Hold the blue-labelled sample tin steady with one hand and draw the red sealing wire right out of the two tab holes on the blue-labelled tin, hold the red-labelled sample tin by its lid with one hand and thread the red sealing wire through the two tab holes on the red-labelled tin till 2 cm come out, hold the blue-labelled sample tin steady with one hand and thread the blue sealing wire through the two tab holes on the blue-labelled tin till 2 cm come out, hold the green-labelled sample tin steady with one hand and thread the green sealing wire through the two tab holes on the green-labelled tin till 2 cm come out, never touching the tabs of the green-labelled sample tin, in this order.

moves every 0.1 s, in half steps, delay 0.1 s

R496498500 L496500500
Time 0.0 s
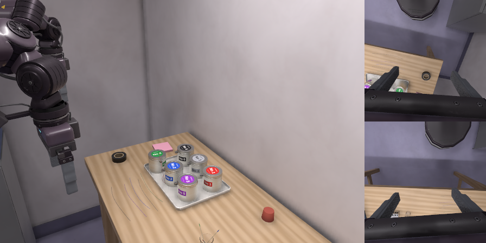C524 R437587376500600500440500580110e402512309 L396576477500600500440500580110e320509469

B502500499
B506500497
B512499494
B519499490
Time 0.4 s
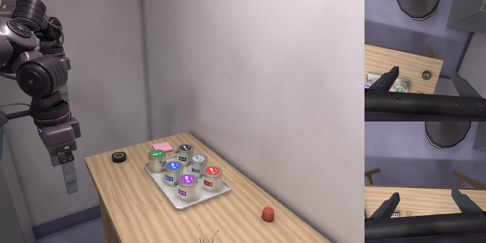C524 R438587376500600500441500581110e404512310 L398576477500600500441500581110e324509470

B525499487
L502500502 B530498484
B535497482
B539497480
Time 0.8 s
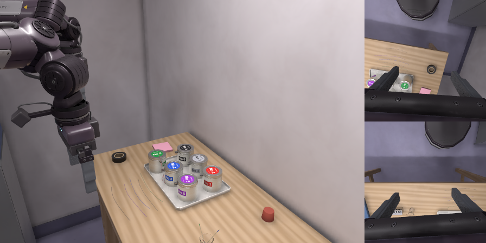C524 R452587378500600500446500584110e412512313 L418576481500600500446500584110e340509476

B542497478
B545497476
B548497474
B550497474
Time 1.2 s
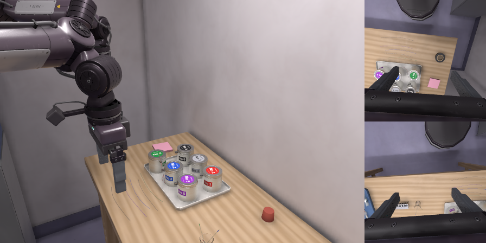C524 R469587378500600500452500588110e424512316 L443576483500600500452500588110e364509485

B551497474
B551496473
B551496473
B549497474
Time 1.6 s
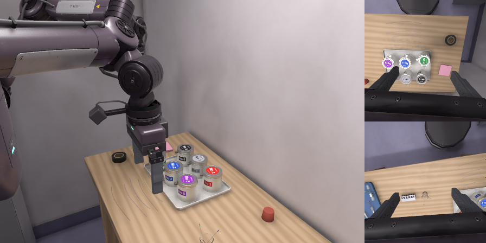C524 R489587377500600500460500591110e438512318 L471576484500600500460500591110e392509492

B547497476
B544497477
B541497479
B536498481
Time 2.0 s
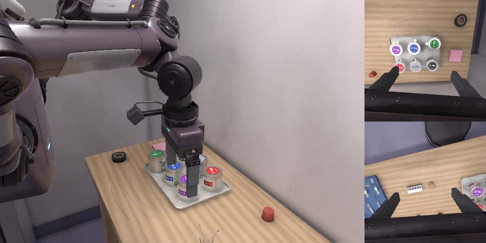C524 R503587375500600500465500594110e451512320 L492576483500600500465500594110e417509497

B531498483
B527498486
B521499489
B515499492
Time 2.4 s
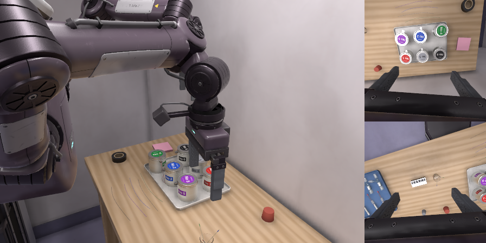C524 R513587373500600500470500595110e458512320 L507576481500600500470500595110e433509499

R496498502 B509500495
hold
hold
hold
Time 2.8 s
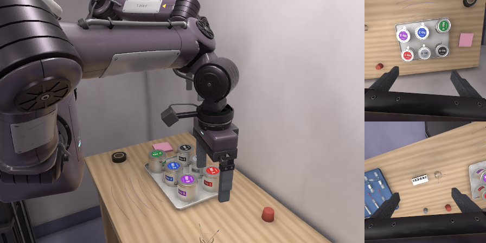C524 R515587373500600500470500596110e460512320 L509576481500600500470500596110e436509499

hold
hold
hold
hold
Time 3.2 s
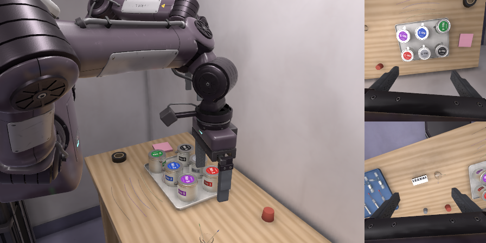C524 R515587373500600500470500596110e460512321 L510576481500600500470500596110e436509499

hold
hold
R496494502 L496496502
R498486502e506486504 L498488502e506490497
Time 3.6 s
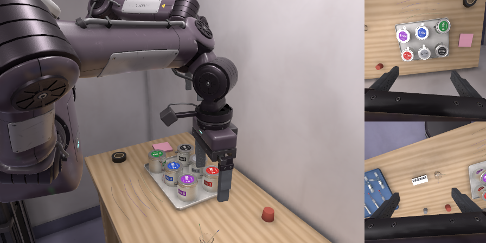C524 R515587373500600500470500596110e460512321 L510576481500600500470500596110e436509499

R498474500e506472504 L498474502e506476497
R498464500e506462504 L498462500e506466497
R496454502e503458506 L496454500e504460494
R496446502e501454508 L496448502e505458490
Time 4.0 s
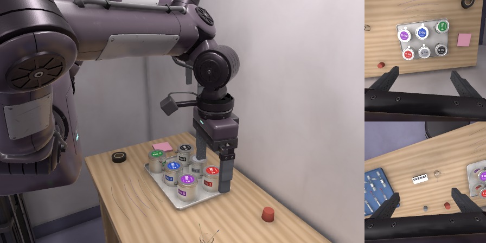C524 R515578373500600500470500596110e460504321 L510567481500600500470500596110e436501498

R496452502e503456506 L496454502e505460492
R498460502e505458506 L496460502e506462497
R498460500e506458504 L498460502e506462497
R498458500e506458504 L498458502e506462497
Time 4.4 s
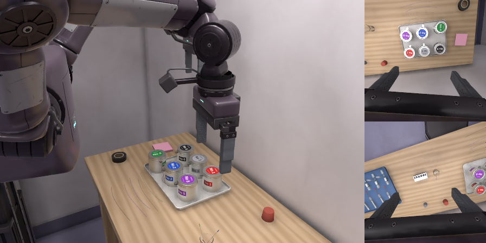C524 R515569373500600500470500596110e459495321 L510558481500600500470500596110e436492498

R496458502e504458504 L496458500e504462496
R496458502e504458504 L496460500e504462496
R496458502e506458504 L496460502e506462497
R496456502e506458504 L496458502e506462497
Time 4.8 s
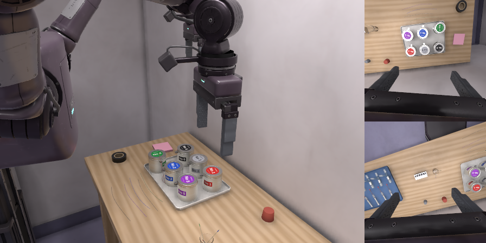C524 R515559373500600500470500596110e459486321 L510548481500600500470500596110e436483498

R496460500e506458504 L496460502e506462497
R498458500e506458504 L496458502e504462496
R498458502e506458504 L496458502e506462497
R496460502e506458504 L496460500e506462497
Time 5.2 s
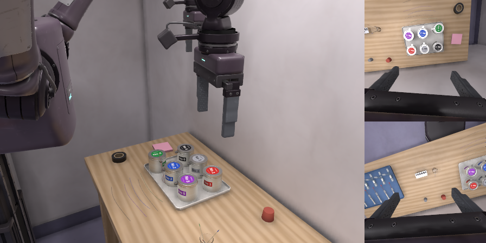C524 R515551373500600500470500596110e459476321 L510540481500600500470500596110e436473498

R496466502e508462503 L496466502e506464500
R496476502e510468503 L496476502e508472505
R498488502 Le506486500
L498498502
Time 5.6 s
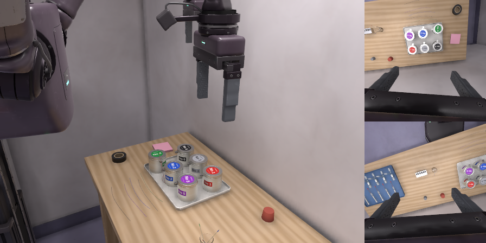C524 R515546373500600500470500595110e460470321 L510535481500600500470500596110e436467499

hold
hold
hold
hold
hold
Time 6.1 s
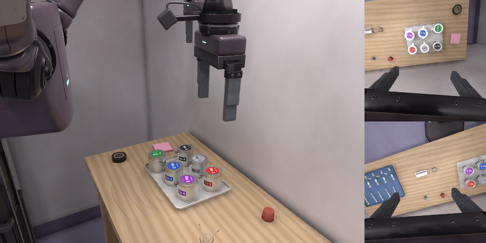C524 R515546373500600500470500595110e460470321 L510535481500600500470500596110e436467499

R498498500502500500500
R500500496504502500500
R502502494506504500500
R504504494510504499500
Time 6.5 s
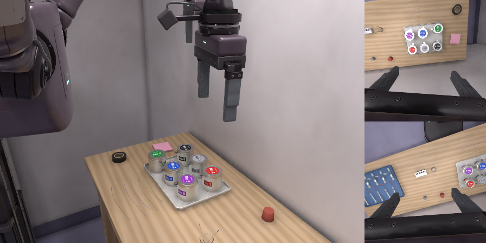C524 R516546372500600503472497596110e460472319 L510535481500600500470500596110e436467499

R505506492512506499500
R507508491514506499500e498518478
R509510491516506499500e496522476
R509514491518508501500e497532470
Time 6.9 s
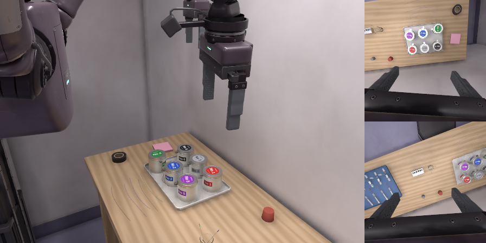C524 R518548370500599512475488596110e458477312 L510535481500600500470500596110e436467499

R511516491522508502500e497540466
R513518493524508500500e497544464
R512524495526510500500e497550462
R510526499528510500500e495556463
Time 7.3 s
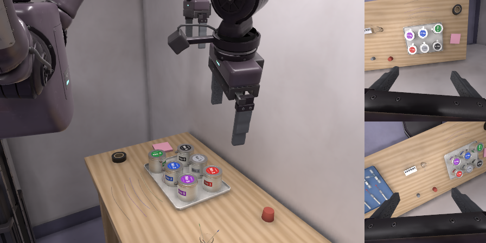C524 R521552368500596529482471594110e457487304 L510535481500600500470500596110e436467499

R510530503530510500500e497562468
R511532511532510503500
R511536517532510503500
R510540525534508503500e500580476
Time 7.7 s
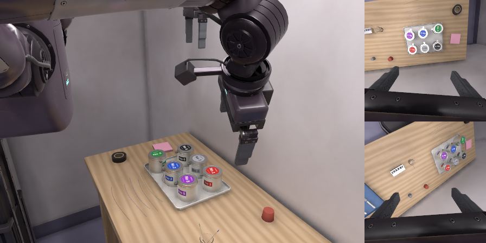C524 R524560369502586551490449586110e456504296 L510535481500600500470500596110e436467499

R507540535536508503500e499580484
R504538545536508503500
R501538556538506505500
R499538566538504505500e506588504
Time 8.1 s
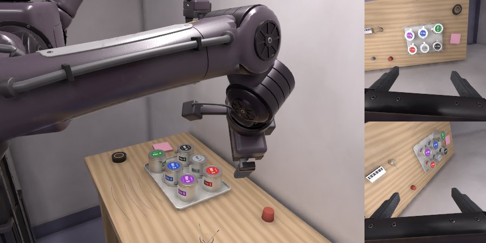C524 R527569378503569573496427569110e456525293 L510535481500600500470500596110e436467499

R496538572538500503500e509592513
R496538578536492497500e518600526
R493544584535482489500e529598539
R486550591530474482500
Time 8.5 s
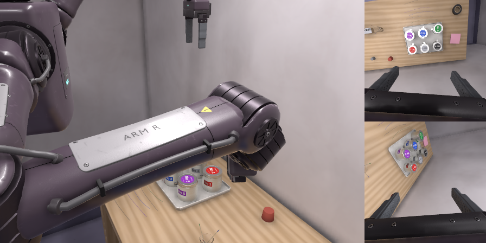C524 R527578394499545589494411545110e460546298 L510535481500600500470500596110e436467499

R478550598526470476500
R469546608524466472500
R456540617523462470500e560552575
R446534624521458466500e565536582
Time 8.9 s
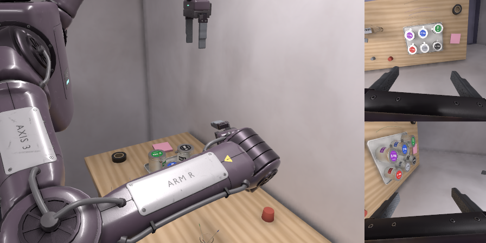C524 R522589417482528594469407521110e471561313 L510535481500600500470500596110e436467499

R440530623519458463500e567524588
R432528619517456463500e564514594
R427528608515456461500e562502596
R424526598516454457500e558490597
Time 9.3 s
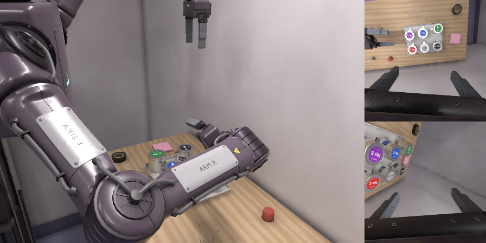C524 R509597444458522588442419492110e485565333 L510535481500600500470500596110e436467499

R425526586514454457500e554480599
R430528572512456457500e548472596
R437532557512456457500e542464594
R446534544510456457500e537456591
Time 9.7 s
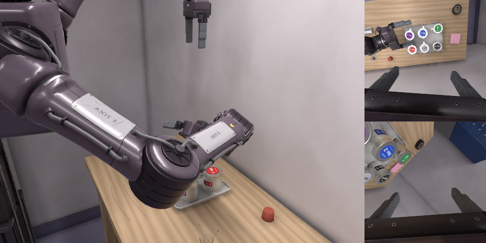C524 R491604464436532569427447457110e495559353 L510535481500600500470500596110e436467499

R457532531508456456500
R470532520506458456500
R483532513505460458500
R494528505505462462500
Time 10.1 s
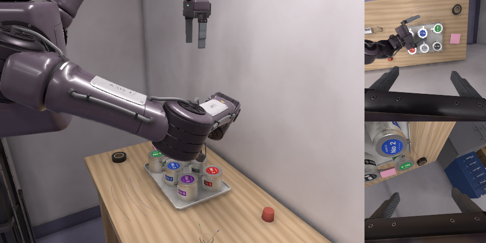C524 R485611469430549552431471434110e500549370 L510535481500600500470500596110e436467499

R504524498503464464500
R510520495501468466500
R517516493501470468500
R521512492500472472500
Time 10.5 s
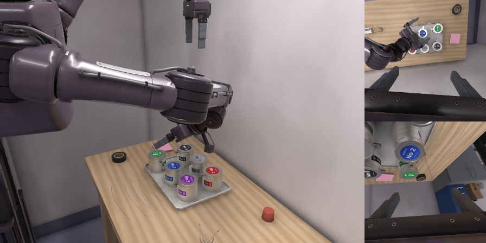C524 R487617469433566534446489417110e500539382 L510535481500600500470500596110e436467499

R521506492500476476500
R519504494502480480500
R519502494501484482500
R515500493499488486500
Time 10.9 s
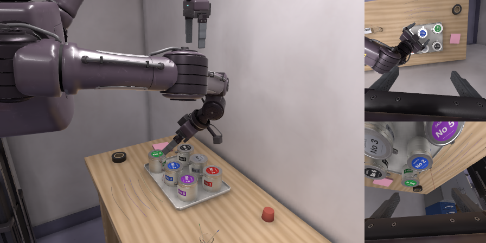C524 R492618468441577524461498408110e499533389 L510535481500600500470500596110e436467499

R510500495499492490500
R504500496500496494500
R500498496500498498500
hold
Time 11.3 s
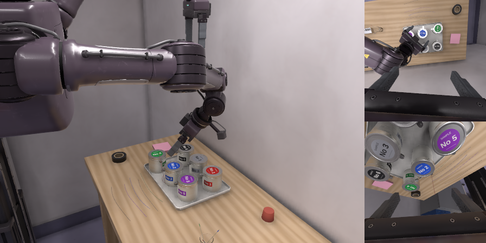C524 R495619467445581520466500406110e499531390 L510535481500600500470500596110e436467499

hold
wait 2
R496498496
R494496496
R494496496
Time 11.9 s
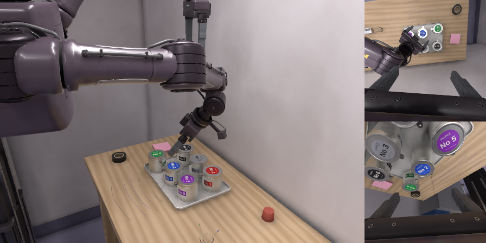C524 R494618467445581520466500406110e499531390 L510535481500600500470500596110e436467499

hold
hold
R496500498 L490504497500504500500
L480510496500512500500e489498507
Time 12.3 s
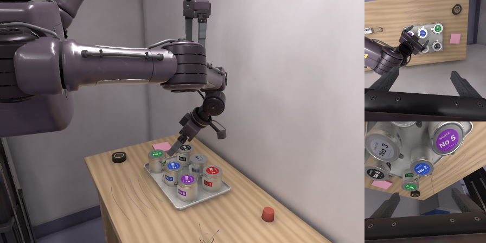C524 R494618467445581520466500406110e499531390 L509535481500600500472500596110e435467500

R496500498 L466518495500522498500e473490514
R496500498 L450528494500532498500e464492527
R496502498 L438536493500542498500e462502541
R498504498500500500474 L432542492500554498460e460508547
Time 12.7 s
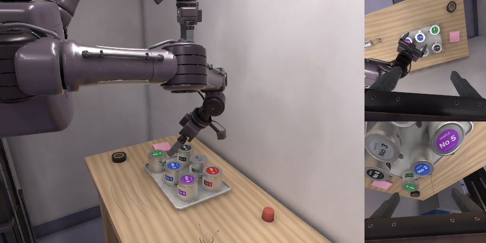C524 R494619467445581520466500406110e499531390 L500541480501600500495500600110e426465506

L428548492500566498460e458512545
R498504498 L426550492500576498460e460516547
R498504498 L428550492500584498500e470528550
R498506498 L437548491502590496500e482536551
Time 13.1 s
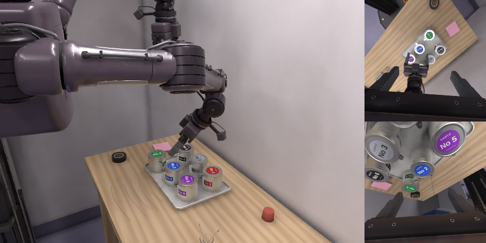C524 R494620467444581520466500406084e499532391 L482554479503600499558499581088e416469518

R498506496 L451548492504594496460e491534541
R498506496 L462544493504596496460e494522526
R498506496 L475544490504596496460e506526523
R498506496 L483542489506594497500e513524517
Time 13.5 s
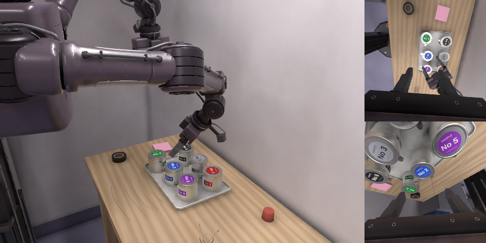C524 R494622467445581520466500406084e498533391 L475564478506600499598494521030e415476525

R498506496 L491546489506594495500e515516507
R496504496 L499550488506594495500e527524510
R496504498 L505556484506596495500e540528505
R496506498 L509564483508596495500
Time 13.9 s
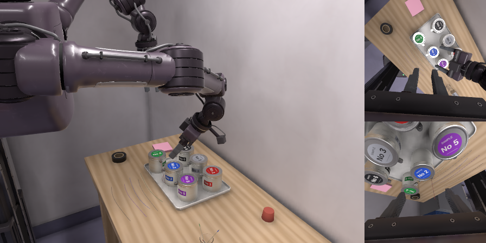C524 R494623467445581520466500406084e498534392 L475575476509600498591492458026e420481527

R498504496 L512574481508594495500e554532497
R498504496 L514582477508592495500e561540495
R498504498 L512588475508588495500
R496504498 L512590475509582493500e565550487
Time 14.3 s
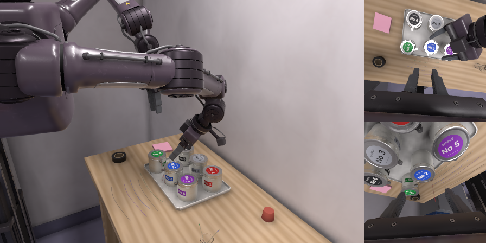C524 R494625467444581520466500406084e498535392 L478593471511599498541494409026e432488525

R496504496 L508586477508570495500e561558491
R496504496 L504580478506558495500e551568494
R498502496 L502570480506546495500e538574501
R498500498 L501556482504536496500e528562500
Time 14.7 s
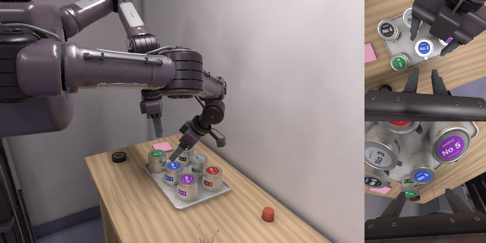C524 R494626467445581520466500406084e498535392 L480612467513599498496499400026e444502524

R496500498 L501538488502524498500
L499522492502514498500
L499510494
L498502496500502500500
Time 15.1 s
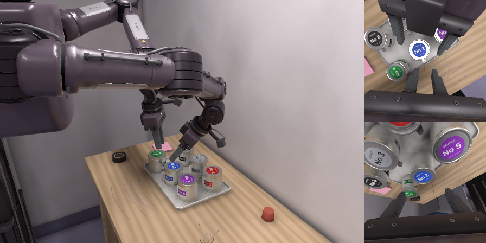C524 R494626467445581520466500406084e498535392 L480618465514599498483500401026e447507523

hold
hold
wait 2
L498496496
L496496496
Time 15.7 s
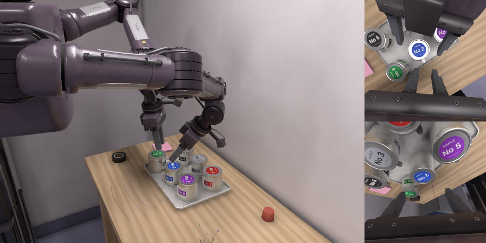C524 R494626467444581520466500406084e498535392 L480618465513599498483500401026e447507523

L496496496
hold
hold
hold
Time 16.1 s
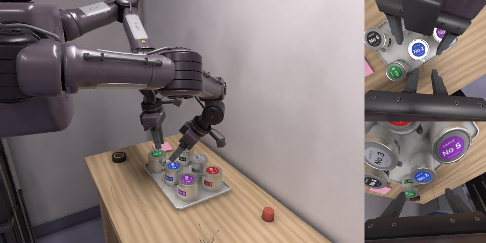C524 R494626467444581520466500406084e498535392 L480617465513599498483500401026e447507523

R498506498502500498500 L498504498500500496500
R496516500 L498510500501500492500
R494526503 L496516500501500490500
R492534505 L496518500501500486500e493528515
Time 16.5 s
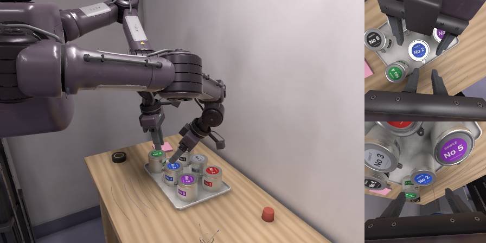C524 R494631468445581520466501406084e497537394 L480620465520598498483501401026e447508524

R490536505 L496520502501500486500e493536515
R488532503 L498522502501500486500e491532515
R488530501 L500524500501500490500e493538513
R488528501 L500526498e491546513
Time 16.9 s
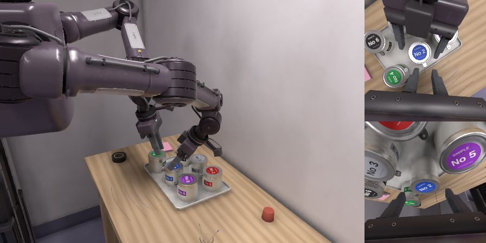C524 R492637469445581520466500406084e494542397 L480625466527596499483503402026e445516527

R490522501 L502526498500500498500
R490518499 L502526498
R494508498 L504522498
L500520498
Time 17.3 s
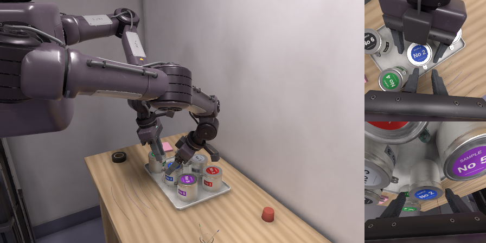C524 R490642470445581520466501406084e492545399 L481631466528596499483504402026e445522528

hold
L498502498
hold
R498498496500500500483
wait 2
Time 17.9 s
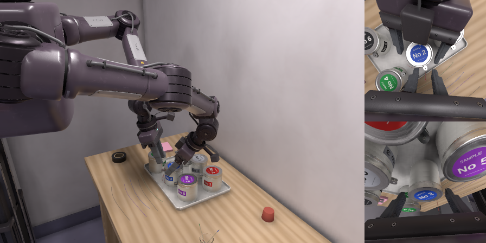C524 R490642470445581520466501406084e492545399 L481632466528596498483503402026e445523527

hold
hold
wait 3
R496498498500500500497
hold
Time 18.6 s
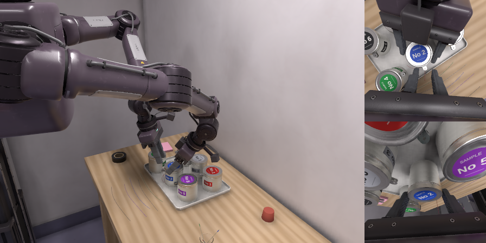C524 R490642470445581520466501406069e492545399 L481632466528596498483503402026e445523527

hold
hold
L498498498500500500474
hold
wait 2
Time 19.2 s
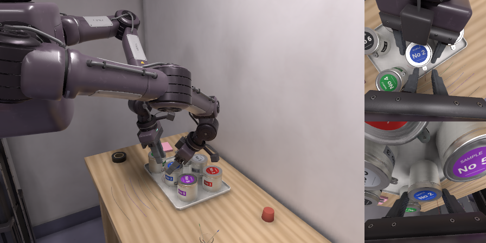C524 R490642470445581520466501406069e492545399 L481632466528596498483503402015e445523528

hold
hold
L500496496500500502500
L500488496500500504500
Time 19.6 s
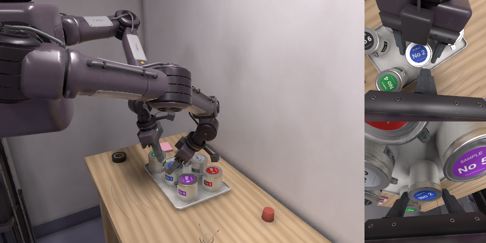C524 R490642470445581520466501406069e492545399 L481632466528596498483503402000e445523527

L502484498499500508500
L502482498499500510500
L502480498501500510500
L502478496501500510500
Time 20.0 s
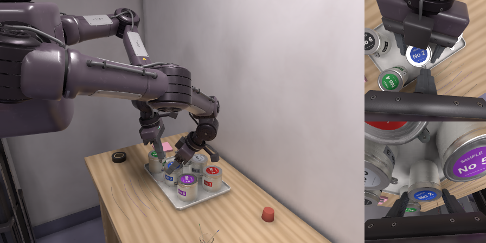C524 R490642470445581520466501406069e492545399 L481629466522598498483501401000e446520527

L500478498499500508500
L498476500498500504500
L492480501496500496500
L488484503495500490500
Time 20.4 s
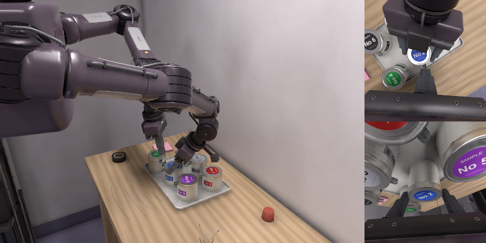C524 R490642470445581520466501406069e492545399 L481624466519598496483499401000e443518528

L488488503493500485500
L486490503493500483500
L484494503492500479500
L480498504488500475500e416532549
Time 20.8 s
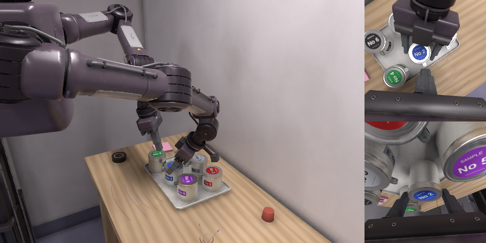C524 R490642470445581520466500406069e492545399 L479622467529595492483497402000e433519536

L473500506486502471500e381550556
L471500508487500467500e360554547
L471504508487500467500e355548532
L471506508487500467500e368536513
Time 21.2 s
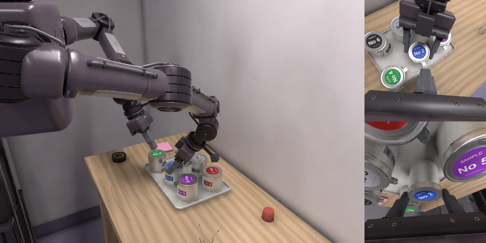C524 R490642470445581520466500406069e492545399 L473622469552583481481490402000e405530545

L473508508487500465500e400524502
L475510510487500465500e430522494
L475512512487500465500e454520494
L475514510487500463500e482526495
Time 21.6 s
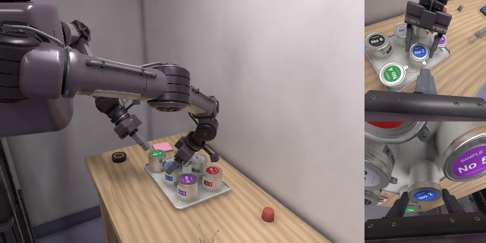C524 R490642470445581520466501406069e492545399 L468624472569568475478486403000e387535544

L475516508487500465500e501536492
L475516506487500467500e507540493
L479514506487500469500e509544491
L482512504488500471500e507546489
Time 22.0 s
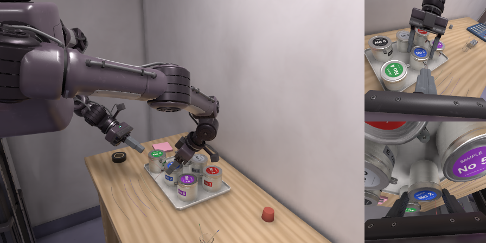C524 R490642470445581520466500406069e492545399 L462628474583546469475483405000e388543543

L486504503490498477500e503538488
L490494503494498481500e497524492
L496484506495500486500e490506497
L499476508497500490500e486490503
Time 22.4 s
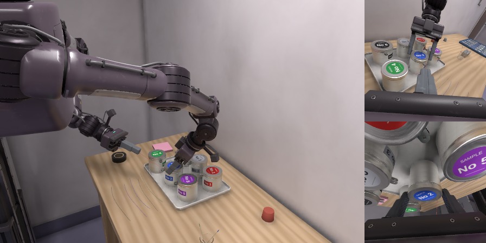C524 R490642470445581520466501406069e492545399 L460628476590529467472481406000e387549541

L501470512499500494500
L505464516498500496500
L508462519
L508462521
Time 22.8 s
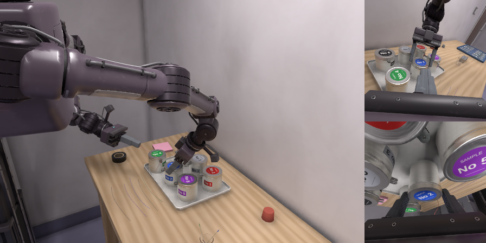C524 R490642470445581520466501406069e492545399 L461622479591525467471481406000e383542542

L508458523
L506454521
L505458514
L503468508
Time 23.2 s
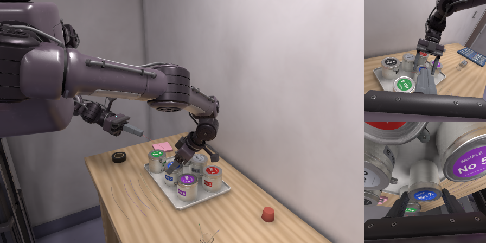C524 R490642470445581520466501406069e492545399 L463612485591525467471481406000e376532543

L502478502
L500490500
hold
hold
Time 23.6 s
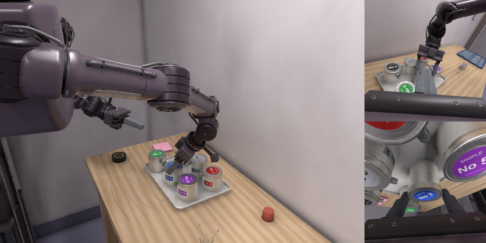C524 R490642470445581520466501406069e492545399 L463609486591525467471481406000e375530542

hold
hold
hold
hold
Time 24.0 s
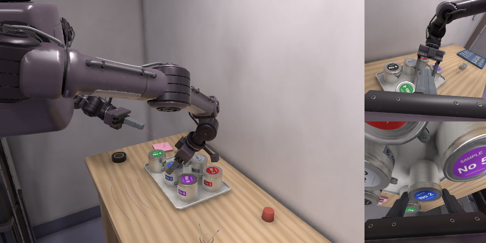C524 R490642470445581520466501406069e492545399 L463609486591525467471481406000e375530542

hold
hold
hold
hold
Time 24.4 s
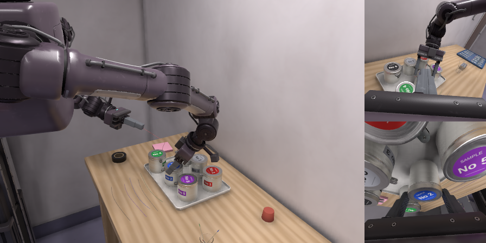C524 R490642470445581520466501406069e492545399 L463609486591525467471481406000e375530542

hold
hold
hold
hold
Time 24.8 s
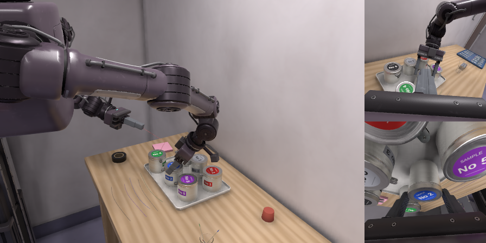C524 R490642470445581520466501406069e492545399 L463609486591525467471481406000e375530542

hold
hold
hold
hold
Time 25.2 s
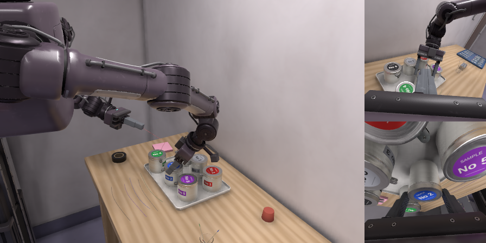C524 R490642470445581520466501406069e492545399 L463609486591525467471481406000e375530542

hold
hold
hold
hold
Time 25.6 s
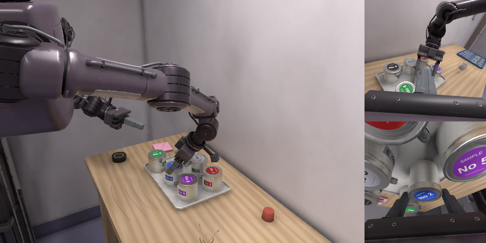C524 R490642470445581520466501406069e492545399 L463609486591525467471481406000e375530542

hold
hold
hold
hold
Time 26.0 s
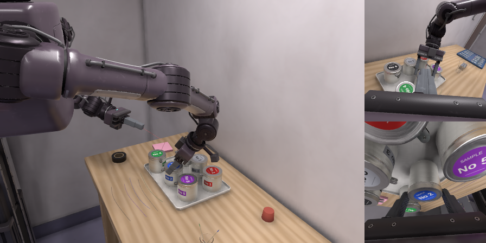C524 R490642470445581520466501406069e492545399 L463609486591525467471481406000e375530542

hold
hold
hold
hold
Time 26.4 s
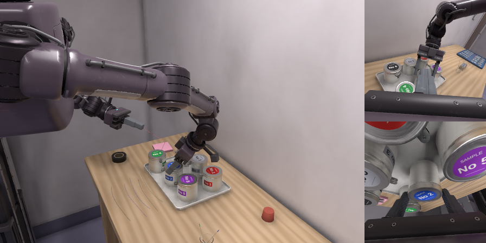C524 R490642470445581520466501406069e492545399 L463609486591525467471481406000e375530542

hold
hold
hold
R498496496500500500510
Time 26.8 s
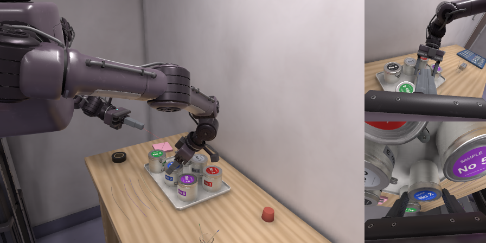C524 R490642470445581520466501406069e492545399 L463609486591525467471481406000e375530542

hold
hold
hold
hold
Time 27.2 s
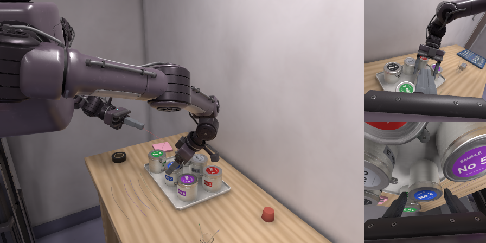C524 R490641470445581520466500406079e492545399 L463609486591525467471481406000e375530542

R498492496
R502484494
R509468491
R511454487
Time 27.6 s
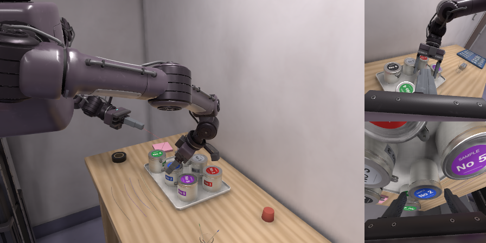C524 R491639469445581520466500406079e494542397 L463609486591525467471481406000e375530542

R516444481500502500500 L500498496
R518440475498506502460 L500498494
R517444467496514506460 L503498490498502498500
R515452463491524507460 L505498488
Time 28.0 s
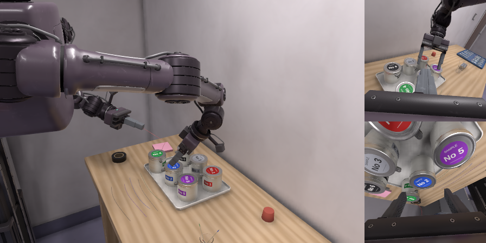C524 R495626465445581522461498408079e499536388 L464609485591524466470480407000e375530543

R511462459487536513500 L509498485498502496500
R508470456484546519500 L512496481497504494500
R504478454482556525463e511516417 L512498479495506494500
R502480454477566530500e503524410 L514498475495506494500
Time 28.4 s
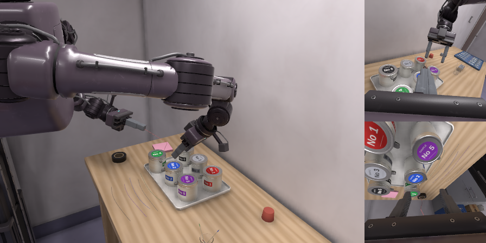C524 R498619456444577532433481428039e503537370 L466609482591520463467479408000e378534543

R498480456475572536500 L516498473495506494500
R496480455472574542500 L518500473495506492500
R495478461472572546500 L518502471495508492500
R495476469474570550500 L516502471495508494500
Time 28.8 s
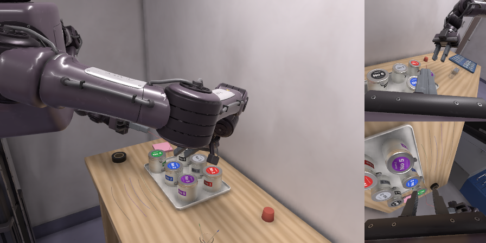C524 R498614447445568549417447480030e500546350 L471609476590512457461477411000e383540543

R496476478473568554500 L518502473495506494500
R495478484473566556500 L518502473495506492500
R497484492475562560500 L518502471495506492500
R498490498477560562500 L516502471495506492500e537530493
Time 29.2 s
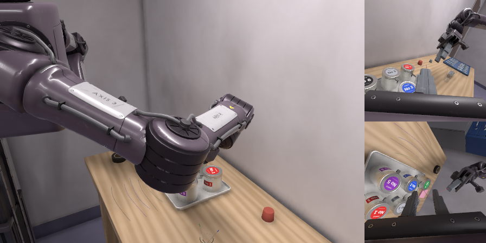C524 R497610443447558562443421525030e493554337 L475610471588506453456476414000e389547542

R500492500477556564500 L516502473495508494500e533526493
R500494502478552566500 L518502473495508494500
R498494502481546563500 L514502477495506494500
R498494502483538555500e477522486 L512500481497504494500
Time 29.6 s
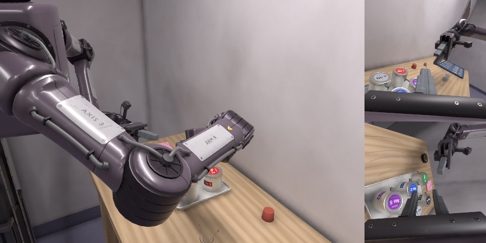C524 R498609444450544575502415552030e486563332 L479610465586499448450474417000e395552540

R500496502488530545500 L509500483496504496500
R500496500491522535500 L507500487
R498498500494516526500 L503500492498502498500
R498498500497510516500 L500500494
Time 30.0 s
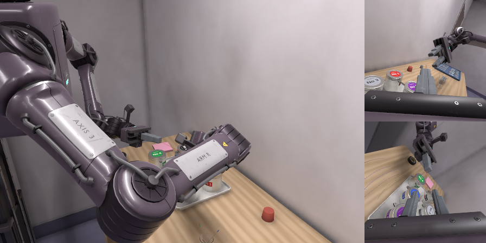C524 R498608444454536582542428555030e482566330 L481610462584495446447474419000e397555539

R498498500499504508500
hold
hold
hold
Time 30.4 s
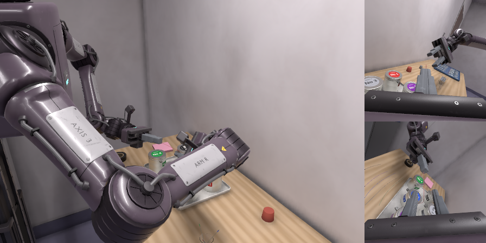C524 R498608444454534582545429554030e482567330 L481611462584495446447474420000e398555539

hold
hold
hold
R500498500
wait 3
R492502503500502500500
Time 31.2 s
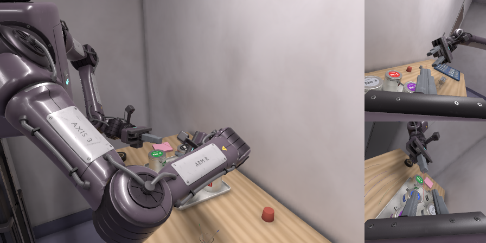C524 R498608445454534582545429554030e482567330 L481611462584495446447474420000e398555539

R487506509500504502500
R480510518502504502500
R474514526502504502500
R473514532502504502500
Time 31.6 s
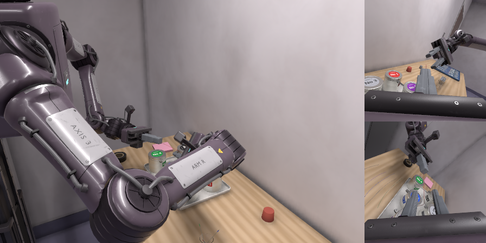C524 R495610448456533583548430553030e480570331 L481611462584495446447474420000e398555539

R477514532
R486510525
R491506515
R493502507 L500498498
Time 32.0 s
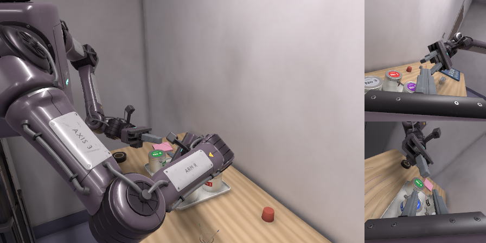C524 R491613454457532584549430552030e479573335 L481611462584495446447474420000e398555539

hold
L498498498
R498498496500500500470
hold
hold
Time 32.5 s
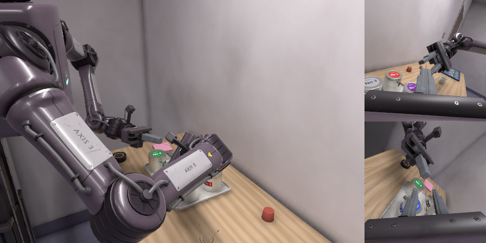C524 R491613455457532584549430552030e479573335 L481611462584495446446474420000e398555539

hold
hold
hold
hold
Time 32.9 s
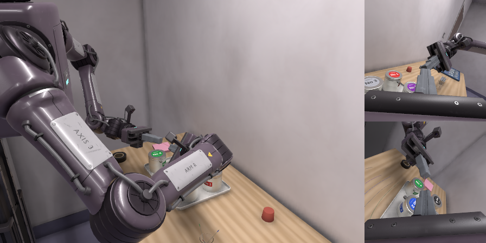C524 R491613455457532584549430552000e479573335 L481611462584495446447474420000e398555539

hold
hold
L498498498500500500510
L498498498500500500509
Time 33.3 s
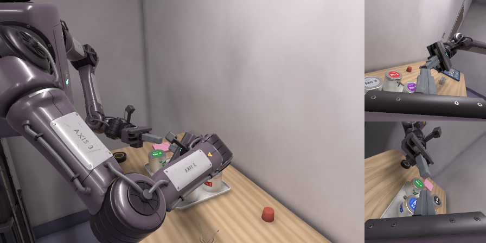C524 R491613455457532584549430552000e479573335 L481611462584495446447474420000e398555539

hold
hold
hold
hold
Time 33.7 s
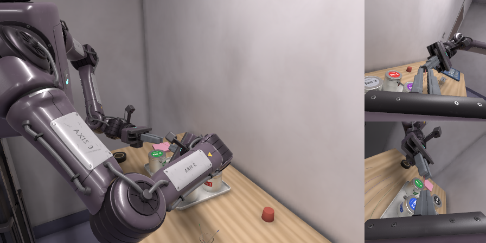C524 R491613455457532584549430552000e479573335 L481610462584495446447474420008e398555539

L496498500
L491492507
L483482515
L474470526
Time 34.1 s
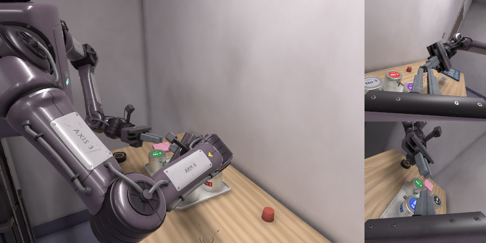C524 R491613455457532584549430552000e479573335 L480609463584495446447474420008e395553540

R498498500500502498500 L469464536502500500500
R500498498501502492500 L475462540506502500500
R506500497499500484500 L489466537510508503540
R512500497498500474500 L512480529518512505540
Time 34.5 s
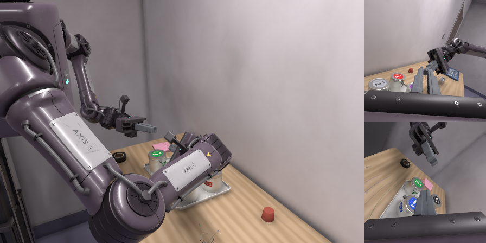C524 R491613455459534585546428552000e479572334 L475602471583497445446476420008e386541543

R516500497499500462500 L537496519528516506540
R521500494498498448500 L558514505535524509540
R525500492497494438500 L575530492541530511540
R527500492496488431500e515472485 L590544483545536510540
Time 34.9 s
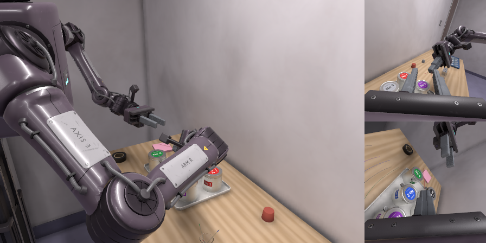C524 R495614454471547583519417553000e480569330 L485603474574516434435490425046e388536544

R529502490494484429500e517470489 L600554478545540510531e617516498
R531500491494480429500 L605560473545542512500
R529500492492476429500 L603564468543544510500
R529500494488472431500 L593564470541546509500
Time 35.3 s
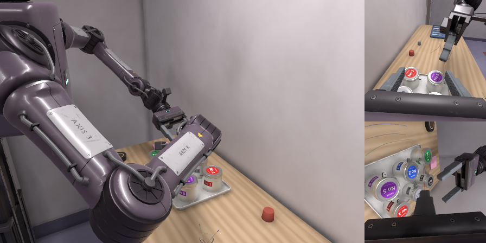C524 R502614453490561578467424555000e483563328 L508616470549544425415506448084e417540541

R526498496485468435500 L581558473539548511500
R524498500481464436500 L560548479535552511500
R524498504479464440500 L539538487531552509500
R521498510478464448500 L523526494527548508500
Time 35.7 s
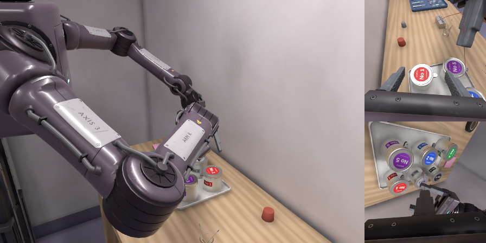C524 R509614453505572570423459548000e488559332 L524628465515567427401508487084e449536522

R517500511478466456500e535474543 L508516499523544508500
R513498511479472464500 L500508500517536507500
R511498509482480472500 L496502502512526505500
R505498508487486483500 L494500501508518505500
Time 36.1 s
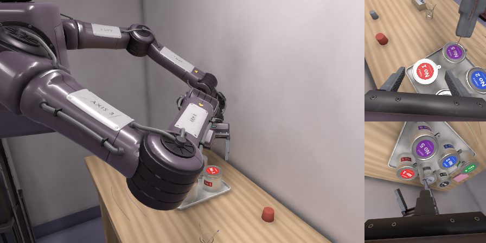C524 R513614455513579560405492531000e494554340 L527632465490577437402502519084e462534504

R501498506493492491500 L494500501504512502500
hold
L494498500
hold
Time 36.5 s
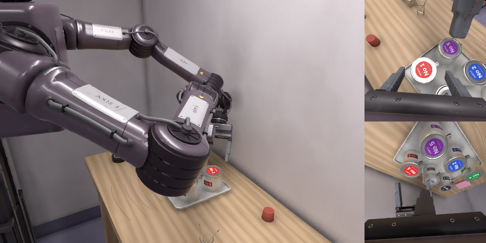C524 R514614456515581557403500526000e495554342 L526632465484579440403500526084e464534501

hold
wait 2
L496500502
L494498501
hold
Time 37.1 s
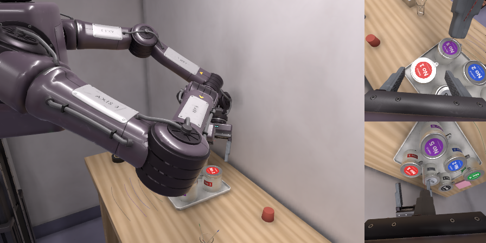C524 R514614456515581557404499526000e495554342 L526632465484579440403500526084e464533501

L496498500
hold
hold
R498502502500500498500 L496502498
R500508506 L497508494
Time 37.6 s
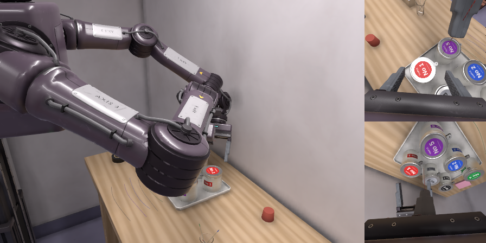C524 R514614456515581557404500526000e495554342 L526632465484579440403500526084e464534501

R501514510 L497518486502500500500
R503518514 L496526480
R503518512 L496528480
R501512510 L496526482
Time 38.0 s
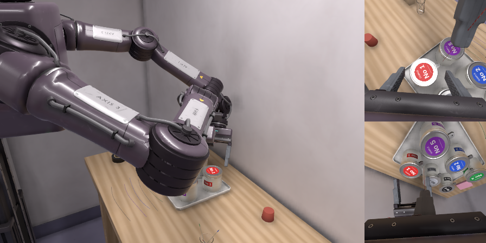C524 R515618459515581557403500526000e495556345 L526637462484579441403500526084e465538497

R502506504 L495520486
L493514489
R496498500 L495508494
L494502498
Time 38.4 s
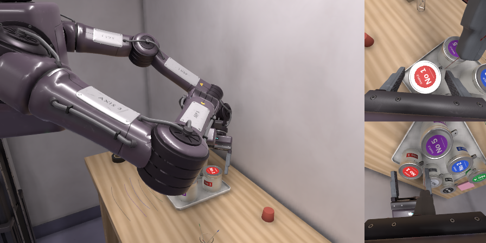C524 R516619460516581557403500526000e495556346 L526641459484579441403500526084e465541495

hold
L496496502500498500482
hold
L496498500500500500500
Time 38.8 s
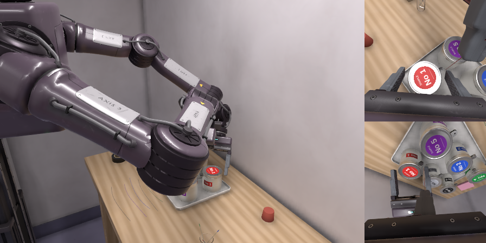C524 R515619460516581557404500526000e495556346 L525641459484579441403500525084e465541496

hold
hold
hold
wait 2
R502500496
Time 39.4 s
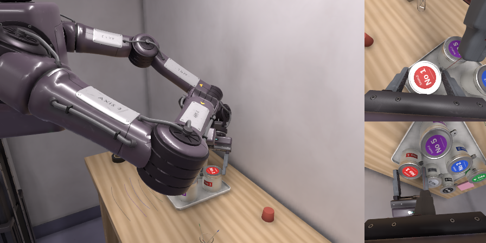C524 R515619460516581557404500526000e495556346 L526641459484579441403500525070e465541495

R505504492
R502508494
R500510496
hold
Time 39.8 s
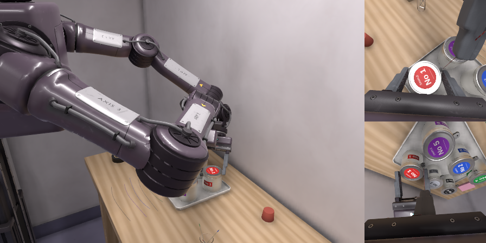C524 R516621459516581557403500526000e495556345 L526641459484579441403500525070e465541495

hold
hold
R496504500
R496508502
R498510502
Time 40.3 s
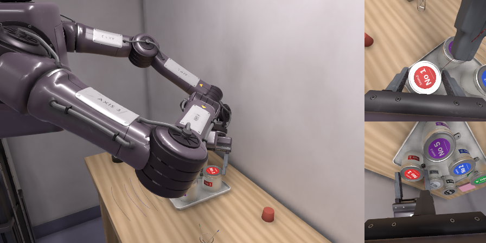C524 R516622459516581557404500526000e494557345 L525641459484579441403500525070e465541495

R498510500
R498510500
R498510500
R498514500
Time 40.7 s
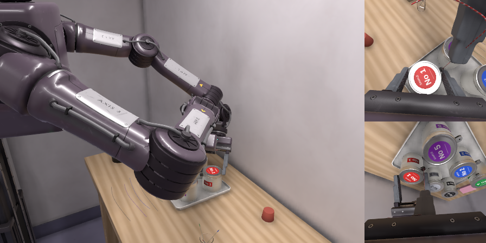C524 R516625459516581557403500526000e494558346 L525641459484579441403500525070e465541495

R498520500
R498520500498498502500
R498518500496498506500
R502516502495500508500
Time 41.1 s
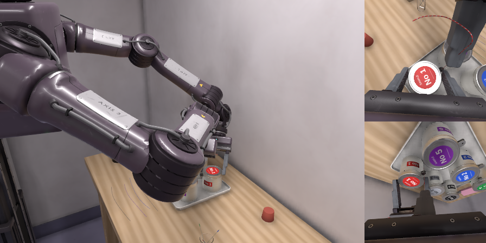C524 R517629459514582556403499525000e494559347 L525641459484579441403500525070e465541495

R502514502493500509500
R500512502491500511500
R500510502493500511500
R500510502493500509500
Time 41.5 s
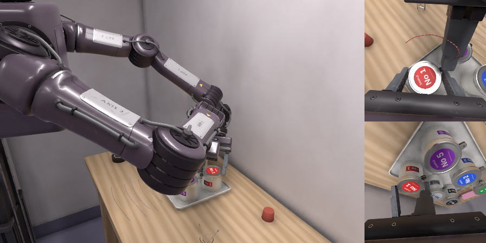C524 R517633460507586551404492526000e495559352 L525641459484579441403500525070e465541495

R500512500493500507500
R500512500
R496512500
hold
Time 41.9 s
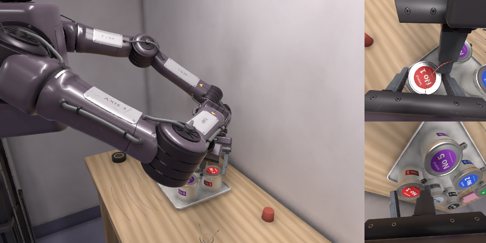C524 R518635460504587549404489526000e495560355 L525641459484579441403500525070e465541496

R498502498
hold
hold
hold
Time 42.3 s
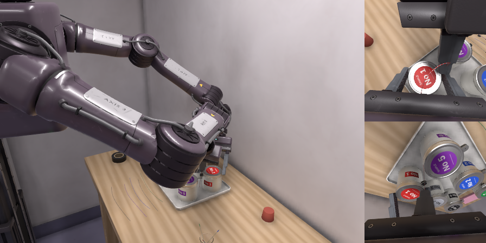C524 R517636460504587549404490526000e495560355 L525641459484579441403500525070e465541495

hold
R498498500500500500510
R498498500500500500509
hold
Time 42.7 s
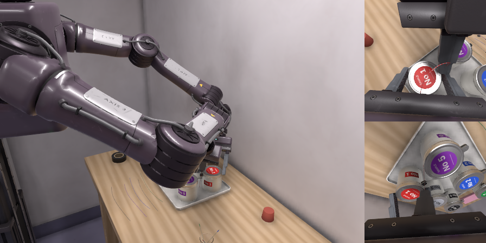C524 R517636460504587549404489526000e495560356 L525641459484579441403500525070e465541495

hold
hold
hold
hold
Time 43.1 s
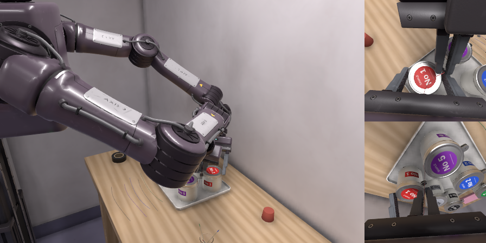C524 R518636460504587549404489526008e495560356 L525641459484579441403500525070e465541495

hold
hold
hold
hold
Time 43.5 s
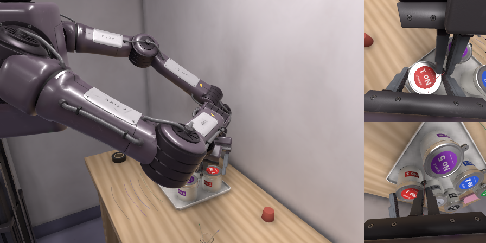C524 R517636460504587549404489526008e495560356 L525641459484579441403500526070e465541495

hold
R498498498500500500503 L496498500500500500510
hold
hold
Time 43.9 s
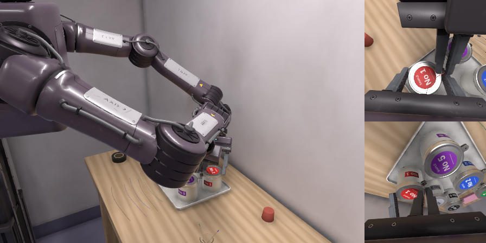C524 R518636460503587549404489526008e495560355 L525641459484579441403500526070e465541495

hold
R498498500500500500505
R497496492 L496494502
R496494482 L497488508
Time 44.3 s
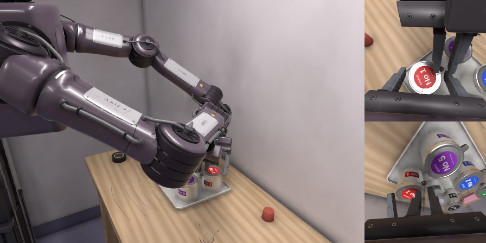C524 R518636460503587549404489526016e495560355 L525641459484579441403500526080e465541496

R493492467e500492474 L497478518
R490490455e499488462 L492472527
R482490446 L483466537
R473492438 L474466542
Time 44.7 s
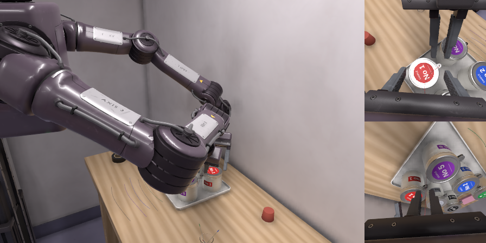C524 R516634452504587549404489526016e494558345 L525637464484579441403500525080e463535501

R469492437 L472468544
R471494439 L473472540
R478496454 L479478530
R485496469 L486484519
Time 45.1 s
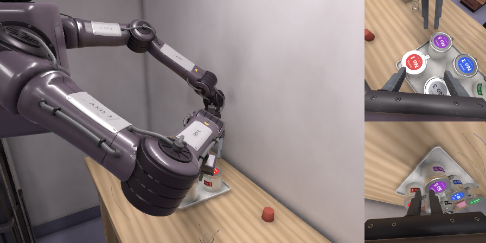C524 R510633438504587548404490526016e490556332 L520630473484579441403500525080e460529510

R491498483 L491492509
L496496504
hold
hold
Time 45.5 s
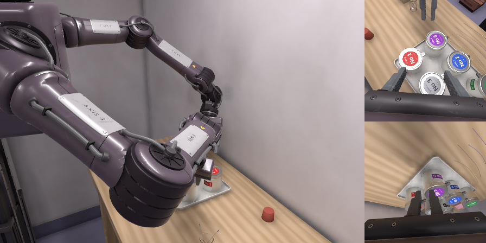C524 R509633435503587549404489526016e489556330 L519629475484579441403500525080e459528511

hold
R494498500502504502500 L496488496502500500500
R490498501504508504500 L499474494504498500500
R482498500505514506500 L499456488506496500500
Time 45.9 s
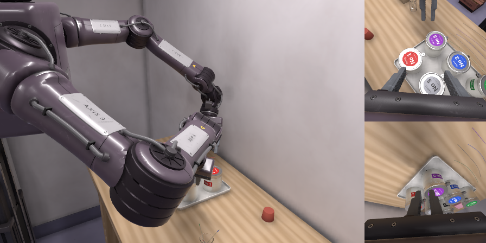C524 R508633435503587549405488528016e488556330 L519628474484580442403499525080e459525511

R474500500509522511500 L496442482510494503500
R466500501513528517500 L488430479514490503500
R460502503514534521532 L478426478518488503460
R451500506518542528500 L463432481520486504460
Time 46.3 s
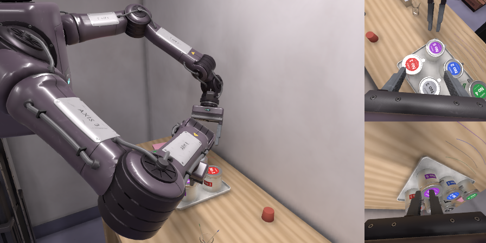C524 R503633436504583555413475543016e483559325 L517614470486584448402496519080e456512515

R445500505521548532500e466514469 L449444484522484504460
R443500505523548534500 L435464489522484502500
R441502505525546538500 L420488493522484502460e463490537
R441502507525546542500 L410512500522482504460e465508539
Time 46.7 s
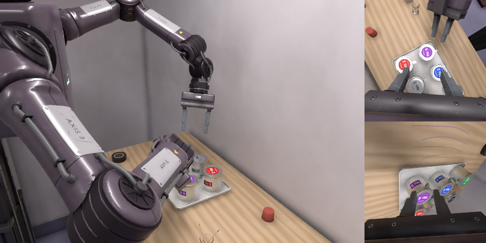C524 R491633437505575566443448563047e475563317 L506604467490592461400492506050e447504522

R443500507525546542500 L403530508522482502465
R441498507526542544500 L399546512522482500500
R441498505526540546500 L395558511522482500500e473536532
R442498503524538546500 L393566513522482500500
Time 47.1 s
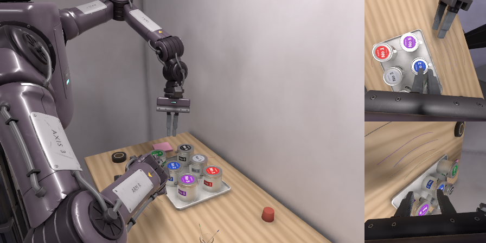C524 R477633438506561579494422562048e465566312 L481614469495597478401492488006e439509530

R441498505524536548500 L394572515522482498500e482552525
R443498505526534548500 L400574516520482498500e478576526
R447498506526532548500 L408572514518484498500e485576517
R453498504522526544500 L423562514514486497500e487556509
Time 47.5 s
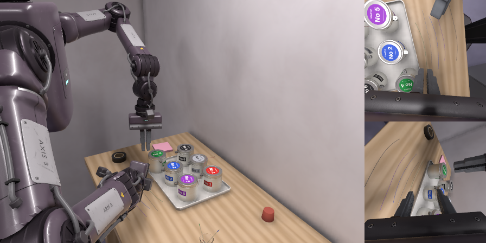C524 R466633439508550586534417545048e456569309 L462628472498600491403495475006e435523535

R460496503519520538500 L439550509512490497500e489550507
R468496501515516531500 L455536504508494499500e492538503
R474498500512512525500 L468528503506496499500e496528498
R482498500507508517500 L480518502
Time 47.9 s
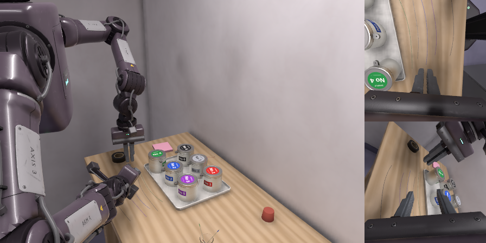C524 R458633440508540591562426527048e451571309 L449639474500600499405499468006e433532536

R488498501503504508500 L488508501
hold
R498500500502500500500
hold
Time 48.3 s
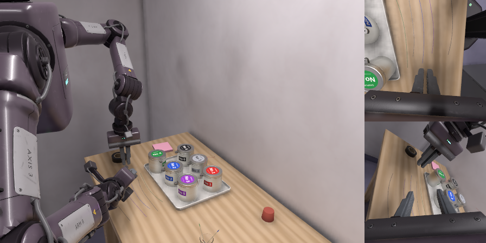C524 R456632440509538592567429523048e450571309 L447641474500600500405500468006e432533536

R498498498500500500500 L498500498500498500500
hold
hold
R498500500
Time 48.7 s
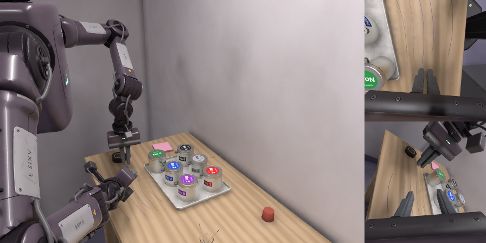C524 R456632440509538592567429523048e450571308 L447641474500600500406500467006e432533536

hold
L500498500
R500500500
L500500500
R498500500
hold
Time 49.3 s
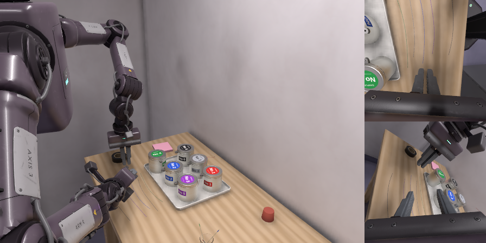C524 R456633440509538592567429523048e450572309 L448641474500600500406500467006e432533536

hold
L500508498500502500500
L502520496
L505536492500502500500
L507548491500502500500e505544488
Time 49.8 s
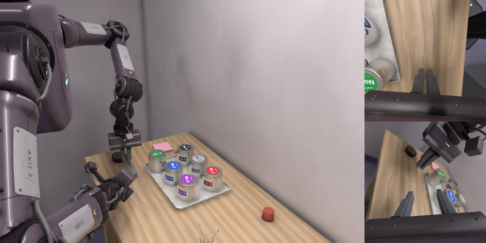C524 R456633440509538592567429523048e450572309 L448646473500600500405500468006e434535534

L509552491e501548488
L504550494500502500500e507534487
L500538496
L498524498
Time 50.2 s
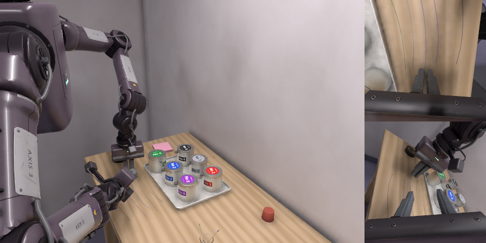C524 R456633440509538592567429523048e450572309 L450656472499600500405499469006e435544532

L500514500
L500510500
L498506500
hold
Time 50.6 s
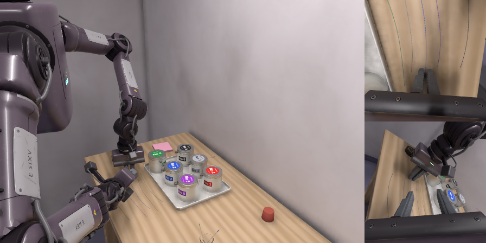C524 R456633440509538592567429523048e450572309 L450658472500600500405500469006e435545531

hold
hold
L498502498500500500494
hold
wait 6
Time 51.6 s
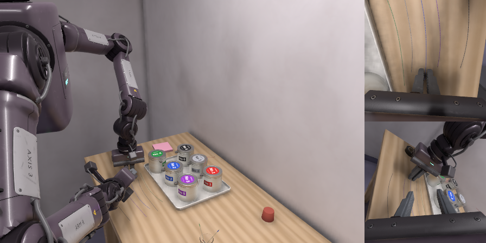C524 R456633440509538592567429523048e450572309 L450658472500600500405500469003e435545531

hold
hold
L498500500
L498494500
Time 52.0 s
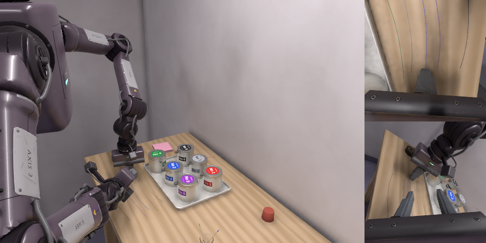C524 R456633440509538592567429523048e450572309 L450658472500600500405500469000e435545531

L498482500
L498464500
L498452500
L498444500
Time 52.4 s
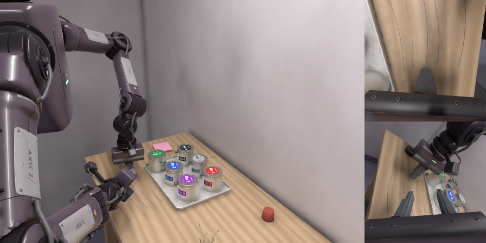C524 R456633440509538592567429523048e450572309 L450653472500600500405500469000e434541533

L498442500
L498444500
L504450500
L500460498
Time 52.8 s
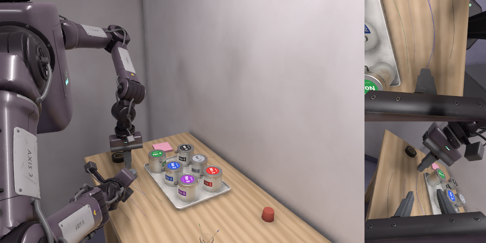C524 R456633440509538592567429523048e450572309 L450640472500600500405500469000e433535535

L498474500
L498488500
hold
hold
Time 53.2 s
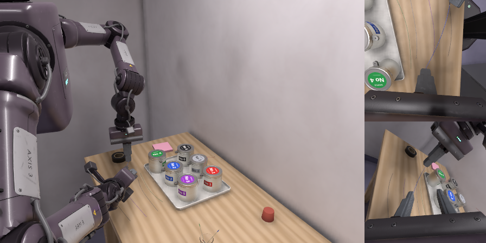C524 R456633440509538592567429523048e450572309 L450636472500600500405500469000e432533536

hold
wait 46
L498498500500498500500
L498498500500496500500
L498498500500492500500
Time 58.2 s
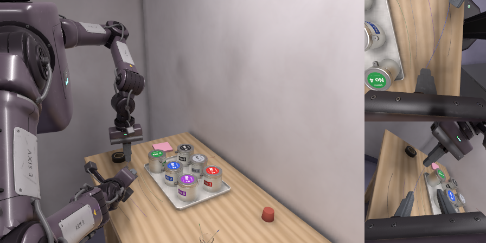C524 R456633440509538592567429523048e450572309 L450636472500600500405500468000e432533536

L498500498500486500500
L498500498500482498500
L500498500500478498500
L498498500500476500500
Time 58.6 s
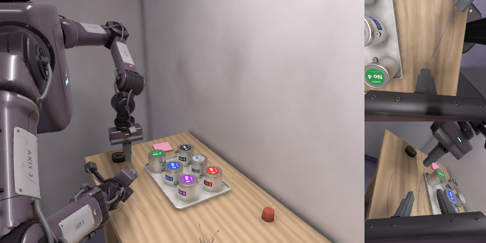C524 R456633440509538592567429523048e450572309 L450636472500600500410500455000e432534536

L498500500500478500500
L498500500500482500500e502498498
L498500500500484500500
L498500500500490500500
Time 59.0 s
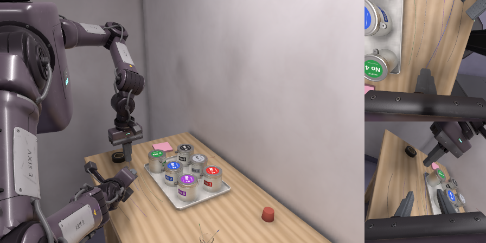C524 R456633440509538592567429523048e450571309 L450636472500600500417500444000e432534536

L498498500500494500500
hold
hold
hold
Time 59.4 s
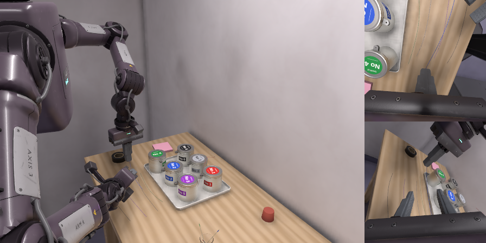C524 R456633440509538592567429523048e450571309 L450636472500600500420500440000e431534536

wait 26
R499500508498502500500
R499502516498506500500
R500504530496512498500
R501508540494514498500
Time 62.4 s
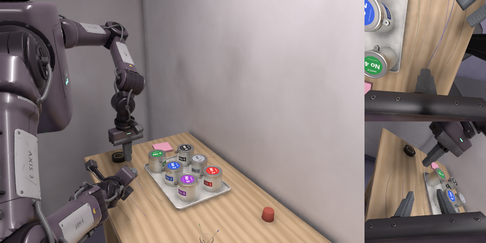C524 R456633444513540591567429521048e448575311 L450636472500600500420500440000e431534536

R502514546494510500500
R506516545496506500460e501536540
R507512533498502500460e505524531
R502508518500500500460e504514520
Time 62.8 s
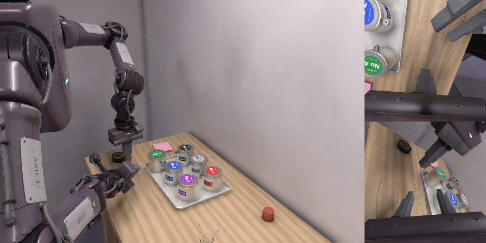C524 R458637454518542589568430520048e447583320 L450636472500600500420500440000e431534536

R499504508
hold
R498498500500500500463
L498500498
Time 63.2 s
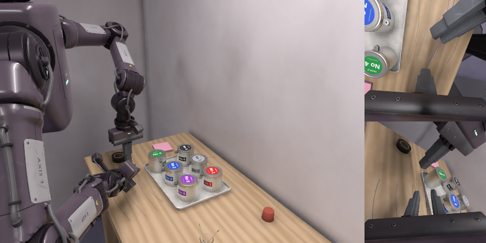C524 R458637454518542589568430520008e447584321 L450636472500600500420500440000e431534536

hold
hold
hold
hold
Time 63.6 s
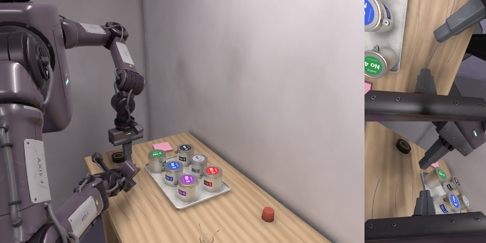C524 R458637454518542589568430520000e447584321 L450636472500600500420500440000e432534536

hold
hold
R498500496
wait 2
R498498498
hold
L498498500500500500510
L498498500500500500509
hold
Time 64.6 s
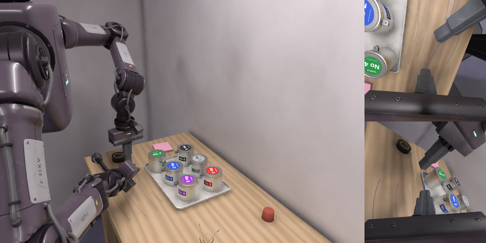C524 R458637454518542589568430520000e447583321 L450636472500600500420500440000e431534536

hold
hold
hold
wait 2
L498492500500500500510
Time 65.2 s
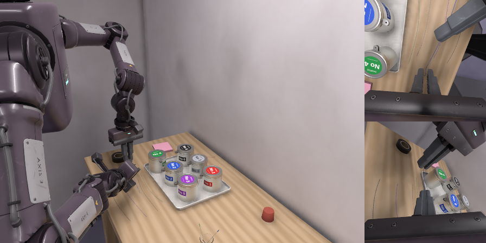C524 R458637454518542589568430520000e447583320 L450636472500600500420500440008e431534536

L498484500500502500500
L500486498500510500500
L500490498500520500500
L500492498500530500500
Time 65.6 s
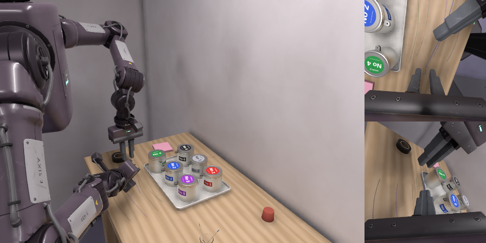C524 R458637454518542589568430520000e447583320 L450633472500600500415500447018e431533536

L498492498500538500500
L498490496500540500500
L500490496500540500500
L500492498502536500500
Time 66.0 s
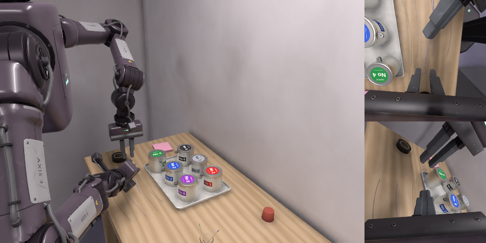C524 R458637454518542589568430520000e447583320 L450631471500600500403499474018e432531536

L500494500502528500500e510488497
L500494500500520500500
L498496498500512500500
L496498498500506500500
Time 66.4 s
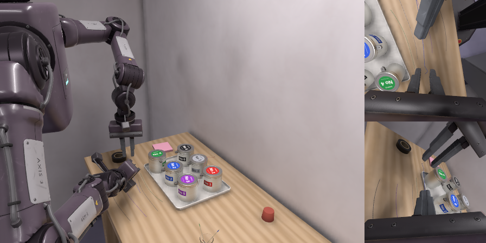C524 R458637454518542589568430520000e447584320 L451630471499600500400499490018e434529535

hold
hold
L500500500500498502500
L500502500499498508500
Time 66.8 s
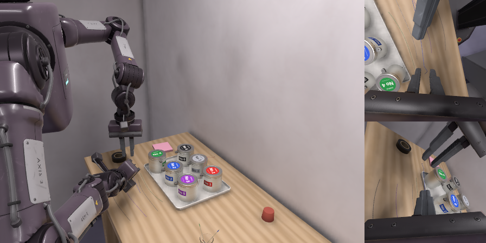C524 R458637454518542589568430520000e447584320 L450630471499600500400499492018e434529535

L500504500499498514500
L498506500496496520500
L498506502496494524500
L500506502498494524500
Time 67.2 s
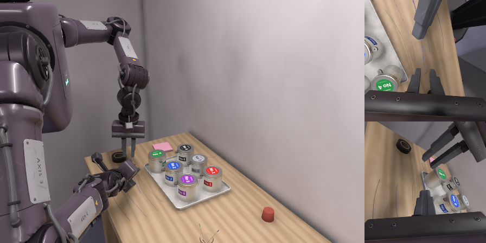C524 R458637454518542589568430520000e447584320 L451632472484599498402484489018e436530534

L500506500498494524500
L498506500498496520500
L496514500499498512500
L492520499500498506500
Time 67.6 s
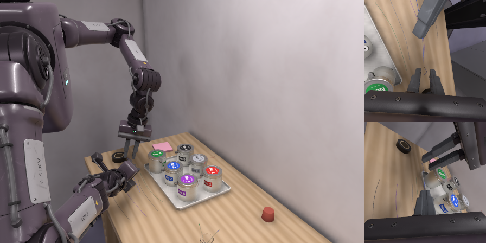C524 R458637454518542589568430520000e447584320 L451634472470595496406470486018e440532531

L490522499
L492518499500500500482
hold
L498502500
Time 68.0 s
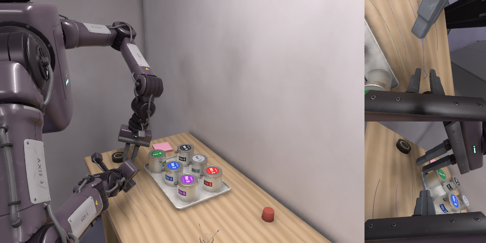C524 R458637454518542589568430520000e447584320 L449638472469595495406469485018e440534530

hold
hold
hold
L498498498500500500509
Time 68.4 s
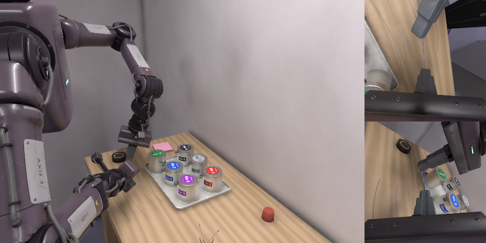C524 R458637454518542589568430520000e447583320 L449638472469595495406469485000e440534530

hold
hold
hold
hold
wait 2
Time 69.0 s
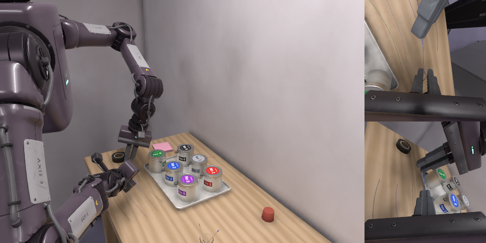C524 R458637454518542589568430520000e447583320 L449638472469595495406469485008e440534530

hold
L498500500500500500495
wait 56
L498498500500500500514
hold
hold
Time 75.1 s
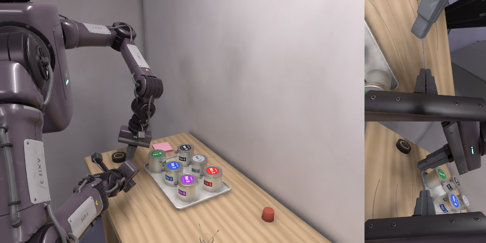C524 R458637454518542589568430520000e447584320 L449638472469595495406469485000e440534530

hold
hold
hold
hold
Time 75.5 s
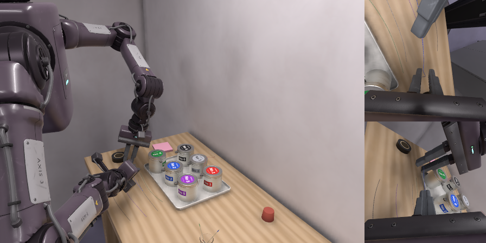C524 R458637454518542589568430520000e447584320 L449638472469595495406469485014e440534530

hold
hold
hold
hold
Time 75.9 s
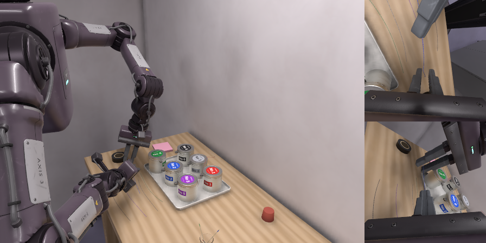C524 R458637454518542589568430520000e447583320 L449638472469595495406469485014e440534530

hold
L500500496496500498504
L500500494493498493500
L500500494487496489500
L501500492481494486500
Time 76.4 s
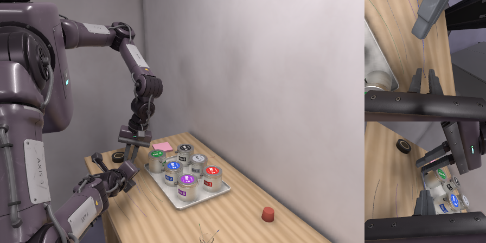C524 R458637454518542589568430520000e447583320 L450638471472596491405471486014e436534533

L503500488477494482500
L503500486474492480500
L503500486470492477500
L505500486470492477500
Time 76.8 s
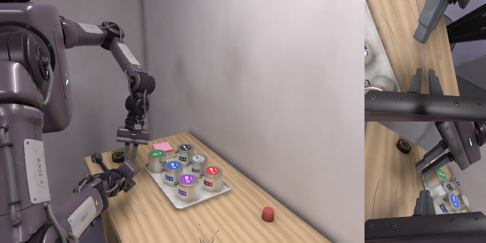C524 R458637454518542589568430520000e447583320 L451638469487595472403482485018e420535541

L505498486472492478500
L505496486472492480500
L503498488473494482500
L503498490477494484500
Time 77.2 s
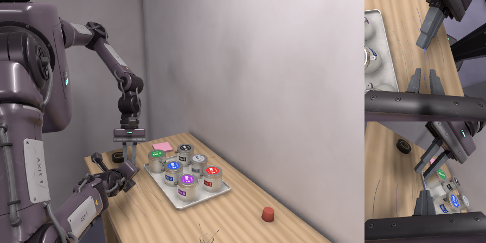C524 R458637454518542589568430520000e447583320 L452638466505586450402495482018e405535544

L503498492485496489500
L500498494491498493482
L498498496496498496500
hold
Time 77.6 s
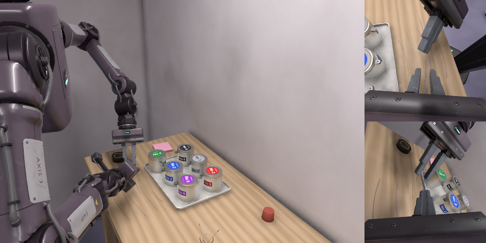C524 R458637454518542589568430520000e447584320 L453638465512581443402500480018e400535545

hold
hold
hold
hold
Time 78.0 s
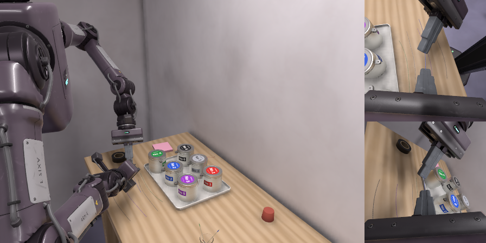C524 R458637454518542589568430520000e447584320 L452638465512582443402500479000e400535545

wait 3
L500500496
hold
L498498496
hold
hold
R498500500500500498510 L498498498498500500500
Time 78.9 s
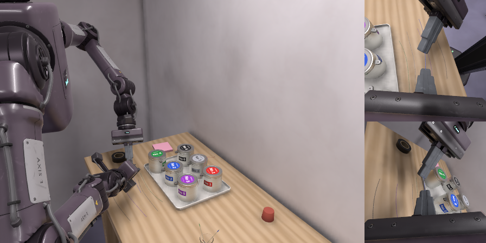C524 R458637454518542589568430520000e447583320 L452638465512582443402500479000e400535545

R498500500500500500509
hold
hold
L500500496
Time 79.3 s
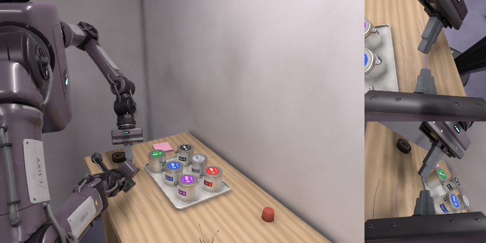C524 R458637454518542589568430520000e447584320 L452638465512581443402500479000e400535545

hold
R500498498500500498506
R498496498
R494494496
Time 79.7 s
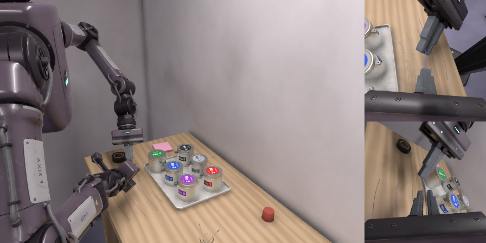C524 R458637454518542589568429520008e447584321 L453638465512581443402500479000e400535545

R491492493
R489488491 L500498498
R489486489 L512498495e520500498
R491486487500498498516 L531496489500496504500e538498497
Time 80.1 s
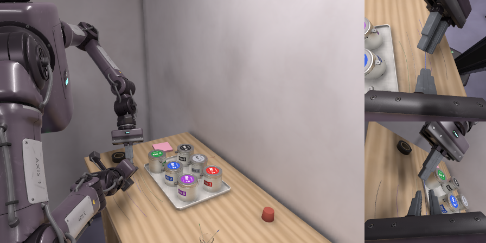C524 R456635453518542589568429520014e446582319 L454638465512581443402500479000e401535545

R495486488497494492500 L556490479499490510500
R499488486495490486500 L575478472497484516500
R505492484492484479500 L575458470494478524500
R511494485490480473500 L563438471493470534500
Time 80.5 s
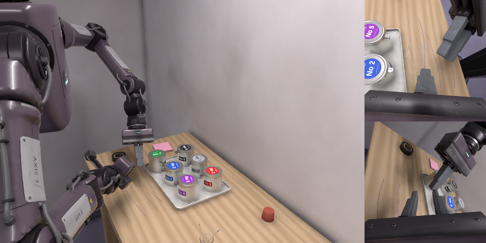C524 R456632450516544588558424528030e449579316 L468633460509581441406487468000e415536542

R519496486489474465500 L538420477493460542500
R525498488487468459500 L515408485492454549500
R529500490486464455500 L497402490493450558500
R533500493484460451500 L491402491495446564500
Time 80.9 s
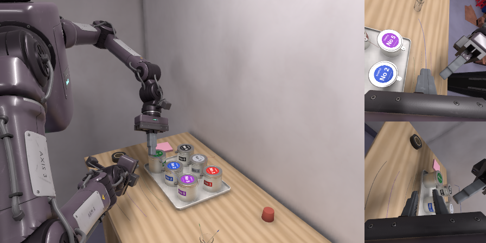C524 R461632448510548587530415543030e456575315 L474616456501579439428458445000e418531542

R537498493486458449500 L493412491497444566500
R537492493488456451500e551472508 L499426492500444566500e516480495
R535486495488456451500 L503446490502444568500e525486490
R532480497490454451500 L505466490504446569500
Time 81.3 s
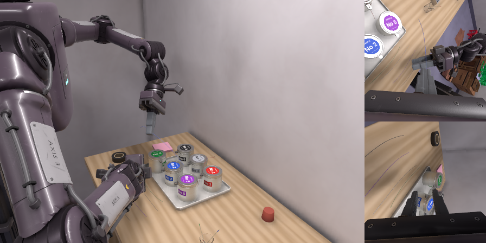C524 R470630447501555583474420553030e467569316 L474597454488575435493434425000e421527541

R526470498492452453500 L500482494506448569500
R522458500492454453500 L494492496508448571500
R512448503494452453500 L492496497512450571500
R504442502496450453500 L492496499514452569500
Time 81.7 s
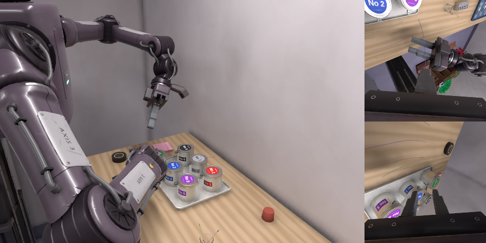C524 R475622447493561579430440539030e475563318 L473595454475569432555452431000e427530539

R498438504498452458500 L494498500516454568500
R494438503497454460500 L494498498519458564500
R490442503499458464500 L494496498519466556500e529500484
R486448503500464472500 L494498498516470549500e527486488
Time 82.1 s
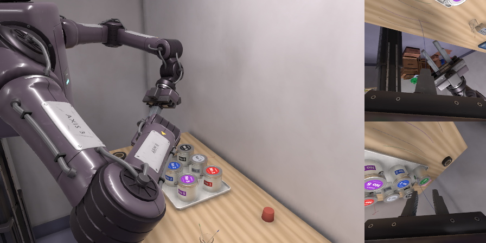C524 R475609448485565574406467510030e482556321 L473594454464563431587496451000e432532536

R488460503502472478500 L496498498515476539500
R490472501501478482500 L496498500512482529500e517490491
R492484499501484488500 L496498500508488521500
R496492500500490494500 L496498500505494512500e511492493
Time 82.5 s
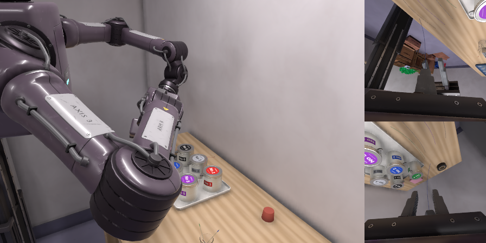C524 R473602448482567572402481493030e486553323 L472594454459560431591522465000e435529535

Re507492507
R498498500
hold
hold
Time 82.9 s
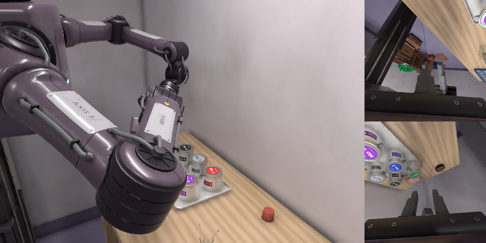C524 R473602448481567571402481491030e487552324 L472594454459559431591524466000e435528534

L498498498500498500500
hold
R498502502
R496504506500496502500
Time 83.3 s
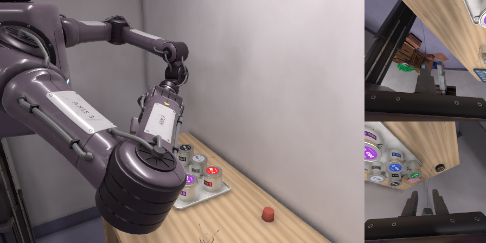C524 R473602448481567571402481491030e487552324 L472594454459559431591524467000e435529535

R493508509500492504500
R493514515497490508500 L498500500
R488516519497488510500
R488518521499488512500
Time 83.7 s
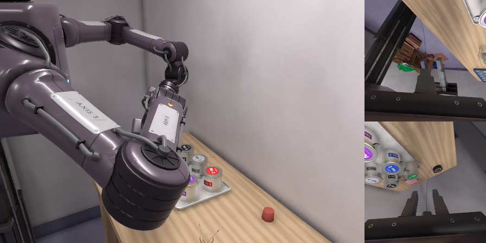C524 R471605451473567569404477485030e489554329 L472594454459559431591524467000e435529535

R488518523499490510500
R486518523500494506500
R488516521
R489512517
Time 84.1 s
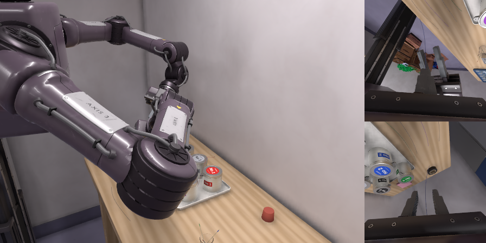C524 R469609456465565567407470479030e491558336 L472594454459559431591524467000e435529535

R493506511
hold
hold
R498498498500500500470
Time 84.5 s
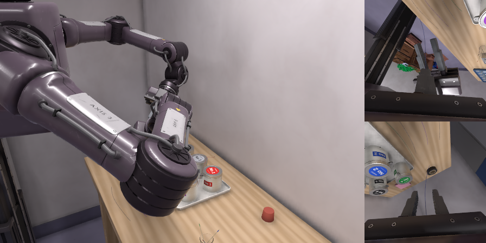C524 R468610459465565567407471480030e491559337 L472594454459559431591524467000e435529535

R498498498
hold
hold
hold
hold
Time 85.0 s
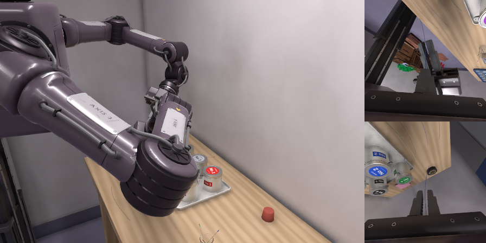C524 R468610458465565567407471480000e491559337 L472594454459559431591524467000e435529535

hold
hold
L498498498500500500510
L498498498500500500509
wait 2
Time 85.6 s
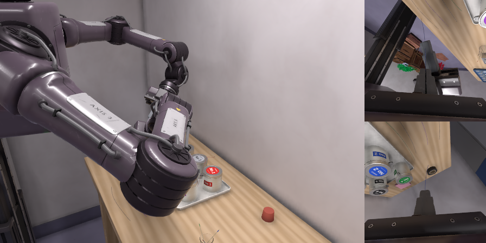C524 R468610458465565567407471480000e491559337 L472594454459559431591524467010e435529535

hold
hold
L498498500
L500494504
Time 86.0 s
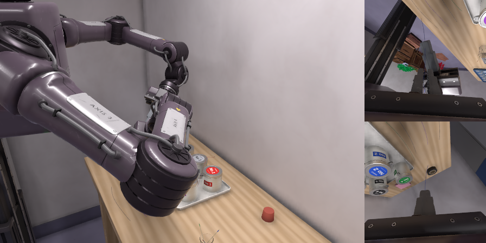C524 R468610458465565567407471480000e491559337 L472594454459559431591524467008e435529535

L503490510
L509486515e508480497
L512482521e509468493
L516478527500502498500e511464491
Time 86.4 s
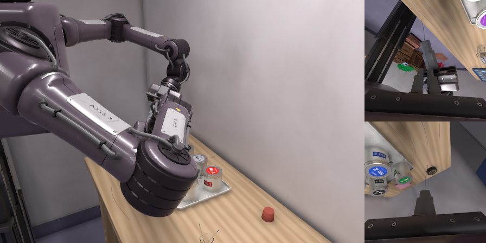C524 R468610458465565567407470480000e491559337 L475591457459559431591524467008e435524535

R500498496 L517478532499504494500e511458493
R501498492498502498500 L519480536495508490500e513460489
R501498490 L521486538492514481540e513466489
R501498490496504496500 L523494538488520473540
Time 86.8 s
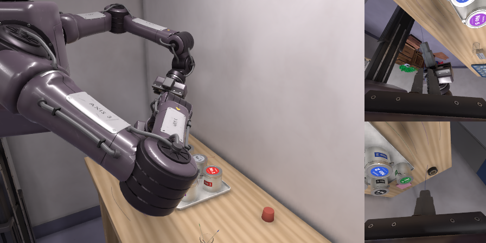C524 R469610457466567566406471481000e491558337 L480587467460560431590512458008e436516533

R503496488496506496500 L521504536485526465540
R505496488496508496500 L519514532482532456540
R505498490495508494500 L516524525478540448540
R507498493495510492500 L512534519477546442540
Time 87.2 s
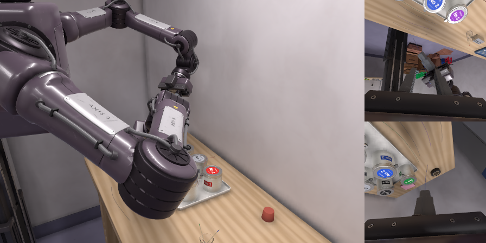C524 R470610455472570566404474487000e491557335 L484590473463563431577480440052e438512531

R508500497495512492500 L511542515477550436532
R508500499495512494500 L511548513475554434500
R508500503495510492500 L507552507475556434500
R510500505495510492500 L506556502477556434500e510514495
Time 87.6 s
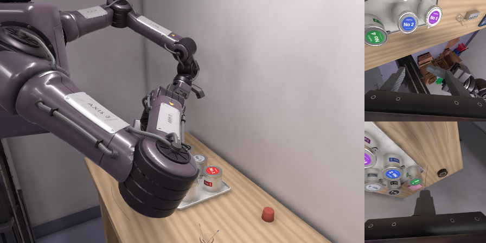C524 R473610456484575565402481497000e491557336 L487602476469568434519436426084e440512530

R509500507495512492500 L506558500479556434500e508530499
R509500511495512492500 L506560499479556434500e508534499
R511502513493512491500 L504560496481558434500e508532497
R513502513495512492500 L505558492483560434500e510532497
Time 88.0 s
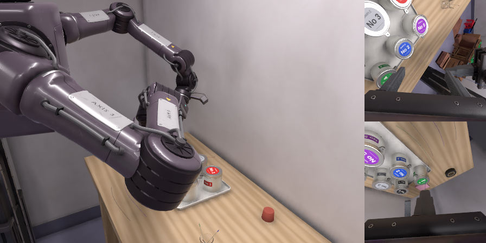C524 R475610458493578562401486506000e493557341 L489614476474572435462431439084e441518531

R511502513495512492500 L505556490483562436500e512538495
R511502513495512492500 L505550490485562437500e510528495
R513500513497510492500 L507542491487560439500e508524495
R513500511497510492500 L507534491489558443500
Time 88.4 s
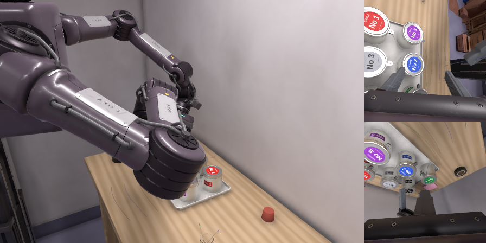C524 R478611461503580560401493515000e494558346 L490626474479576438413457476084e442525530

R511498511497510492500 L507526493490552449500
R509498509499508492500 L505520492492546455500
R507500507499508494500 L504514494493538465500
R506500504498506496500 L504508496496530472500
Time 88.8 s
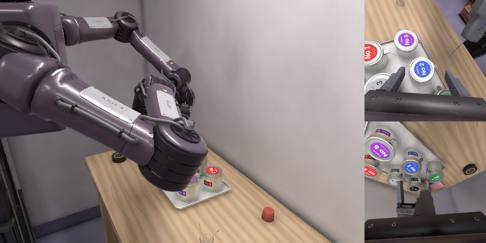C524 R481611464512581558402499522000e495558351 L492631473483578439401489512084e444525528

R506500502498504498500 L502504496498520480500
L500502496499512488500
R500498498500502498500 L498500498499508494500
hold
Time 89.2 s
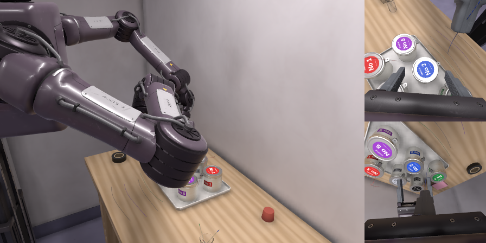C524 R482611464514581557403500524000e495558353 L493632473485579440403500524084e444524528

L498498498
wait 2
R498500500500498498500 L497504494
R498502502498498496500 L495510490
R498508504497500494500 L493518483502498498500
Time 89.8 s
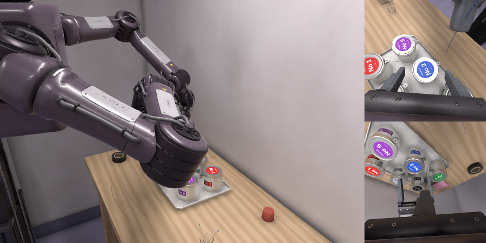C524 R482611465515581557403502523000e496558353 L492633472485578440403500524084e445525528

R500512506497500492500 L494526479
R500512506497500490500 L492528479
R500510506497500490500 L494524481
R500508504497500492500 L495518486
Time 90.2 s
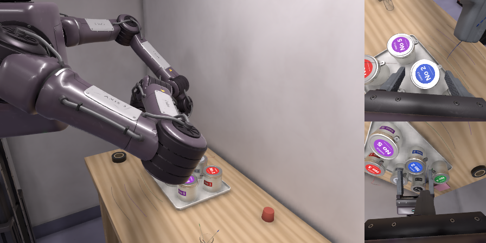C524 R482614466521581554403509523000e495559357 L491639468486579440403500524084e446529526

R498504502499500494500 L497512490
Re504494504
R498500498
L498498498
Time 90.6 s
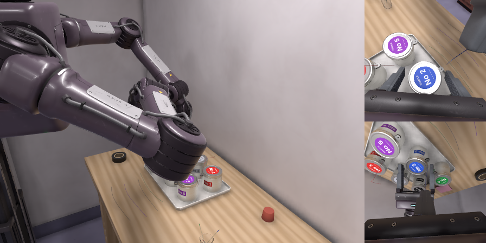C524 R482615467523581554403512523000e496559359 L491641467486579440403500524084e447530526

L498498498500500500483
hold
hold
hold
hold
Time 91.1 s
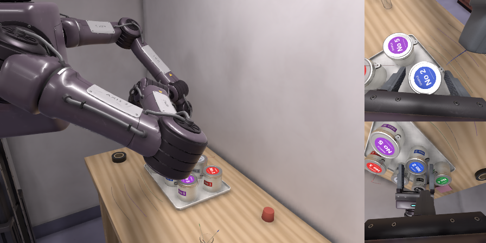C524 R482615467523581554403512523000e496559359 L491641467486579440403500524070e447530526

hold
hold
L498500498500500500496
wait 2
R498500498502500498500
R496502496502500494500
R494504496503500492500
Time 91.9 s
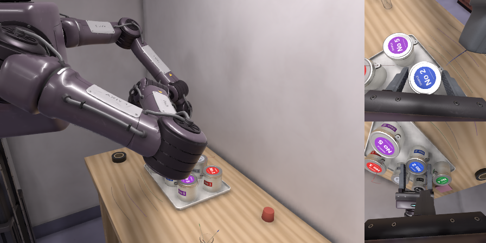C524 R482615467524580554404513523000e496559358 L491641467486579440403500524070e447530526

R494504498505500492500
R494504498505500492500
R494504496505500490500
R494504496505500490500
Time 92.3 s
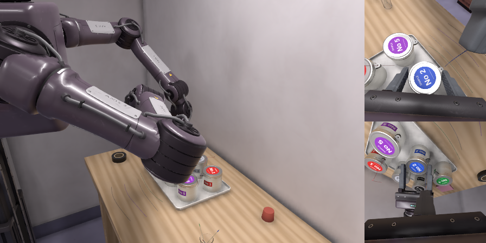C524 R481617467529577557405518524000e495559356 L491641467486579440403500524070e447530526

R496506496505500492500
R496508496504500494500
R496510496502500496500
R498508498
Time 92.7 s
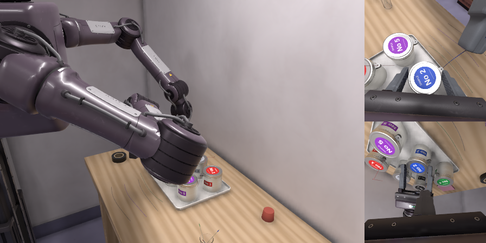C524 R480619466533574559406523524000e496558355 L491641467486579440403500524070e447530526

hold
hold
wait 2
R498504498
R498508498
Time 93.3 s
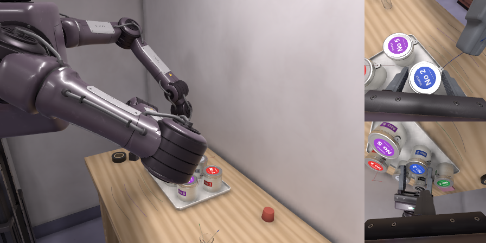C524 R480620466533574559406523524000e496558355 L491641467486579440403500524070e447530526

R498510498
R498508498
R498508498
R498510498
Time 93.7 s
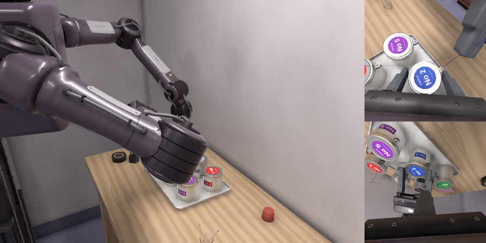C524 R480622466533574559406523524000e496558355 L491641467486579440403500524070e447530526

R498512498
R496512498
R496518498
R498520498
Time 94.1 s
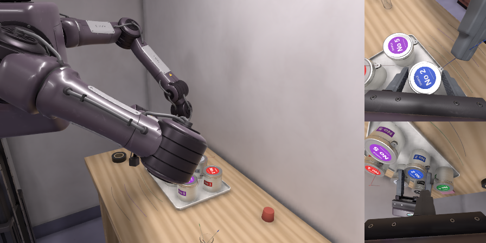C524 R480625466533574559406523524000e496559355 L491641467486579440403500524070e447530526

R500520496504500504500
R500518496505500508500e503494492
R500518496505500510500
R502516498507500511500
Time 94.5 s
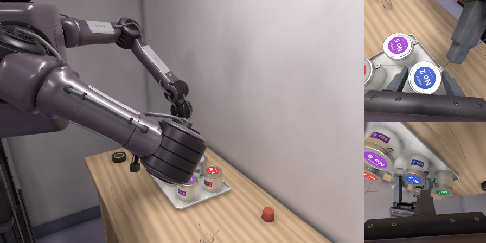C524 R480629466530574561405518525000e496558354 L491641467486579440403500524070e447530526

R502516496507500511500
R502516494505500510500
R502514496505500508500
R502514498505500506500
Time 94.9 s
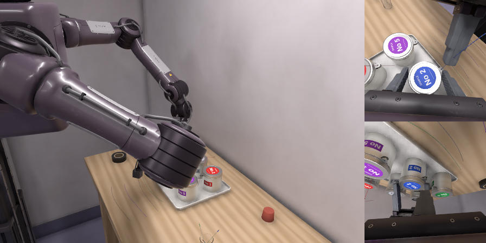C524 R481633465524573564404509526000e495559351 L491641467486579440403500524070e447530526

R500514498502500504500
R498512498
hold
hold
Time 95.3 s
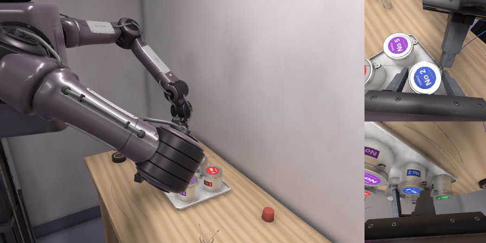C524 R481636465522573565404507526000e494560351 L491641467486579440403500524070e447530526

hold
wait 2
R498500500500500500510
R498500500500500500508
hold
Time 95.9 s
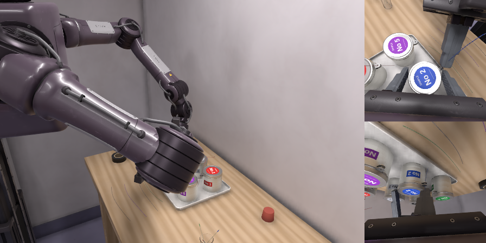C524 R481636465522573565404507526000e494560351 L491641467486579440403500524070e447530526

hold
hold
hold
R498498498502500500505 L498500498502500500510
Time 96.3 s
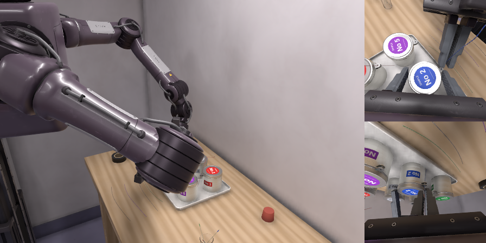C524 R481636465522573565404507526006e494560351 L491641467486579440403500524070e447530526

hold
R498500498500500500500
hold
hold
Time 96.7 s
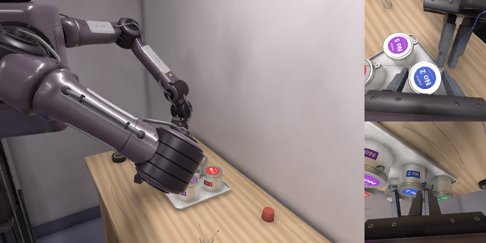C524 R481636465522573565404506526011e494560351 L491641467486579441403500524070e447530526

R500498498
hold
hold
R496498496500500500505 L500496500
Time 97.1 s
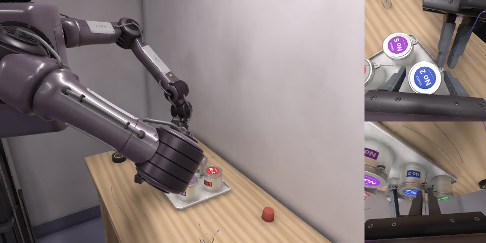C524 R481636465522573565404506526011e494560351 L491641467486579441403500524080e447530526

R495496490 L500490506
R492494479 L505482512
R489492469e502488476 L514474519
R483490458e500484470 L526470524
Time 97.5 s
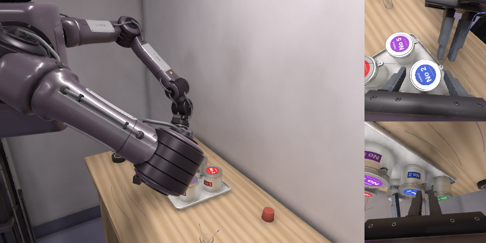C524 R479635460522573565404506526016e494559347 L493637471486579441403500523080e446528526

R484490454 L536472527
R486490457 L536476523
R489492467 L527482514
R492496479 L515488509
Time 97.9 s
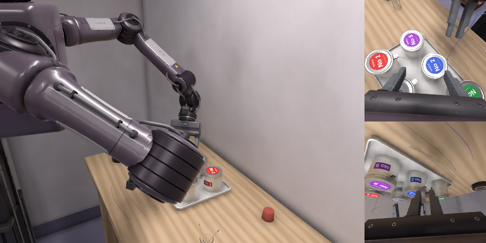C524 R477633453522573565404506526016e493556340 L500633475486579441403500524080e448525524

R495498492 L506494504
hold
hold
hold
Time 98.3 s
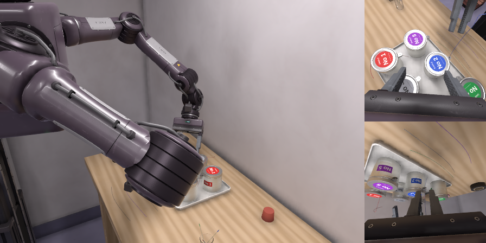C524 R477633452522573565404506526016e493556339 L501632476486579441403500524080e449525524

L496500498
hold
L496500500
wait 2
R496498498504504504500 L494498500500500500460
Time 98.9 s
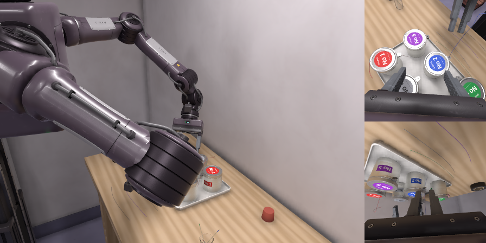C524 R477633452522573565404506526016e493556339 L501632476486579441403500524080e449525524

R496498498505508508500 L488494499502498500460
R494500496511516517500 L480490502506496500460
R490500495516524525532 L474488504512492503460
R489500493521532536500 L465486505516488503460
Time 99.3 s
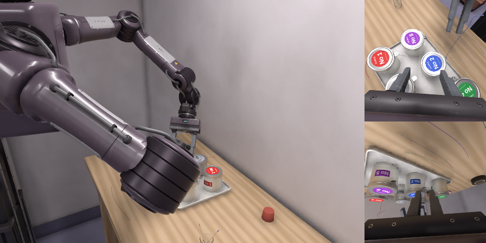C524 R476633451521570568408491537016e490558335 L497631476487582444402498520047e446523527

R486498495526538546500e476514470 L459482507520486504461
R487498493530542555500e474514470 L455482510524482506500e468488525
R487498491529544561500e471516467 L453484512528480506500e464500527
R487498491529544563500e469516467 L451488512528478504500e464502525
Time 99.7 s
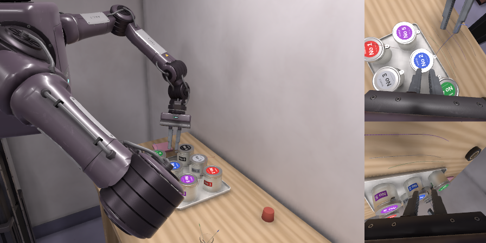C524 R473633450516563576436448556040e484562328 L488628479490590458401492506007e438519533

R485498491529542565500e470512471 L451490512528478502500e472496518
R485500491529540567500 L449500512528478502500
R487498491528538569500 L447508512526478502500
R487498489526534570500 L443518513526476500500e481518510
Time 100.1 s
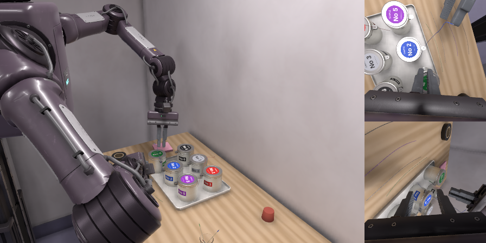C524 R470633448511553584490416554048e477565322 L477628482494597476401491487007e431519537

R487498489524532570500 L441526513526476498500e481526512
R487496491522530568500 L439536515524480498500e483536511
R487498493519524562500 L441542515520482498500e485538507
R489500493514518551500 L447542512516484497500e490532505
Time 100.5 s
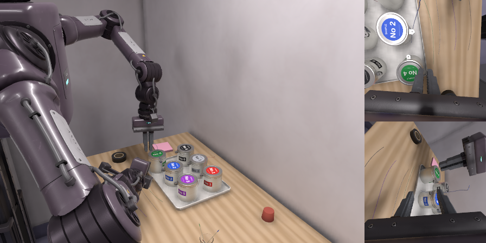C524 R468632446506542590545418536048e472566318 L464635485498600493405496469007e427526539

R490498495511514541500 L459536511512488497500
R494498496508510529500 L469526505508494499500
R496500498505506516500 L480516502e494516501
R498500498503502506500 L490508501
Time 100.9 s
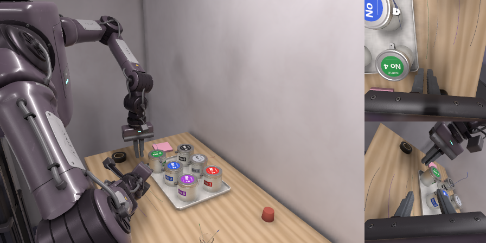C524 R466633445504538592566429526048e470567317 L456642487500600500407500464007e425530539

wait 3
R498498500
hold
hold
R498498500 L500498500
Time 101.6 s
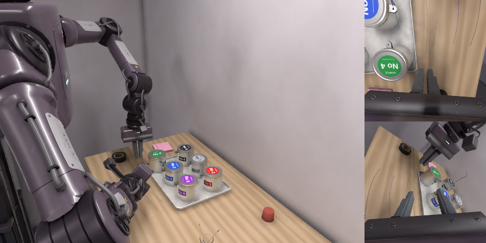C524 R466632445504537593566429526048e470567316 L457642487500600500407500464007e425531540

hold
R498498500
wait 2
L500508496
L501520492
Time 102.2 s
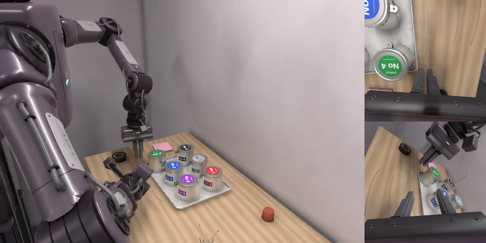C524 R466632445504537593566429526048e470567316 L457642487500600500407500464007e425531539

L503534486
L506546480500500498500
L506550478
L506544478
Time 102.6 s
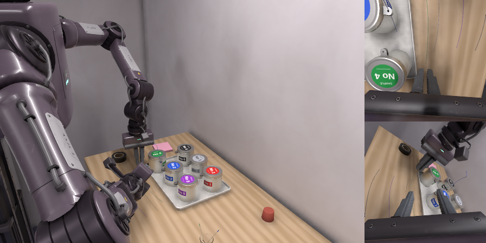C524 R466632445504538593566429526048e470567316 L458651484500600500407500464007e431537536

L505532482500502500500
L503520486
L501514492
L498510498
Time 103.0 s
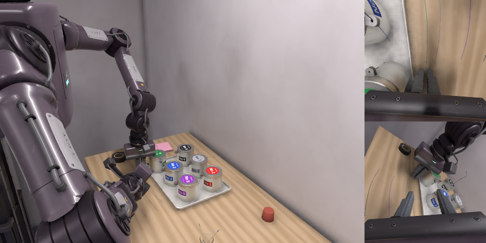C524 R466632445504537593566429526048e470567316 L459658480500600500406500465007e435541533

hold
hold
L498502500500500500493
hold
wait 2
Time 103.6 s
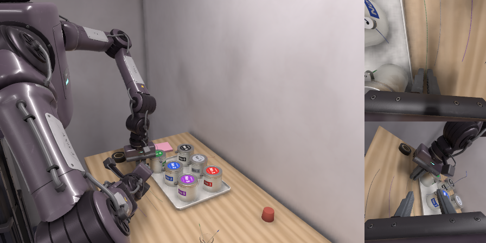C524 R466632445504537593566429526048e470567316 L460658480500600500406500465007e435541533

hold
hold
L496500502
L496494504
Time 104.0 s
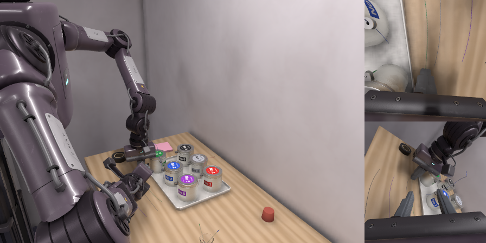C524 R466632445504537593566429526048e470567316 L459658480500600500406500465000e434541533

L495482508
L493468515
L488456521
L488446523
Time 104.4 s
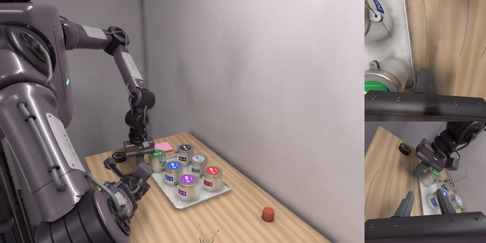C524 R466632445504537593566429526048e470567316 L458652483500600500406500465000e430537536

L488442521
L489442513
L491444507
L494458503
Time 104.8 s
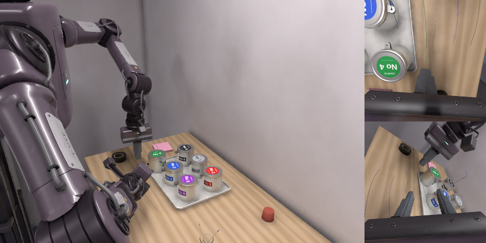C524 R466632445504537593566429526048e470567316 L456639487500600500406500465000e423530540

L496474502e498480504
L498488500e506486499
Le504498498
L498498500
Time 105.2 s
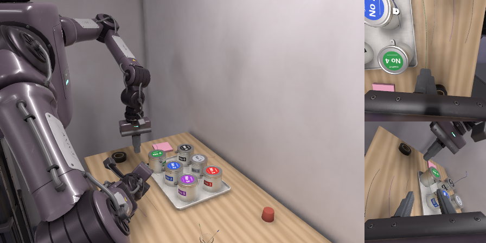C524 R466632445504537593566429526048e470567316 L456636487500600500406500465000e422528541

hold
hold
L498500498
hold
hold
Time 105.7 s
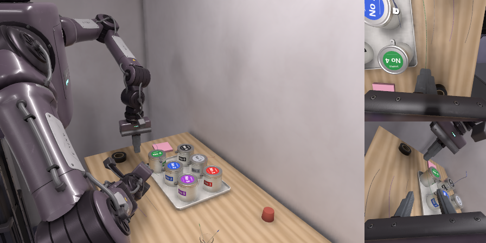C524 R466632445504537593566429526048e470567316 L456636487500600500406500465000e422528541

hold
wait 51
R497500510
R496502522498502500500
R495506538e509522533
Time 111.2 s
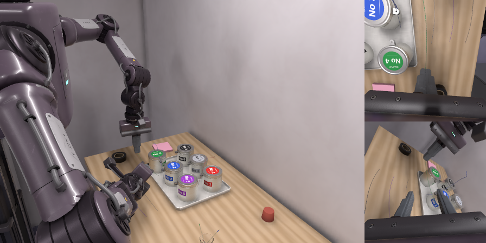C524 R466632447504538593566429526048e470569318 L456636487500600500406500465000e422528541

R492510551498504500500e510530547
R491510563498504498500e507538555
R493512566498504498500e505540557
R495514560e501534554
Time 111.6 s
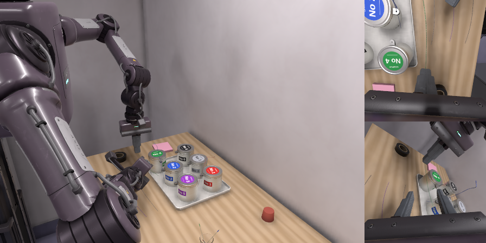C524 R465635459507539592566429525048e472576330 L456636487500600500406500465000e422528541

R498514550498502500460e492530544
R499512534498500500460e487524531
R500508522500500500460e488518519
R499504508500500500460
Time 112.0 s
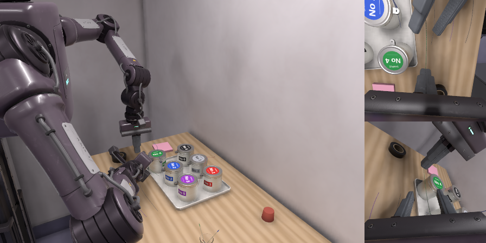C524 R465638470508540591566429525030e469582337 L456636487500600500406500465000e422528541

R500500500500500500470 L498498498
hold
hold
hold
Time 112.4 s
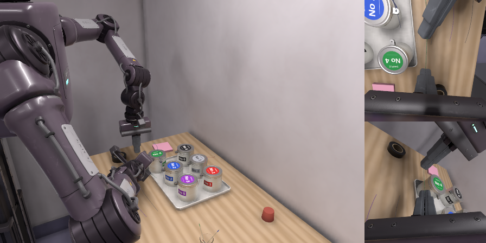C524 R465638470507540591566430525000e469582337 L456636487500600500406500465000e422528541

hold
hold
hold
hold
R498500496
hold
R500500496
R500500496
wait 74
L498498500502500500510
L498498500502500500509
hold
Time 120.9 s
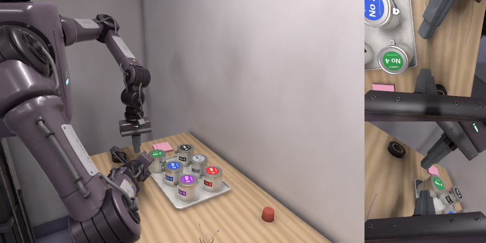C524 R465638470507540591566430525000e469582337 L456636487500600500406500465000e422528541

hold
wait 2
L498498500
L498494500
L498486500
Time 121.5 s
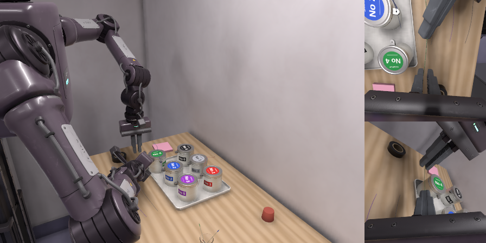C524 R465639470507540591566430525000e469582337 L456635487500600500406500465008e422527541

L498478500
L500472502
Re492504495 L501468506
R497498492500500496500 L503464508
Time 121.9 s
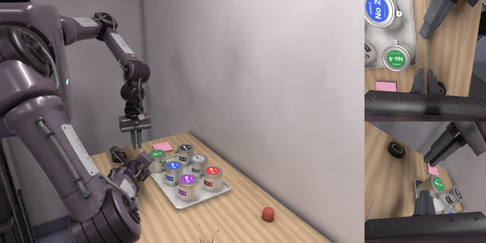C524 R465638471507540592566429525000e468583337 L456630487500600499406500465008e420525542

R493496487499500490500e485504489 L507464513500498498500
R493496483496502480500 L510470519498498498540
R492494479495502469500 L514474525498498498540
R490492473491498459500 L519480532498496496540
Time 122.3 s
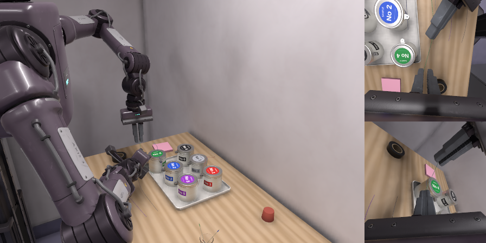C524 R463634470515538592552418525000e465584336 L459624490502600496407500464007e415523543

R489488469490496451500 L521488534497496494540
R488476473491492441500 L524496530493494493540
R489456485492488431500e506494497 L524502520491494493540
R495452490490482423500e518490501 L523510518489494491540
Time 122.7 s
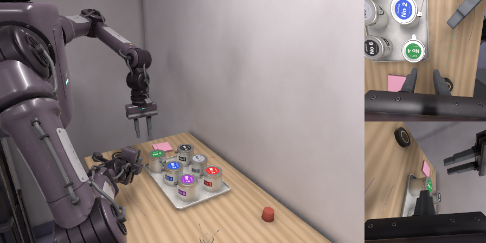C524 R461629466524535590514407533000e465583333 L464623496507599490408502461047e407523545

R499448494491476419500e526484500 L523516516487496491537
R502446498491468419500e536474497 L521518512485496491500
R504444502489462421500e548462496 L520518506485494491500
R508446505486458425500e558448497 L516518501487494493500
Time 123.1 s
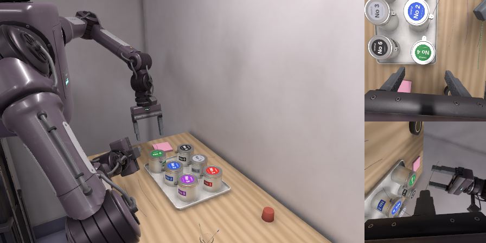C524 R462618466522528594450421535000e473577333 L469628499514597480410504457084e402525545

R509450507486452429500e564436499 L512518495485494493500
R513456511486446433500e568426504 L511516489485494491500
R517462513483442436500e569418514 L507512487485494491500
R519468516481438440500e570410528 L503508484485496493500
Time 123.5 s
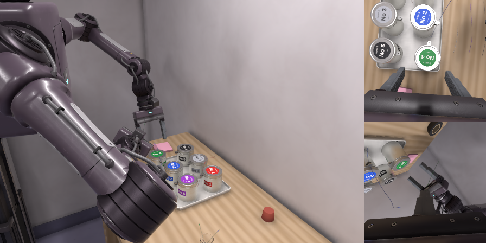C524 R465608468499533594408462512000e487562334 L471632498520593469412504452084e399527546

R523474518479436444500e568406546 L501504484485496493500
R526484520476432450500 L499502484485494493500
R528494520472430455500 L499500488485494491500
R532502521471430461500 L499498492485496493500
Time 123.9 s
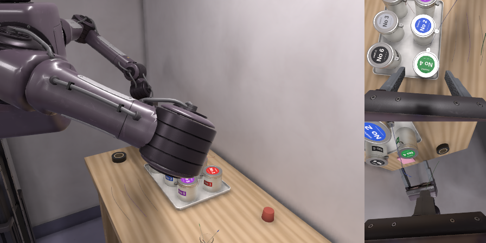C524 R471605473471554579406499466000e501542347 L472633495527587460414503449084e395529546

R531510519473434468500e528416619 L499496494487496493500
R529514516474442476500 L500496496488496495500
R525516514477450482500 L498496496488496495500
R521518510481458486500 L500496496490498495500
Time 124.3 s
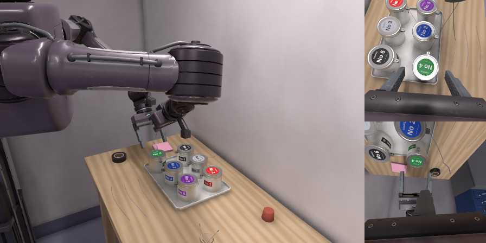C524 R478608477454574549432505427000e504526372 L472632494532582452416501446084e392529545

R517516507485466491500 L499496494494498498500
R512512505489476493500 L499498494496498498500
R506506500492486495500 L498498496
R504502498496492498500 L498498498498500500500
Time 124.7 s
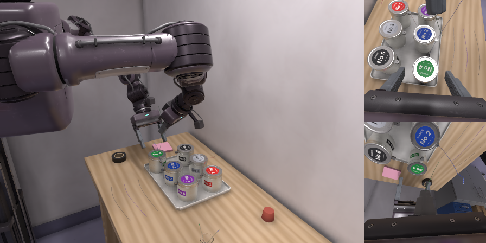C524 R481611479450581531448500415000e500522387 L472632494534579449416500445084e391529545

hold
hold
hold
hold
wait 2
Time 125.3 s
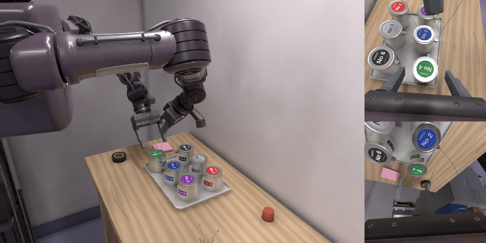C524 R481611479450581531449500414000e500521388 L472632494534579449416500445084e391529545

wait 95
R496500498502498500500 L500502494
R496500498504494500500 L505510488
R496498498508490499500 L507518483
R496498500512488499500 L510524481
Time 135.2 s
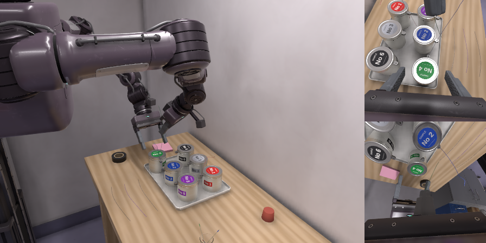C524 R481611480448580531453504412000e500522388 L474635492534579449416500445084e394530545

R494498500514484499500 L510526481
R492498499516480497500 L507524483500500498500
R492498501518478498500 L503518486
R492500499518478500500 L503512492
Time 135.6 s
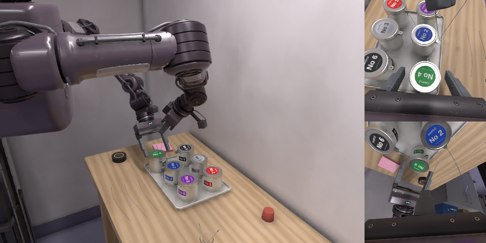C524 R480611480444576533468516407000e500522388 L476640489534579449416501445084e400533545

R492502499518480500500 L500506494
R494504498518480500500
R496504498516480499500
R496506498516480497500
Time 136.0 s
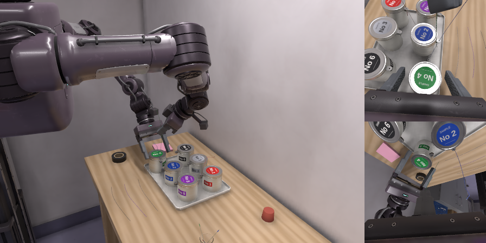C524 R479612480440573533481527406000e500523389 L476641488534579449416501445084e401533545

R496508498518480498500
R496510498518480500500
R496508498516482499500
R496506496512484499500
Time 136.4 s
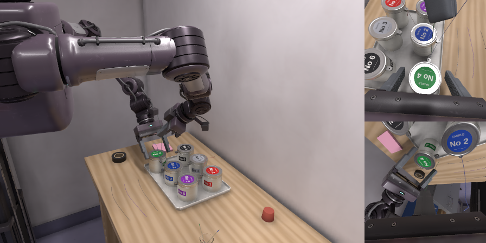C524 R478615481435569533497541409000e499525390 L476641488534579449416501445084e401533545

R498504496508490499500
R498502498506494499500
hold
hold
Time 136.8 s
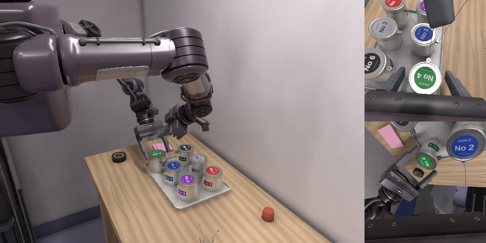C524 R478615480434568532501544410000e499526391 L476641488534579449416501445084e401533545

L498498498500500500482
hold
hold
hold
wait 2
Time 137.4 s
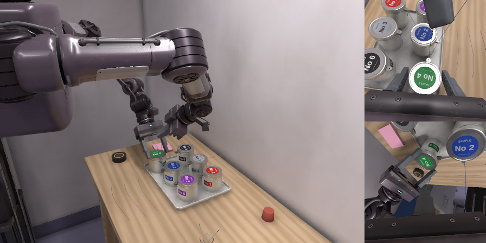C524 R478615480434568532501544410000e499526391 L476641488534579449416500445070e401533545

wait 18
R498502498
R496508500
R496510500
R496508500
hold
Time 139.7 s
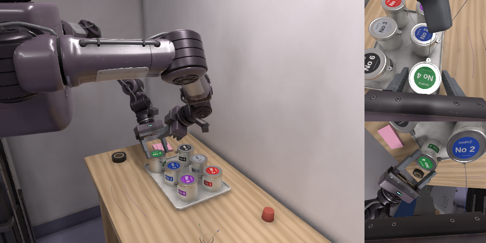C524 R478617481434568532501544410000e499527392 L476641488534579449416500445070e401533545

R498500498
hold
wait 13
R496502498
R496508498
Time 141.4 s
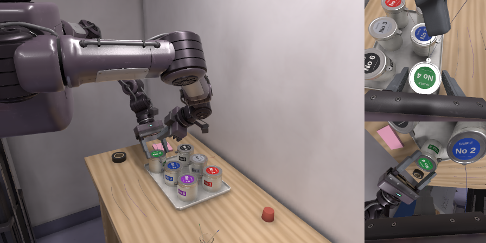C524 R478618481434568532501544410000e498528392 L476641488534579449416500445070e401533545

R498510496
R498508496
R498508496
R498508498
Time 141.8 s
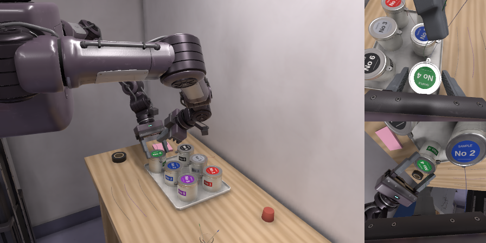C524 R478620481434568532501544410000e498529393 L476641488534579449416501445070e401533545

R496512496
R496516496
R498518496
R498520496
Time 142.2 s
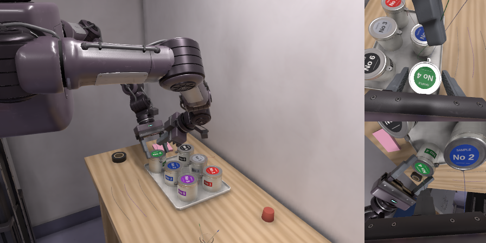C524 R478624481434568532501544410000e498531394 L476641488534579449416501445070e401533545

R496520496
R496520496
R498520498
R496520498
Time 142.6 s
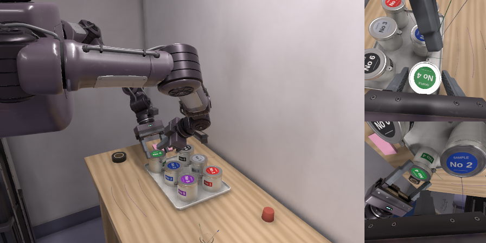C524 R477629481434568532501544410000e496535395 L476641488534579449416500445070e401533545

R498518498
R498518496
R496516496
R496512498
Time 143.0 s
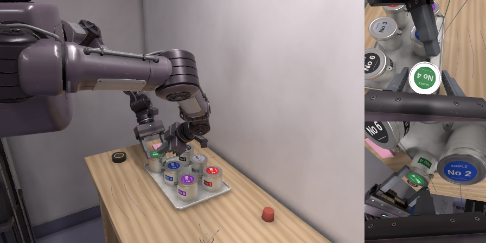C524 R477633481434568532501544410000e495538396 L476641488534579449416501445070e401533545

hold
hold
hold
hold
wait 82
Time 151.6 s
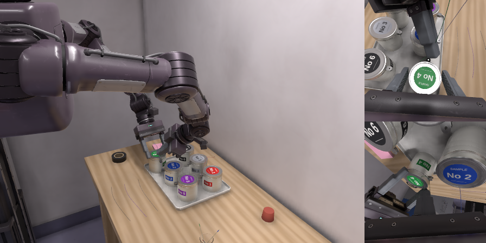C524 R477634481434568532501544410000e495538396 L476641488534579449416500445070e401533545

hold
hold
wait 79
R498490496
R500482494
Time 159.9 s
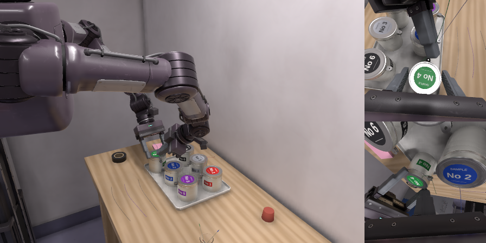C524 R477632481434568532501544410000e495538396 L476641488534579449416500445070e401533545

R500476494
R499472494
R499474494
R500478494 L498498498500500500512
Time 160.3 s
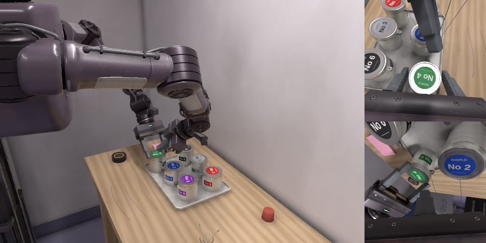C524 R478628480434568532501544410000e497534394 L476641488534579449416501445070e401533545

R498486496500498502500
hold
hold
hold
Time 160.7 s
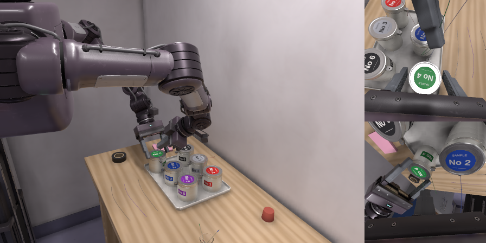C524 R478626480433568532501544410000e497533394 L476641488534579449416500445082e401533545

hold
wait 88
L496490502
L494480505
L489466513
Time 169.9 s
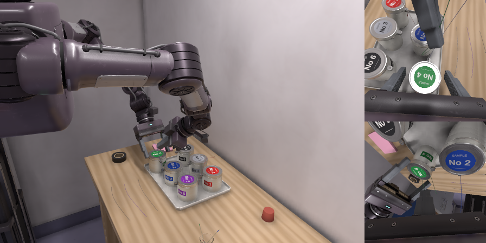C524 R478626480433567532501544410000e497533394 L475639489534579449416500445082e399532545

L484454519
L484442521
R498496498 L484436519500498502500
R500494498500502500500 L487438513496492506500
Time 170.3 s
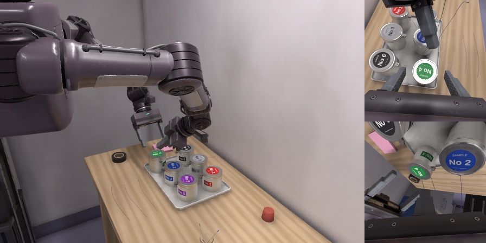C524 R477626480433567532501544410000e497533394 L472627494534579449417500445082e387528545

R502492500500504500500 L494442505491486507460
R502492502498506502500 L500450496487478511460
R502490504498508504500 L505458486481468516460
R502488504498510506500 L507464483476460520500
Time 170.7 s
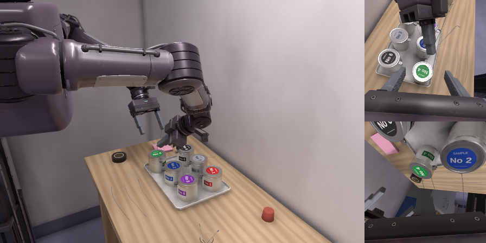C524 R478624481434567534497542409000e498533393 L472616494536576447428487432068e380527544

R500486504498512506500 L510466481470452526460
R500488506498512506500 L510466477463444529469
R500488506497514508500 L510468477459440535500
R498490506495514510500e500506498 L508466481455438536500
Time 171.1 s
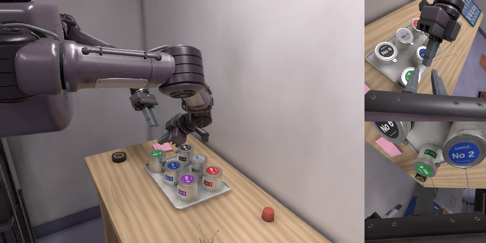C524 R478622483434564539486540409000e498534390 L474609490542571443467454418022e377526543

R498492506495516510500 L505466486453438538500
R497494508495516510500 L501468492451438540500
R496496506495514510500 L500472494448440542500
R496496504497514510500 L500480496446442542500
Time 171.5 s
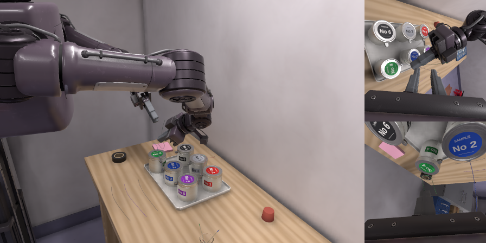C524 R478621485434560544471534411000e499536389 L475601488551561440529422444022e372526542

R496494506497516510500 L500486496444444542500e487506493
R498494506495516510500 L500490496444446544500e490508495
R494494505495514512500 L500492496444448544500e492506497
R496496506497514512500 L500496498442450543500
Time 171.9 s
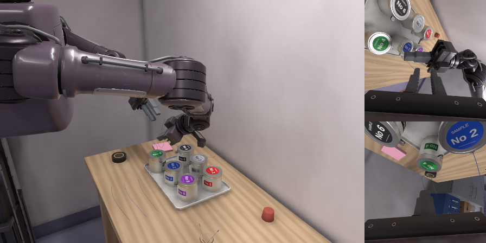C524 R477620487434557549459528413000e499540386 L476600488557554437564423492022e368527540

R495494508497514512500 L500496498440454543500
R493492507497512510500 L500496496442458541500
R496492506497512510500 L500496496445462540500
R498494504495510510500 L498496498451468536500
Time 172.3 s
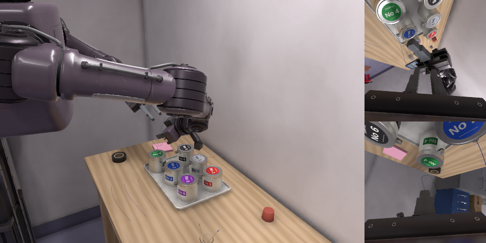C524 R477619489435553555449522417000e499543383 L476599488562544435578455544022e367527540

R498494502497508508500 L498496498459474531500
R496494502498506506500 L500496498468480523500
R496496500498506504500 L500498496474484518500
R498496500500504502500 L498498496483490513500e507494507
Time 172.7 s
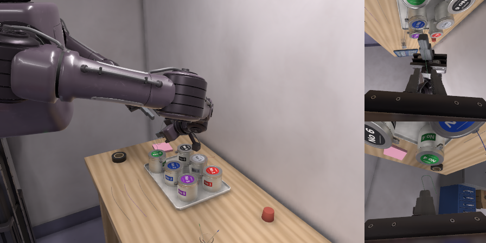C524 R476618490436551557443518420000e499544382 L476599488565539435574485565022e367527540

R498498498500502502500 L498498498489494507500
R498498498
hold
hold
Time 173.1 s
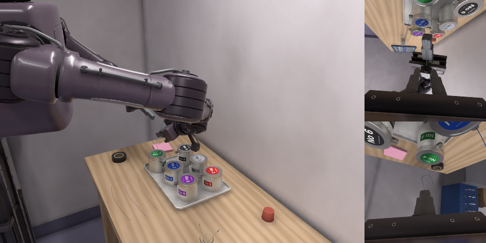C524 R476618490436551557442517420000e499545382 L476599488565538434573491568022e368526540

hold
L498498496
L499496494
hold
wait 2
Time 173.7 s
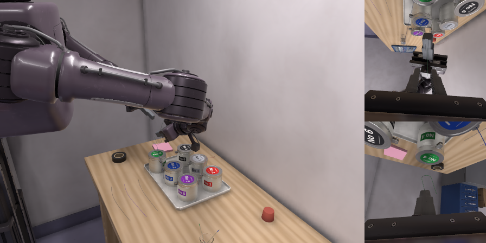C524 R476618490436551557442517420000e499545382 L476599488565538434573491568022e368526540

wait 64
L500500496500498502491
L502502494500498506500
L507504493501498508500
L509504493503496510500
L509504491501496512500
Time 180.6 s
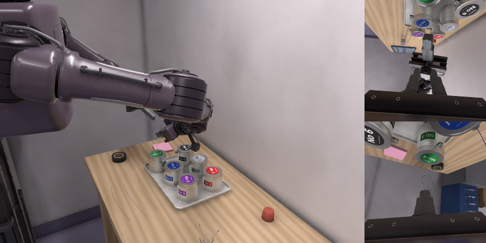C524 R476618490436551557442517420000e499545382 L478600487565541436572494569016e369526541

L509504491501496512500
L511506491501498510500
L511506489501498508500
L511508489501498506500
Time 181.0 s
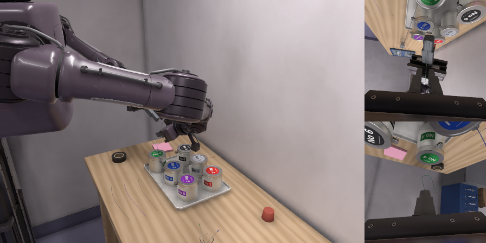C524 R476618490436551557442517420000e499545382 L480601485562547437571500570013e373527542

L509508487
L507506487
L507504487
L505502490
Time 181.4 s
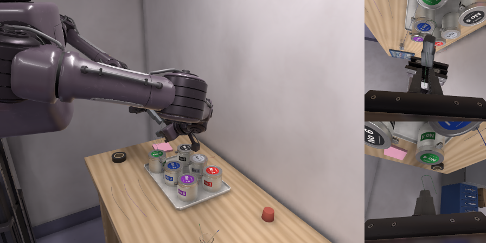C524 R476618490436551557442517420000e499545382 L483603483562548438571501571013e378527543

hold
hold
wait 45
L498500498500500500487
hold
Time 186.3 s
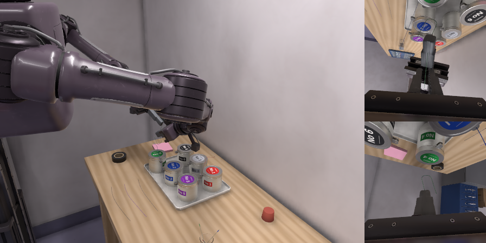C524 R476618490436551557442517420000e499545382 L483603482562548438571501571013e378527544

L498498498
hold
hold
hold
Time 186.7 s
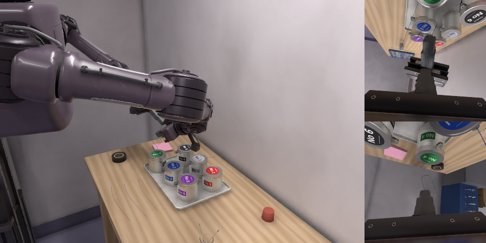C524 R476618490436551557442517420000e499545382 L483603482562548438571501571000e378527544

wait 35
R498498498500500500510
hold
hold
hold
hold
hold
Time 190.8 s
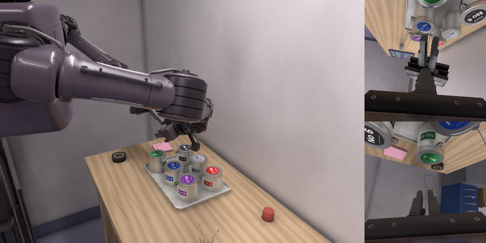C524 R476618490435551557442517420010e499545382 L483603482562548438571501571000e378527544

hold
hold
hold
hold
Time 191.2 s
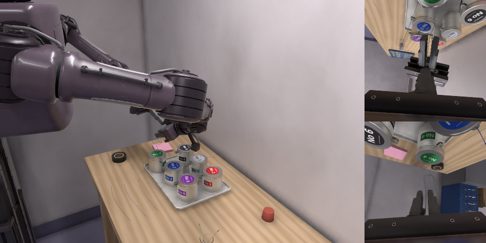C524 R476618490435551557442517420010e499545382 L483603482562548438571501571000e378527544

hold
hold
hold
hold
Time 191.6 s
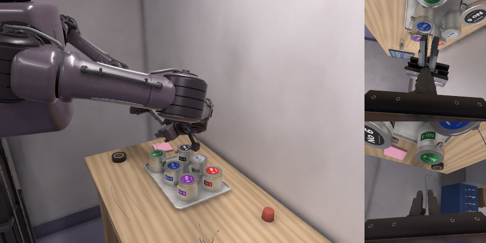C524 R476618490435551557442517420010e499545382 L483603482562548438571501571000e378527544

hold
hold
R502500494
R507500491
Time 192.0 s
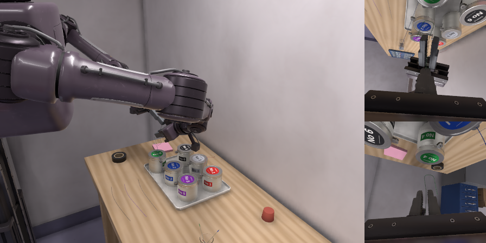C524 R477618490436551557442517420010e499545382 L483603482562548438571501571000e378527544

R515498483
R522498478
R524496472
R527490468 L496496498502500498500
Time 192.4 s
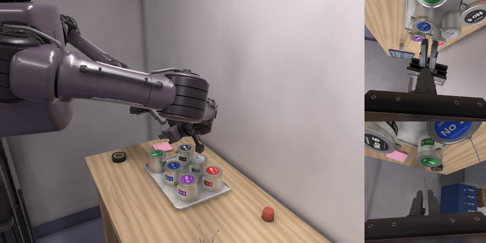C524 R481618486436551557442517420010e500544379 L483603482562548438571501571000e378527544

R525482466500502500500 L494494500504502496500
R521476464498502502516 L494492501509504491500
R511468463496504504500 L492488503515506485500
R505464464494506505500 L492486505522506480500
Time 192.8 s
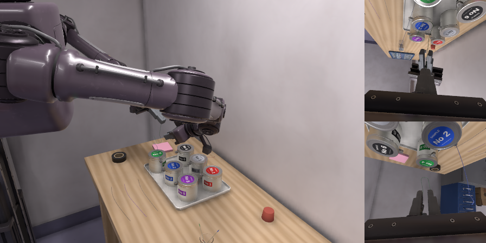C524 R486613478436551558440515421010e502540372 L482602483563548440572491569000e375527543

R499460468492506505500 L491486507526508472500
R492460471489508507500 L491488507533512469500
R488462477487512509500e504482470 L495490510541514463500
R486466481487512511500e502484474 L499494510550514458500
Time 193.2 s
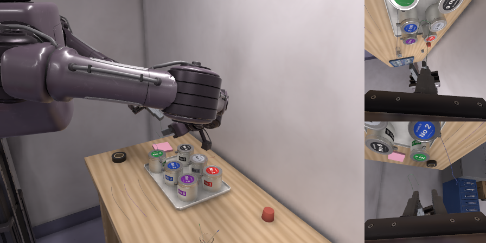C524 R485604472438552558433503426026e503536363 L481599486571547447570452553000e370526541

R485474485487512511500 L501500510556514456500
R485480489485514513500 L503504508558516457500
R489492493485514513500 L505508506562516459500
R492504499485514511500 L508514505566516459500
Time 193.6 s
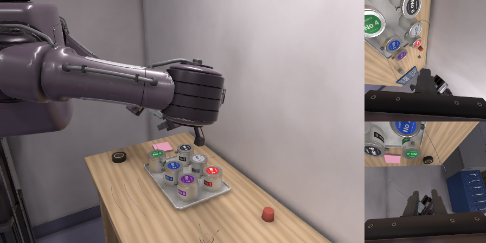C524 R482601470439553559426489434026e503536359 L482601488580544459553416513000e369526541

R500516502485514511500 L510520503565514461500
R504524504487514511500 L508522503567514463500
R507530507487514511500 L506526500569512468500
R509532507485514511500 L506528497569512470500
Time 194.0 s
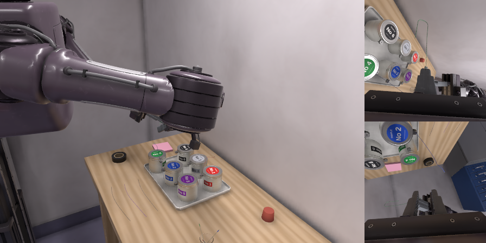C524 R484606472441555559421477443026e503539360 L484606489587540470531410469000e377529543

R510528505485514511500 L504532494571512472500e554542504
R508522505487514511500 L500534494572510474500e552548502
R504514502487514511500 L495534490574508476500e552552500
R502504498487514511500 L493532489574508478500e549560492
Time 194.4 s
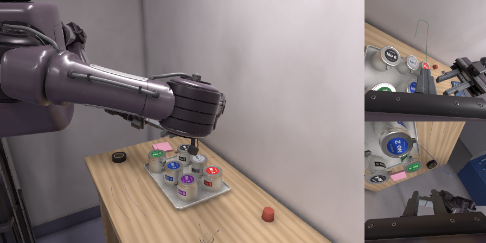C524 R486611474442556559418464455026e502543363 L485613488592535484511436424000e388538544

R500500496489512509500 L487532487568506482500
R498500496491510507500 L485530487563504485500
R498500498494508505500 L483526487555504489500
R498498498496506504500 L483520487547504492500
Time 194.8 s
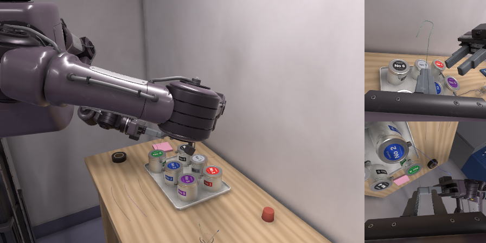C524 R486612473444557560418456464026e502544363 L482620486595530495502478402000e396551541

R498498498498504502500 L485516489539502495500e505538484
R498498498498502502500 L487512491528500496500e491534485
R498498498 L491508493518500498500e489524489
L495502494512500497500e493514493
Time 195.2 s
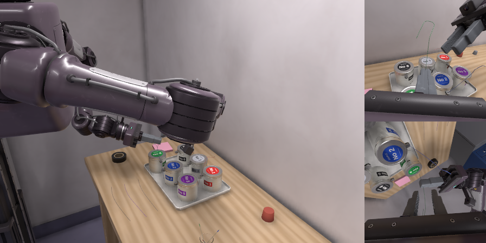C524 R486612473444557560418454467026e502544362 L479623484596527501500501400000e396558538

L496500496
hold
hold
hold
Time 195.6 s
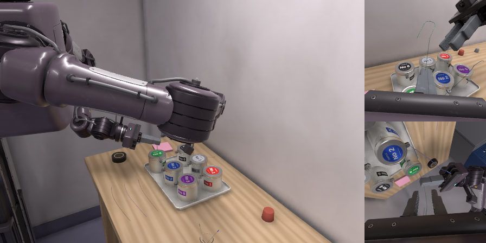C524 R486612474444557560418454467026e502544363 L479624484596527501500503400000e395559537

hold
hold
hold
hold
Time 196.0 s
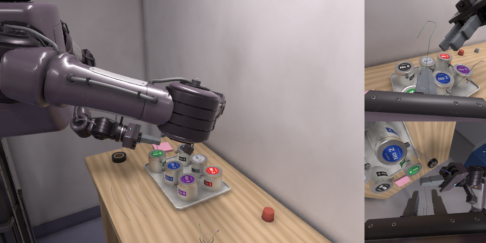C524 R486612474444557560418454467026e502544363 L479624484596527501500503400000e395559537

R496498506500500498490
R491500517502500496500
R486500529503500492500
R481500535501500492500
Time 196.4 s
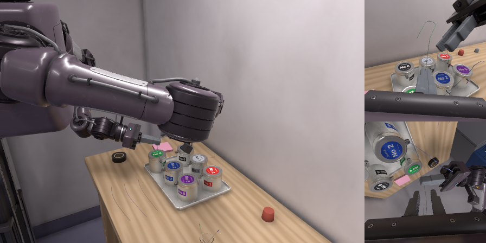C524 R484612477446558560416457466016e502545365 L479624484596527501500503400000e395559537

R484498529500500494500
R488500521
R491500517
R491500513
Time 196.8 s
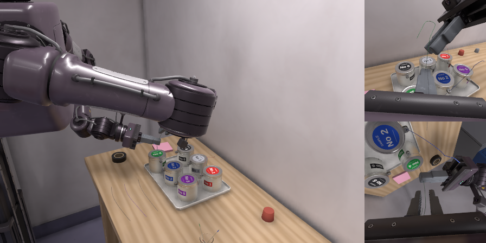C524 R481612484447560560415459466016e501545370 L479624484596527501500503400000e395559537

R496498506
hold
R498498498
hold
R498498498500500500484
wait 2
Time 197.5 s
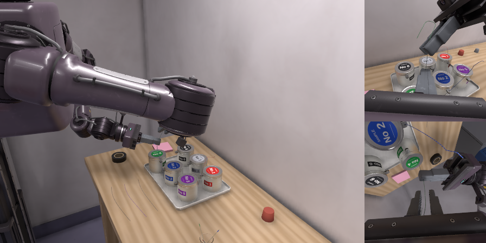C524 R481612485447560560415459466016e501545371 L479624484596527501500503400000e395559537

hold
hold
hold
hold
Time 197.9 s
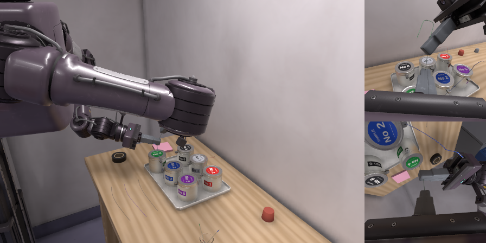C524 R481612485447560560415459466000e501545371 L479624484596527501500503400000e395559537

hold
hold
hold
L498498498500500500512
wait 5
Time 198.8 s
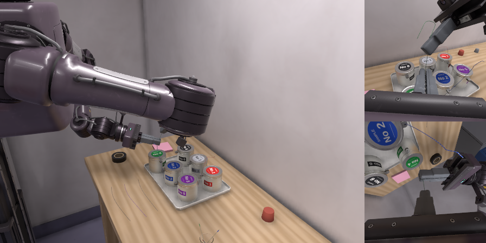C524 R481612485447560560415459466000e501545371 L479624484596527501500503400012e395559537

hold
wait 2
L494498498
L486496497
L478492498
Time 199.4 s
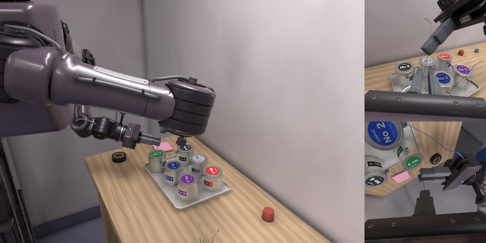C524 R481612485447560560415459466000e501545371 L478624484596527501500503400012e394559537

L470490500
L454488502502502502500e463478509
R498500496500498498500 L443488507503506506540
R499500494498496496500 L461496515509516515540
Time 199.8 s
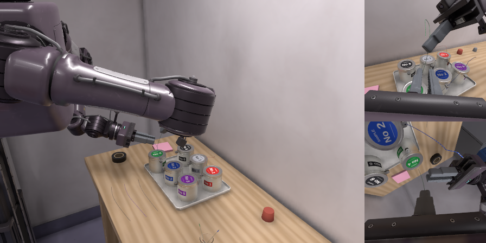C524 R481612485447560560415459466000e501545372 L468621485596529500498504400012e387554539

R499500494496492496500 L490508519512526521540
R502502494497490494500 L518520524514534529540
R502504494495488492500 L536528525517542536540
R501502492493486491500 L536530523517548536540
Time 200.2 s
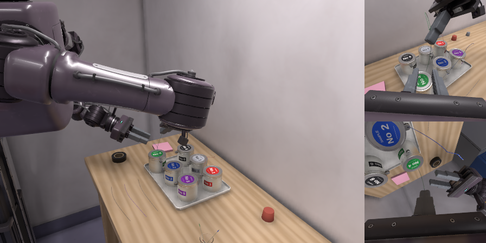C524 R481613484446564555416462462000e501542375 L470625490587546484477511403042e381536543

R501500492493486491500 L528528520517550536535
R499502492493486491500 L513522515515554535500
R501502490493486491500 L497514508513556535500
R501502490495486492500 L490506501509550531500
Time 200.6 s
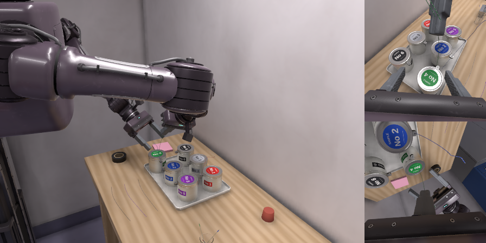C524 R482614483445570546418465455000e501537381 L474631494561569461439510422084e381531544

R501500492495488494500 L488502497506544525500
R499500494496492496500 L492500495503534516500
R498498496498496496500 L496498496501520510500
R498498496498498498500 L496498496501510506500
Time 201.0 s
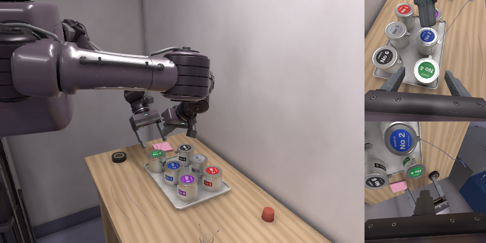C524 R482614482445574539420467450000e500534385 L473631494536578449418501443084e387533545

L498498496
hold
hold
R498500498500502500500 L500506494
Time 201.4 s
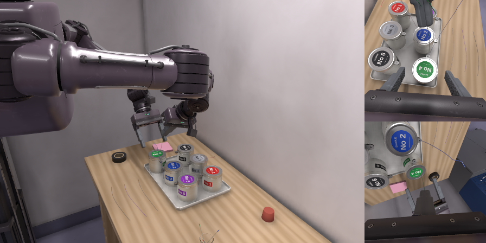C524 R482614482445574538420467449000e500534385 L472631494533579449416500446084e388533545

R498502498500504500500 L503512490
R498502498498506498500 L507520487
R498502498496508498500 L510528481498500500500
R498502500496508498500e500496504 L508528481
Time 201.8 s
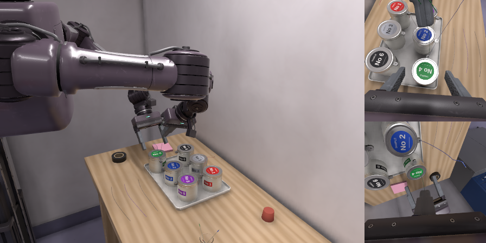C524 R482615482447575539418467453000e501534385 L474635492533579449416500446084e392536545

R496502500496508498500 L507526483
R496502498496508496500 L505520488
R498502498496510496500 L503512490
R498502498496510498500 L501506492
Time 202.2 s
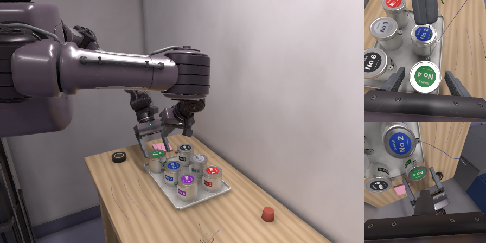C524 R482616482451578540415468459000e501534384 L476640489533579448416500446084e395539544

R498502500496508498500
R496502500496508498500
R496504500496508498500
R498504498496508498500
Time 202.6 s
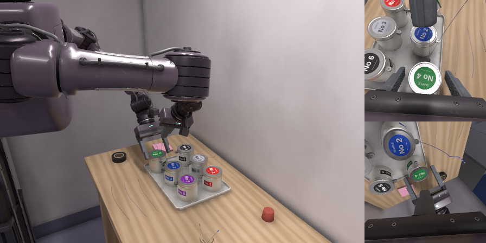C524 R482616483455580541412468466000e501535383 L476641488533579448416500446084e396540544

R498502498496508498500
R498502498496508498500
R498504498496510498500
R496504500496510498500
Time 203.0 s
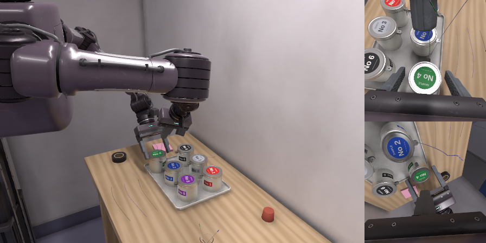C524 R482617483459582541409468473000e501535383 L476641488533579448416500446084e396540544

R496502500496508496500
R498500500498508496500
R498500498498508498500
R498502498496508498500
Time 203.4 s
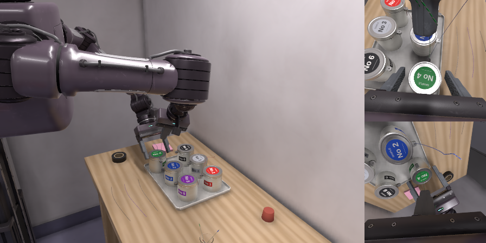C524 R481618484464584541407470481000e501536383 L476641488533579448416500446084e396540544

R498504498496508498500
R498504500496508498500
R498502500496510498500
R496502498496510498500
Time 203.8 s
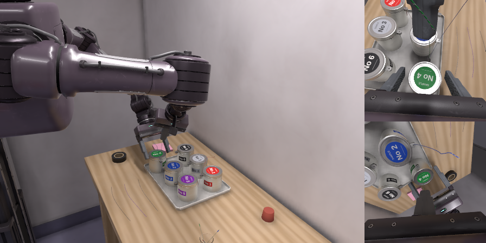C524 R481619484468585541405471487000e500536384 L476641488533579448416500446084e396540544

R498504496496508498500
R498502498496506498500
R498500498498504498500
hold
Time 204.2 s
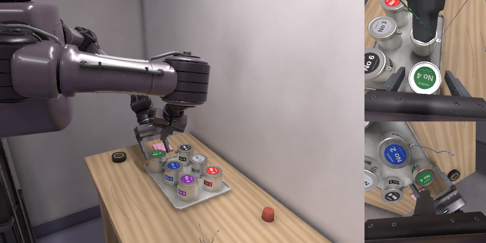C524 R481620484472587540404472493000e500536384 L476641488533579448416500446084e396540544

hold
L498498498500500500483
hold
hold
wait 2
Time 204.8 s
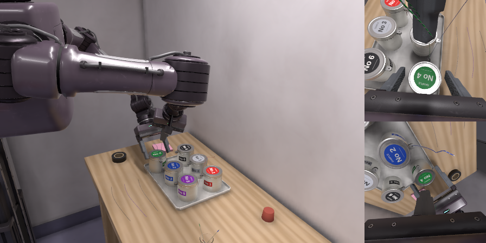C524 R481620484472587540404472494000e500537384 L476641488533579448416499446074e396539544

hold
hold
hold
R498502498
R498506496
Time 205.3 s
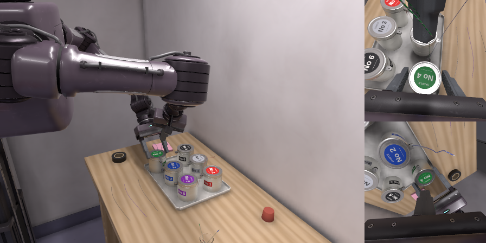C524 R481620484472587540404472494000e500537384 L476641488533579448416499446070e396539544

hold
hold
hold
R498502498
R498504498
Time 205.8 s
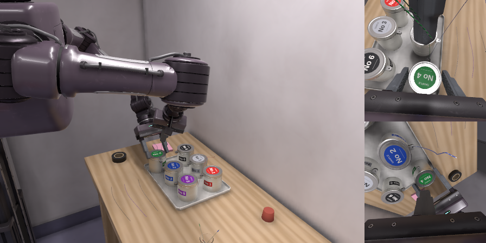C524 R481621484472587540404472494000e500537384 L476641488533579448416499446070e396539544

R498504498
R498502498
R498502496
R498502496
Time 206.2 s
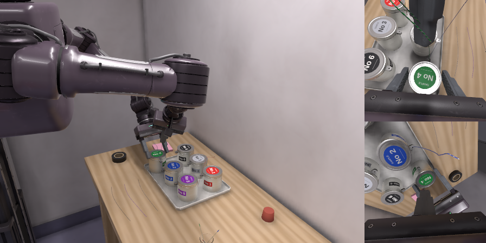C524 R481622484472587540404472494000e500538384 L476641488533579448416499446070e396539544

hold
hold
hold
R500500498
R500502498
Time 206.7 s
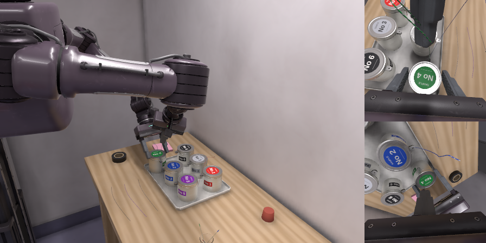C524 R481623484472587540404472494000e500538384 L476641488533579448416499446070e396539544

R498504498
R498504498
R498502498
R498502498
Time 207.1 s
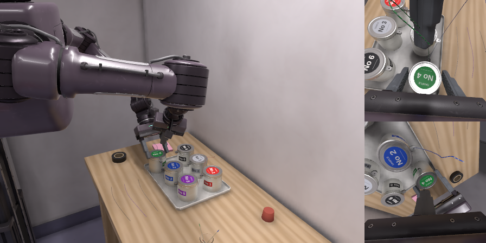C524 R481624484472587540404472494000e500539385 L476641488533579448416499446070e396539544

hold
hold
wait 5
R496502496
R496506496
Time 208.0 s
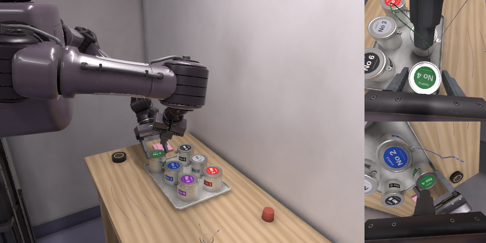C524 R481624484472587540404472494000e500539385 L476641488533579448416499446070e396539544

R498510498
R498514498
R496516498
R496518498e495506508
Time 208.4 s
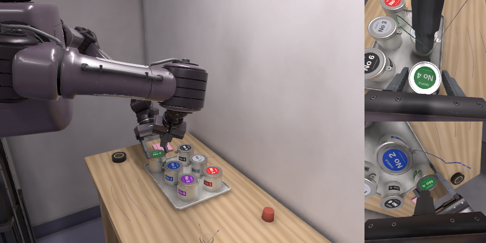C524 R481628484472587540404472494000e499541385 L476641488533579448416499446070e396539544

R496520496e495506508
R496520496e495508508
R498520496
R498520496
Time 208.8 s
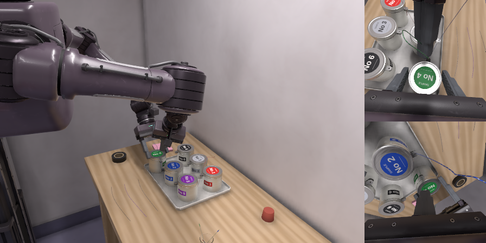C524 R480632484472587540404472493000e498542386 L476641488533579448416499446070e396539544

R496516496
R496510496
hold
R498500498
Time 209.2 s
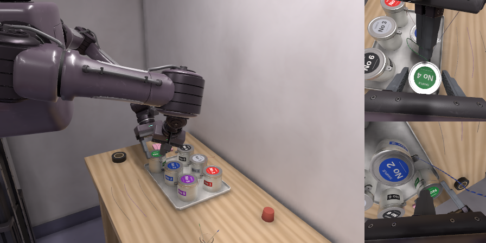C524 R480635484472587540404472494000e498544386 L476641488533579448416499446070e396539544

hold
hold
R498498496500500500510
hold
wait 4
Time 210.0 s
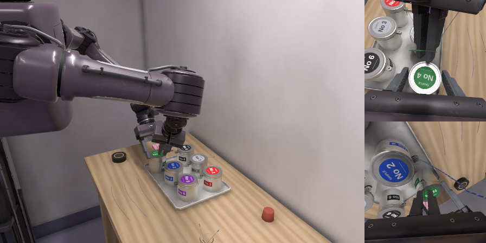C524 R480635483472587540404472494010e498544386 L476641488533579448416499446070e396539544

hold
hold
hold
hold
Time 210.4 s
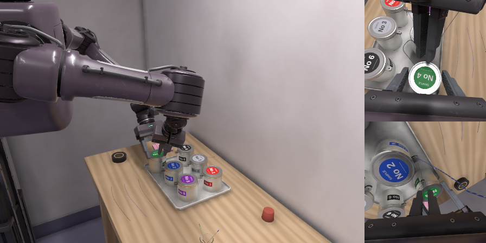C524 R480635483472587540404472494010e498544386 L476641488533579448416499446070e396539544

hold
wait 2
R503492492500500500503
R505484484 L500498498500500500514
R508476479
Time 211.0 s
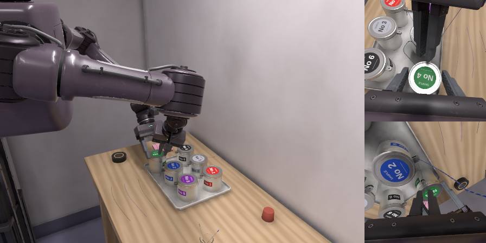C524 R481634482472587540404472494010e499543385 L476641488533579448416499446070e396539544

R512472477500500500520
R516470477
R520468480
R532458479
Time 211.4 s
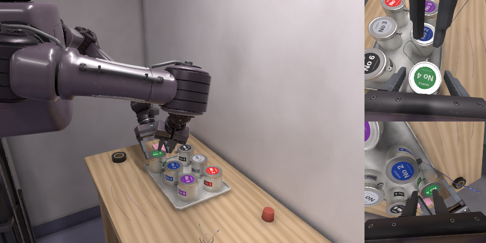C524 R486626477472587540404472494030e501539380 L476641488533579448416499446084e396539544

R540450475
R543446471e510464477
R539444465e510460473 L496498498
R534442451e508460454 L494492501
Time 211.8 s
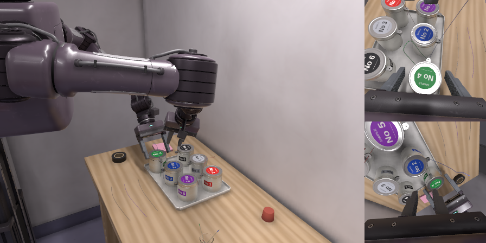C524 R495614471472587540404472494030e503531373 L476641489533579448416499446084e396539544

R529440440 L491484507
R525444440 L487474513
R518454447500500500500 L482464519
R511466461 L482452527
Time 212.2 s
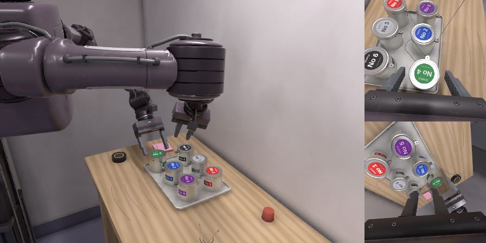C524 R500604460473587541404473494030e504525360 L473636492533579448416499445084e391536545

R506480474 L479446530
R503490488 L480448528
L482456523
L487468515
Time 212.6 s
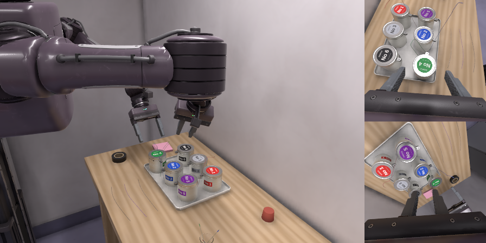C524 R501601457472587540404472494030e504523357 L469625498533579448416500445084e382529544

L491478509
hold
hold
hold
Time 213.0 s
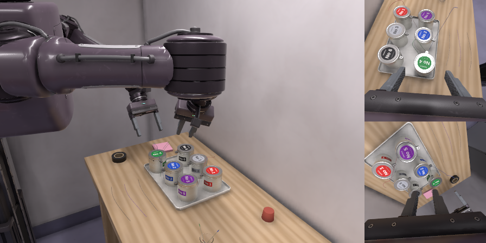C524 R501601457472587540404472494030e504523357 L468622500533579448416499446084e380528544

L498498498
hold
hold
hold
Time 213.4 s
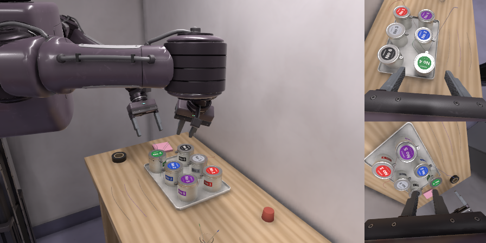C524 R501601457472587540404472494030e504523357 L468622500533579448416499446084e380528544

hold
hold
hold
hold
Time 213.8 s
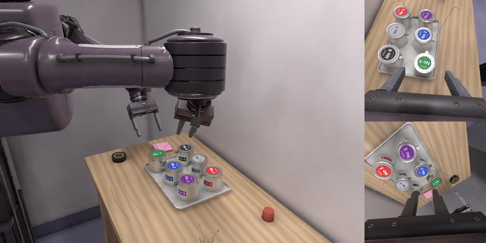C524 R501601457472587540404472494030e504523357 L468622500533579448416499446084e380528544

done
